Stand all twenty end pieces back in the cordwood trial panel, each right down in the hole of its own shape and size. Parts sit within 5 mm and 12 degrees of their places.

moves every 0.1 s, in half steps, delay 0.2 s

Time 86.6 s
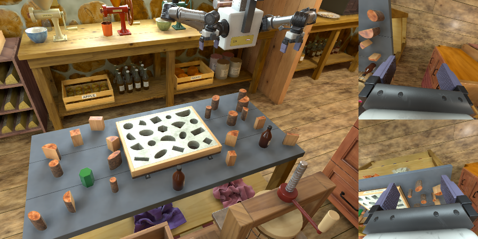C538 R553643615500600500592500538094e489606664 L673634593500600500593500538094e718602660

hold
B500499502
B500498509
B500496518
B500493528
B500490537
B499487545
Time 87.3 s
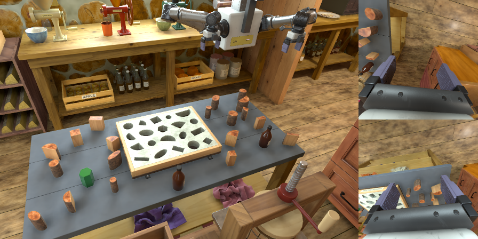C538 R557643611500600500591500542094e490606657 L678634595500600500591500542094e719602664

B499485553
B498483561
B497482567
B496480572
B495478577
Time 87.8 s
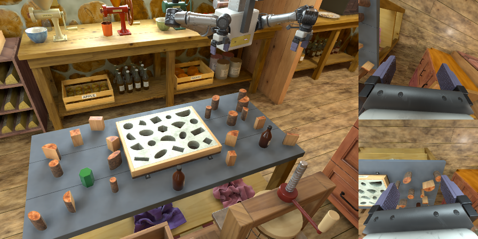C538 R573643598500600500581500559094e498606630 L695634606500600500581500559094e722602681

B493477581
B491477584
B490477586
B489477586
B487478586
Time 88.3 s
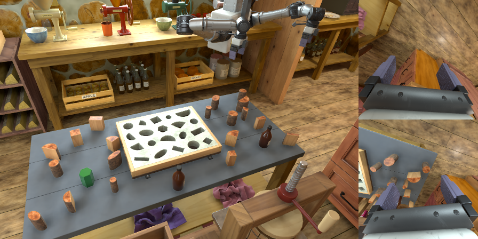C538 R599643587500600500560500580094e518606596 L713634630500600500560500580094e717602710

B485479584
B485481581
B485483578
B485485574
B486487568
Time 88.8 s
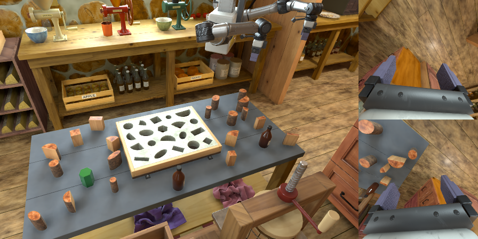C538 R625643587500600500534500594094e546606572 L722634661500600500534500594094e702602739

B487489562
B488491554
B489493547
B491495539
B494496530
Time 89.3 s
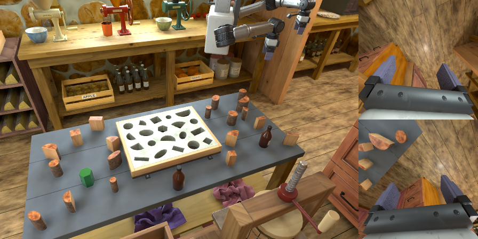C538 R643643594500600500513500599094e569606562 L722634687500600500513500599094e686602759

B496497520
B497499511
hold
hold
hold
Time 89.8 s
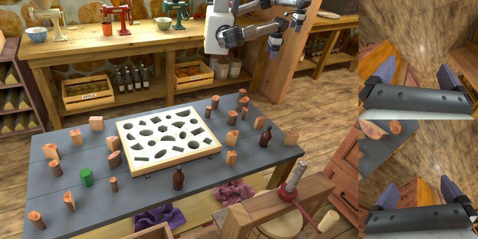C538 R648643598500600500506500600094e576606561 L720634696500600500506500600094e680602765

hold
hold
hold
R502500499500502500500
R504500495502506499500
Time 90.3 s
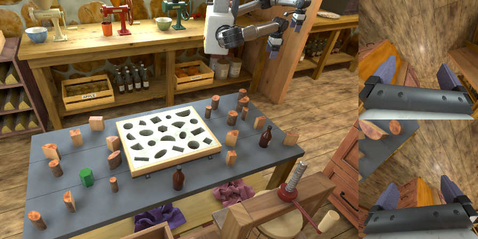C538 R648643598500600500506500600094e576606561 L721634696500600500506500600094e680602765

R507500488501514497500
R513500482502520496500
R517498478503528493500e500514496
R521498470505536492500e498520494
R524500463505542492500e498520494
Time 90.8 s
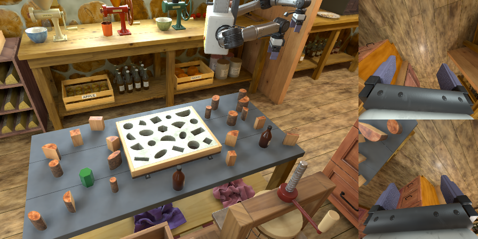C538 R651643594503600501520498598094e575607560 L721634696500600500506500600094e680602765

R527502457506548491500e498520494
R530504450508556490500e498520494
R530506443509562492500e498522494
R530508436509568492500e500526493
R531512430511572491500e500528493
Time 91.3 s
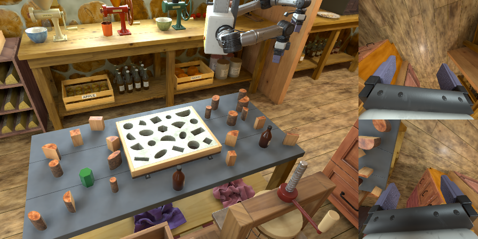C538 R658644582512599505561489578094e575613559 L721634696500600500506500600094e680602765

R533516425513578491500e502530492
R530520417515582493500e505532492
R528522413515584493500e507530493
R526528410515588493500e507534493
R523534407516592495500e512536492
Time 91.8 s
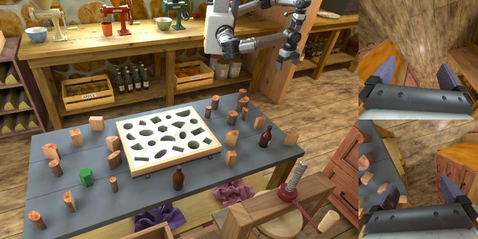C538 R666648562522597505596478519094e576621557 L721634696500600500506500600094e680602765

R520538404516594495500e515534493
R519542403516596495500e517534494
R514546403514596496500e520532494
R511550405515596498500e521530496
R506552406514596496500e523526495
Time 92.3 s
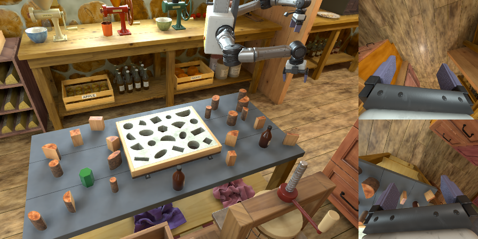C538 R670657540527596499580477445094e578628555 L721634696500600500506500600094e680602765

R503554408511596495500e521524496
R499552413510594496500e525524498
R496550415508594495500
R492550417506592494500
R491546423504588495500
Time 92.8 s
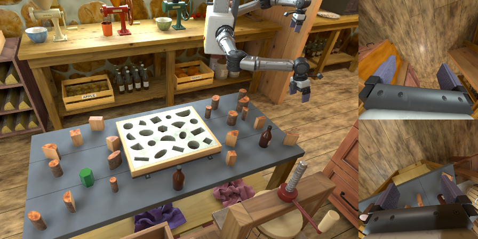C538 R671672514524596486502486401094e586637554 L721634696500600500506500600094e680602765

R487542428501584494500e531518499
R486536430498582494500e530510502 Le500496500
R484530434496578493500e526508500
R483524437492578491500e529508501
R481520441490574492500e527506502
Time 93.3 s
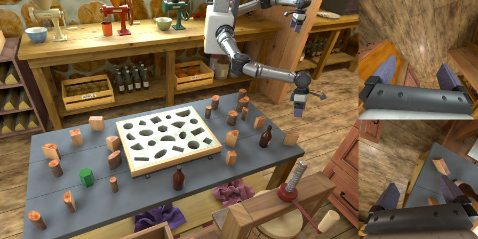C538 R668682496514595473434489425094e593641555 L721634696500600500506500600094e680602765

R481516448490566492500e525504503
R482510452489558490500e523502502
R480504458489554490500e520500501
R480500461489548490500e520500501
R485500465489542490500e518500503
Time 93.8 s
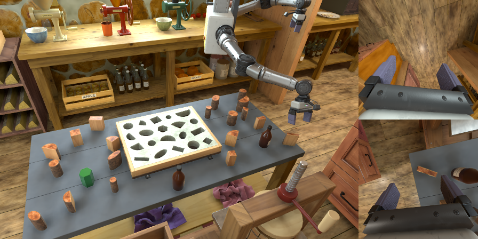C538 R662685483502592460404492475094e600642555 L721634696500600500506500600094e680602765

R485498469488538493500e517498504
R487496475490532495500e514494503
R490494480491526494500e512500504
R490494485494520494500e507498500
R492498488495516496500
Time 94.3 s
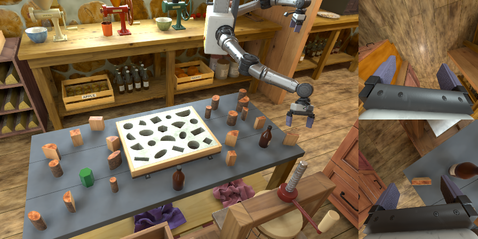C538 R659685476495588453400497505094e604641556 L721634696500600500506500600094e680602765

R495498492496510498500
R498498497497504499500
hold
hold
R501504502500500500490
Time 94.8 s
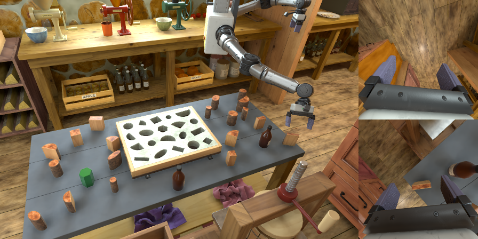C538 R657684474492587451401500515094e605641556 L721634696500600500506500600094e680602765

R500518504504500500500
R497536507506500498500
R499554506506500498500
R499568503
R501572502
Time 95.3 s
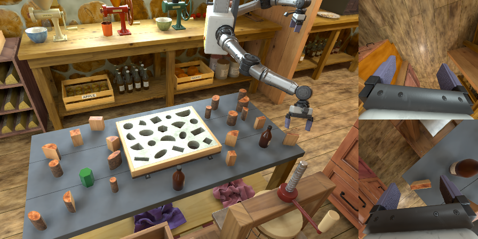C538 R657691475493588453401500515084e606643556 L721634696500600500506500600094e680602765

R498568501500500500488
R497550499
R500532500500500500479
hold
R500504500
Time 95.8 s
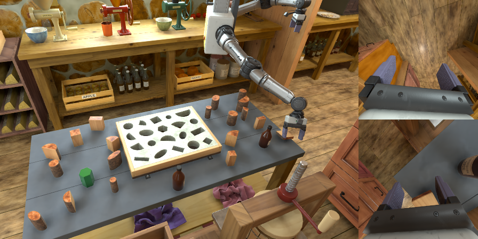C538 R657706475493588454401500516063e609648558 L721634696500600500506500600094e680602765

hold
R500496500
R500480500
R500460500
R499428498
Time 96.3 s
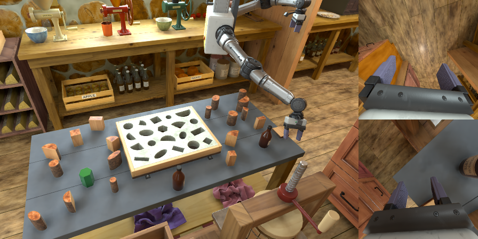C538 R657705475493588454401500516054e609648558 L721634696500600500506500600094e680602765

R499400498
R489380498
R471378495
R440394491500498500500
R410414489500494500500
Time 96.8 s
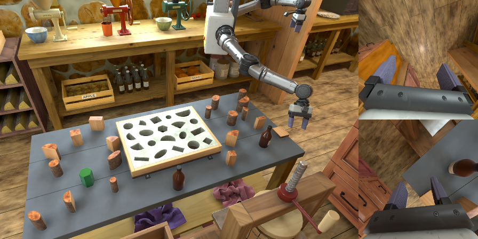C538 R655680474493588454401500515054e602640556 L721634696500600500506500600094e680602765

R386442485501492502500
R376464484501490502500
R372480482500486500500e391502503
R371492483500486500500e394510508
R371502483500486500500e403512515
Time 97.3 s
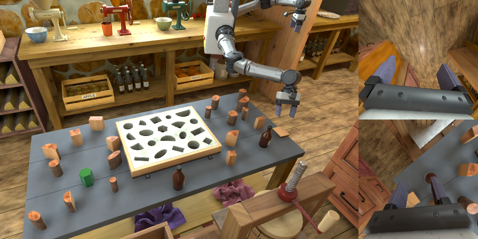C538 R627665471497588453400500507054e577637555 L721634696500600500506500600094e680602765

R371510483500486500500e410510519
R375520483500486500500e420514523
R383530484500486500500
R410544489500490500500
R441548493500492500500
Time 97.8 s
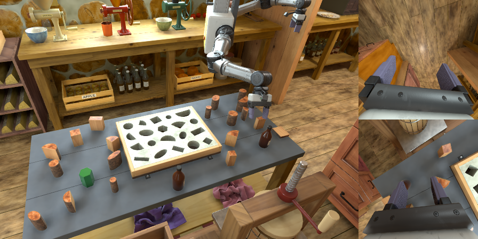C538 R594669467503588453400500494054e555641560 L721634696500600500506500600094e680602765

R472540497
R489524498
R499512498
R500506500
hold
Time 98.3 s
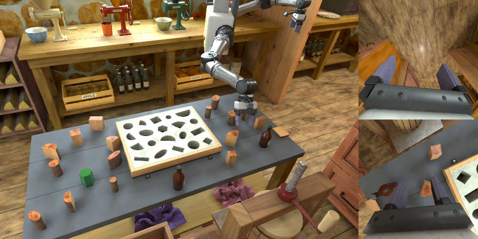C538 R586677466504588453400500491054e550643562 L721634696500600500506500600094e680602765

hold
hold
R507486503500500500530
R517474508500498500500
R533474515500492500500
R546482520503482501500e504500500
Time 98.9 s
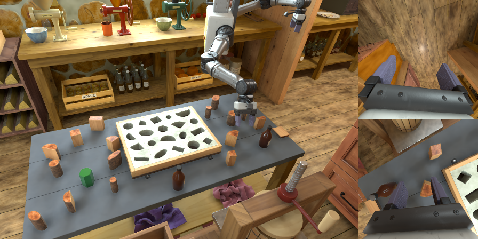C538 R587676466504588453400500491054e550642562 L721634696500600500506500600094e680602765

R554492525506470501500e510506496
R557496526506458501500
R555500527507446503500
R555502527509434504500
R556504528510424505500e530502488
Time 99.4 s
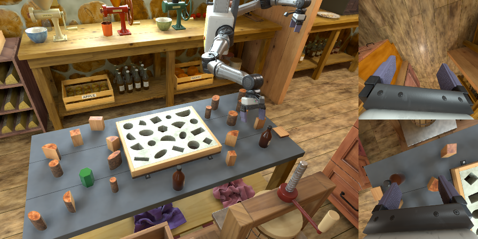C538 R599672472514590458406500466084e552642561 L721634696500600500506500600094e680602765

R554502529510416508500e537504488
R555504531508412509500e547500484
R553504530506410510500
R552506529505410511500
R549508528504410514500
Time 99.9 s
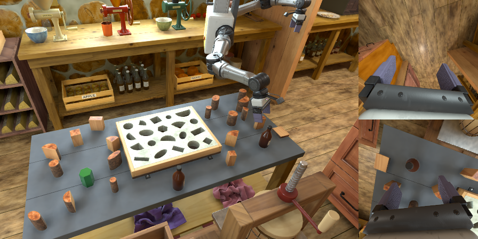C538 R612673479529594480444500417084e559643558 L721634696500600500506500600094e680602765

R549510528500410514500
R547510529499412513500
R546512528496412512500
R547512525496412512500
R547514525493412512500
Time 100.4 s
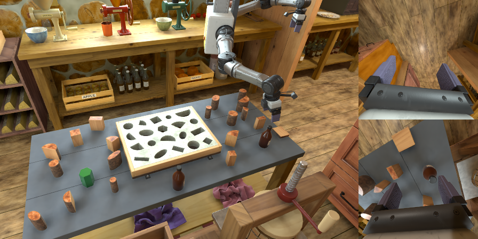C538 R626676487522597507528500404084e578639555 L721634696500600500506500600094e680602765

R547516525492410510500
R543520522489410509500
R543522520488410508500
R543524520488414503500
R543528520489418502500
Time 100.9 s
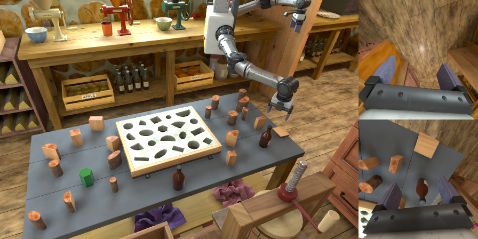C538 R638680493505599510588500453084e588638554 L721634696500600500506500600094e680602765

R540532517491428501500
R539536516491438501500
R535540513492454498500
R530544514494466499500
R525548513497478499500
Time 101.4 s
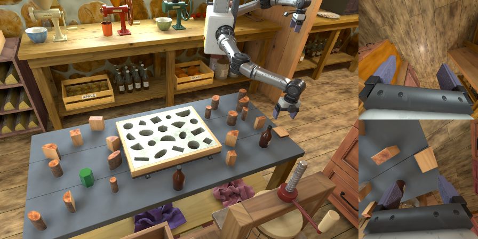C538 R648687497499600503599500512084e591639554 L721634696500600500506500600094e680602765

R521552510499488498500
R513558506
R507558503500498500500e515506502
R503544501e514504500
R502524499e507500500
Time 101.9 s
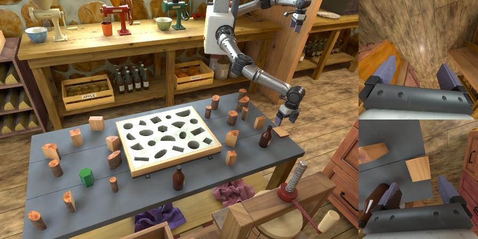C538 R654700500500600500595500531084e594642555 L721634696500600500506500600094e680602765

R502510499
R500504500
hold
hold
hold
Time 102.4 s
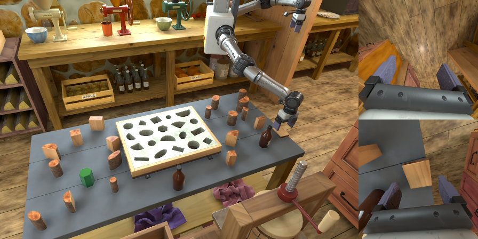C538 R654707500500600500595500531084e597642555 L721634696500600500506500600094e680602765

R501516502499498498500
R500532504499494498500
R500546504
R501550502500498500491
R502540499
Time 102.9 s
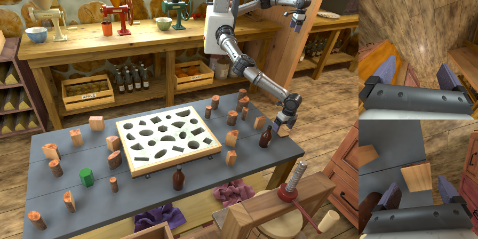C538 R654711500500600500594500534084e597643555 L721634696500600500506500600094e680602765

R500526500500500500470
hold
R499504498
hold
hold
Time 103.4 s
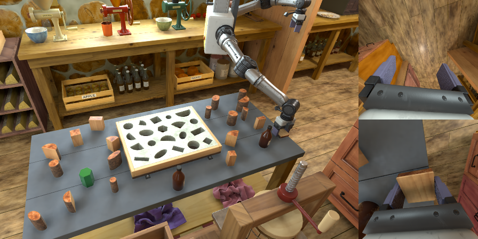C538 R654718500500600500594500534063e600646556 L721634696500600500506500600094e680602765

hold
R501500502
R501484502500500500490
R500462500
R499430498
R497408499
R482408505500502500500
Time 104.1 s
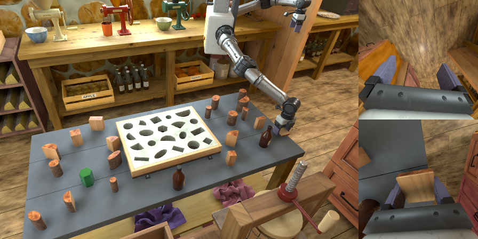C538 R654713500500600500594500534062e597643555 L721634696500600500506500600094e680602765

R464424511500510500500
R446448516500532500500
R434468519503556501500
R426484519503580501500e418498505
R425494520500596500500e418504510 Le500502500
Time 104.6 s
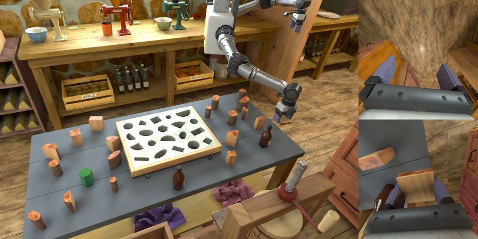C538 R646694503500600499598500519062e581639554 L721634696500600500506500600094e680602765

R425498520500604500500e420508513
R426500521502608499500
R425502520503608501500
R425500520503608501500
R425500520500604500500e428498525
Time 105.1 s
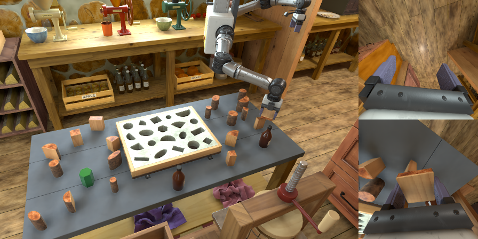C538 R627693508500600500577500437062e560640558 L721634696500600500506500600094e680602765

R426500521500598500500e428504529
R432500520502576499500e438504525
R441502516502550499500e450498522
R460502511500526500500e466500517
R478502507
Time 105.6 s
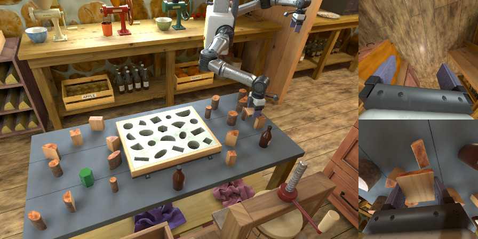C538 R608693513501600500508500400062e543640565 L721634696500600500506500600094e680602765

R492502503
R497502499
hold
hold
hold
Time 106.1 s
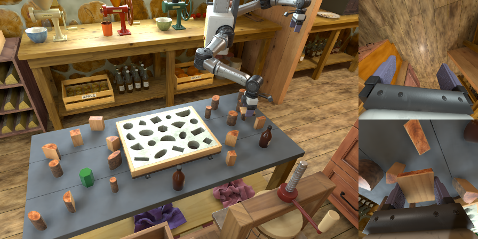C538 R604693514501600500501500400062e541640566 L721634696500600500506500600094e680602765

B498499499
B492496498
B483491496
B472486493
B463482491
B455478489
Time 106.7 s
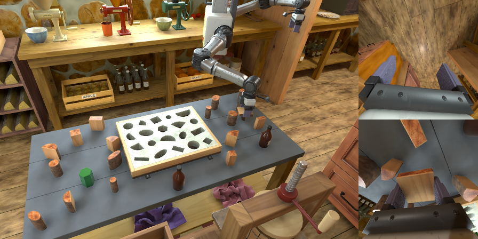C538 R596693511501600500500500400062e533640564 L715634692500600500507500600094e674602761

B449474488
B444471486
B440468485
B438466485
B438465485
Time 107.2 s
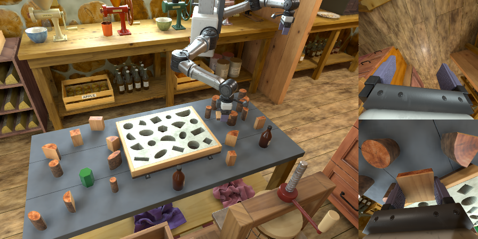C538 R559693499501600500495500400062e499640554 L686634674500600500512500599094e649602745

B439465485
B441466485
B445467486
B450469487
B457473488
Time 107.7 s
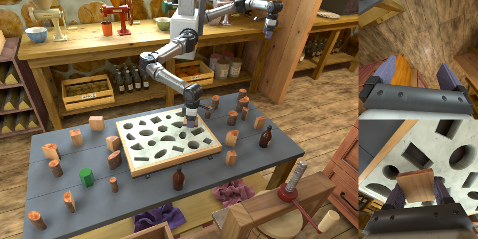C538 R515693485501600500490500401062e458640544 L651634653500600500517500598094e618602726

B464477490
B472481492
B480487495
B489493497
hold
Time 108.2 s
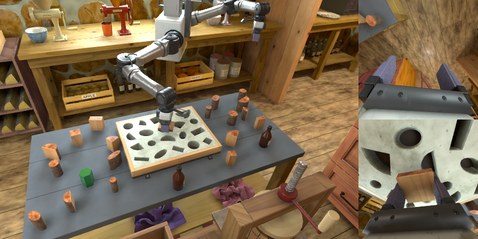C538 R489693477501600500486500401062e434640538 L631634640500600500521500598094e601602715

hold
hold
hold
hold
hold
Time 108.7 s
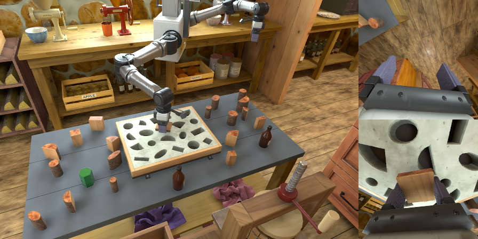C538 R489693477501600500486500401062e433640537 L630634640500600500521500598094e600602714

hold
R502512499
R503526498501500502500
R504538500
R504542500
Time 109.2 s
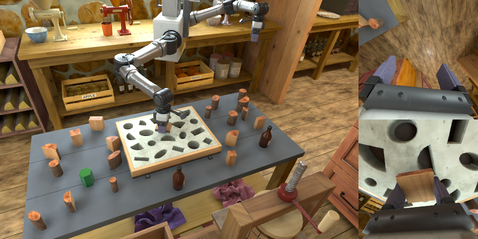C538 R489696477500600500486501401062e434640537 L630634639500600500521500598094e600602714

R500538500
R500530500
R500518500
R500512500500498500518
hold
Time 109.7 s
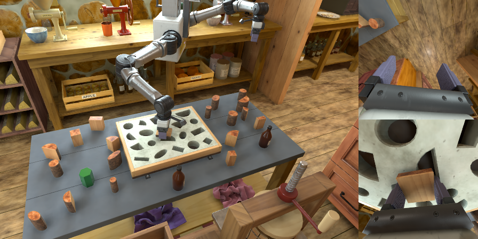C538 R489704477500600501486501401062e435641536 L630634639500600500521500598094e600602714

hold
hold
hold
hold
R500498500
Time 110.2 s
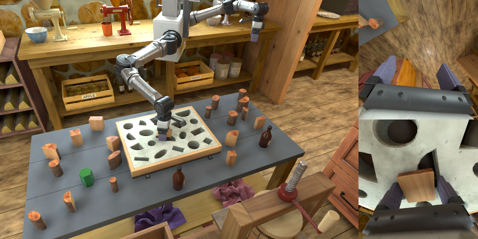C538 R489705477500600500487500401080e435641536 L630634639500600500521500598094e600602714

R500482500e497502502
R499466498499500498500e493500504
R499462498497500492500e483504514
R500468500497500481500
R503474501496500453500
R503474501491500427500e440564558
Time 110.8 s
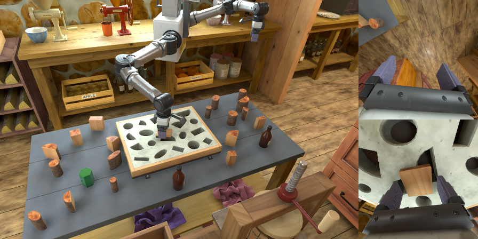C538 R489699476504600499487500401080e432642538 L630634639500600500521500598094e600602714

R500476500489502412500e438596573
R497480502488502410500e456618573
R492484503489500419500
R487488501490500433500
R486496500495500458500
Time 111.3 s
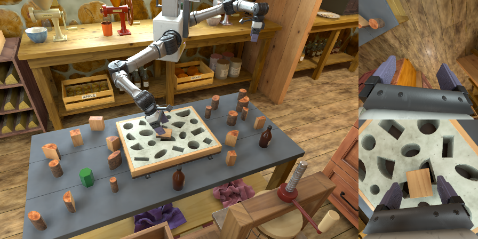C538 R489693477559581492487500401080e421659551 L630634639500600500521500598094e600602714

R487502501
R491502501
hold
hold
hold
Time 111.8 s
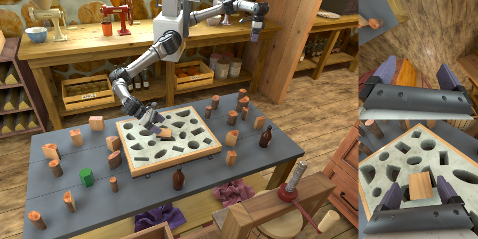C538 R486692477581557489487500401080e420673559 L630634639500600500521500598094e600602714

hold
R498512501
R496526500
R497538502
R500538500500500500495
R502530499
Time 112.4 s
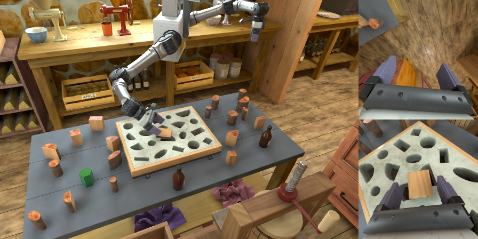C538 R485695477581558489487500401080e420673559 L630634639500600500521500598094e600602714

R500518500500500500475e507516503
Re504512502
R500502500
R500502500500500500500
R500498500
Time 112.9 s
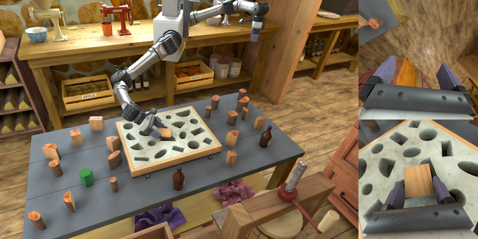C538 R485701477581557489487500401063e422677560 L630634639500600500521500598094e600602714

R499484498
R500466496500500500490
R496454490
R495456484500498500500
R492464484500494504500
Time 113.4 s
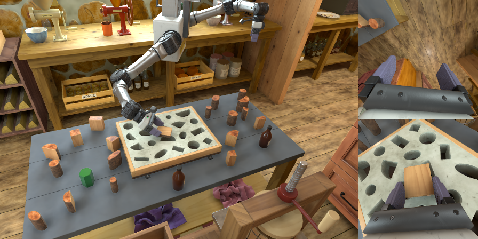C538 R485697477581557489487500401062e421675559 L630634639500600500521500598094e600602714

R492474484500488512500
R491480482500480519500
R489484479500474526500
R485488476498466534500
R483490477495458541500
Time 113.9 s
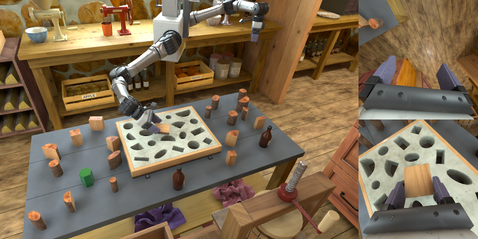C538 R482689472574567500500500400062e424664550 L630634639500600500521500598094e600602714

R482494476492454543500
R481496474489452545500e550444449
R480498472484452546500e549456457
R481500470480452543500
R480502468476452541500
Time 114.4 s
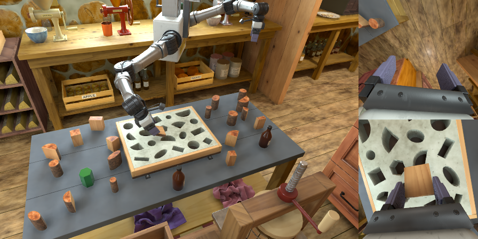C538 R478687466544588516536500407062e433651538 L630634639500600500521500598094e600602714

R478502466473452539500
R478500466470452535500
R482500464467452533500
R484500463464452530500
R484500463461452528500e484496512
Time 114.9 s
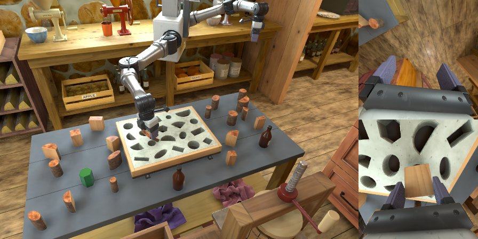C538 R472687457502600502575500434062e441641532 L630634639500600500521500598094e600602714

R484498463458452524500
R487498461458452520500
R487498461459456514500
R490500462462460510500
R489500464467466507500
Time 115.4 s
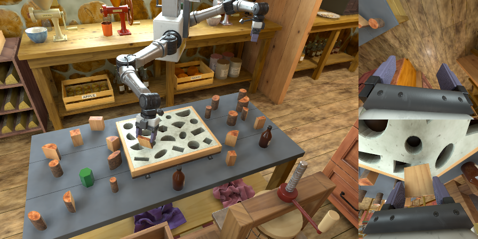C538 R469687448489594468595500467062e437640535 L630634639500600500521500598094e600602714

R490502466473472503500e484514512
R491506468481480500500e493518507
R491510470488488500500
R493510478494494502500
R497512488
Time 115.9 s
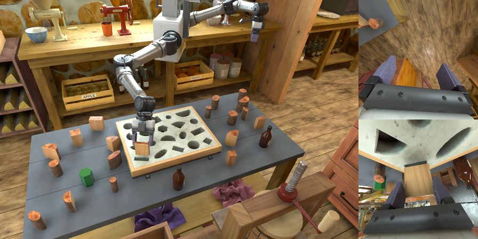C538 R466688438496582443600500493062e432642538 L630634639500600500521500598094e600602714

R500508496
R500504500
hold
hold
R497514499499500498500
R497528499
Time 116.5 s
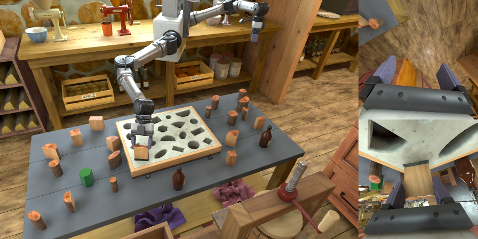C538 R465690436496582442600500494062e433642537 L630634639500600500521500598094e600602714

R497542499
R500548500e507516496
R500546500e507520496
R501536502500500500511
R500520500
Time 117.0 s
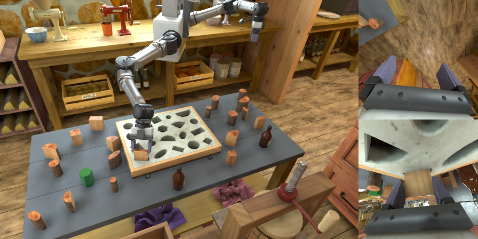C538 R465699436497581442600499494062e434646537 L630634639500600500521500598094e600602714

hold
hold
hold
hold
R501496502
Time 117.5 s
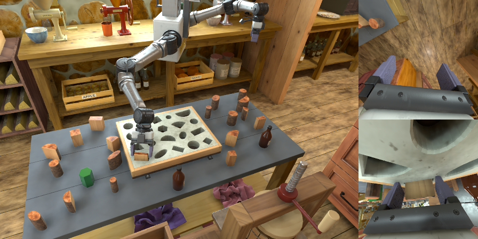C538 R465702436497581442600500494073e435646536 L630634639500600500521500598094e600602714

R501480502
R500462500
R506442498
R513432499e499484498
R533446500502504499500e511488491
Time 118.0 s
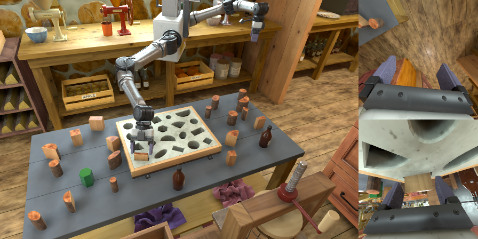C538 R465695436497581442600499494073e434644537 L630634639500600500521500598094e600602714

R550470501504510500483e524490485
R564488504507518500500e541490471
R567496505509528499500e551496468
R566500503513538499500
R565504506518546495500
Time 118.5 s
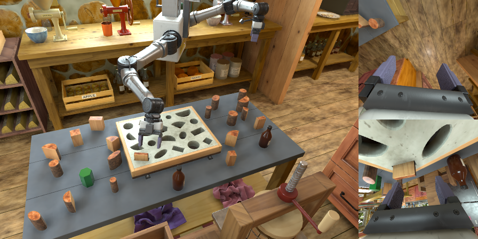C538 R478687437491584447598499482064e441641532 L630634639500600500521500598094e600602714

R565502506521554492500
R565502508521562489500
R565502508524568485500
R568502509521570482500
R569500508519570478500
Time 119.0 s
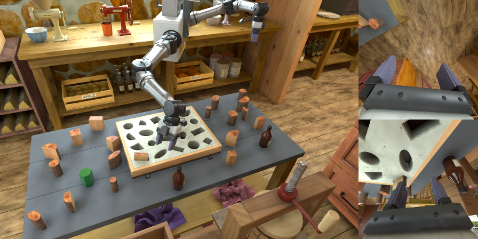C538 R495688439477593472577499436056e464640522 L630634639500600500521500598094e600602714

R571500507517570478500
R571502507513572475500
R573502506510570475500
R570502502506570472500
R572500501502570473500
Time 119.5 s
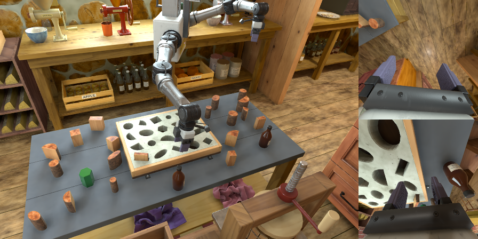C538 R513688440489599497524500403056e489640518 L630634639500600500521500598094e600602714

R572500501499570472500
R571500500496572472500
R573498499492572472500
R572498497488572474500
R569498496485572476500
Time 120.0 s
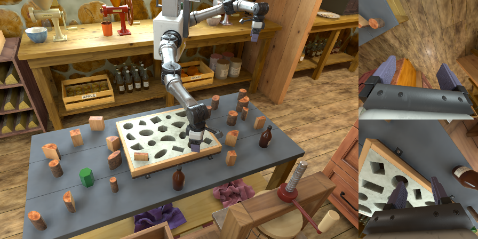C538 R532688440512599495461500408056e494640518 L630634639500600500521500598094e600602714

R569500496482570479500
R568498495480570480500
R568498495479568482500
R566498496479562485500e523494499 Le500500500
R567500497481552489500
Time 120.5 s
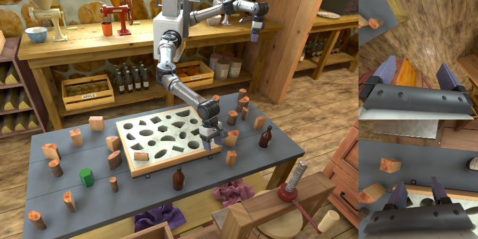C538 R550688439519593468414500448056e491641518 L630634639500600500521500598094e600602714

R564498497484544494500
R565502499486536497500
R561508499489524498500
R555514501494516499500
R533516500497508499500
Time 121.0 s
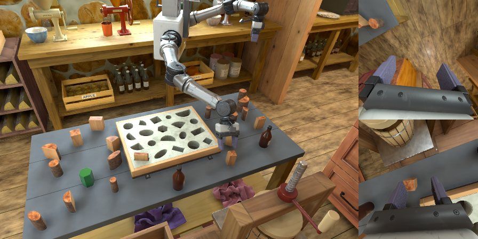C538 R567688438509586450402500482056e505641519 L630634639500600500521500598094e600602714

R517514501
R503510498
R503504501500500500500
hold
hold
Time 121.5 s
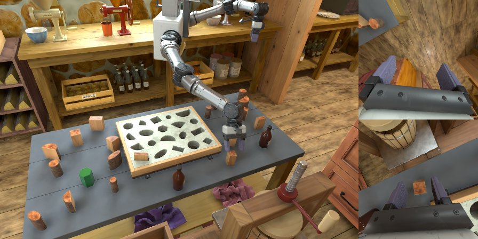C538 R572691438508586449401500486056e512642521 L630634639500600500521500598094e600602714

hold
R500518500
R500538500
R500556500501502502500
R500560500501502502486
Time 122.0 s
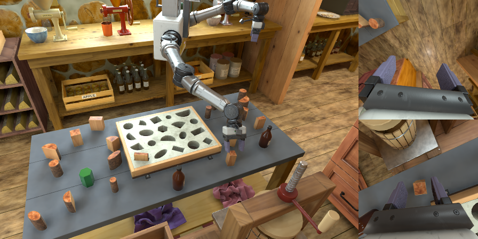C538 R572695438508586449401500486056e512644521 L630634639500600500521500598094e600602714

R501550502500500500500
R500532500500500500469
R500514500
hold
hold
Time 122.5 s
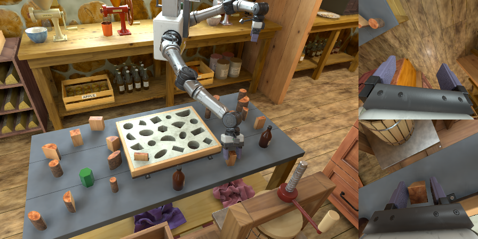C538 R571705438507586449401500487047e516648522 L630634639500600500521500598094e600602714

hold
hold
R500496500
R500484500500500500490
R498466501
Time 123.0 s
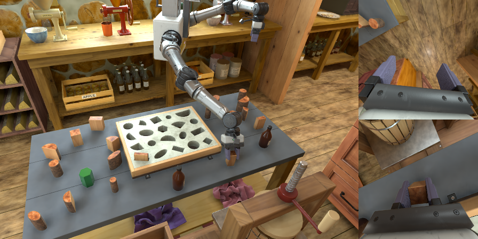C538 R572705438507586449401500487033e516648522 L630634639500600500521500598094e600602714

R496436505
R489412509500496500500
R478398521500484500500
R463402535502468499500
R446426556502448499500
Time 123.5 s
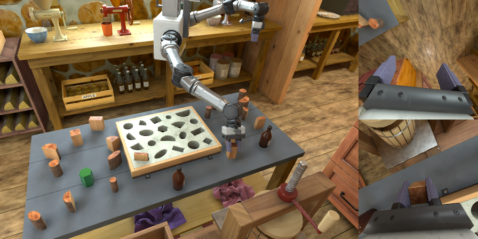C538 R570688441509586449402499482033e505641519 L630634639500600500521500598094e600602714

R430456573502432499500
R425482583500424500500
R429498581502424499500
R444510564502436499500e402514522
R460514545502454499500e436514519
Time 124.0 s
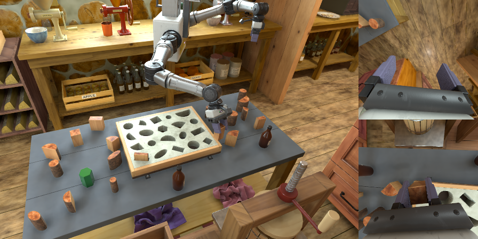C538 R553677459535586462427500432033e468639521 L630634639500600500521500598094e600602714

R480514525500474500500
R493510512
R498510504
hold
hold
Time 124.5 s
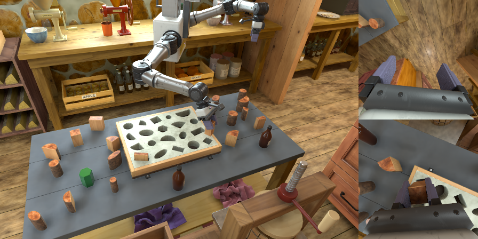C538 R548680465542586470443500418033e459641523 L630634639500600500521500598094e600602714

hold
hold
hold
R502516499
R502534496503500501500
R502548499
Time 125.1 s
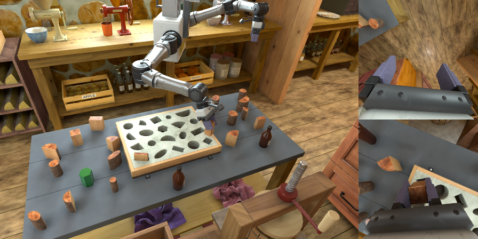C538 R548681465542586470443500418033e459641523 L630634639500600500521500598094e600602714

R500552500
R498548501
R500540500
R500542500
R500546500
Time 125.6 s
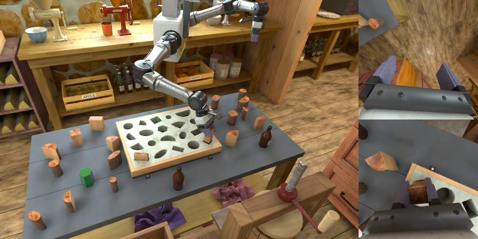C538 R548692465542586471443501418033e461641523 L630634639500600500521500598094e600602714

R500540500
R500528500500500500510
R499516498
hold
hold
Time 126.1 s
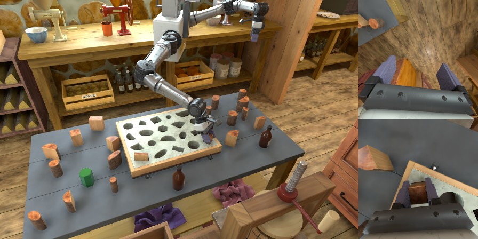C538 R548702465542586472443501418033e463641522 L630634639500600500521500598094e600602714

hold
hold
R500496500
R500482500
R500462500
R503436501e487502506
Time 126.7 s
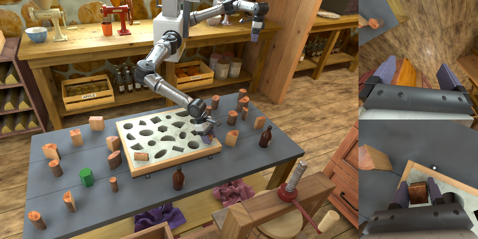C538 R548701465542586472443501418043e462641522 L630634639500600500521500598094e600602714

R508418505e492502503
R536424520501496502500e515502498
R566446536502492503503
R594472554503484508500
R605492564506476513500
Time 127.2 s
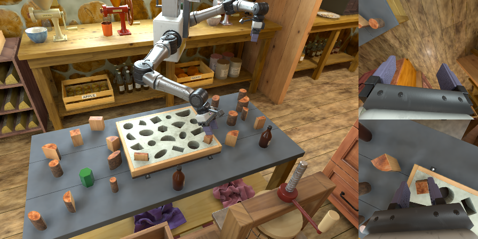C538 R552685467542587473444501417043e464641522 L630634639500600500521500598094e600602714

R610500568509464518500
R611502567510458522500
R610502568508456523500
R610502568506456525500
R607500567505454523500
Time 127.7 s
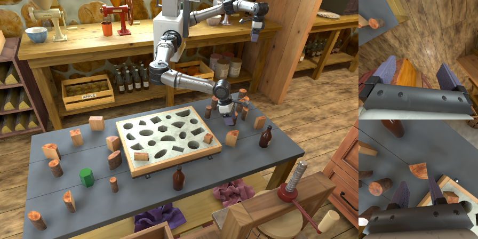C538 R579683483534593489469500405046e491638518 L630634639500600500521500598094e600602714

R607500564503454524500
R606502563499456524500e642488537
R606506563496456524500e644488551
R604514562497458521500
R595528556496464519500
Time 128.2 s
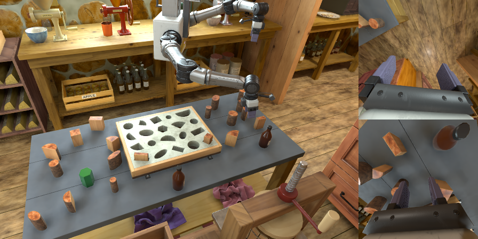C538 R607683500514599502509500400046e526635525 L630634639500600500521500598094e600602714

R566540541495474515500
R538546523496482509500
R513536506498492504500
R504522500498496501500
R501510497
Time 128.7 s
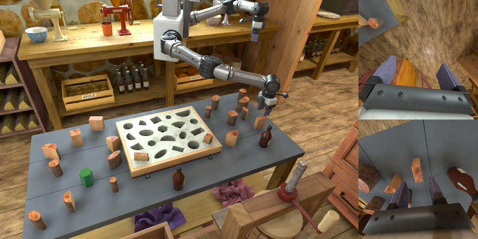C538 R625691510501600501533501406046e548639538 L630634640500600500521500598094e600602714

hold
hold
hold
R498518501500502500500
R498538504498502501500
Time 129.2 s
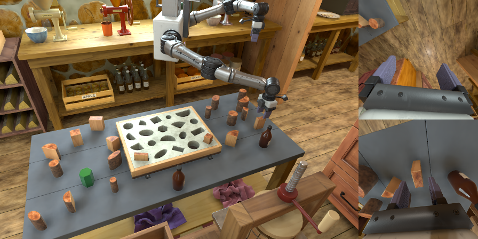C538 R625694510500600500535500406046e549640539 L630634639500600500521500598094e600602714

R498558504
R498562501500500500485
R500550500
R500532500500500500468
R503514501
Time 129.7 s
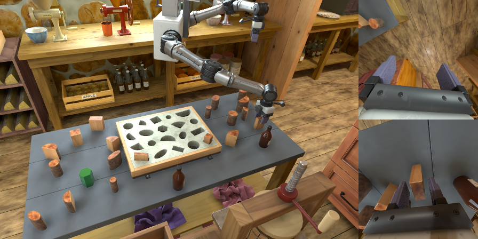C538 R625706511500600500534500406046e550646540 L630634639500600500521500598094e600602714

hold
hold
hold
hold
R499496498
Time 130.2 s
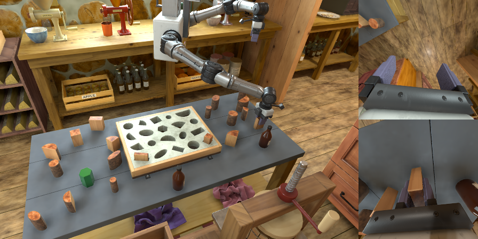C538 R625708511500600500534500406022e551648541 L630634639500600500521500598094e600602714

R499482498
R496460498
R485430491
R468408483
R439404468500504500500
R418416457500506500500
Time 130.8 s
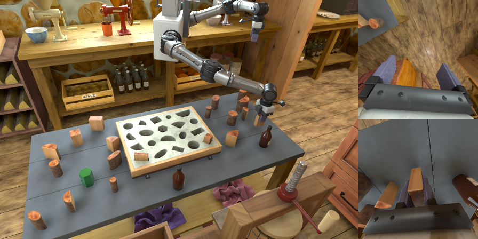C538 R623698510500600500534500406022e545641536 L630634640500600500521500598094e600602714

R398438449501510502500
R389456445501514502500
R384476441500518500500
R383488439500522500500
R383496439501524502500
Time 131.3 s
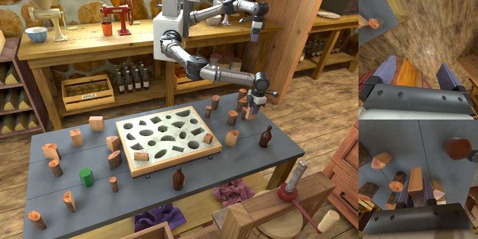C538 R600680498500600499526499404022e519634523 L630634639500600500521500598094e600602714

R383498439501524502500
R383500439500522500500
R381500441500522500500
R383500439500524500500
R382500438500524500500
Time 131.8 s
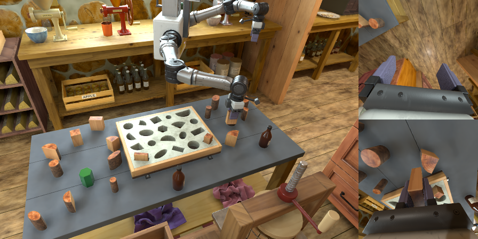C538 R569680482500600500506500400022e493637518 L630634639500600500521500598094e600602714

R383500439500524500500
R381500441500524500500
R383500439500524500500
R383500439500522500500e449512509
R386500440500520500500e456516509 Le500504500
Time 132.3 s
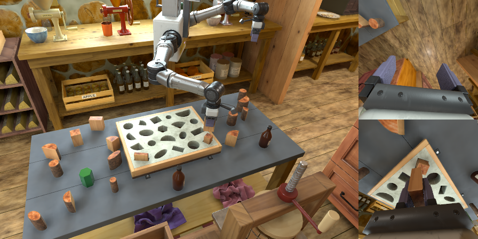C538 R541679469500600500487500401022e477638519 L630634639500600500521500598094e600602714

R390502442498516501500
R409508454498510501500
R430512464499506503500
R461512480500504500500
R482512490
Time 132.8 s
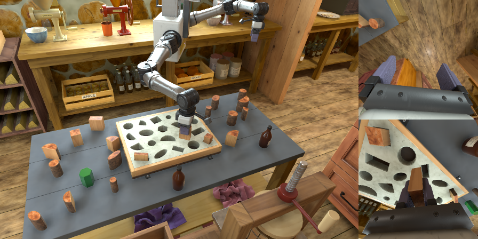C538 R513680454500600500471500404022e466641521 L630634639500600500521500598094e600603714

R495510496
hold
hold
hold
hold
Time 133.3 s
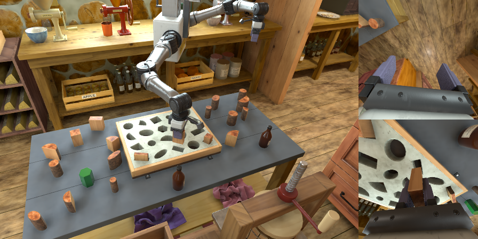C538 R507683451500600500469500405022e465641521 L630634639500600500521500598094e600603714

R501516502
R501534502501498502500
R501550502
R503554501
R500550500
R500540500
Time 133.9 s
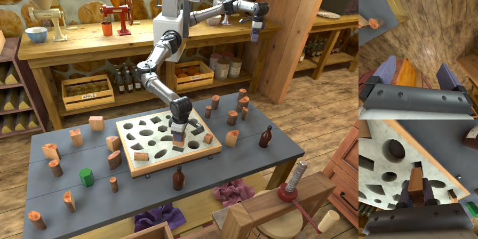C538 R508690451499600500470500405022e466642521 L630634639500600500521500598094e600603714

R500542500
R500546500
R500542500
R500530500499500498510
hold
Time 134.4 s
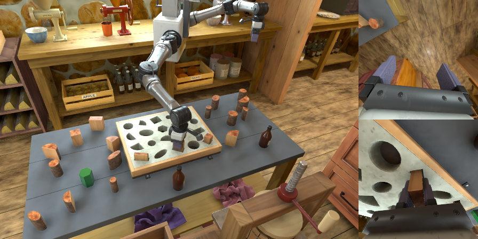C538 R508702452499600500470500405022e467642521 L630634639500600500521500598094e600603714

R497504499500500500500
R498502501
R500498500
R500482500
R500460500
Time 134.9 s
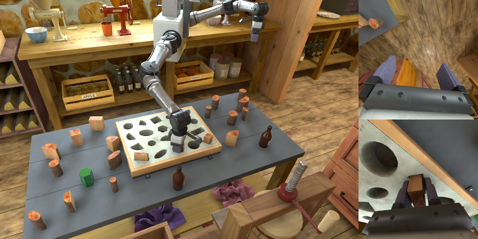C538 R507705452500600500470500405032e468642521 L630634639500600500521500598094e600603714

R503434501e490504504
R509422506
R536434527500496500500
R563458550500488500525
R588480572500474500500
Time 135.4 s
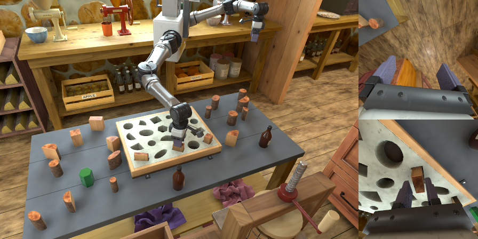C538 R509691452500600500470500405032e465642522 L630634639500600500521500598094e600602714

R599494581501460502500
R606500584501444502500
R606502584502432499500
R606502584502426499500
R604500585502422499500
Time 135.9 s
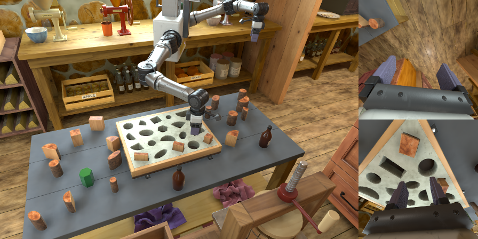C538 R532687471499600499504499400057e469641521 L630634639500600500521500598094e600602714

R606500584502420499500
R606500584502420499500
R603500584502422499500
R603500584500422500500e580486499
R603500584500422500500e588482501 Le500496500
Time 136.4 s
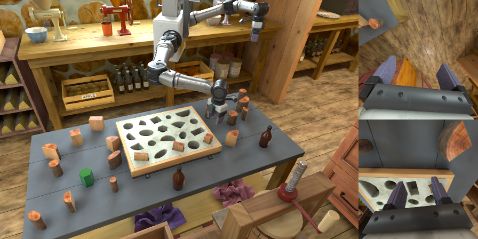C538 R560687493500600500567500426057e484639518 L630634639500600500521500598094e600602714

R606500584500420500500e591482506
R606500584502422499500e595486511
R603500584503424501500
R604504581500432500500
R600510579500444500500
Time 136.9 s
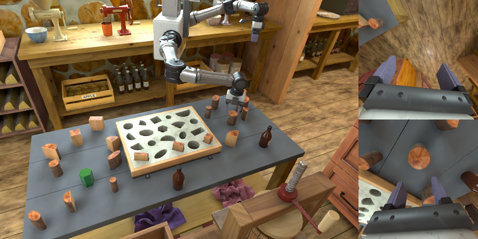C538 R584688512500600500598500481057e503635519 L630634639500600500521500598094e600602714

R580520565500458500500
R556528547502472499500
R529528524502486499500
R513520509
R503510501
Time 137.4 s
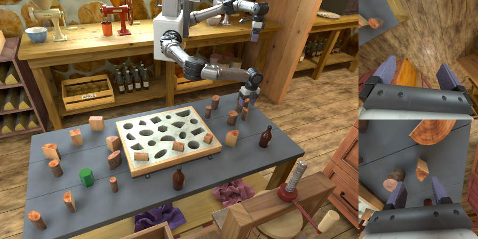C538 R608692531499600500596500528057e527636526 L630634639500600500521500598094e600602714

R500504500
hold
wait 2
R500518500497500499500
R499538498
R498556501
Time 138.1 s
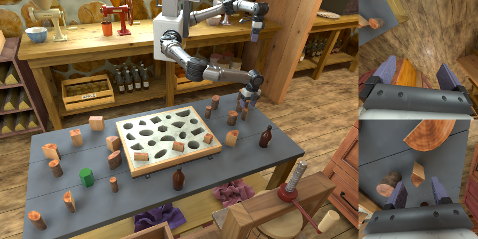C538 R608694531500600500596500528057e528637526 L630634639500600500521500598094e600602714

R498560501500500500486e507516503
R500548500
R501532497500500500469
hold
hold
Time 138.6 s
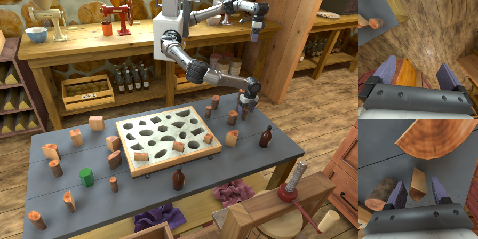C538 R608706531500600499596501528056e529640527 L630634639500600500521500598094e600602714

R500500500
hold
hold
R498496501
R498482501500500500490
R497462499
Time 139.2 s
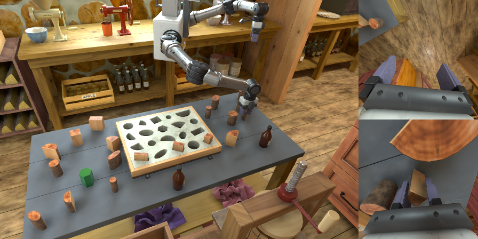C538 R608708531500600499596500528034e529641527 L630634639500600500521500598094e600602714

R488430496
R474406493
R444404486500506500500
R417416482500514500500
R394438475500526500500
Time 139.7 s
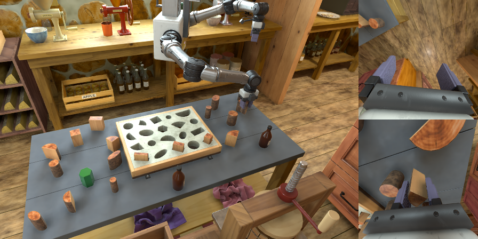C538 R602690530500600499596500527034e521635523 L630634639500600500521500598094e600602714

R383458473501538502500
R376476473501552502500
R373488472501564502500
R370496471500574500500
R372500470500580500500
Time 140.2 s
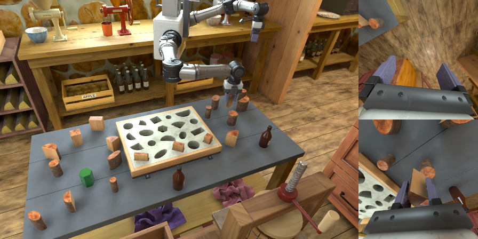C538 R576680524500600499600500496034e498635518 L630634639500600500521500598094e600602714

R372502470502582499500e375532520
R373502472503582501500e380536527
R373500472501582502500e382540535
R373500472500582500500e388536543
R375502471500582500500e392534550
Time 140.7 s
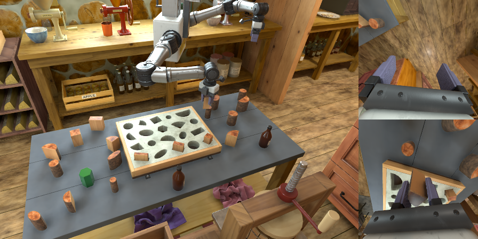C538 R540679516500600500568499427034e459644524 L630634639500600500521500598094e600602714

R373502472501582502500e393512556
R375500471501582502500e398482560
R374500469500582500500e404478566
R374500469500582500500e408470571
R373500472500580500500e420478572
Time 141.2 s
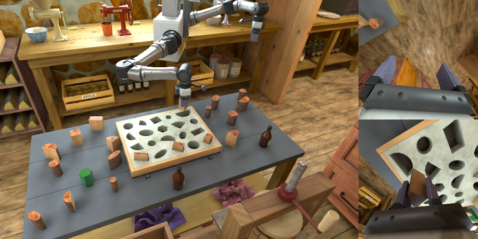C538 R507679509500600500501500400034e432646539 L630634639500600500521500598094e600602714

R373498472498576501500e431490570 Le500500500
R376500470500572500500e442500565
R376504470501560502500e452506559
R380500472500548500500e461500554
R403508479498532501500e468504547
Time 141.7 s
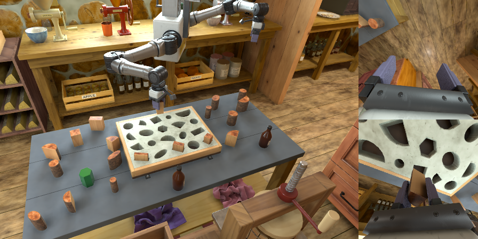C538 R474679501500600500439500420034e414643556 L630634639500600500521500598094e600602714

R429512486498520501500e482504528
R461514491500510500500
R482512495500504500500
R496506498
R499504498
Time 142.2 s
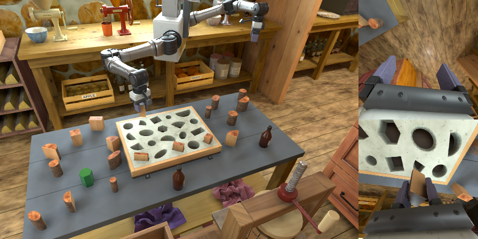C538 R458682498500600500426500432034e410644564 L630634639500600500521500598094e600602714

hold
hold
hold
R503516501
R503534501501500502500
R500550500
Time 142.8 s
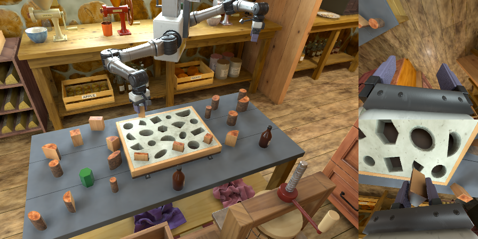C538 R458683498500600499426500432034e410645564 L630634639500600500521500598094e600602714

R500556500e501522502
R500550500e503526501
R500542500
R500542500
R500546500
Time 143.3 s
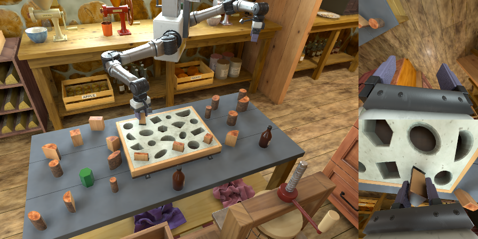C538 R458694498499600500426500432034e410649564 L630634639500600500521500598094e600602714

R500540500
R500530500500500500510
R500516500
Re501512502
hold
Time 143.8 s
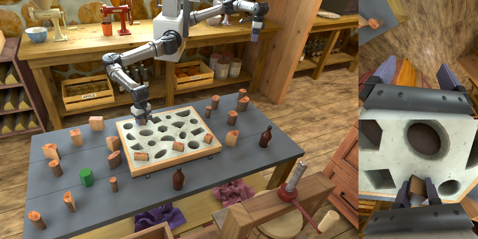C538 R458705498500600500426500432034e410652564 L630634639500600500521500598094e600602714

hold
hold
R500496500
R500482500
R500462500
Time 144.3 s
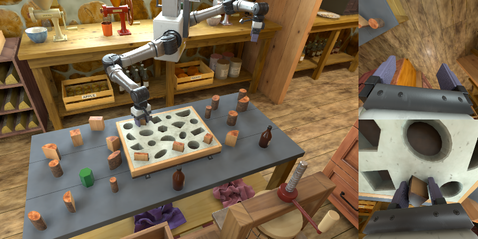C538 R458705498500600500426500432044e410653564 L630634639500600500521500598094e600602714

R500438500
R507422503e498470497
R535432518e504480491
R566456536500502500527e509492485
R594480551e514494477
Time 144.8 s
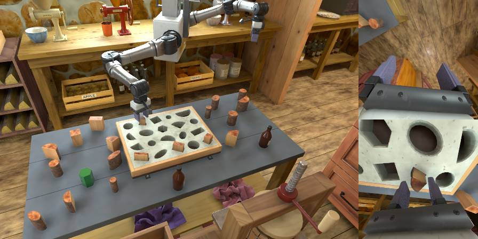C538 R459691498499600500426499432044e410647563 L630634639500600500521500598094e600602714

R609494559502500499500e522502467
R615500562e531506456
R615500562e540504448
R615502562e551500439
R614502563e560496433
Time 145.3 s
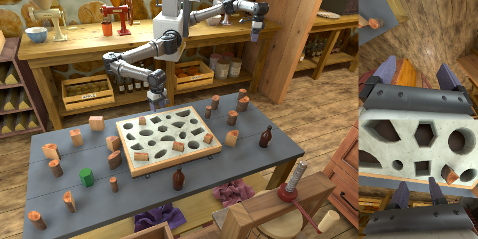C538 R484687512500600500426500433055e417647554 L630634639500600500521500598094e600602714

R615500564e571492429
R616498563e583492426
R615500562e593492426
R615500562e606488428
R615500562e618484432
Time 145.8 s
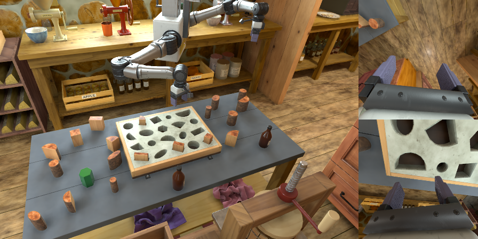C538 R514688528500600500426500433071e436646535 L630634639500600500521500598094e600602714

R615500562
R615500562
R614500563500500500500
R614500563
R615500562
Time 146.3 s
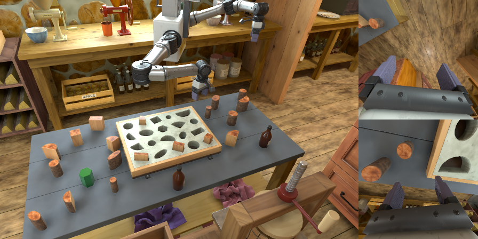C538 R544688544500600500426500433071e469641520 L630634639500600500521500598094e600602714

R615500562
R616500563e642480507
R614500563e641476519
R614498563e634484528
R614500563e628492537
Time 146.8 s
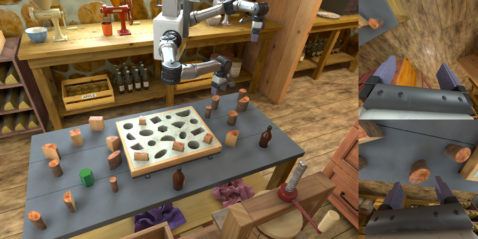C538 R574688560499600500426499433071e507636520 L630634639500600500521500598094e600602714

R614502563e626490548
R611506559e618494555
R607510555
R586520545
R561528532
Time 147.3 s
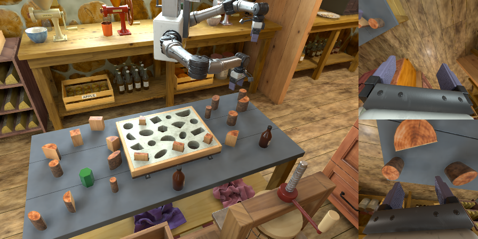C538 R601688574499600500426499433071e533634529 L630634639500600500521500598094e600602714

R531526516
R512518504
R501510497
hold
R500502500
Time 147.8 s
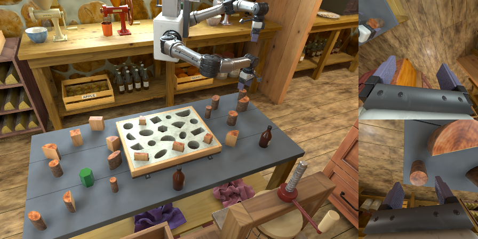C538 R615694582499600500426500433071e547637537 L630634639500600500521500598094e600602714

R500500500
hold
hold
R500518500
R500536500
R498556501
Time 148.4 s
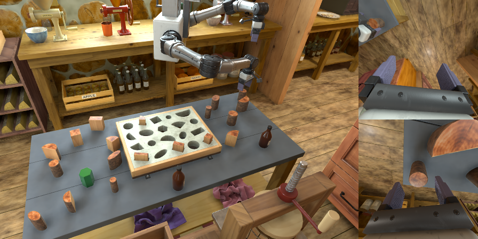C538 R615694582500600500426500433071e547637537 L630634639500600500521500598094e600602714

R498560501499500498486
R500550500
R500532500500500500468
R500514500
hold
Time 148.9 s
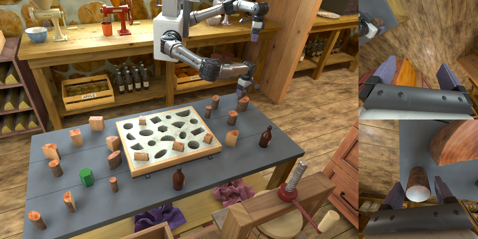C538 R614707582500600500426500433060e548643538 L630634639500600500521500598094e600602714

hold
R500498500
R499482498
R496460498
R486430493
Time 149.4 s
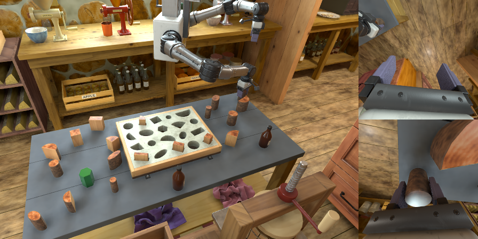C538 R614708582500600500426500433047e548643538 L630634639500600500521500598094e600602714

R469410484e465454475
R445404469e442454461
R423416457e419460452
R403436448
R391458444
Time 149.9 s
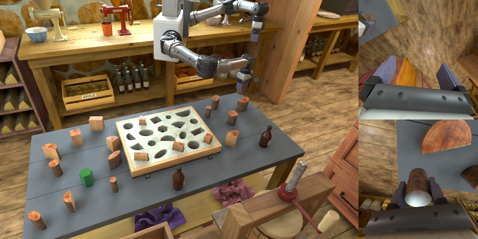C538 R606688577501600500426500433047e536633530 L630634639500600500521500598094e600602714

R387474442
R386486440
R385494438
R382500438
R382502438
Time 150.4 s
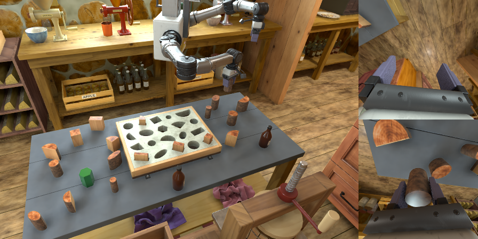C538 R578679563501600500426500433047e505634519 L630634639500600500521500598094e600602714

R383502439
R385500438
R385500438
R385500438e356536538
R383500439
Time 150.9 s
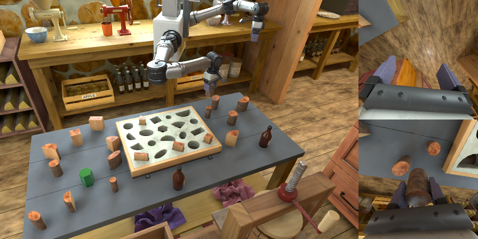C538 R551679549501600500426500433047e475639519 L630634639500600500521500598094e600602714

R386502440
R385502438
R385500438e389500571
R385500438500500500500e395474577
R385500438e409474577
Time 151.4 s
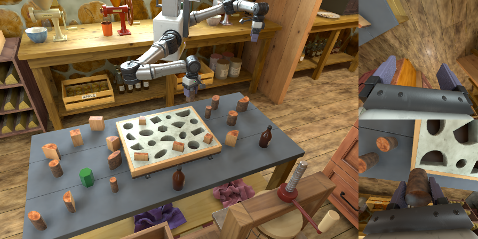C538 R518679532500600500426500433047e434647537 L630634639500600500521500598094e600602714

R385498438e424488575
R386500440e435504570
R386500440e448506564
R386500437e459500555
R386500437e468498547
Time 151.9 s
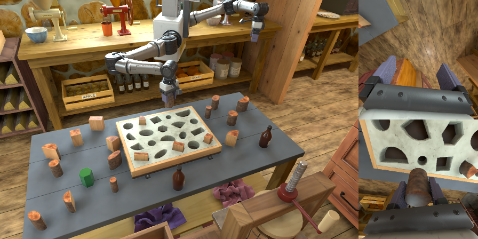C538 R488679516500600500426501433047e415644556 L630634639500600500521500598094e600602714

R386502440e472500542
R386498440e480498532
R389500438e489500519
R396502441
R412508452
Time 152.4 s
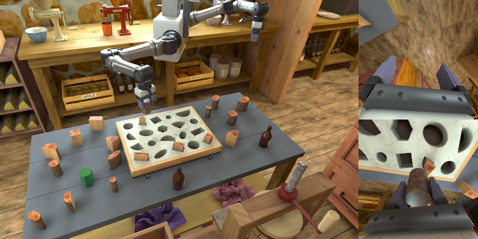C538 R458679501501600501426501433047e409644565 L630634639500600500521500598094e600602714

R434514464
R464514478
R485512488
R498508494
R501506497
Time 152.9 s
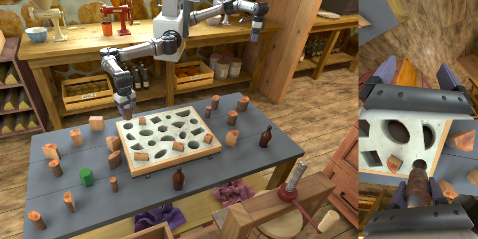C538 R440682491500600500426500433047e408644566 L630634639500600500521500598094e600602714

hold
hold
hold
R501516502
R503534501e499520506
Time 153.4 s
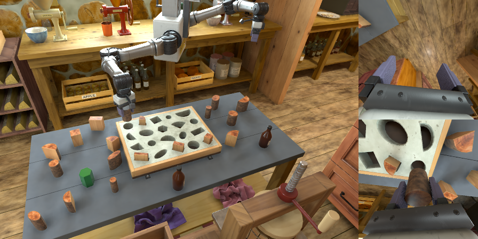C538 R440683491500600500426500433047e408644566 L630634639500600500521500598094e600602714

R503550501e501526502
R503556501e503530501
R500550500
R500540500
R500542500
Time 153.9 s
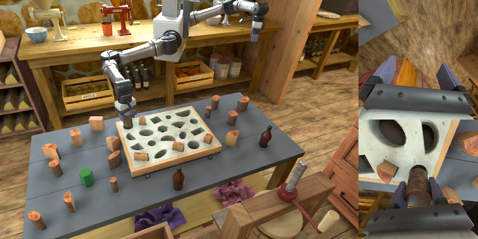C538 R440694491500600500426500433047e409650566 L630634639500600500521500598094e600602714

R500546500
R500542500
R500530500498500501510
R500514500
hold
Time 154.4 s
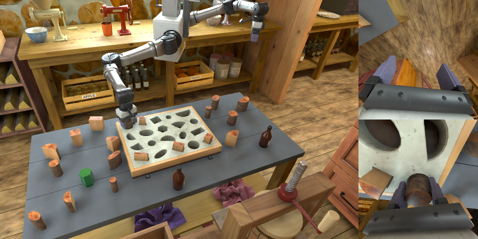C538 R440705491500600500426500433047e409653567 L630634639500600500521500598094e600602714

hold
hold
hold
R500496500
R500480500e500500500
R500460500
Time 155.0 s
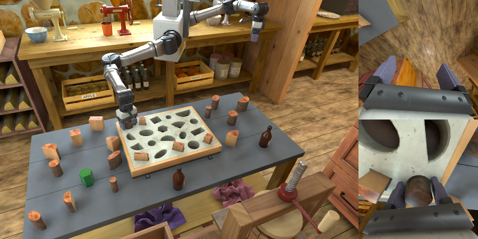C538 R440705491500600500426499433057e409653567 L630634639500600500521500598094e600602714

R503436501
R508422505500498500500
R536436520500496500500e497476499
R571460537502490499511e501494497
R601482554502480499500e505502492
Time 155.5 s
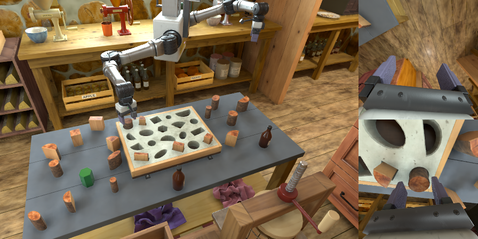C538 R441693492500600499426499432057e408648567 L630634639500600500521500598094e600602714

R615494562500470500500e509500485
R618500562500458500500e514500477
R619502564502448499500e522500464
R619500564502442499500e529498456
R620502566502436499500e538502447
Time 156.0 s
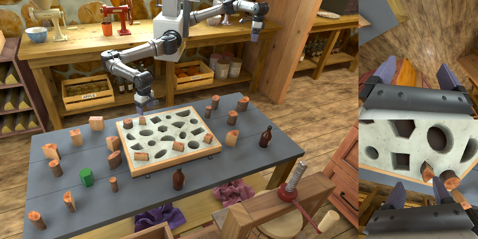C538 R468687506500600499446499416068e411647562 L630634639500600500521500598094e600602714

R620500566500434500500e548500438
R619502564500434500500e560496431
R619502564502434499500e570492424
R619500564502434499500e584490420
R619500564502434499500e598492419
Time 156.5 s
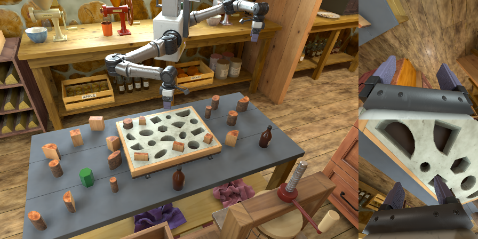C538 R499688522499600499500499400068e424646546 L630634639500600500521500598094e600602714

R619500564502434499500e613488421
R619502564502436499500e621488425
R619500564500436500500
R619500564500436500500
R618500562502440499500
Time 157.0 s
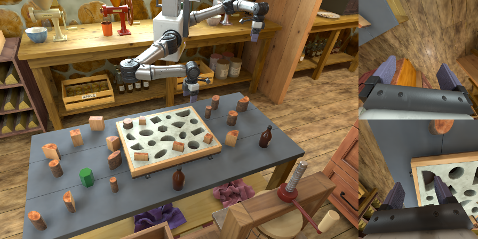C538 R530688539500600500555500417068e453643526 L630634639500600500521500598094e600602714

R618504562502448499500
R611510559502458499500
R592518551499468498500
R566526536499480498500
R536526520500490500500
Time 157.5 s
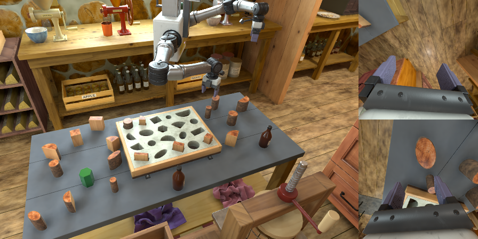C538 R557689553499600500586501448068e483639518 L630634639500600500521500598094e600602714

R513520506
R502512499
hold
R500502500
hold
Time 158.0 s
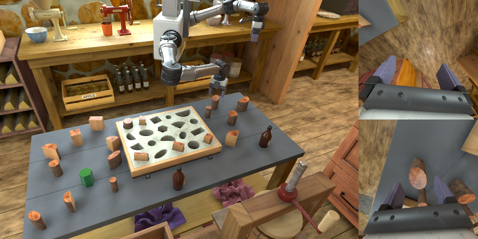C538 R566694558499600500590500457068e496639518 L630634639500600500521500598094e600602714

hold
hold
R500518500502500499500
R498536501
R498554501
R500558500499498498486
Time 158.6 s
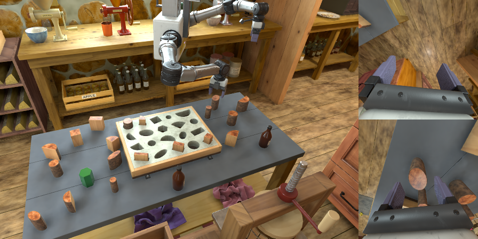C538 R567697558500600500590500457068e496640518 L630634639500600500521500598094e600602714

R500550500
R500532500500500500469
R500514500
hold
hold
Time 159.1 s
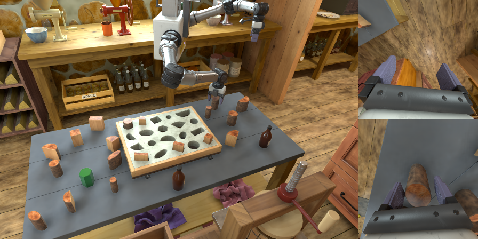C538 R566708558500600500590500457066e498642518 L630634639500600500521500598094e600602714

hold
hold
R500496500
R499482498
R498460497500500500490
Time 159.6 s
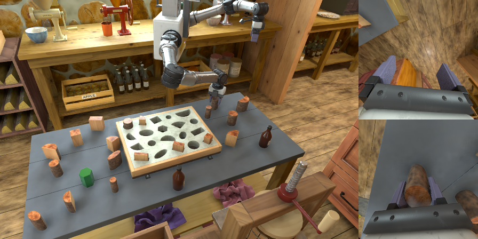C538 R566708558500600500590500457045e497642518 L630634639500600500521500598094e600602714

R488432489
R473410477
R451406460500504500500
R431416447500508500500
R415438433500516500500
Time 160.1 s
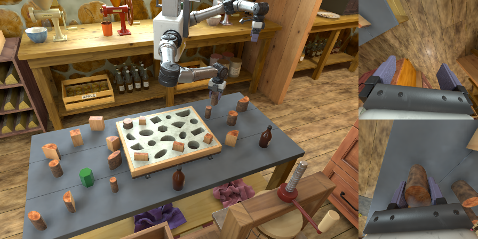C538 R564695556500600500590500457045e491640518 L630634639500600500521500598094e600602714

R407456424500522500500e376516522 Le498500501
R402474420501530502500e375528530
R400486421501534502500
R399494420499538503500
R398498418498538501500
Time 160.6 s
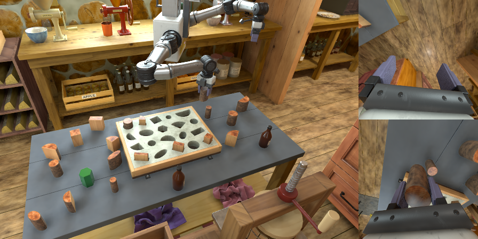C538 R540680537501600501581500441045e456643524 L630634639500600500521500598094e600602714

R399500420500538500500
R398502418500538500500
R401500419498538501500
R400500417498538501500
R398500418498540501500
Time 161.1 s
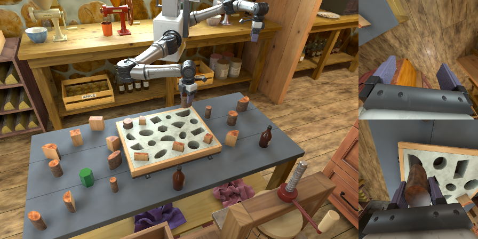C538 R513680516501600501556500417045e433646538 L630634639500600500521500598094e600602714

R399500420500538500500
R400500417500538500500
R401500419498536501500
R402500420498532501500e487500513
R407502424498526501500e494504506
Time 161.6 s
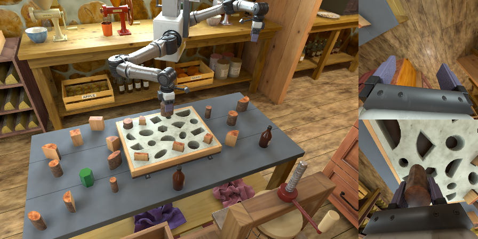C538 R489680498501600501528501404045e424645546 L630634639500600500521500598094e600602714

R424508437498518501500
R445512452498512501500
R469514470
R487510487
R498508497
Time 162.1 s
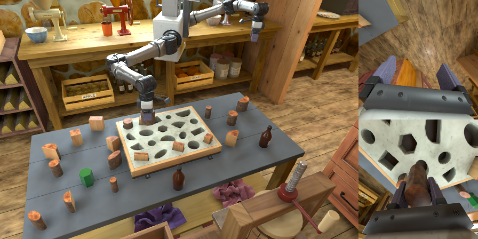C538 R467681481501600500508500400045e422644548 L630634639500600500521500598094e600602714

hold
hold
hold
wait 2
R502500499
hold
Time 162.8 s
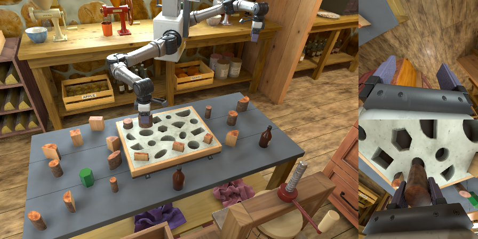C538 R466683479500600500507500400045e422644548 L630634639500600500521500598094e600602714

hold
hold
R500516500
R500534500
R500548500e499518503
R500554500e499520503
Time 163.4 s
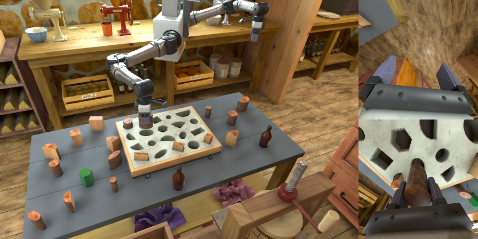C538 R466685479500600500507500400045e422645548 L630634639500600500521500598094e600602714

R500548500e499516503
R498540501e499514503
R500542500e501516502
R500548500e501514502
R500540500e503512498
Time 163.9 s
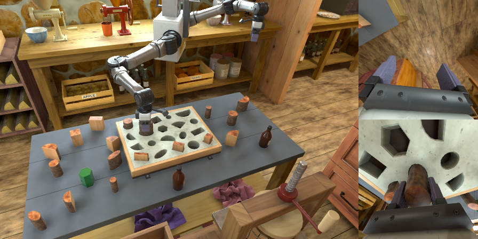C538 R466698479500600500507500400045e422650548 L630634639500600500521500598094e600602714

R500528500500500500511e503510498
R500514500
hold
hold
R500498500
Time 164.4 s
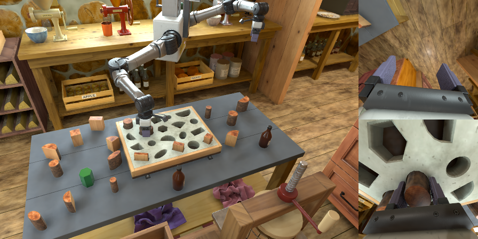C538 R466705479500600500507500400056e422652548 L630634639500600500521500598094e600602714

R500482500
R502460499
R507436503e497480499
R516422511e497478499
R548434531e501484497
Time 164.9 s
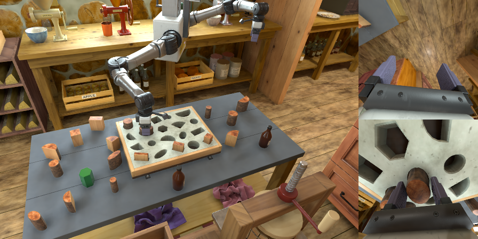C538 R466698479500600500507500400056e422649548 L630634639500600500521500598094e600602714

R582458550e510492489
R605482564500496500500e519498481
R611494569e524500478
R612500571500494500500e533500470
R613500570500494500500e538496464
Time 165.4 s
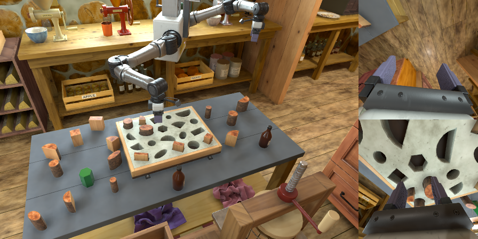C538 R487687492500600500509500400056e425647545 L630634639500600500521500598094e600602714

R613502570503494501500e549496457
R612500568502494499500e561498454
R612500568502492499500e567494452
R613500570500492500500e579490449
R612500571500494500500e586486450
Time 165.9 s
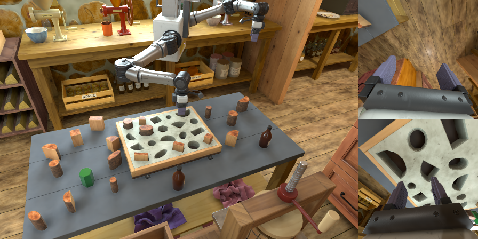C538 R516687509500600500514500401056e438646534 L630634639500600500521500598094e600602714

R611500569500494500500e593484452
R610506568502494499500e605484457
R606510565502494499500
R586520552
R559528536
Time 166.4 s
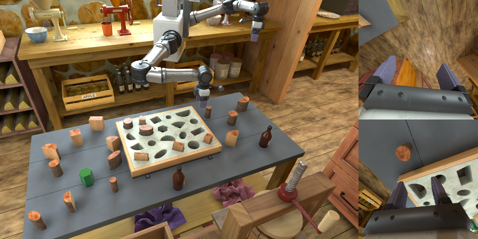C538 R545689527500600500520500402056e463642522 L630634639500600500521500598094e600602714

R529526519500498500500
R513518509
R503510501
hold
hold
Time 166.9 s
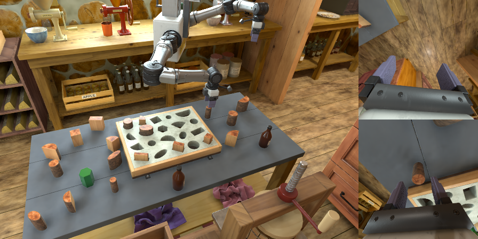C538 R553694532499600500521500402056e473640520 L630634639500600500521500598094e600602714

hold
R500500500
R500504500
R498518501
R497536499501500497500
R497554499
R500560500500500500488
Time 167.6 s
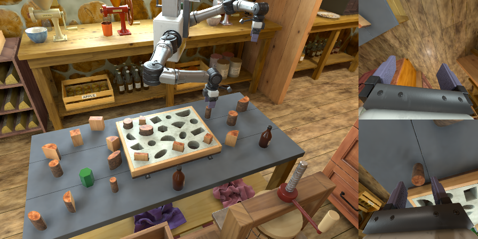C538 R553696532500600500521500402056e472641520 L630634639500600500521500598094e600602714

R501550502
R500532500500500500470
R497514499
hold
R500500500
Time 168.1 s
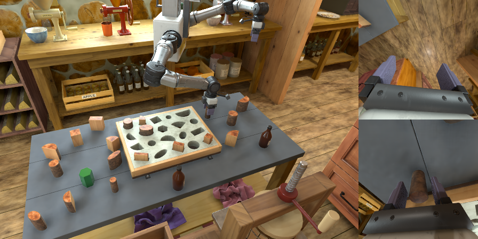C538 R553708532500600500521500402048e474641519 L630634639500600500521500598094e600602714

hold
hold
R500496500
R499480498
R498460497
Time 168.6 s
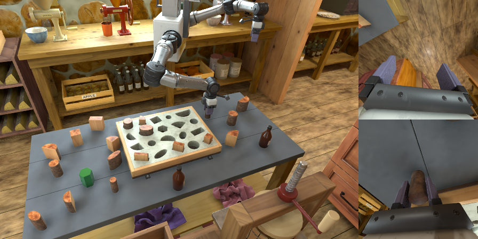C538 R552708532500600500521500402034e474641519 L630634639500600500521500598094e600602714

R487430487
R473408472
R451404453e435506518
R431416437e426514521
R415438423e420520527
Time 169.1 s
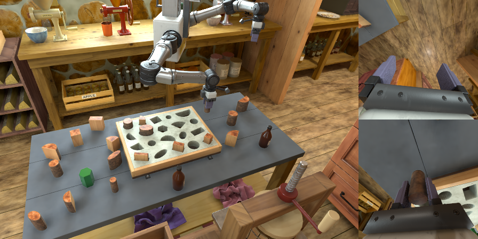C538 R547690527501600500521500402034e465641521 L630634639500600500521500598094e600602714

R407460414
R404478409
R403488408
R401496409e446514530
R400500407
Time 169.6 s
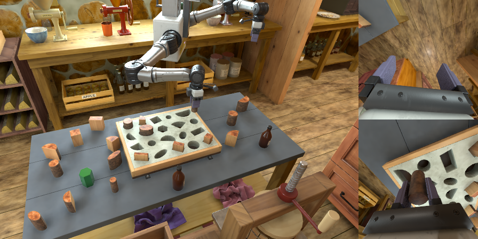C538 R524680505501600501521501402034e446644529 L630634639500600500521500598094e600602714

R400500407
R402500406e470500519
R403500408e481500512
R403502408e490498506
R404502409e498496501
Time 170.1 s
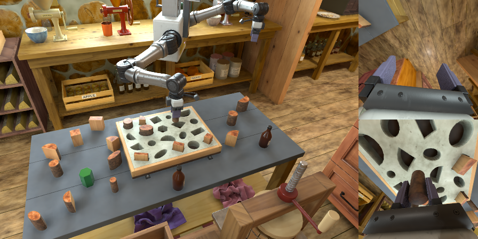C538 R498680482501600501521501402034e437646535 L630634639500600500521500598094e600602714

R407502410e507494496
R424506425e512496492
R442512442
R466516465
R485514484
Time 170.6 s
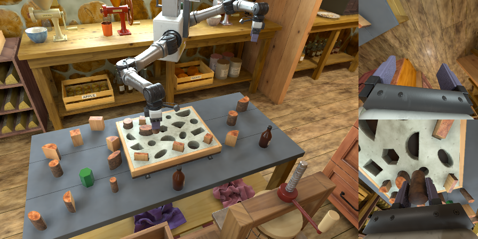C538 R476681462501600501521501402034e438645534 L630634639500600500521500598094e600602714

R497508495
R499504498
hold
hold
hold
R500518500
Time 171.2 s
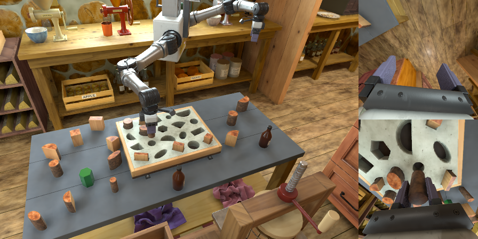C538 R474683460500600500521500402034e439645533 L630634639500600500521500598094e600602714

R499536498
R499550498
R500554500497500499500
R500550500e496518505
R500542500
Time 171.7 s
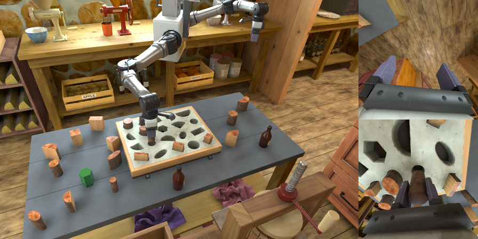C538 R474692460500600500521500402034e439646534 L630634639500600500521500598094e600602714

R500542500
R500544500
R500540500
R500530500500500500510
R500516500
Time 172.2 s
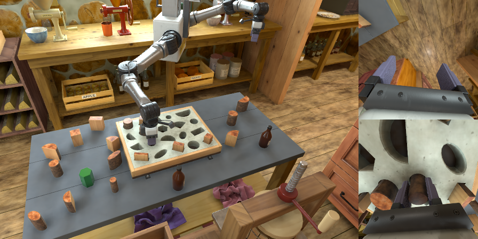C538 R474703460500600499521499402034e439649534 L630634639500600500521500598094e600602714

hold
hold
hold
hold
R501500502
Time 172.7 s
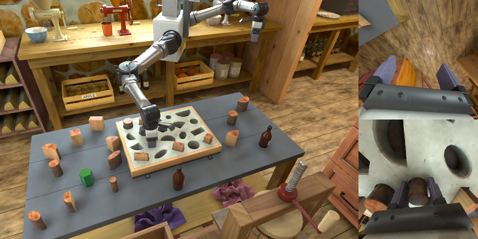C538 R474705460500600500521500402044e439649534 L630634639500600500521500598094e600602714

R501484502
R501464502e495498503
R504440502e496490500
R513432506e497486499
R546446523e502492496
R581468541500500500533
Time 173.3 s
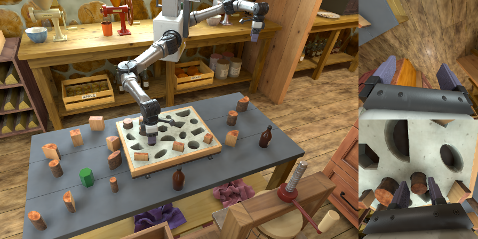C538 R475696460500600499521499402044e438649534 L630634639500600500521500598094e600602714

R605486556
R613496561
R615500562e532498480
R615500562e538500478
R615500562e546500475
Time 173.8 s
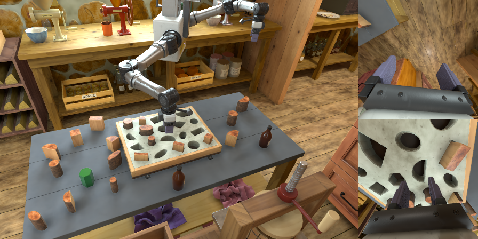C538 R500690474500600499521499402052e442646532 L630634639500600500521500598094e600602714

R615500562502500499500
R615500562
R614500560
R614500560
R615500562
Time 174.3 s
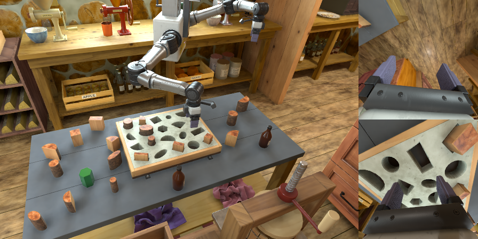C538 R530690489500600499521499402077e456644525 L630634639500600500521500598094e600602714

R615500562
R615500562
R613500561
R614500560
R611502559
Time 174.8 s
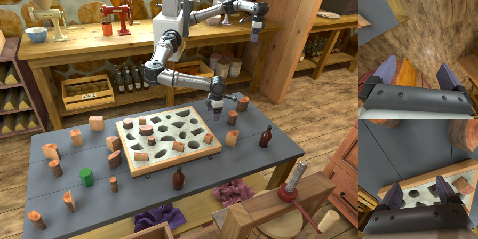C538 R560690505500600499521499402077e479639519 L630634639500600500521500598094e600602714

R608502557
R588508548e588488508
R565514535e569490508
R535516518
R514514507
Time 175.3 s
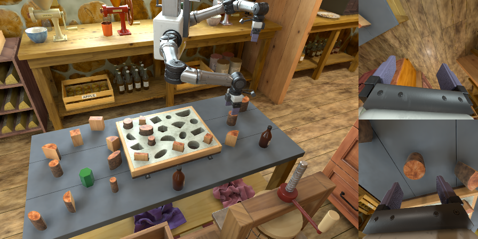C538 R585692518500600500521500402077e503636519 L630634639500600500521500598094e600602714

R503510501
hold
hold
hold
hold
hold
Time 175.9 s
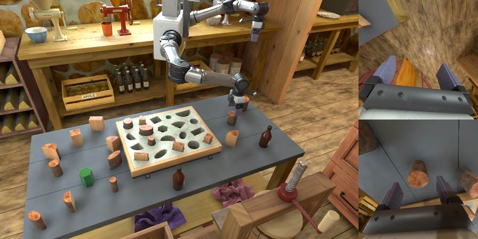C538 R587694519500600500521500402077e506636519 L630634639500600500521500598094e600602714

R498500501
hold
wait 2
R500518500
R500538500501500502500
R498556501
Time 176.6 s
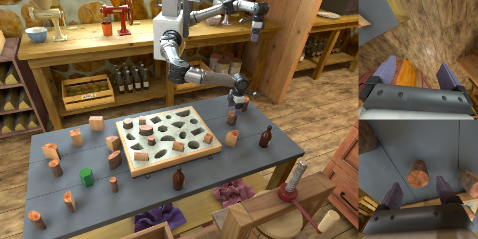C538 R587695519501600500521499402077e505637519 L630634639500600500521500598094e600602714

R500558500500500500486
R497548499
R500530500500500500469
R500514500
hold
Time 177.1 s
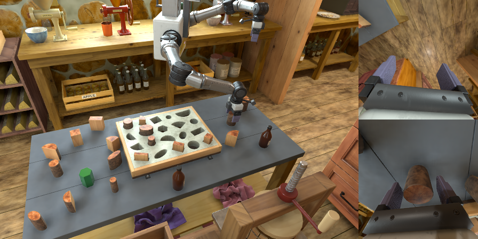C538 R586707519500600500521500402073e507640520 L630634639500600500521500598094e600602714

hold
hold
hold
R502496499
R500482500
R498462497
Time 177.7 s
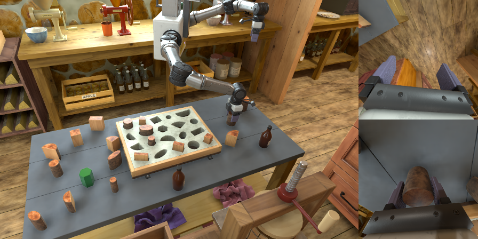C538 R586708519500600500521500402054e507640520 L630634639500600500521500598094e600602714

R490434488
R478412476
R459406458
R441418441
R427436426
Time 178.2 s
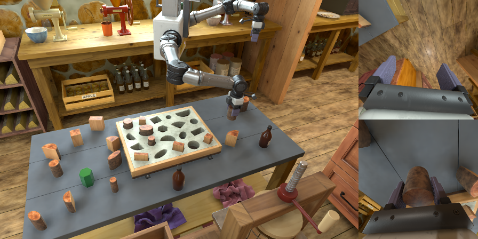C538 R582691514500600500521500402054e500637519 L630634639500600500521500598094e600602714

R418454417
R413472413
R412484411
R411494410
R411498410
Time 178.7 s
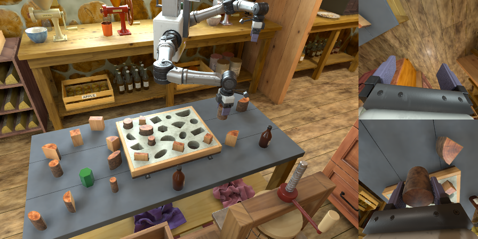C538 R561680494500600500521500402054e483638518 L630634639500600500521500598094e600602714

R411500410
R411500410
R415500412
R419504419e483508504
R434508433e491508501
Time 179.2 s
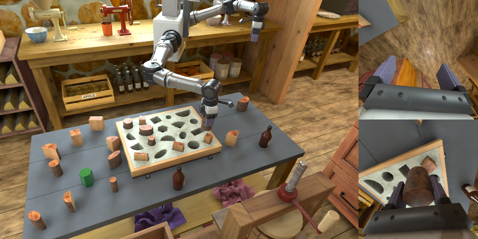C538 R538680470500600501521501402054e473639520 L630634639500600500521500598094e600602714

R453512452e498504501
R476512473e500500500
R490512488e500500500
R498508497e500500500
R499504498e500500500
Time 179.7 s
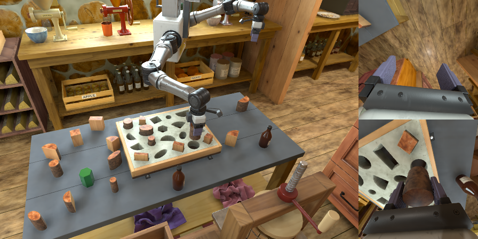C538 R527682459500600500521500402054e472640520 L630634639500600500521500598094e599602714

Re500500500
hold
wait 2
R501516502
R501534502500498500500
R500550500
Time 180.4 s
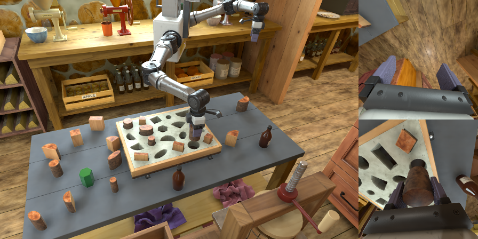C538 R526683459500600500521500402054e472640520 L630634639500600500521500598094e600602714

R500554500
R500548500
R500540500499500498500
R500542500
R500546500
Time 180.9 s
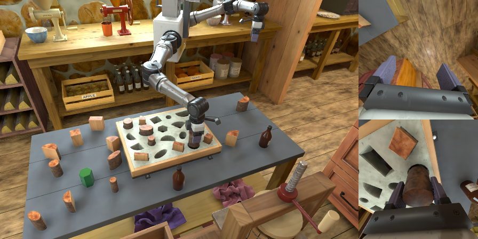C538 R527695459500600500522500402054e472641520 L630634639500600500521500598094e600602714

R500540500
R500528500500500500510
R499514498
hold
R500502500
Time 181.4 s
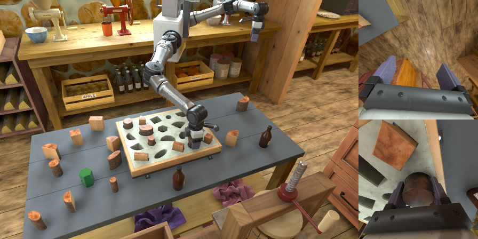C538 R527704459500600500522500402054e474641520 L630634639500600500521500598094e600602714

R501498502
R503482501
R508464502
R531444508500498500500
R561434518500492500500
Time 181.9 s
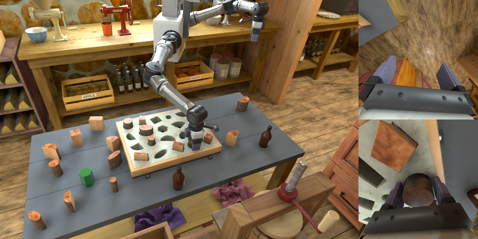C538 R527703459500600500522500402064e473641520 L630634639500600500521500598094e600602714

R594446528500482500500
R611466533500472500512
R621484537500464500500
R621496537500462500500e592490498 Le500500500
R621502537500462500500
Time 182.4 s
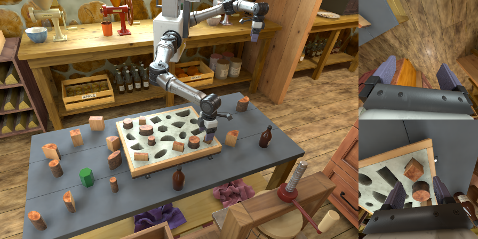C538 R544691464500600500533500406064e483640518 L630634639500600500521500598094e600602714

R614502534500462500500
R591512527500468500500
R565516520500478500500
R535516511500488500500
R515512505
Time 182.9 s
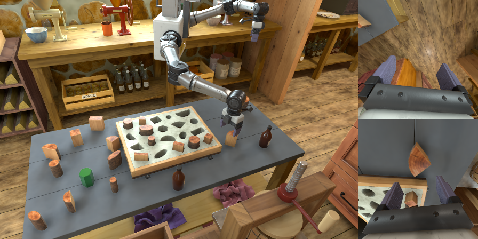C538 R573691473500600500562500422076e506639519 L630634639500600500521500598094e599602714

R503508501
R500506500
hold
hold
hold
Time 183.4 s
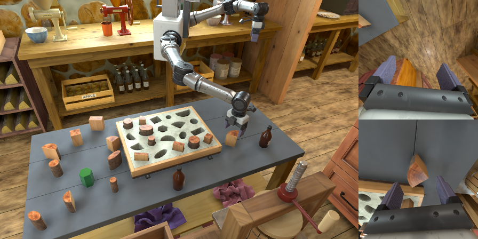C538 R578694474500600500566500425076e511640520 L630634639500600500521500598094e599602714

R500518500
R500536500
R500556500
R499560498499502498486
R499550498
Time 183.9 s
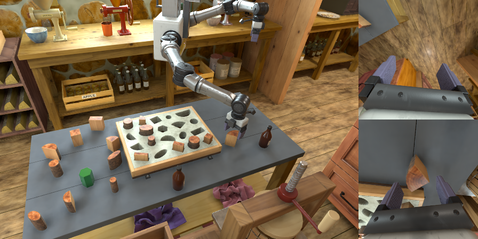C538 R578701474500600500566500425076e512642521 L630634639500600500521500598094e600602714

R500530500500500500469
R500514500
hold
hold
hold
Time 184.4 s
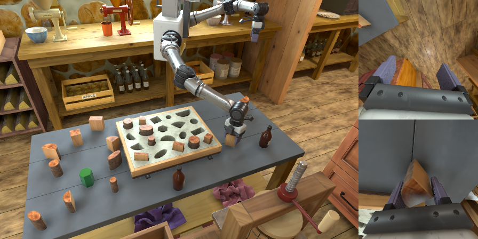C538 R578708474500600500566500425053e513645521 L630634639500600500521500598094e600602714

hold
R500498500
R500482500500500500490
R497460502
R486430504
R468408509
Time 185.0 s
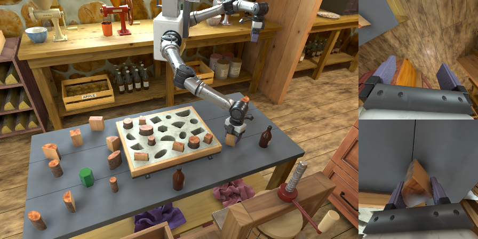C538 R578704475500600500566500425053e512644521 L630634639500600500521500598094e600602714

R441402516500502500500
R417414522500504500500
R395436529500506500500
R382458535503508501500
R374476538503508501500
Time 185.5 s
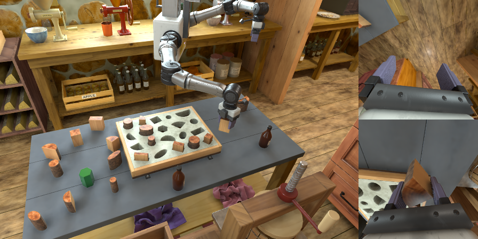C538 R564684478501600499564499424053e495638518 L630634639500600500521500598094e600602714

R374488538501508502500
R374498538501510502500e376526532
R374502538503510501500e378530540
R374504538503508501500e387532546
R381502536501508502500e393522552
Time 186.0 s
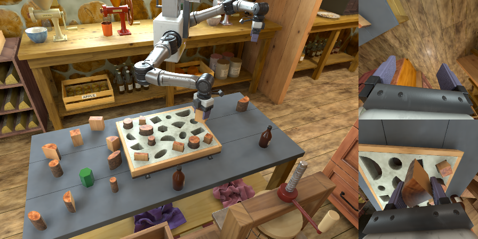C538 R530680489501600499557499418053e456644524 L630634639500600500521500598094e599603714

R402508529501506502500e414518548
R426514521501504502500e435512539
R457514511e461506525
R479512504500502500500e484508512
R494506502e498506504
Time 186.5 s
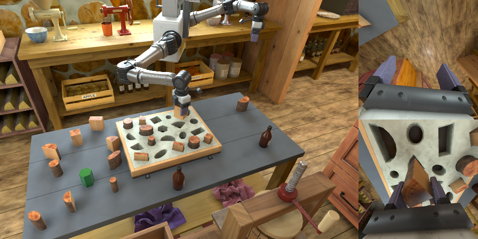C538 R507682496500600499554500416053e437648535 L630634639500600500521500598094e599603714

Re497498502
R500504500
hold
hold
hold
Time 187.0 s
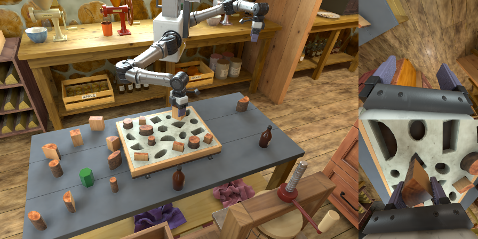C538 R506683496500600499553499415053e436648536 L630634639500600500521500598094e600603714

R500516500
R500534500
R500548500503500501500
R500552500e498506501
R500548500500500500500e499512503
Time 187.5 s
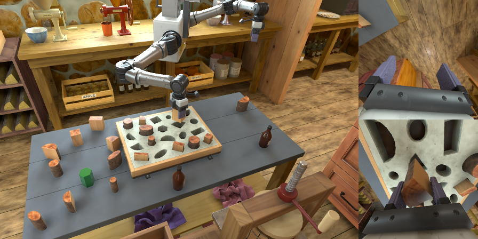C538 R507689496500600500553500415053e436648536 L630634639500600500521500598094e599602714

R500540500
R500540500
R499548498
R499542498
R500530500500500500510
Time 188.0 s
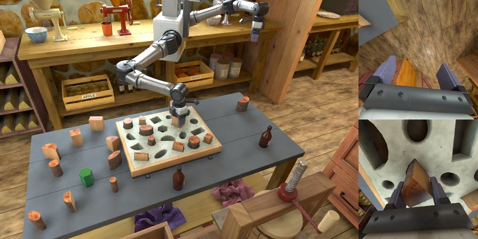C538 R507701496500600500553500415053e436649536 L630634639500600500521500598094e600602714

R500514500
hold
hold
hold
hold
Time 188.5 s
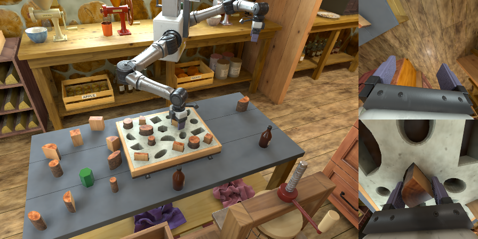C538 R506705496500600500553500415063e436649536 L630634639500600500521500598094e600602714

R501496502
R504482502e498506501
R508464505
R531444516
R555434531
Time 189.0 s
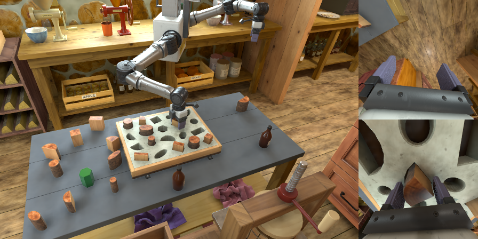C538 R507703496500600500553500415063e436650536 L630634639500600500521500598094e600602714

R584446546500498500500e551490468
R600466557500496500505e562494463
R608486561500496500500
R612496564500494500500
R614500563502492499500
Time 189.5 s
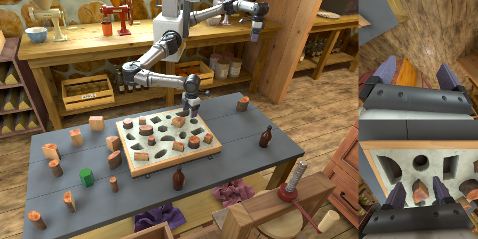C538 R528690508500600500555500416063e449647528 L630634639500600500521500598094e600602714

R612500564502492499500
R611500562500494500500
R612500564500492500500
R612500564500492500500
R612500564500492500500
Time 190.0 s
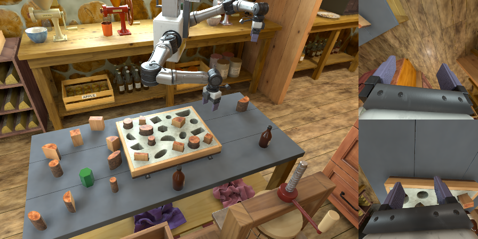C538 R557690524500600500560500420068e476640519 L630634639500600500521500598094e600602714

R611500562502492499500e623480502
R611500562501492497500e621474511
R611498562499494498500e621478518
R611498562500494500500e622486527
R609502563500494500500e620488535
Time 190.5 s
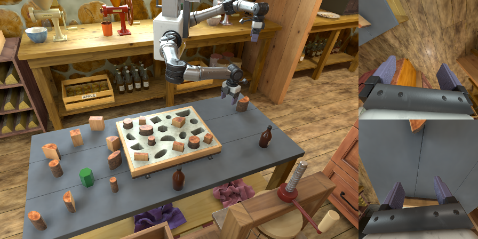C538 R584690538500600500565500424068e501636519 L630634639500600500521500598094e599602714

R604504559499494498500
R583510549
R560516535502498499500
R533516519
R513512506
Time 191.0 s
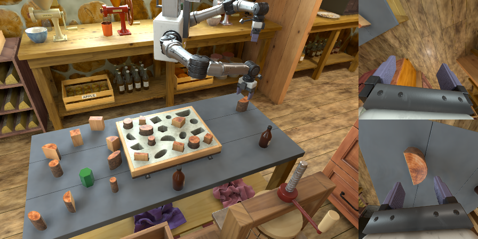C538 R610692554500600500568501427068e533634529 L630634639500600500521500598094e600602714

R503508501
R500506500
R500502500
hold
hold
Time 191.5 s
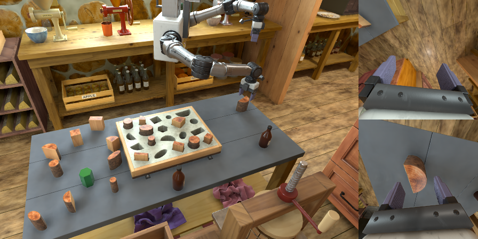C538 R612694554500600501568500427068e535635530 L630634639500600500521500598094e599602714

R500518500
R500538500497500499500
R498556501
R498560501500500500486
R500550500
R499532498500500500469
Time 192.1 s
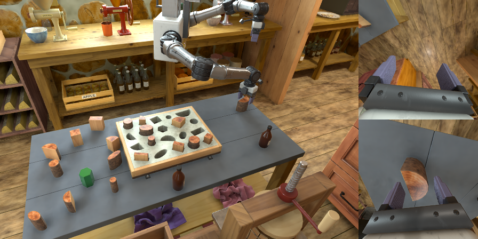C538 R612704555500600500568500427068e536639530 L630634639500600500521500598094e599602714

R500514500
R500504500
R500500500
hold
hold
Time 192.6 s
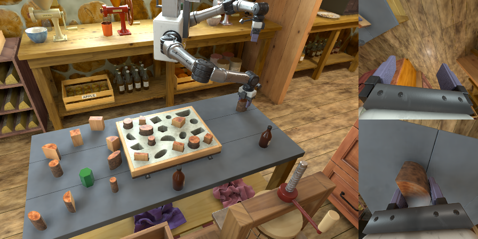C538 R612708554500600500568500427045e537641530 L630634639500600500521500598094e599602714

R500496500
R499482498
R496462498
R484432494
R469410489
R442404480e437458472
R417416470500502500500
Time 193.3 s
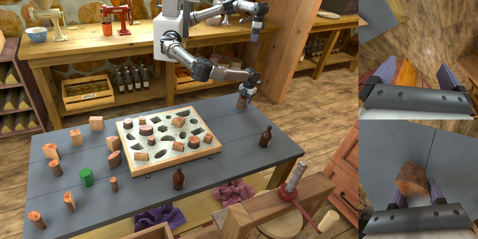C538 R610698554500600499568499427045e532636528 L630634639500600500521500598094e600602714

R396436464501506502500
R385456462501508502500
R382474459501510502500
R378486457500512500500
R377494455501512502500
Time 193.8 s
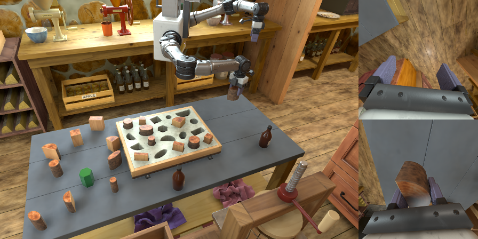C538 R586681546501600500566499424045e505633519 L630634639500600500521500598094e599602714

R375500457499512503500
R378500457499512503500
R378500457500512500500
R377502455500512500500e367540530
R377502455501512502500e373546539
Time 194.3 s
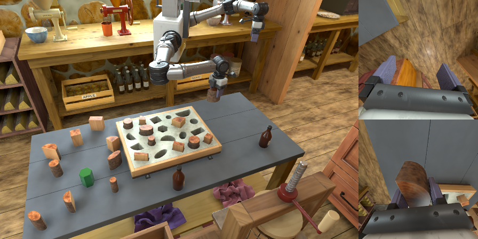C538 R558679536500600499558499419045e478639519 L630634639500600500521500598094e599602714

R380502458501510502500e383546547
R386504459500510500500e391530553
R407508467498508501500e411508547
R430512476
R460512485
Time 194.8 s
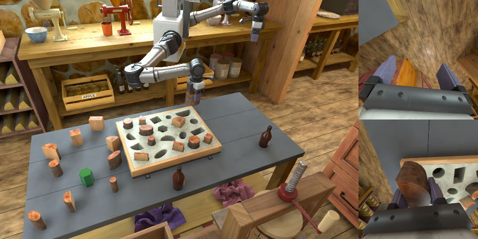C538 R524680524501600500549499413045e442650532 L630634639500600500521500598094e600602714

R481512493
R496508498
R500504500
hold
R500500500
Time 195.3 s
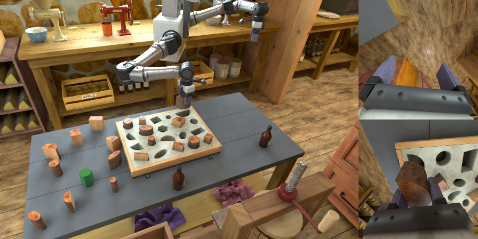C538 R516683522500600499548499412045e437650535 L630634639500600500521500598094e600602714

hold
hold
R502516499502502499500
R500534500
R500548500
R500554500
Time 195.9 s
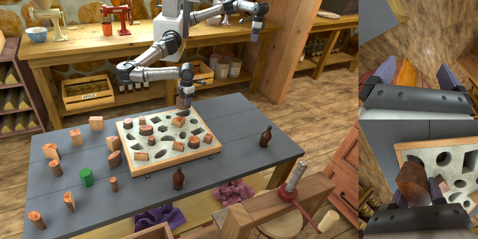C538 R516686522500600500547500412045e436650536 L630634639500600500521500598094e600602714

R500548500e501506502
R500540500e503508501
R500540500e498504501
R500546500e502500499
R500540500e502500499
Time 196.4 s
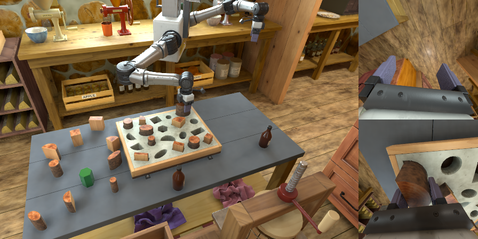C538 R517698522500600500548500412045e436650536 L630634639500600500521500598094e600602714

R500530500500500500510e502502499
hold
R500504500
hold
R500498500
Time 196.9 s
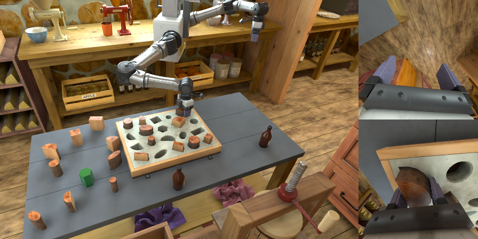C538 R516705522500600500548500412055e436650536 L630634639500600500521500598094e599602714

R500482500
R507462503500502500500
R525438513500504500500
R548426526500506500500e542494473
R576442544500514500500e568492459
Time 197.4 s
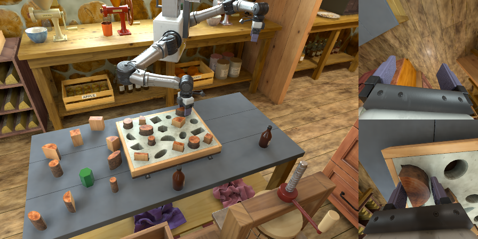C538 R518698523500600500546500411055e437649535 L630634639500600500521500598094e599602714

R595468556501520502513e593482448
R588490553501522502500
R568498540500518500500
R539502525500512500500
R520502513
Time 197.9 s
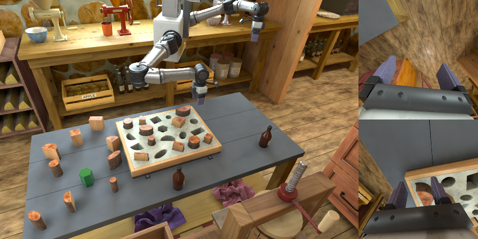C538 R538689534500600500532500405059e457645524 L630634639500600500521500598094e600602714

R509500506
hold
hold
R500500500
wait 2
B499499500
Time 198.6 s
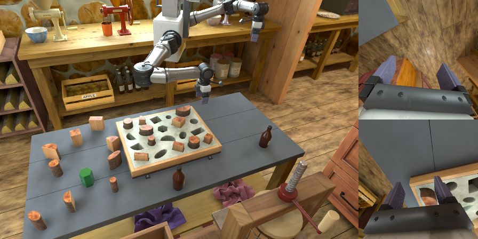C538 R541690536500600500530500405068e461644523 L630634639500600500521500598094e600602714

B496497501
B491494501
B485490502
B480486502
B475483503
B470480504
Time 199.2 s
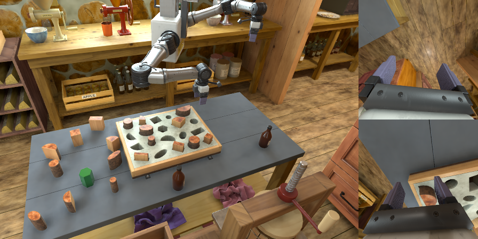C538 R537690534500600500531500405068e458644521 L626634638500600500520500598094e596602713

B465477505
B461474505
R499500498 B457471505
B453469505
B449467506
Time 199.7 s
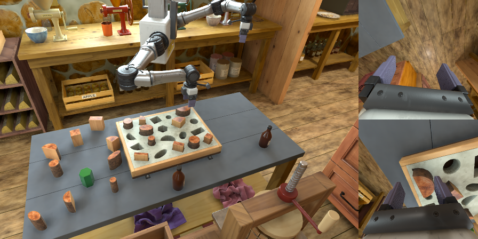C538 R518690526500600500532500405068e437644511 L604634631500600500519500598094e572602705

B446465507
B443464507
B440463507
B438461507
B437460508
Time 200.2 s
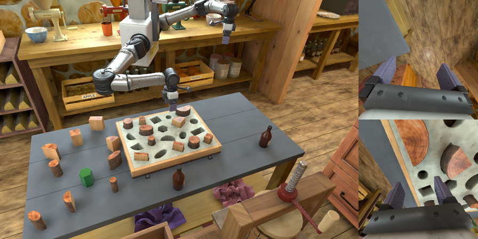C538 R490690515500600500535500406068e410644498 L574634622500600500516500599094e540602695

B435460508
B434461508
B433461508
B433461508
B434461508
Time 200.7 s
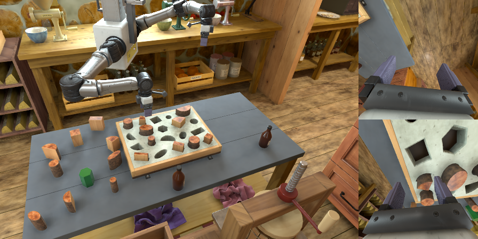C538 R460690503500600500537500407068e384644485 L541634612500600500514500599094e510602685

B435462508
B436464508
B437466507
B439466507
B442468507
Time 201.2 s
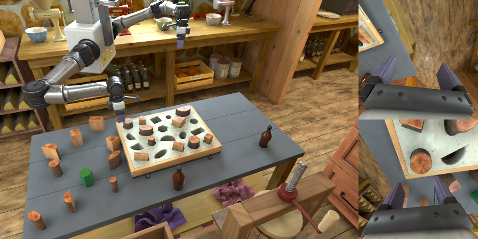C538 R428690489500600500540500408068e352644470 L506634601500600500511500599094e472602673

B445471507
B448473506
B452474505
B456477505
B460480505
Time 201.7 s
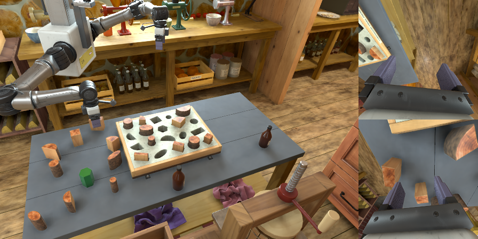C538 R400690479500600500542500409068e325644457 L476634592500600500509500600094e439602663

B465482504
B471485503
B476488503
B481491502
B487493501
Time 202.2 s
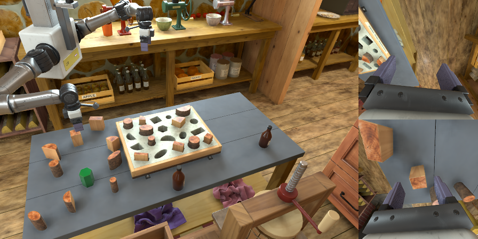C538 R382690471500600500543500410068e304644447 L455634585500600500507500600094e415602655

B492496501
hold
hold
hold
hold
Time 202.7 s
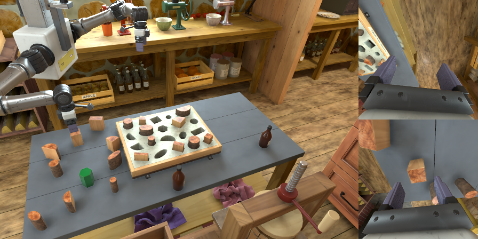C538 R379690470500600500544500410068e301644445 L452634585500600500507500600094e411602654

hold
hold
hold
hold
R498514501
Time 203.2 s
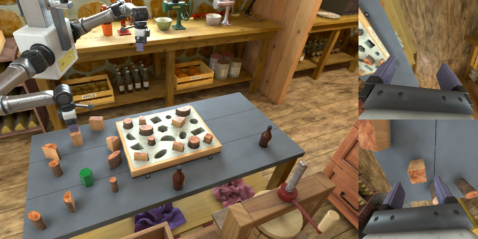C538 R379690470500600500544500410068e301644445 L452634585500600500507500600094e411602654

R495530503500498500500
R495548503
R498558501
R500562500
R500558500500500500486
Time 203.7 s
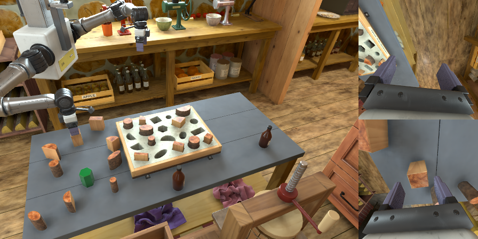C538 R378698470500600500544500410068e301644445 L452634584500600500507500600094e411602654

R500542500
R500526500500500500469
hold
hold
R500500500
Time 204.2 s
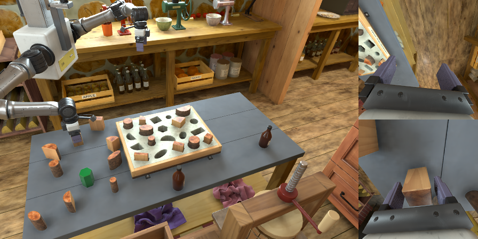C538 R378708470499600500544500410059e303643445 L452634584500600500507500600094e411602654

hold
hold
R500498500
R502482499
R506460501
R518430505
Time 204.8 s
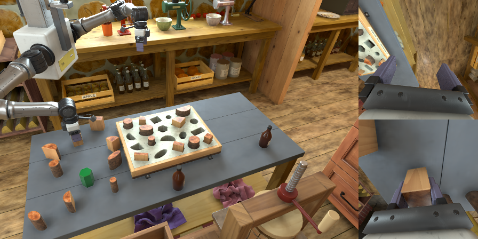C538 R378708470499600500544500410045e302643445 L452634584500600500507500600094e411602654

R535408513
R562404522
R589414531500498500500
R607438538500496500500
R616458544500494500500e630464510
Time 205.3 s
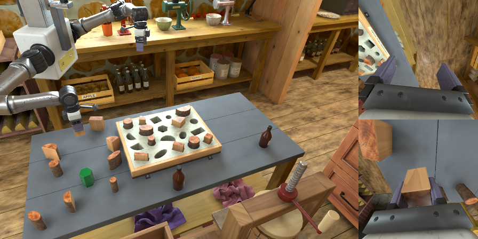C538 R387688473500600500544500410045e314640444 L452634584500600500507500600094e411602654

R620476547500494500500e632460520
R623486547499492498500
R623494545499492498500
R624498546499492498500
R624500546501492497500
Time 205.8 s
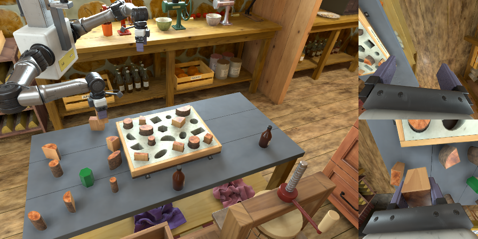C538 R418679485499600500550500413045e348632449 L452634584500600500507500600094e411602654

R624502546501492497500
R623502545500492500500e611492574
R623502545500492500500e608494583
R623502545499492498500e601498592
R618504543499494498500e594504599
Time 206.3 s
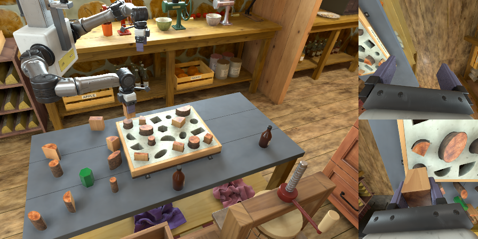C538 R450679496499600500555501417045e378629467 L452634584500600500507500600094e411602654

R598508535499496498500
R573514525
R544516512501498497500
R519514504
R506510498
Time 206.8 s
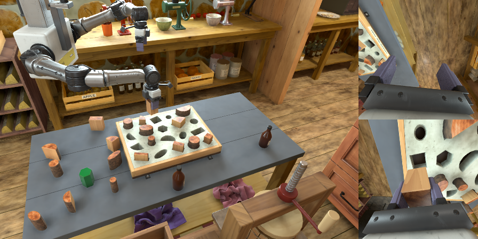C538 R474680505499600500558500419045e395631485 L452634585500600500507500600094e411602654

hold
hold
hold
R501518497
R501536497
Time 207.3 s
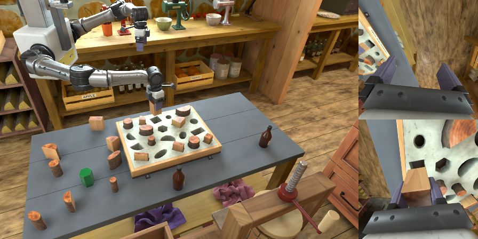C538 R476682506500600500559500419045e396632488 L452634584500600500507500600094e411602654

R500552500498502501500
R501556502
R500552500
R500544500
R499542498
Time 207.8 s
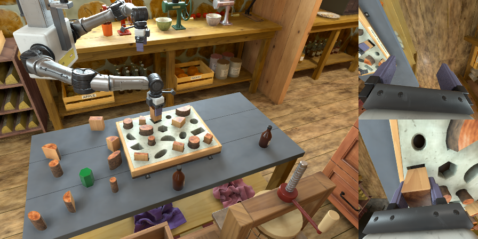C538 R476694506500600500558500419045e397638489 L452634585500600500507500600094e411602654

R499548498
R500542500
R500530500500500500510
R502514499
hold
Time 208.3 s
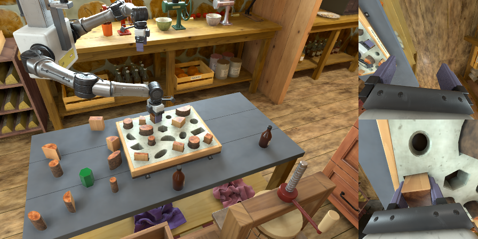C538 R476704506500600500558500419045e398643490 L452634584500600500507500600094e411602654

hold
hold
hold
R500500500
R500484500
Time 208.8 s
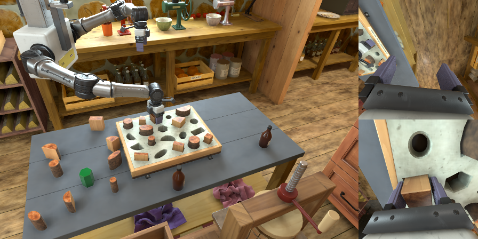C538 R476705506500600500559500419055e398644490 L452634584500600500507500600094e411602654

R499462498
R497434492
R490422480
R469438448502506499500
R450464414502512499495
R436486389502522499500
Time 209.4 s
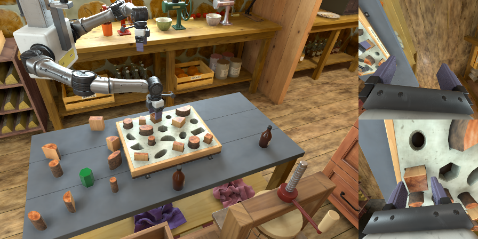C538 R475692503500600500558500419055e394636484 L452634585500600500507500600094e411602654

R432496387502530496500e422492415
R433500384502540496500e420490423
R434500386501548494500e418494431
R433500384503556493500
R433500384502558492500
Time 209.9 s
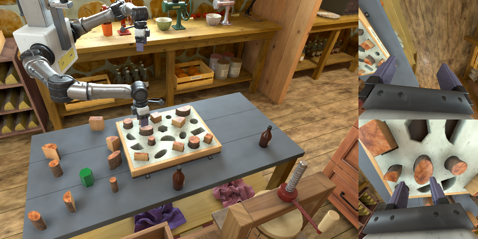C538 R458689475503600501535500406050e374634463 L452634584500600500507500600094e411603654

R435500383500558493500
R436500384500558493500
R433500384499558491500
R432500382497558492500
R435500383496558493500
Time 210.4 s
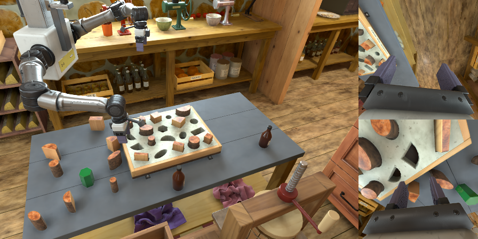C538 R441689445510599499484500401050e353636451 L452634584500600500507500600094e411603654

R435500383496558493500e446500482
R435500383496558493500
R431500380494558494500
R432500382494556494500
R432500382494554494500
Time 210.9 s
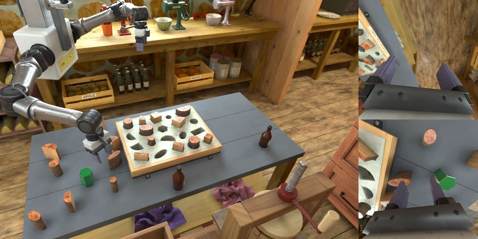C538 R423689415514598489437500423050e339637446 L452634584500600500507500600094e411602654

R433500384493546497500
R435502387494538499500
R447508406494526499500
R461514432496516498500
R477516460497508499500
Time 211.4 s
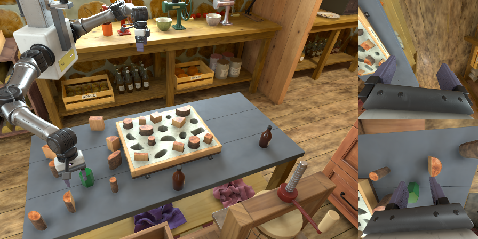C538 R406689385510597479411500455050e338639446 L452634584500600500507500600094e411602654

R491514482
R500508496
R501504497
hold
hold
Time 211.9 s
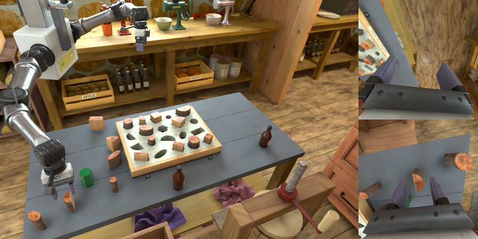C538 R401692378509597477408500460050e341640447 L452634584500600500507500600094e411602654

R501500502
hold
R500504500
R499518503503498501500
R499536506506498501500
R498554504
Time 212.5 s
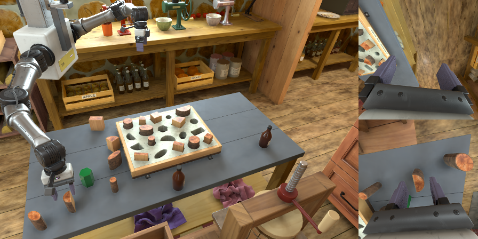C538 R401693377509597477408500460050e341641447 L452634584500600500507500600094e411602654

R498562501500498500486
R500552500500498500500
R500534500500500500468
hold
R500504500
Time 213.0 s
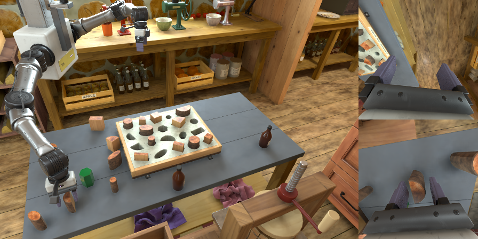C538 R401706378509598480409500459044e344645448 L452634585500600500507500600094e411602654

hold
hold
hold
R500498500
R501482502
R502462503
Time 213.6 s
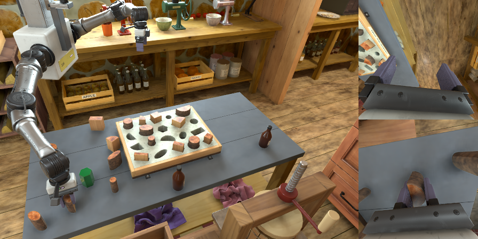C538 R401707378509597480409500459027e344646448 L452634584500600500507500600094e411602654

R509432513
R515410531e467458490 Le500498500
R529406557500498500500
R539418580500496500500
R548438597501492502500
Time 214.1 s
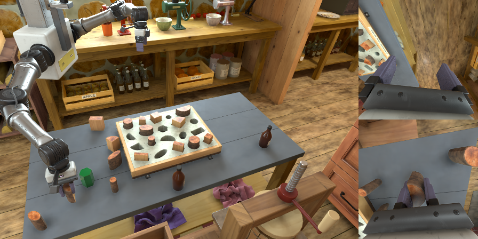C538 R404692383509597479409500459027e339640446 L452634584500600500507500600094e411602654

R553456609503490501500
R556474614503488501500
R558486617502486499500
R560494620500484500500
R559500619501484502500
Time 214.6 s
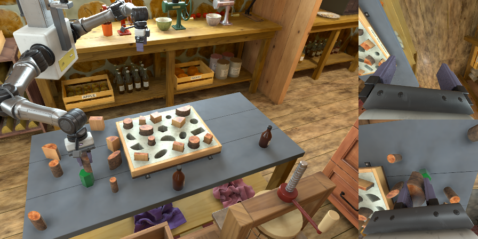C538 R418678412511597480413500450027e335636445 L452634584500600500507500600094e411602654

R559502619501484502500e538486511
R558502617502484499500
R558500617502484499500
R558502617503486501500
R557502615500486500500
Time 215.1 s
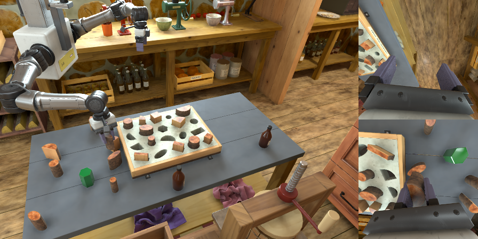C538 R433678442514597482421500438027e345633448 L452634584500600500507500600094e411602654

R554502610500488500500
R543508589500490500500
R532512565e539492520
R519514538
R509510518
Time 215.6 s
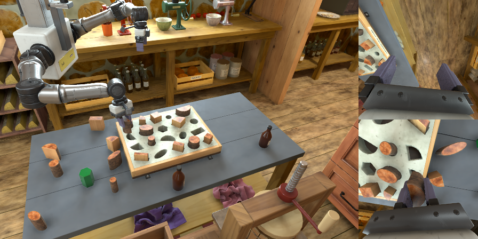C538 R445679465515597483427500432027e358632453 L452634585500600500507500600094e411602654

R503508505500498500500
hold
hold
hold
R499516498502502499500
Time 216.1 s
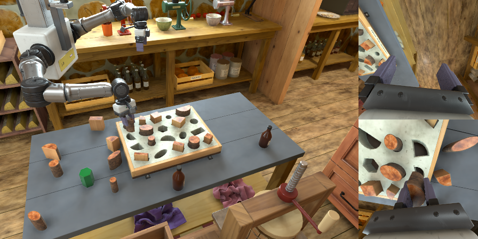C538 R447682469515597484428500431027e361631455 L452634584500600500507500600094e411602654

R496534498502504499500
R497550499500504500500
R500554500
R500550500
R500542500
R500542500
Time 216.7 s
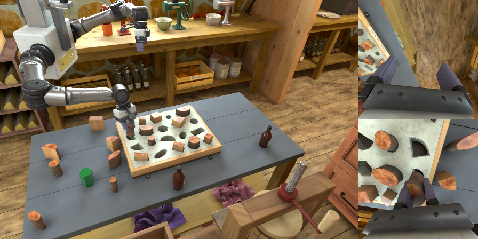C538 R447692469515597484426500432027e362636455 L452634585500600500507500600094e411602654

R500546500
R500542500
R500530500500500500510
R500514500
R500504500
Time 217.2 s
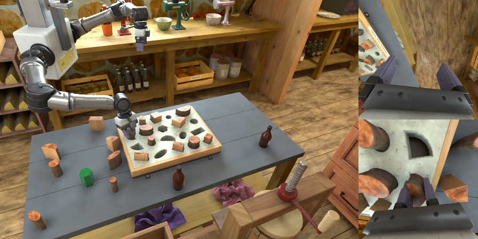C538 R447703469515597484426500432027e363639456 L452634585500600500507500600094e411602654

hold
R500498500
R500480500
R500460500
R499434498e493470497
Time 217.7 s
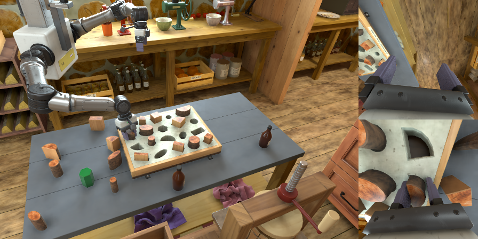C538 R447703469515597484426500432037e363639456 L452634584500600500507500600094e411602654

R496420490
R478432462
R458456430499500498519
R440480403498498497500
R436494389494496494500
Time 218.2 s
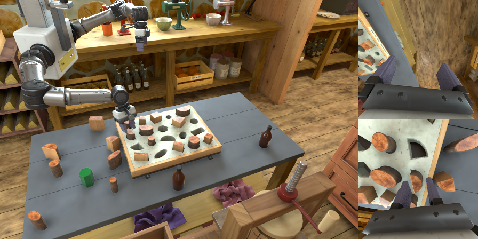C538 R444688464516597484426500432037e355634452 L452634585500600500507500600094e411602654

R435500383491494494500
R433500384490494492500
R433500384491494489500
R433500384491492489500
R433500384489492490500
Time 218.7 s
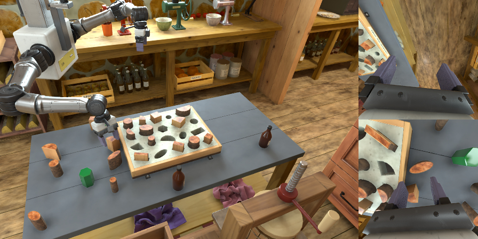C538 R427686435522595479429501429056e333638445 L452634584500600500507500600094e411602654

R433498384488492489500
R436498384490492488500
R435498383490492488500
R434498386491492489500
R434500386491494489500
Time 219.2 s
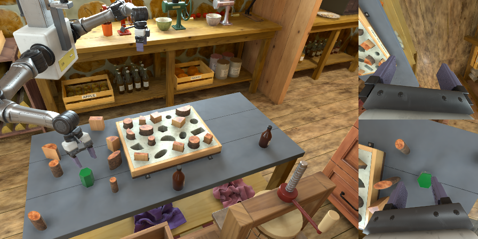C538 R411686408532591473434501425056e318640444 L452634584500600500507500600094e411602654

R434500386490494488500e475510502
R434498386490492488500e488508503
R434502386491494489500e506504501
R440506391493494493500e526496500
R450518411494496494500
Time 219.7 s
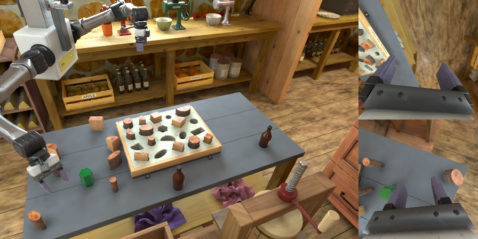C538 R392685376544584468440501420056e310642444 L452634585500600500507500600094e411602654

R464526435
R480526465
R493518485499500498500
R500510496
R500506500
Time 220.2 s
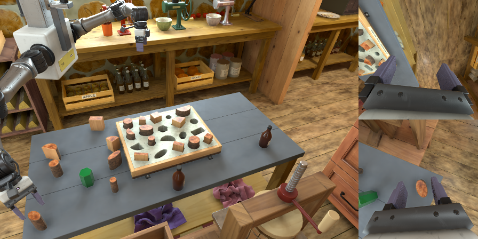C538 R382690358548581466442501419056e319642444 L452634585500600500507500600094e411602654

hold
hold
hold
R501516502498500501500
R501534502
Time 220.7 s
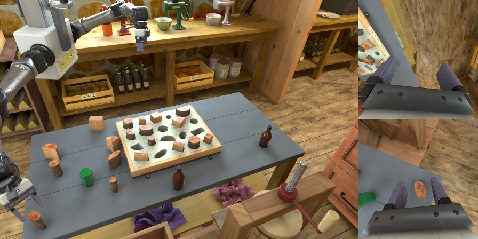C538 R382691358548581466442501419056e319642444 L452634584500600500507500600094e411602654

R501550502
R501554502501500502486
R500542500
R500526500500500500469
R499512498
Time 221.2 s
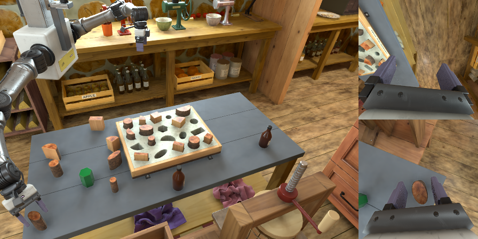C538 R382702359547581466442500419056e323644444 L452634585500600500507500600094e411602654

hold
hold
hold
hold
R500498500
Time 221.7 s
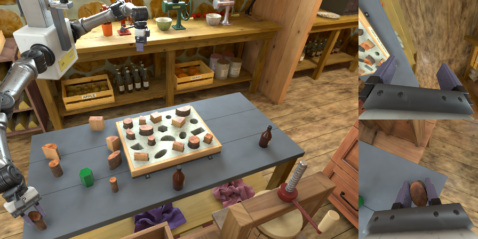C538 R382704358548581466442500419032e324644444 L452634584500600500507500600094e411602654

R501482502500500500490
R503462505
R510434515
R518412529
R534406549500504500500
R549416569500508500500
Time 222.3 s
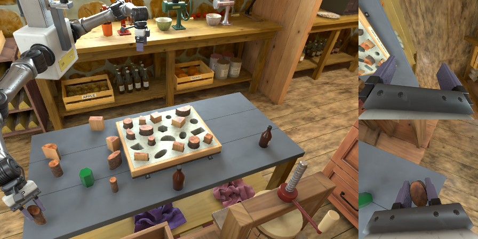C538 R384691362548581466442500419032e316642444 L452634584500600500507500600094e411602654

R562436589500514500500e471506502 Le500500500
R567456597500520500500
R573472603500528500500
R571486604501532502500
R572494606500536500500
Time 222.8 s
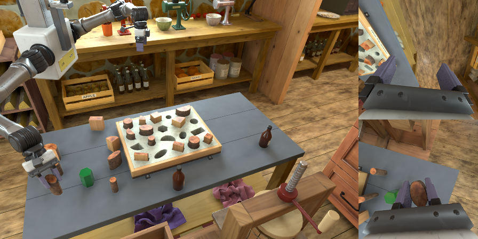C538 R397676381543581460432500426032e309642444 L452634585500600500507500600094e411602654

R572500606500538500500
R572502606500538500500
R572500606502538499500
R571500607502538499500e591478513
R571500607500538500500
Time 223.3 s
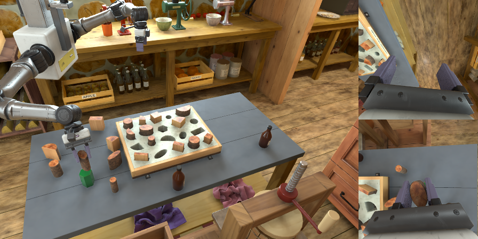C538 R418675411526581447411499455032e324639444 L452634584500600500507500600094e411602654

R571500607500538500500
R570502605500538500500
R571500607500538500500
R571500607500536500500e616486552
R571500607500532500500e609484559
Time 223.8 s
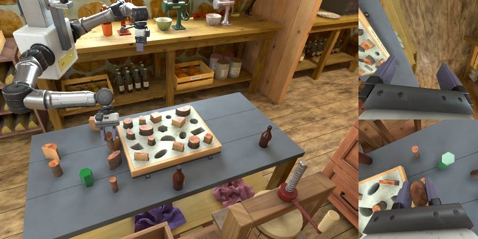C538 R436675438507581441401500487032e353634451 L452634584500600500507500600094e411602654

R567500602500526500500
R556500588501520502500
R543500567500514500500
R527500542
R516500521
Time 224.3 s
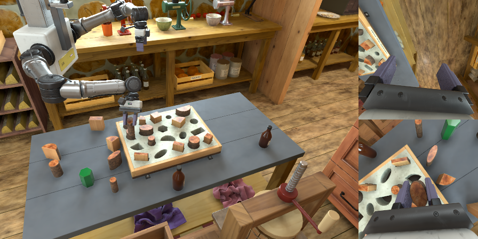C538 R452675462494581441400499509032e377632465 L452634585500600500507500600094e411602654

R507500507
hold
R501500502
hold
hold
hold
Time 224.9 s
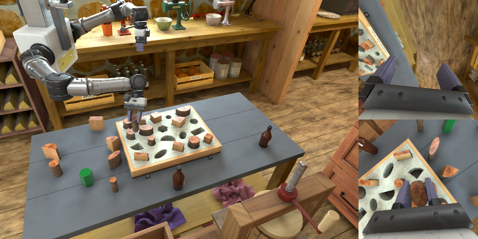C538 R454675465494581441400500509032e379632468 L452634584500600500507500600094e411602654

B502501499
B507504497
B516508494
B526512490
B535517487
B542522484
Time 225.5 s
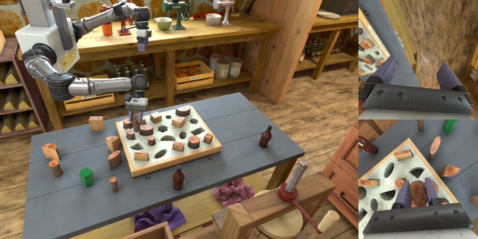C538 R458675465493581441401500511032e383632469 L457634585500600500508500600094e418602655

B548526481
B554529479
R502498499500502500500 B558532477
B560535476
B562537475
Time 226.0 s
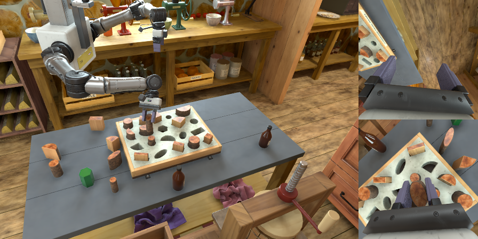C538 R475675467489580442402500518032e401632476 L483634586500600500515500599094e448602659

B561538475
B559539476
B556538477
B553536478
B547534480
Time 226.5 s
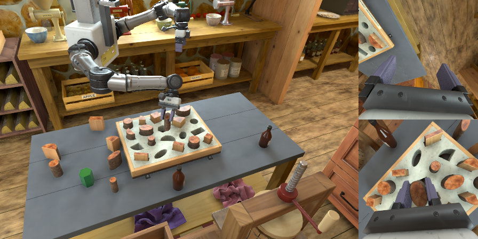C538 R494675469484581443403500526032e418632483 L511634588500600500523500597094e479602662

B541531482
B534527485
B527522488
B519515491
B511509495
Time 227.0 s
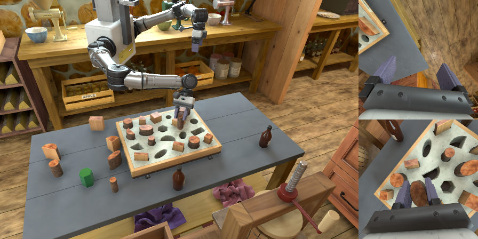C538 R510675473480581444406500533032e438632492 L535634589500600500530500595094e512602666

hold
hold
hold
hold
hold
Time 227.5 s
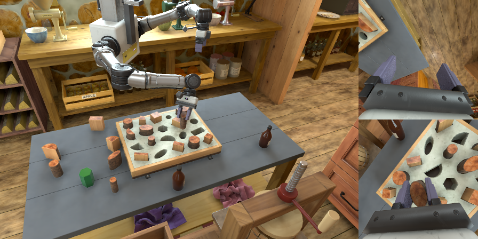C538 R512675473480581444406500534032e440632494 L538634590500600500531500595094e515602667

hold
hold
hold
R503518501
R504538502
R504560502
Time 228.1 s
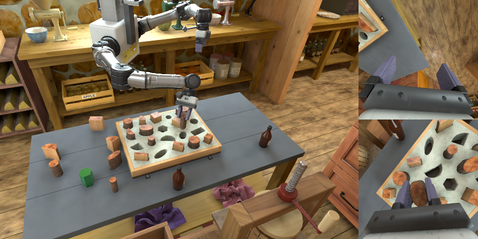C538 R512675473480581444406500534032e440632494 L538634589500600500531500595094e515602667

R503568501
R500562500
R500548500
R500544500
R499548498
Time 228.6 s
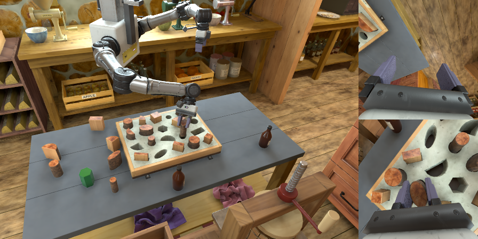C538 R512689473480580444406499534032e441638494 L538634590500600500531500595094e515602667

R500544500
R500534500502498499511
R500518500
R499506498500500500500
hold
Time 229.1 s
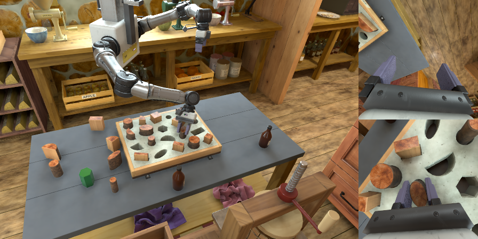C538 R513700473480581445406500533032e442643495 L538634590500600500531500595094e515602667

R498502501
hold
R500494500
R500480500
R500460500
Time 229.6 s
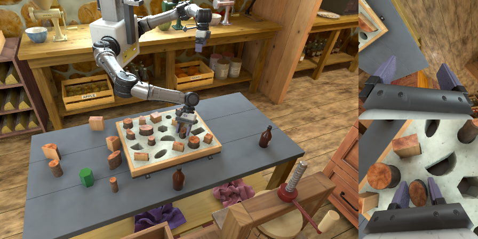C538 R512700473480581444406500533043e442644495 L538634589500600500531500595094e515602667

R493438497
R478428495
R440442488503506498500e438466471
R401468483510512496523
R374490478517522494500
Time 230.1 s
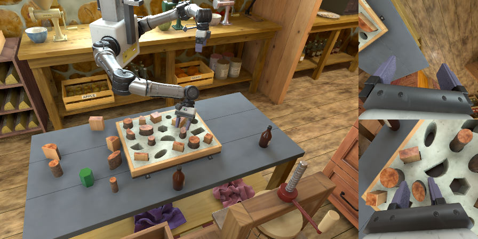C538 R509687473480581445406500533043e435637491 L538634589500600500531500595094e515602667

R367500478522530490500
R366504479526538486500
R367504481528540484500
R366504479527540483500
R368504480525540479500
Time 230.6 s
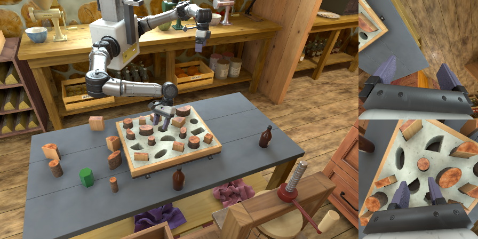C538 R477685468478591465416501555053e403638483 L538634589500600500531500595094e515602667

R368504480524540478500
R370504479523540476500
R372506478519538478500
R379514478517534478500e375514542 Le500500500
R405526485513526482500e406516539
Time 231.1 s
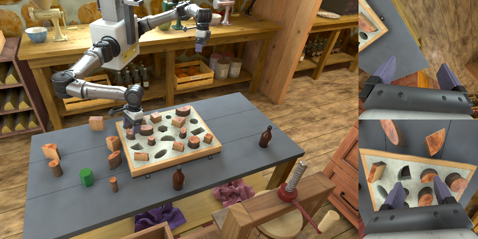C538 R444686462489599491441501580066e366640487 L538634589500600500531500595094e515602667

R433536488509518487500e432512531
R465534494503510493500e466504517
R488524496e492504505
R500512500
R502504499
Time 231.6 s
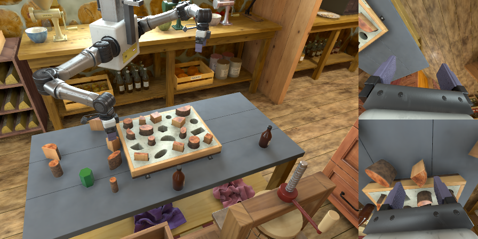C538 R425692459500600500456500590066e351642494 L538634590500600500530500595094e515602667

hold
hold
hold
hold
R500518500
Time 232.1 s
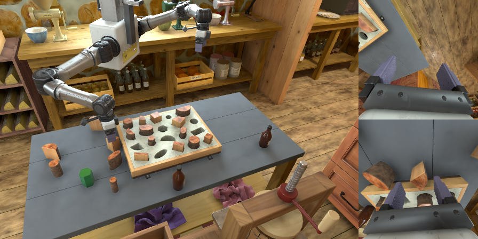C538 R425694459500600500456500590066e351643494 L538634589500600500531500595094e515602667

R498536501500502500500
R498554501
R498560501502502499486
R500550500
R500532500500500500469
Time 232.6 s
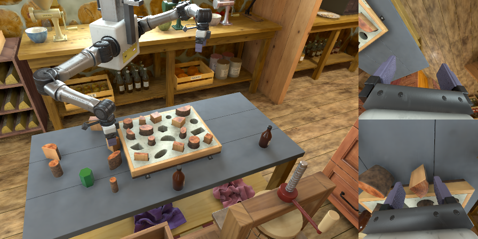C538 R425702459500600500457500590066e351642494 L538634589500600500531500595094e515602667

R500514500
hold
hold
R500496500
R501482502
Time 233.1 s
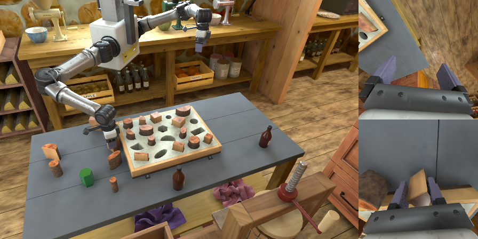C538 R425708459500600500457500590043e353642493 L538634589500600500531500595094e515602667

R501462502
R502434499e493506504
R503416498
R508420497
R512440500501496502500
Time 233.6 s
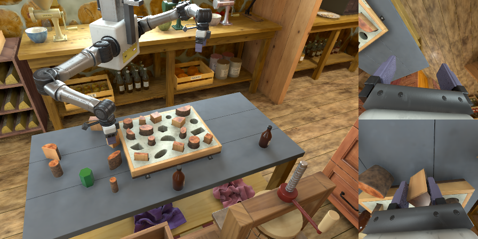C538 R425698459500600500457500590043e351642494 L538634589500600500531500595094e515602667

R516458499501486502500
R519466497500472500500
R521472496500454500500
R524476497500436500500
R526480496500418500500
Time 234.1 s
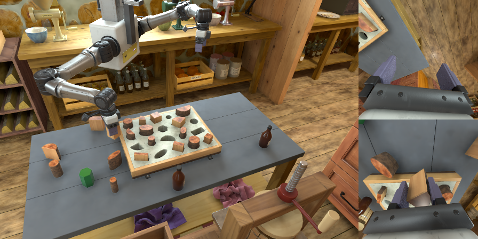C538 R429684459500600500440500580043e355641492 L538634589500600500531500595094e515602667

R530484495500404500500e527500490
R530488495500398500500e529502489
R533490496499396498500e529500489
R533492496501396497500
R535496495500396500500
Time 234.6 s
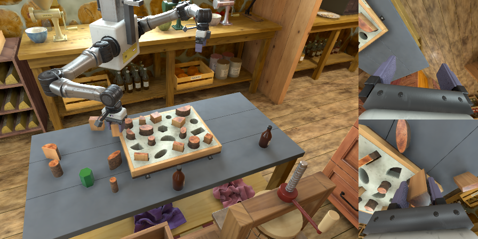C538 R437680457500600500401500510043e361641489 L538634589500600500531500595094e515602667

R535498495500396500500
R536500496500396500500
R533500496500396500500
R533500496500396500500
R535500495499398498500
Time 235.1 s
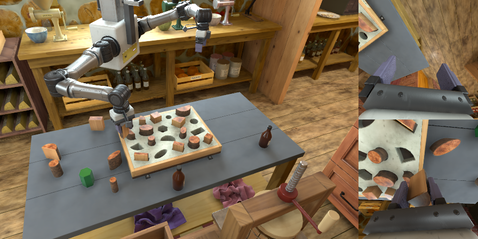C538 R445679456500600500426500433043e368639487 L538634589500600500531500595094e515602667

R535502495502402499500
R533502496500414500500
R533504496500430500500
R532508494500450500500
R530510495500468500500
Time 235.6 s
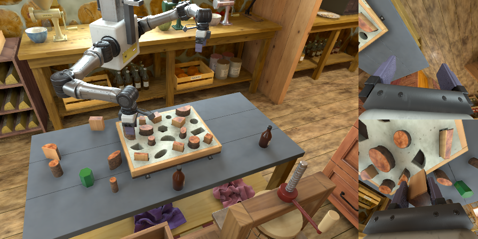C538 R454680455500600500506500400043e378639484 L538634589500600500531500595094e515602667

R522510498499484498500
R513510499499494498500
R504508500
R502504499
hold
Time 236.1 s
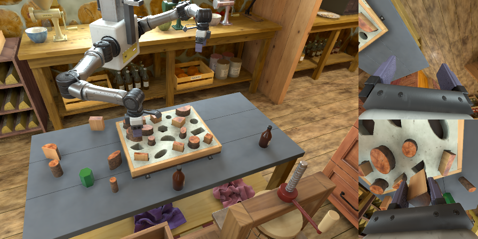C538 R459682454500600500521500402043e383639483 L538634589500600500531500595094e515602667

R500500500501500502500
hold
R500500500
R500504500
R500516500
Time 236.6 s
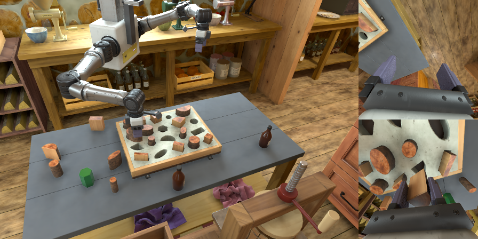C538 R459683454500600500521500402043e383639483 L538634589500600500531500595094e515602667

R498532501
R498548501
R498556501
R500550500
R499540498
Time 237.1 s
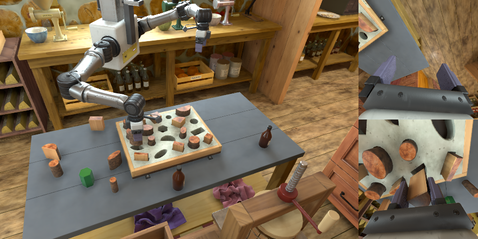C538 R459692454500600500521500402043e383640483 L538634589500600500531500595094e515602667

R500540500
R500546500
R500542500
R500530500500500500510
R500516500
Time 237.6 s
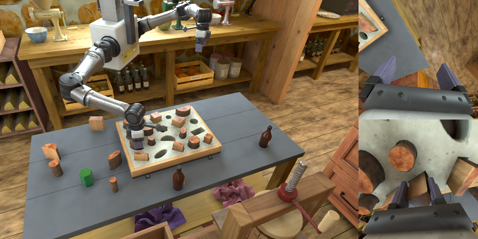C538 R459703454500600500521500402043e384642483 L538634590500600500531500595094e515602667

hold
hold
hold
hold
R500496500
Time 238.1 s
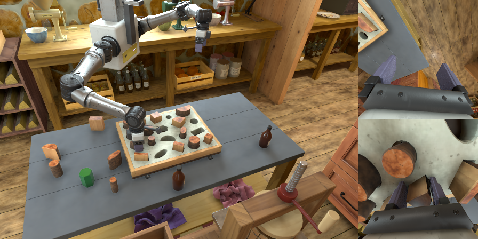C538 R459705454500600500521500402053e384643483 L538634589500600500531500595094e515602667

R500482500
R499462498
R495436496
R486422490500496500500
R459434465500478500500
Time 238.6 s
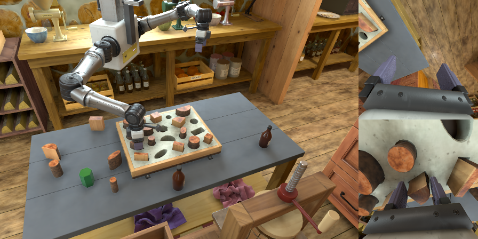C538 R458698454500600500521500402053e383641483 L538634590500600500531500595094e515602667

R429458441500458500497
R409484428500438500500
R406504427500428500500
R426520440500430500500
R450528459500440500500
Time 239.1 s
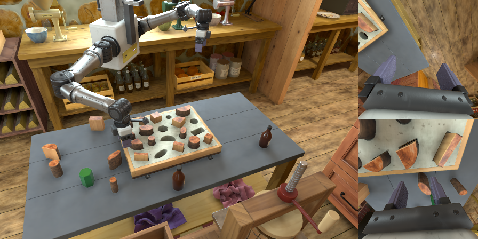C538 R443688442500600500553500415053e375640485 L538634589500600500531500595094e515602667

R474526478500462500500
R487520491
hold
R500506500
hold
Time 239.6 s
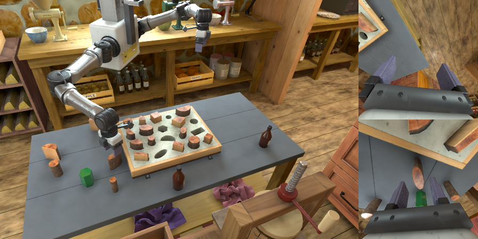C538 R434694434500600501579500438050e371640486 L538634590500600500531500595094e515602667

hold
hold
R502516499497498499500
R502536499
R501556502
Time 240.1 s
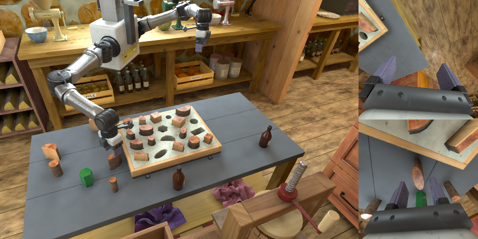C538 R434694434500600500579500438050e371640486 L538634589500600500531500595094e515602667

R501562502500500500486
R500550500
R500530500500500500469
R499512498
hold
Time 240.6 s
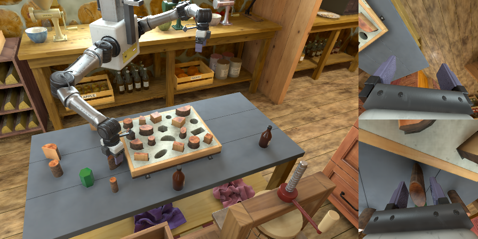C538 R434708434500600500579500439041e373641485 L538634589500600500531500595094e515602667

R500500500
hold
R500500500
R500498500
R500484500
R500462500
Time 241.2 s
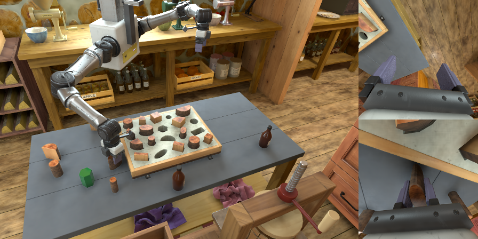C538 R434708434500600499579500439027e373641485 L538634589500600500531500595094e515602667

R502430499
R507406500
R534398505
R563406510500502500500
R596432517500504500500
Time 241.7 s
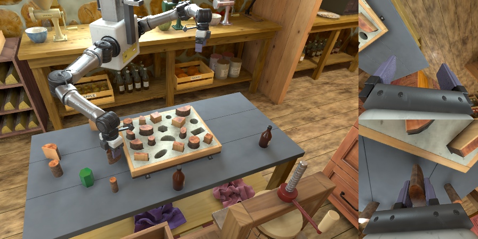C538 R435692434500600499579499439027e372639485 L538634589500600500531500595094e515602667

R613458521500506500500e591494487 Le500500500
R623482521501508502500
R624490520500508500500
R623502521500508500500
R616504521497508499500
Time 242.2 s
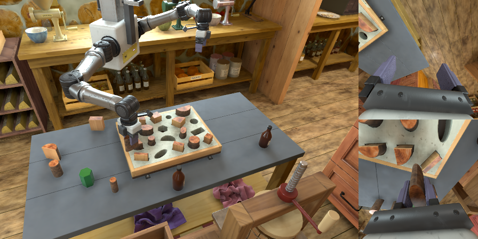C538 R461679439500600500576500435027e395638482 L538634589500600500531500595094e515602667

R595510518497506499500
R567514512500504500500
R537514505
R518512503
hold
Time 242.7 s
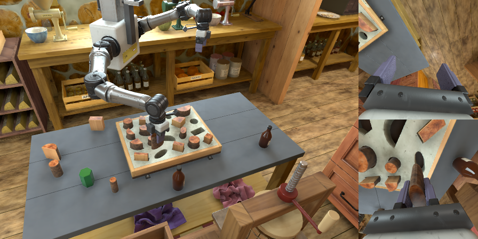C538 R484681443500600499573500431027e414639484 L538634590500600500531500595094e515602667

R500504500
hold
hold
hold
R500516500
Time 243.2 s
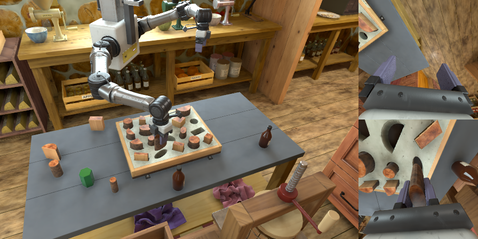C538 R487683443500600500572500431027e416640485 L538634589500600500531500595094e515602667

R500534500
R500550500
R500554500
R500548500
R500540500
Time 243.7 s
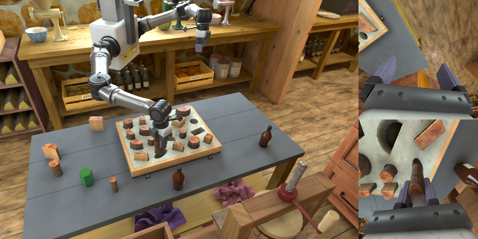C538 R487690443500600500572500431027e417643485 L538634590500600500531500595094e515602667

R500542500
R500546500
R500540500
R500530500499500498510
hold
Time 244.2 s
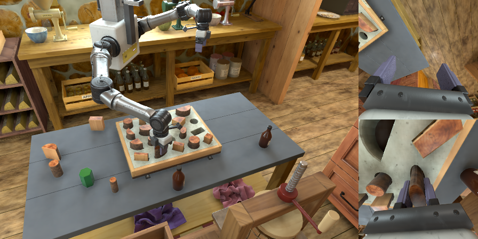C538 R487702443500600500572500431027e418647485 L538634589500600500531500595094e515602667

R499504498
hold
R500498500
R499482498
R495464496
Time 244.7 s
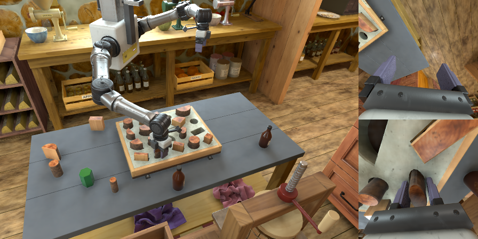C538 R487705443500600499572499431037e417648485 L538634590500600500531500595094e515602667

R483446485502504499500
R471438473502508499500
R458446460503524498500
R451460453504540495513
R445474447506562491500
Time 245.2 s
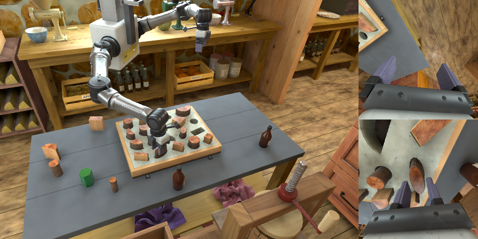C538 R483694439501600500570499428037e413643484 L538634589500600500531500595094e515602667

R441482445507576488500
R440492443505584485500
R442496442502584485500
R442500442502586485500
R442500440499586484500
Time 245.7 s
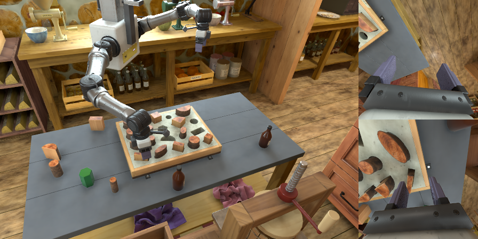C538 R468688425512599501515499401050e404642483 L538634589500600500531500595094e515602667

R440500439496586486500
R440498439493586485500e458492498
R440500439492582488500
R440504439491572489500
R445510447493554493500
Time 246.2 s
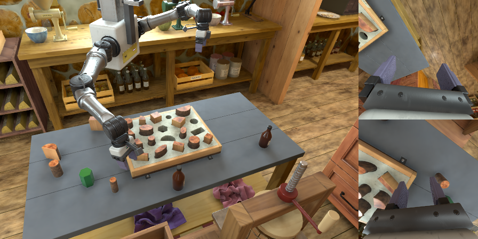C538 R454688411520597488448500414050e396642482 L538634589500600500531500595094e515602667

R454514458495536496500
R474514474497518499500
R490512488
R498508497
R499506498
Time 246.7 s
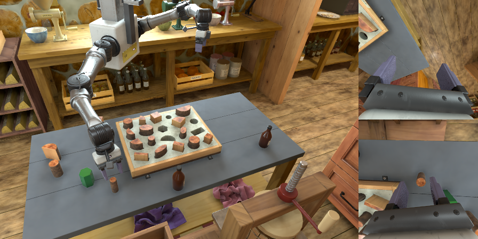C538 R441691399517595474417500445050e394643482 L538634589500600500531500595094e515602667

R500502500
hold
hold
hold
R500518500
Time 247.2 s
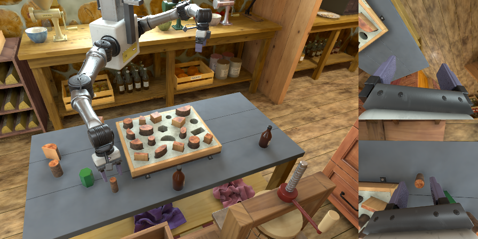C538 R441692399517595474417500444050e394643482 L538634589500600500531500595094e515602667

R501538502
R499558503
R499564503500500500486
R500552500
R502532499500500500468
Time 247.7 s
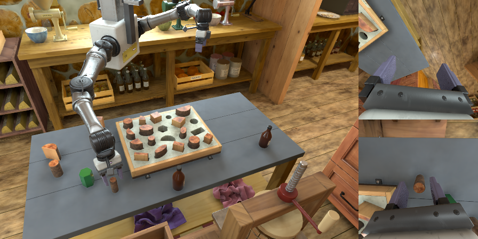C538 R441702399517595474417500444050e396646483 L538634589500600500531500595094e515602667

R499514498
hold
hold
hold
hold
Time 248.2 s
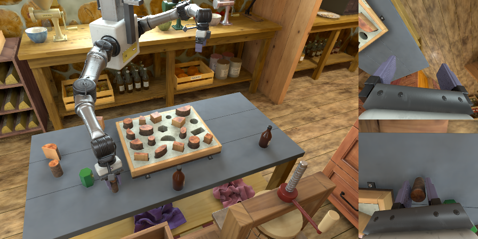C538 R441707399517595474417500444028e397648483 L538634589500600500531500595094e515602667

R500496500
R501482502
R502462503
R507434515
R514412529
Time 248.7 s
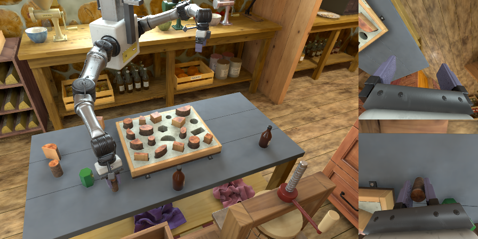C538 R441703399517595474417500444027e395647483 L538634590500600500531500595094e515602667

R524408553
R537418576502498499500
R545438597
R550456608
R553474613
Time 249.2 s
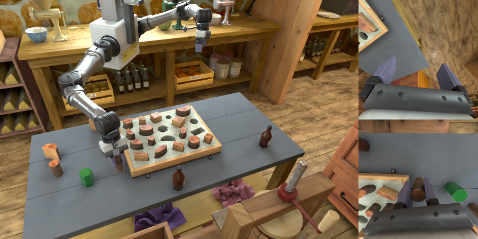C538 R448682415518595474417500444027e382640483 L538634589500600500531500595094e515602667

R554484615502498499500
R555494616
R557500618503496501500
R557504618
R557504618
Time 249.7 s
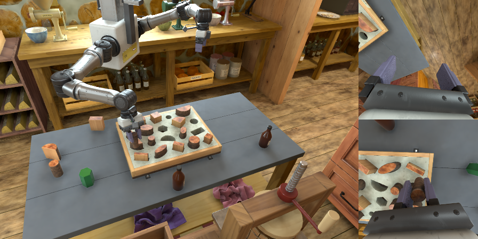C538 R462677444518595474418500443027e377639484 L538634589500600500531500595094e515602667

R557504618500498500500
R557502618
R555502616503498501500e553500494 Le499500498
R554502615503498501500e560498493
R556498614500496500500e571498495
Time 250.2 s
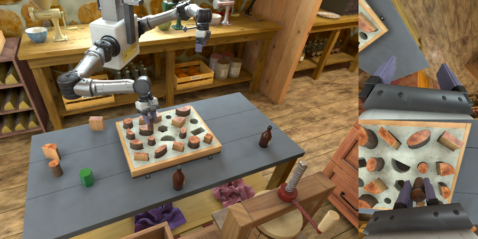C538 R475678471519595474419500442027e384640483 L538634589500600500531500595094e515602667

R554502615e579500497
R554502615
R549502606
R540508586
R530514562
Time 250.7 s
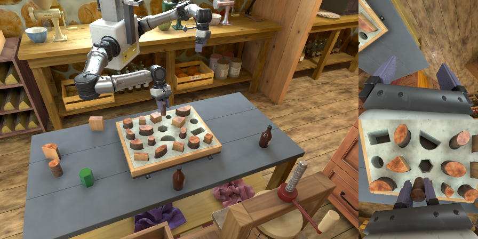C538 R491678503519595475420500440027e407640483 L538634589500600500531500595094e515602667

R515514535
R506512517
hold
R500504500
R500502500500498500500
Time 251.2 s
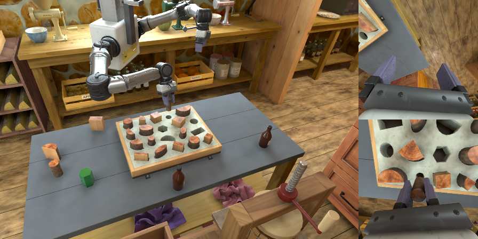C538 R495681512519595475420500440027e415641484 L538634589500600500531500595094e515602667

hold
hold
hold
R499516498
R500534500
R500550500
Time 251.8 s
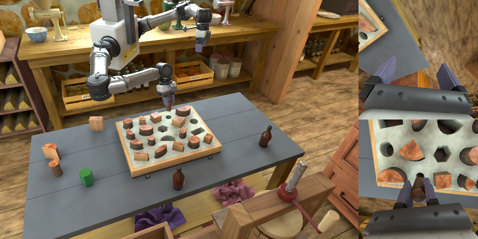C538 R495681512519595475420500439027e414641484 L538634589500600500531500595094e515602667

R500556500
R500550500
R500542500e500506500
R500540500
R500546500
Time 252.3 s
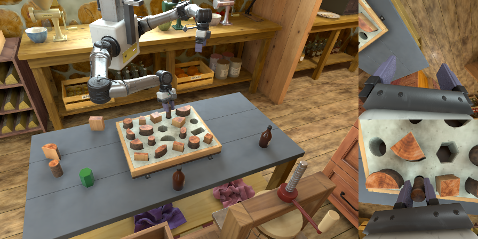C538 R495693512519595475420500439027e414646484 L538634589500600500531500595094e515602667

R500542500
R500532500500500500510
hold
R500506500
hold
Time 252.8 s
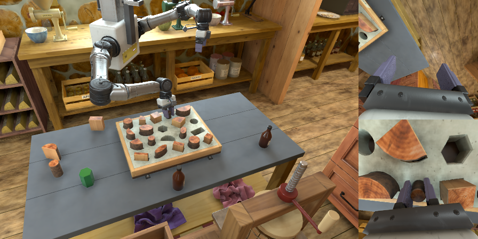C538 R495703512519595475420500439027e415648485 L538634589500600500531500595094e515602667

hold
hold
R500498500
R500482500
R500462500
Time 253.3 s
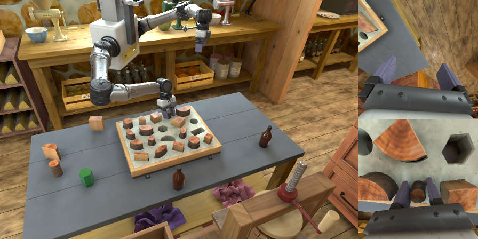C538 R495704512519595475420500439037e415649485 L538634589500600500531500595094e515602667

R494440499
R485430498
R450442492503494501500
R413466487504488502517
R382486483506480506500
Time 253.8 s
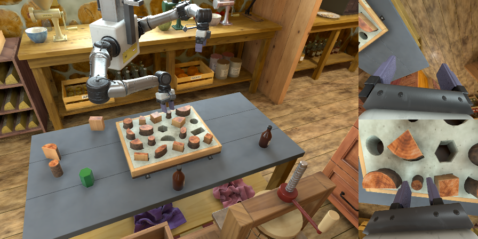C538 R491690511520595476421500438037e410644483 L538634590500600500531500595094e515602667

R373496484507472507500
R372502482508464509500
R372502482509458511500
R371502483509458513500
R371500483509458513500e361484546
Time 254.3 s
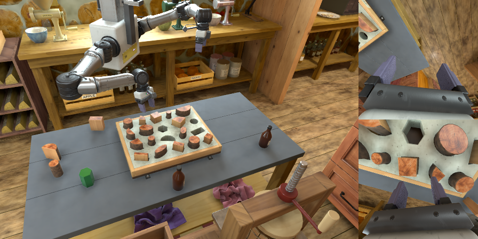C538 R459688507518597487441500420054e374640485 L538634589500600500531500595094e515602667

R371500483507456515500e364490558
R371500483506456513500e372486570
R371502483504458514500e383480577
R371502480504458514500e392478583
R374504481504460514500e401480587
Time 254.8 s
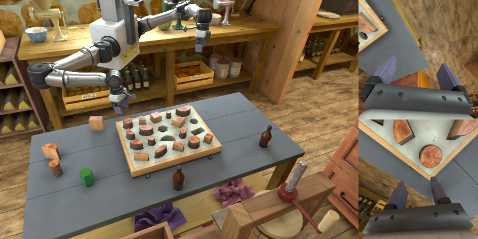C538 R425688503509600497475500403054e339635501 L538634589500600500531500595094e515602667

R381508481500464512500e416482587
R403518486499474510500
R432526491500482507500
R465522494
R486516497
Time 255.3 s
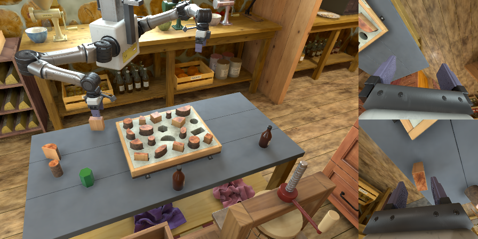C538 R398692499500600500502500400054e321631521 L538634590500600500531500595094e515602667

R497510499
hold
hold
hold
R499518498
R499536498
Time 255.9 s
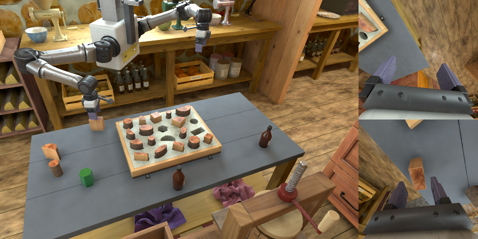C538 R396694499500600500503500400054e320630522 L538634589500600500531500595094e515602667

R500554500e507514488
R500560500500500500486e506516487
R500550500
R498530501498500501469
R500514500
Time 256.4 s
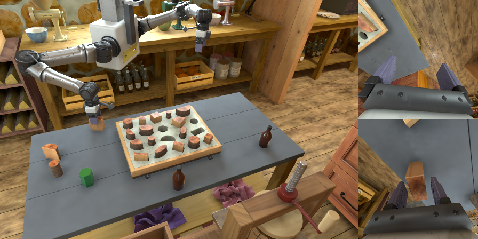C538 R396704499500600500503500400054e321633520 L538634589500600500531500595094e515602667

hold
hold
hold
hold
R500496500
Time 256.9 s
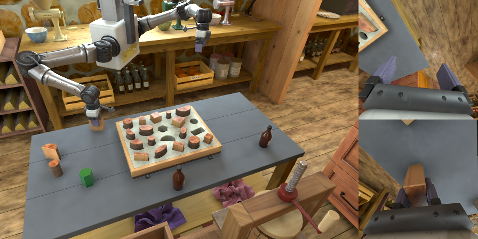C538 R396708499499600500503500400032e322633518 L538634589500600500531500595094e515602667

R500482500
R504462500
R516434499e498494504
R533412496e506496491
R561406495502498499500e533502462
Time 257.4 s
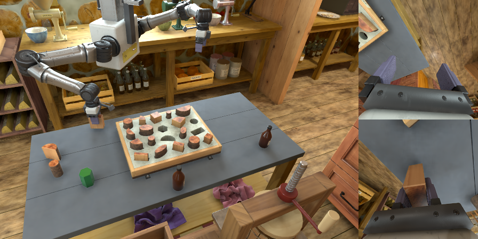C538 R397703499500600500503500400032e322632519 L538634590500600500531500595094e515602667

R586416490502496499500e560504433
R607436489500494500500e589512412
R618454488500490500500e609514407
R626472489500486500500e618516410
R627484487500484500500
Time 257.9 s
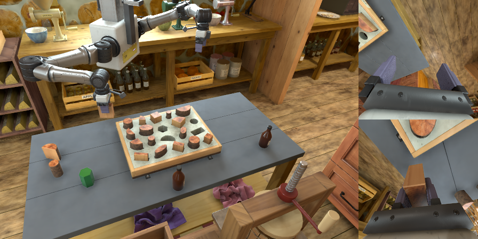C538 R419682496500600500507500400032e338633503 L538634589500600500531500595094e515602667

R627492487499482498500
R627498487499482498500
R626500489500482500500
R627500490500482500500
R627500487499480498500
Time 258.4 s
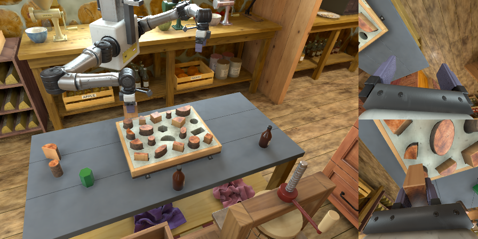C538 R452680493499600500522501403032e371638486 L538634589500600500531500595094e515602667

R627502487499480498500
R627500487499482498500e623510495
R627500487499482498500
R628498485499480498500
R626500486498480501500
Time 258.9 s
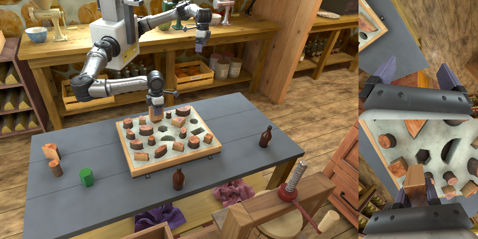C538 R482680490500600501537501407032e398642482 L538634589500600500531500595094e515602667

R627500487497482499500
R627500487499484498500
R623500485499486498500
R616502485499488498500
R597508488499492498500
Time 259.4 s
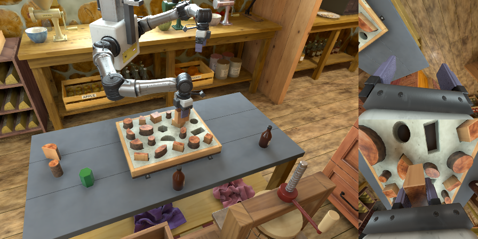C538 R515680487499600501551501414032e431643489 L538634589500600500531500595094e515602667

R570512491497494499500
R537512491
R515510493
R504508495499500498500
hold
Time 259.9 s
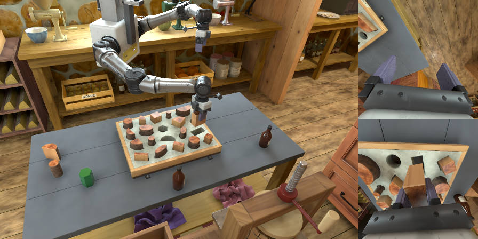C538 R534682485499600500556501417032e454642503 L538634590500600500531500595094e515602667

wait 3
R499500498
hold
R499500498
R499500498
hold
hold
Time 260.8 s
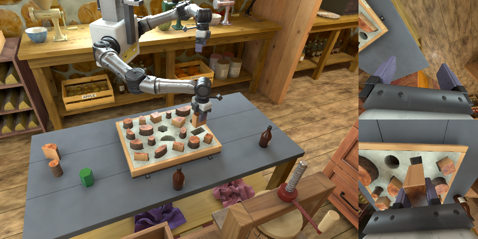C538 R534683484500600500556500417032e454643503 L538634589500600500531500595094e515602667

R500516500
R499534503
R499550503500498500500
R500554500
R500550500
R500542500
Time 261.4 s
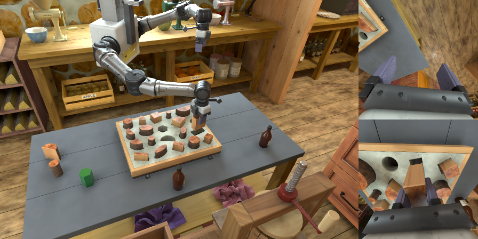C538 R533690485500600500557500418032e454647503 L538634590500600500531500595094e515602667

R500542500
R500548500
R500542500
R500530500500500500510
R500514500
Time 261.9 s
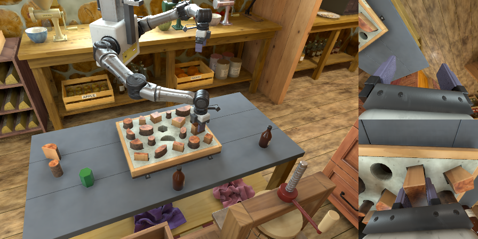C538 R534701485500600500557500418032e454651504 L538634589500600500531500595094e515602667

R500506500
hold
R500498500
R497482499
R490460495
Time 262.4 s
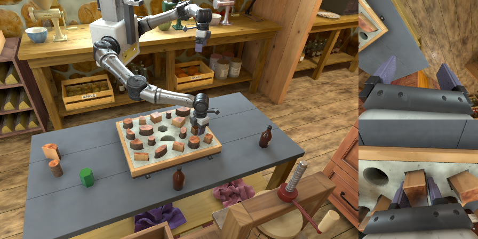C538 R534705485500600500557500418042e454653504 L538634589500600500531500595094e515602667

R467440478
R438432459
R408444442500502500500
R391468434500502500526
R384488429
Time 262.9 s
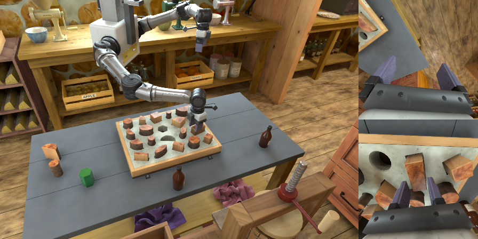C538 R525693479500600500557500418042e442647495 L538634589500600500531500595094e515602667

R384498429
R385500428501502502500
R384500427500504500500
R385500428
R383502428500502500500
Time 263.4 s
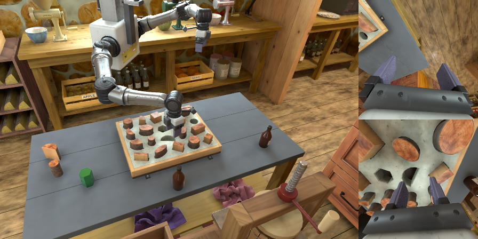C538 R495690461500600500556500417060e414646484 L538634589500600500531500595094e515602667

R384500429501502502500
R383500428501504502500
R384500429
R384500429500502500500
R384500427500502500500
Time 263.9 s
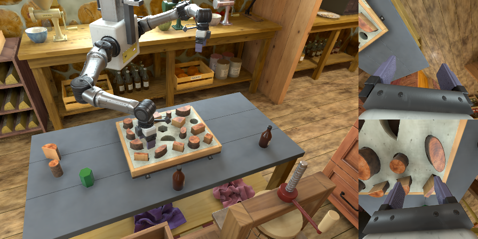C538 R465690443500600500553500415068e391643483 L538634589500600500531500595094e515602667

R384500427500504500500
R385500428
R384500429
R385500428500502500500
R389502431
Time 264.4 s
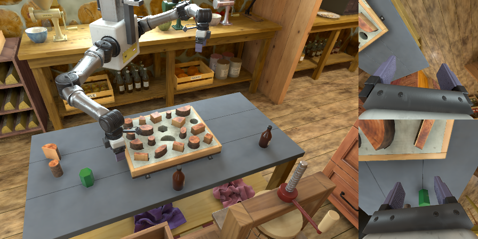C538 R437690426500600500552500414068e380641484 L538634589500600500531500595094e515602667

R406508442
R427516456
R458518475
R482516487
R498510497
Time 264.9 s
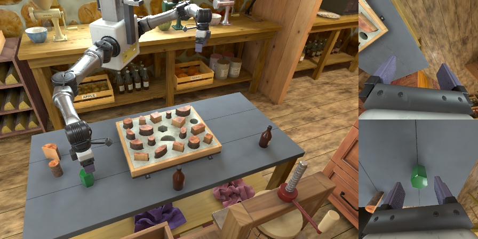C538 R410692410500600500551500414068e377641484 L538634589500600500531500595094e515602667

hold
R500502500
hold
hold
hold
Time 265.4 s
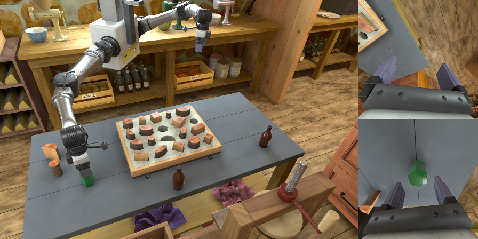C538 R409694409500600500551500414068e378641484 L538634589500600500531500595094e515602667

hold
hold
R501500502
hold
R501500502
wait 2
R499516498
R499536498
R500554500498500501500
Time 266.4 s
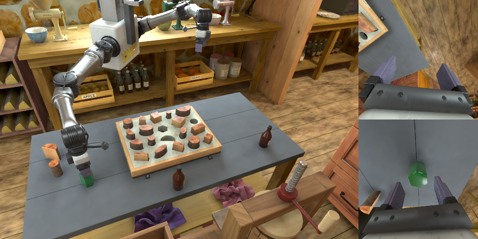C538 R409694409500600500551500414068e378641484 L538634589500600500531500595094e515602667

R500560500498500501486
R500548500
R500530500500500500469
R500514500
hold
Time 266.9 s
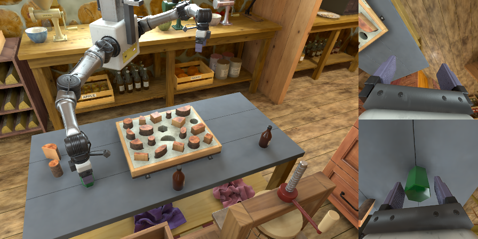C538 R409707409499600500551500414067e380645484 L538634590500600500531500595094e515602667

hold
hold
hold
R500496500
R501480502
R504456502
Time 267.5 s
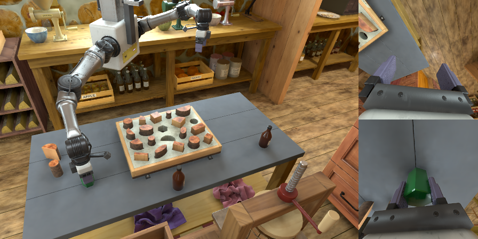C538 R409708409500600500551500414046e380645484 L538634589500600500531500595094e515602667

R515424512
R530400528
R549400551
R569416570
R584440587502500499500
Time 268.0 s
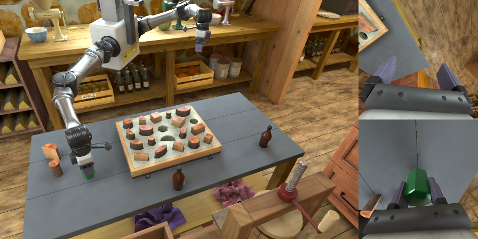C538 R413692413499600499551500414046e373639485 L538634589500600500531500595094e515602667

R593460593
R595478596
R597488600
R600496600
R599500598
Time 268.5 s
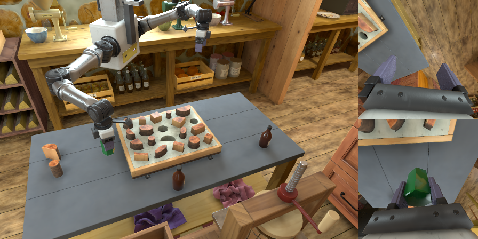C538 R435680436500600499551499414046e371637486 L538634589500600500531500595094e515602667

R600500600
R598500601e557510489 Le500500500
R598500601e566508491
R599498598500498500500e573508491
R597502600e584510494
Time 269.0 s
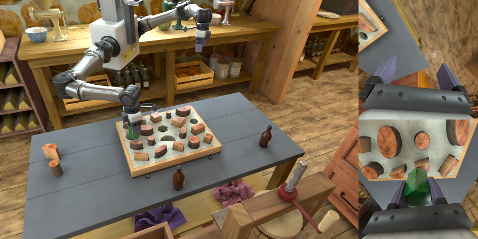C538 R460679461500600499551500414046e384640483 L538634590500600500531500595094e515602667

R594502594
R578504581
R560510561
R535512537
R518512517
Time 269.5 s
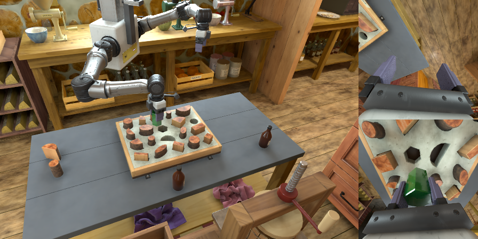C538 R483680484499600499552500414046e403643483 L538634590500600500531500595094e515602667

R505508504
hold
R500500500
hold
hold
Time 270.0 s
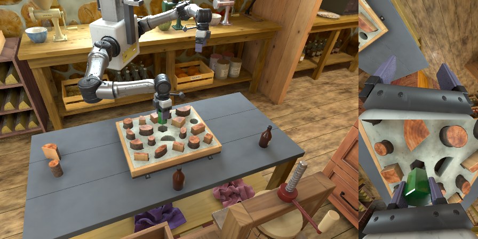C538 R487683488500600499552500414046e406644483 L538634590500600500531500595094e515602667

hold
R500514500
R500532500502500499500
R500550500
R500554500
R500548500
R500538500
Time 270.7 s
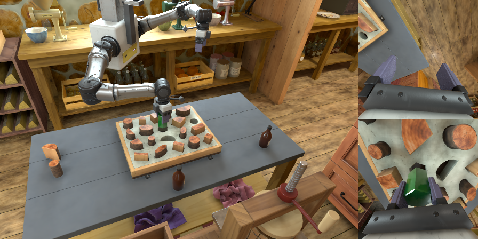C538 R487692488500600500552500414046e405647483 L538634590500600500531500595094e515602667

R500540500
R500546500
R500540500
R500530500500500500510
hold
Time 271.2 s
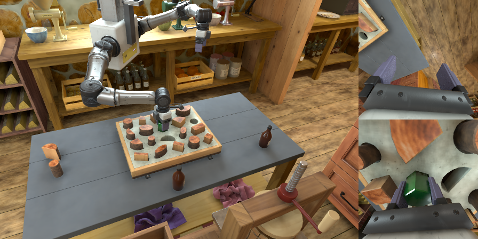C538 R487703488500600500552500414046e405650483 L538634590500600500531500595094e515602667

R502504499
hold
hold
hold
R500496500
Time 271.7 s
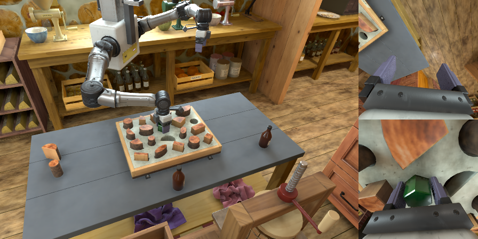C538 R487705488500600500552500414056e406651484 L538634589500600500531500595094e515602667

R498480501
R497460499
R493440497
R481432493
R445446481500504500500
R406470468500506500503
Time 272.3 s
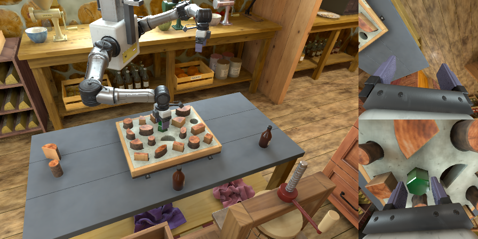C538 R485694487500600500552500414056e403647483 L538634589500600500531500595094e515602667

R380490460500512500500
R373498458500516500500
R372500456501520502500
R372500459501522502500
R372500459500526500500e387468534
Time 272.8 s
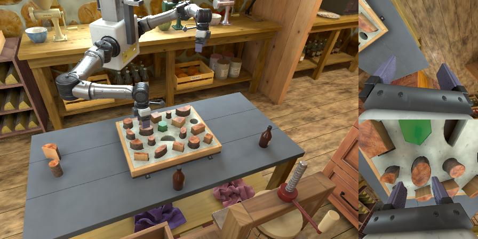C538 R456690478500600500541500409059e375640485 L538634589500600500531500595094e515602667

R370500457500528500500e388472543
R372500456500528500500
R372500456500526500500
R370500457501526502500
R370500457501526502500e423482554
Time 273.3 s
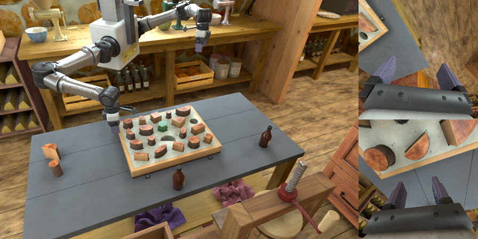C538 R423690467501600500519500402059e347632496 L538634589500600500531500595094e515602667

R372500456500526500500
R373500458500526500500
R373500458498526501500
R372500456498526501500e459492543
R373502458500522500500e462500541
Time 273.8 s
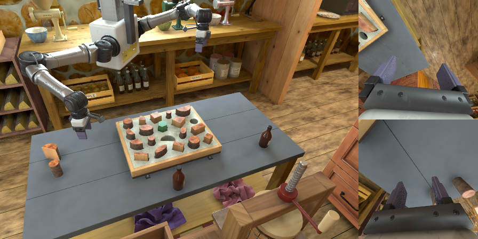C538 R390690456500600500495500400059e330627510 L538634589500600500530500595094e515602667

R379504459500520500500e469504534
R397508466500514500500e479506523
R423514473499508503500
R454516484499504503500
R480514491
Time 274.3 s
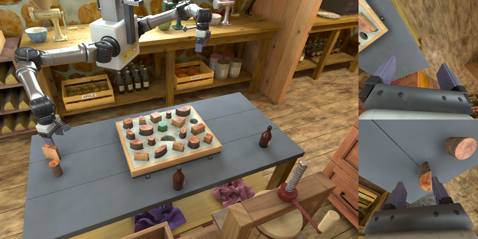C538 R361692447500600500480500402059e324628517 L538634589500600500531500595094e515602667

R496510498
R500506500500500500500
hold
hold
hold
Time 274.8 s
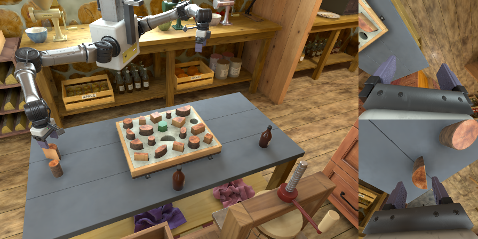C538 R359694446500600500479500402059e324628517 L538634589500600500531500595094e515602667

R499518498
R498536497
R499554498
R500560500500500500486
R500550500e505520492
R500532500500500500469e501520497
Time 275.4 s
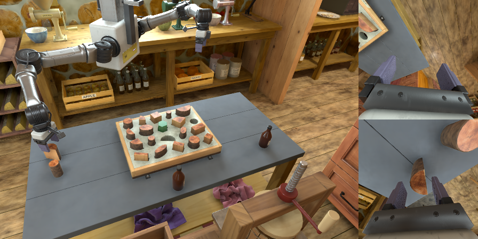C538 R358702445500600500479500402059e325631515 L538634589500600500531500595094e515602667

R500514500e500506500
hold
R500500500
hold
hold
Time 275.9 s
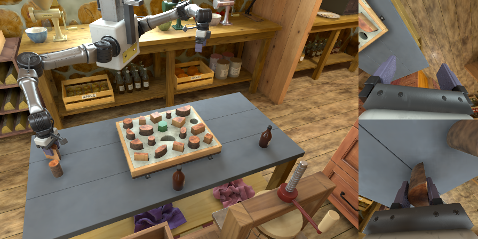C538 R358708445500600500479500402036e325633514 L538634589500600500531500595094e515602667

R500496500
R503480501500500500490
R506458501
R520428501e493480512
R539404506
R570402512
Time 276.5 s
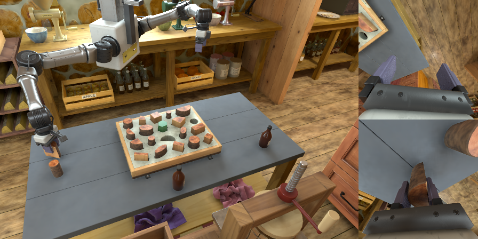C538 R360700446500600500479500402035e325630516 L538634589500600500531500595094e515602667

R596416517500498500500
R618440522500496500500e532490468
R628460525500496500500e539498461
R632478525500494500500e548506453
R634490524502492499500e558512446
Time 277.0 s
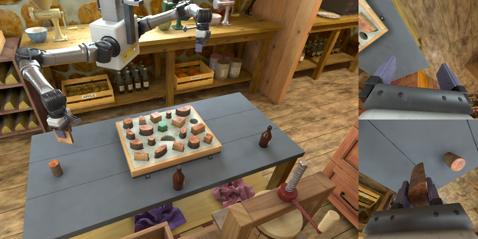C538 R385681450500600499481499402035e330625511 L538634589500600500531500595094e515602667

R637496524502492499500e568518443
R635500525500492500500e573522444
R635500525500492500500e579528445
R634500524500492500500
R634500524499494498500
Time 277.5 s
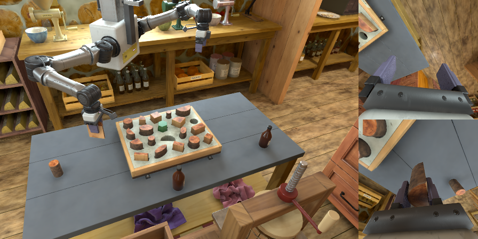C538 R420680456499600500488500401035e348630496 L538634589500600500531500595094e515602667

R635502525499492498500
R633500526500492500500
R635500525500492500500
R634500524500492500500
R634500524500492500500
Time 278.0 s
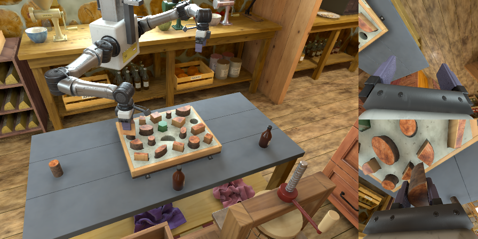C538 R455680463500600500495500400035e376639484 L538634589500600500531500595094e515602667

R632500525499494498500
R629502524499496498500
R611506522499496498500
R585510517e583508511
R549512509
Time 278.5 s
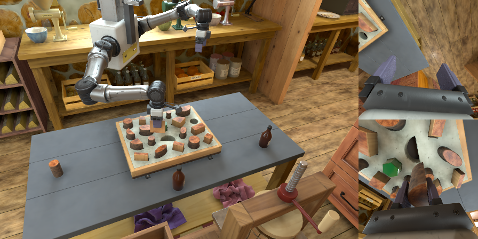C538 R485680468500600500499500400035e402646483 L538634589500600500531500595094e515602667

R523512502
R506510498500500500500
hold
R500502500
hold
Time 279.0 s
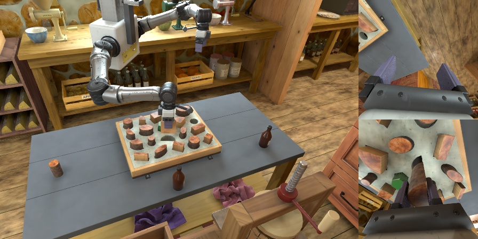C538 R494683470500600500500500400035e415648485 L538634589500600500531500595094e515602667

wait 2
R499516503
R498534504
R499550503
R500556500
R500550500
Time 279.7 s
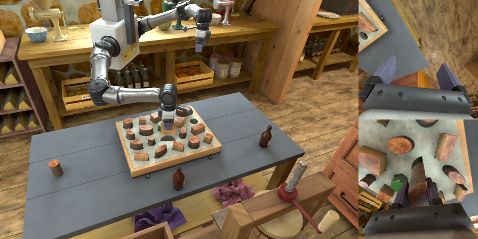C538 R494687470500600500500500400035e414650485 L538634589500600500531500595094e515602667

R500540500
R500542500
R500548500
R500542500
R500530500501500502510
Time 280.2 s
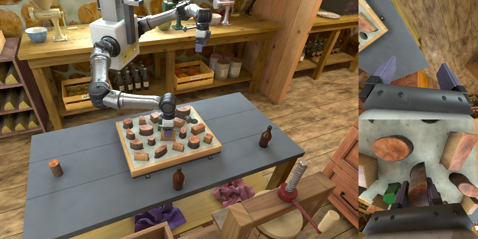C538 R494700470500600500500500400035e414654485 L538634589500600500531500595094e515602667

R500514500
hold
hold
hold
R499502498
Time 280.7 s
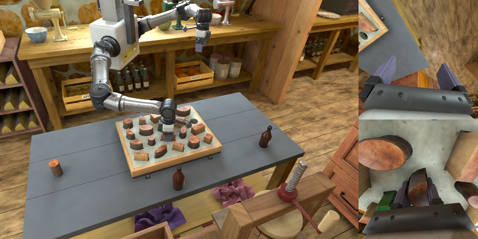C538 R495705470500600500500500400036e414655486 L538634589500600500531500595094e515602667

R499498498
R499482498
R499460498
R493434497
R480420491
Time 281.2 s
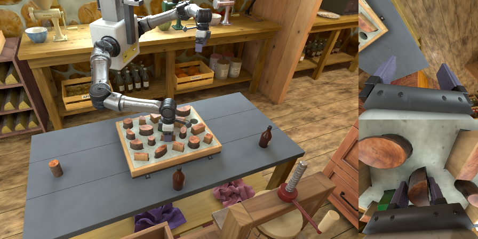C538 R494701470499600500500500400045e414654485 L538634590500600500531500595094e515602667

R444434476
R409458461500500500519
R382484452500502500500
R376494451500502500500
R376500451500504500500
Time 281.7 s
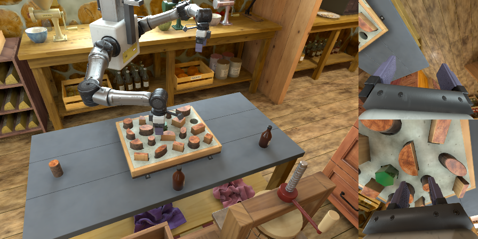C538 R477688463500600500500500400045e398647483 L538634589500600500531500595094e515602667

R377500448500504500500
R377500448500504500500
R377500448501506502500
R377500448501506502500
R377500448500506500500e421472525
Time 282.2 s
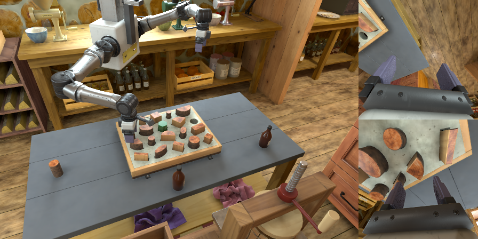C538 R449688452500600500497500400064e376640484 L538634589500600500531500595094e515602667

R375500449e427476527
R378500450500504500500e437474528
R375500449500506500500e445470528
R377500448500506500500e454480525
R377500448500506500500
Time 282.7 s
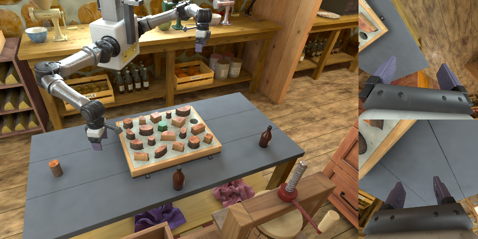C538 R413688437500600500492500400064e354630493 L538634590500600500531500595094e515602667

R378502450
R378504450498504501500
R383508451498504501500
R406518460
R432526472
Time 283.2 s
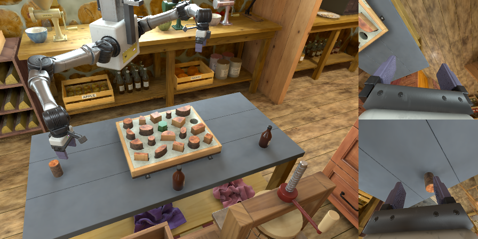C538 R382689425500600500488500401064e347628497 L538634589500600500531500595094e515602667

R464528485
R486520493
R498512497
hold
R501502502
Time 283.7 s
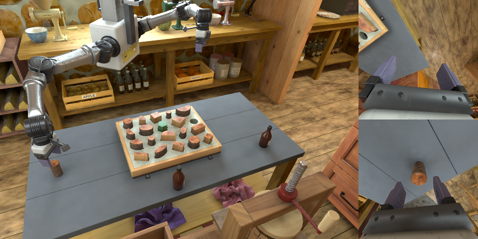C538 R372694420500600500487500401064e347629497 L538634590500600500531500595094e515602667

hold
hold
hold
R499518498500502500500e502512496
R501536497
R502554499
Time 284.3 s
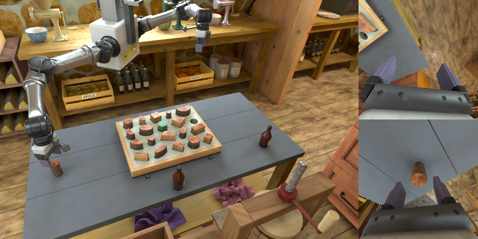C538 R372694421500600500487500401064e347629496 L538634589500600500531500595094e515602667

R500558500500500500486
R500548500
R500530500500500500468
R499514498
hold
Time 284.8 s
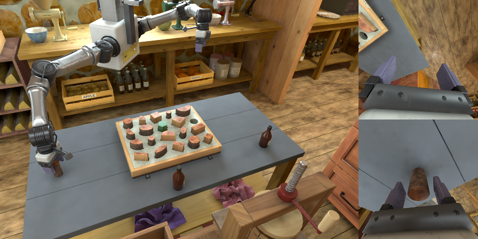C538 R372706420500600500487500401062e350633494 L538634590500600500531500595094e515602667

hold
R501500502
hold
R500496500
R500480500
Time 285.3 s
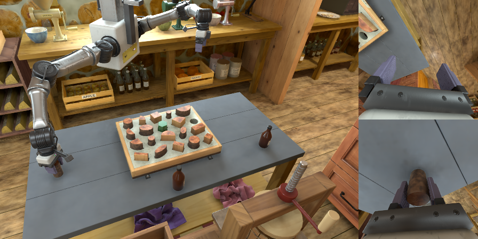C538 R372708420500600500487500401041e351634494 L538634589500600500531500595094e515602667

R504458502
R518428510
R536406520e476476515
R562404534e477478517
R584416546
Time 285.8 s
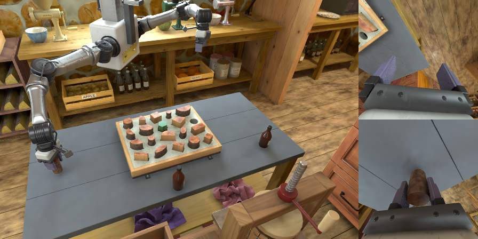C538 R374697422500600500487500401041e347629497 L538634589500600500531500595094e515602667

R603438557
R615460562
R619478564
R620490566
R621496567e535518477
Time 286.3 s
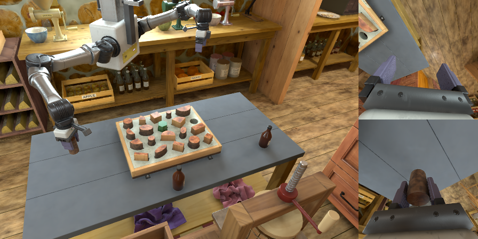C538 R398680434500600499487499401041e347626497 L538634589500600500531500595094e515602667

R621500567e544530472
R620500566502500499500
R620500566
R619500564
R620500566
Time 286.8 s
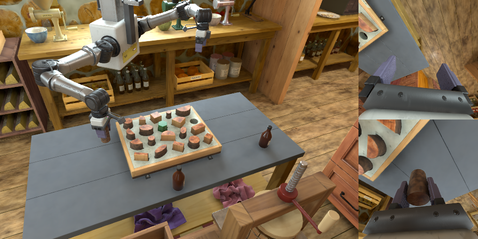C538 R426679450500600500486500401041e356631492 L538634589500600500531500595094e515602667

R620500566
R620500566
R619500564
R617500565
R619500564
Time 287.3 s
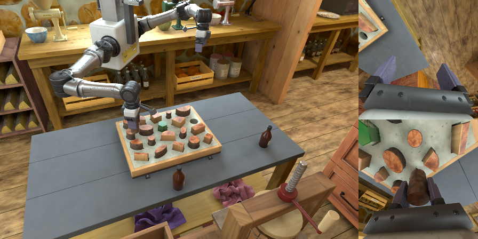C538 R457680466500600500486500401041e378640484 L538634589500600500531500595094e515602667

R620500566
R620500566
R617500565
R619500564
R617500565
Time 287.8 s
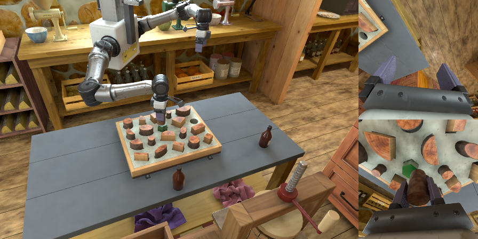C538 R491679484500600500486500401041e414650485 L538634589500600500531500595094e515602667

R617502565
R614502563
R596506553
R574510541
R543514522
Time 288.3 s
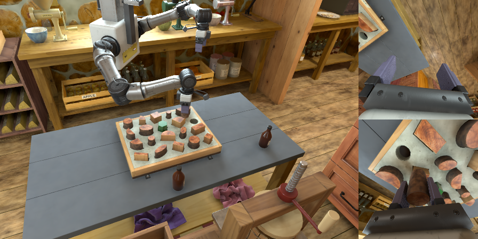C538 R521680501500600501486501401041e444652497 L538634589500600500531500595094e515602667

R521514510
R506510501
hold
hold
R500500500
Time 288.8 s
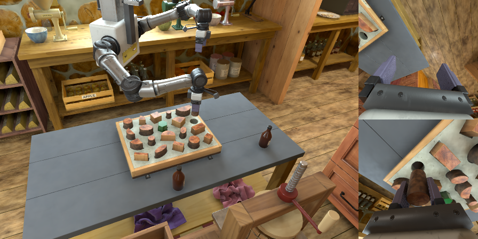C538 R530683505500600500486500401041e450653500 L538634589500600500531500595094e515602667

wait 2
R501516502
R499534503
R499550503
R498556501
R500550500
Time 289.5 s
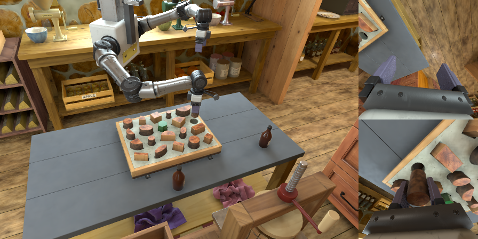C538 R530687506500600500486500401041e449655501 L538634589500600500531500595094e515602667

R500542500
R500542500
R500548500
R500542500
R500528500498500501510
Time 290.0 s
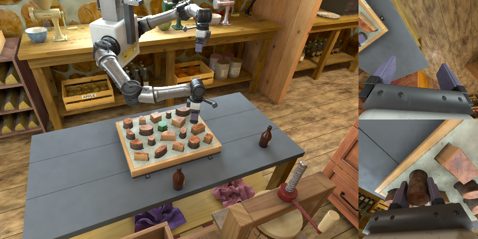C538 R530700506500600500486500401041e448661501 L538634589500600500531500595094e515602667

R499514498
R500504500500500500500
hold
hold
hold
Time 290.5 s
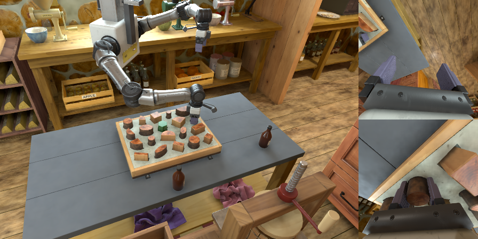C538 R530705506500600500487500401043e448662502 L538634589500600500531500595094e515602667

R500498500
R500484500
R500462500
R502428499
R503404498
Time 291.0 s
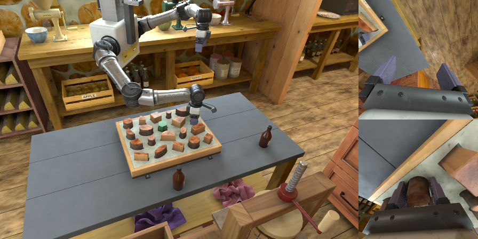C538 R529704506499600500487500401051e448662502 L538634590500600500531500595094e515602667

R507384500500496500500
R514380503500492500540
R522390505500486500540e529430512
R531410508500480500540e535430521
R541448509500480500540e544450531
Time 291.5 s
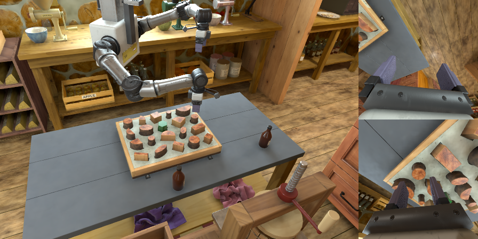C538 R531677506500600500490500400051e453647502 L538634589500600500531500595094e515602667

R547480510500482500540
R538500507500490500534
R522500505
R510500501
hold
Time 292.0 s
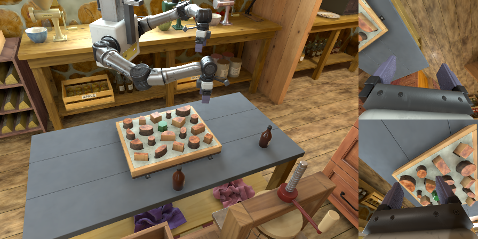C538 R541667508500600500504500400083e462639509 L538634590500600500531500595094e515602667

hold
hold
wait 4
R502500499
hold
hold
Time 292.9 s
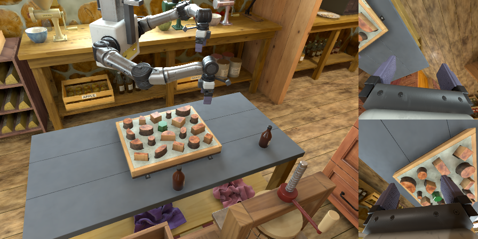C538 R542667508500600500504500400094e462639510 L538634589500600500531500595094e515602667

hold
hold
hold
hold
hold
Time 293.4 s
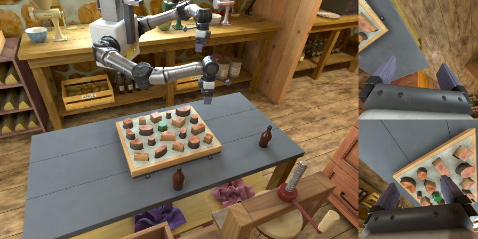C538 R542667508500600500504500400094e462639510 L538634589500600500531500595094e515602667

hold
hold
hold
hold
hold
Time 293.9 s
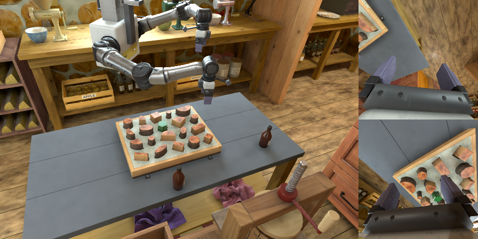C538 R542667508500600500504500400094e462639510 L538634589500600500531500595094e515602667

done
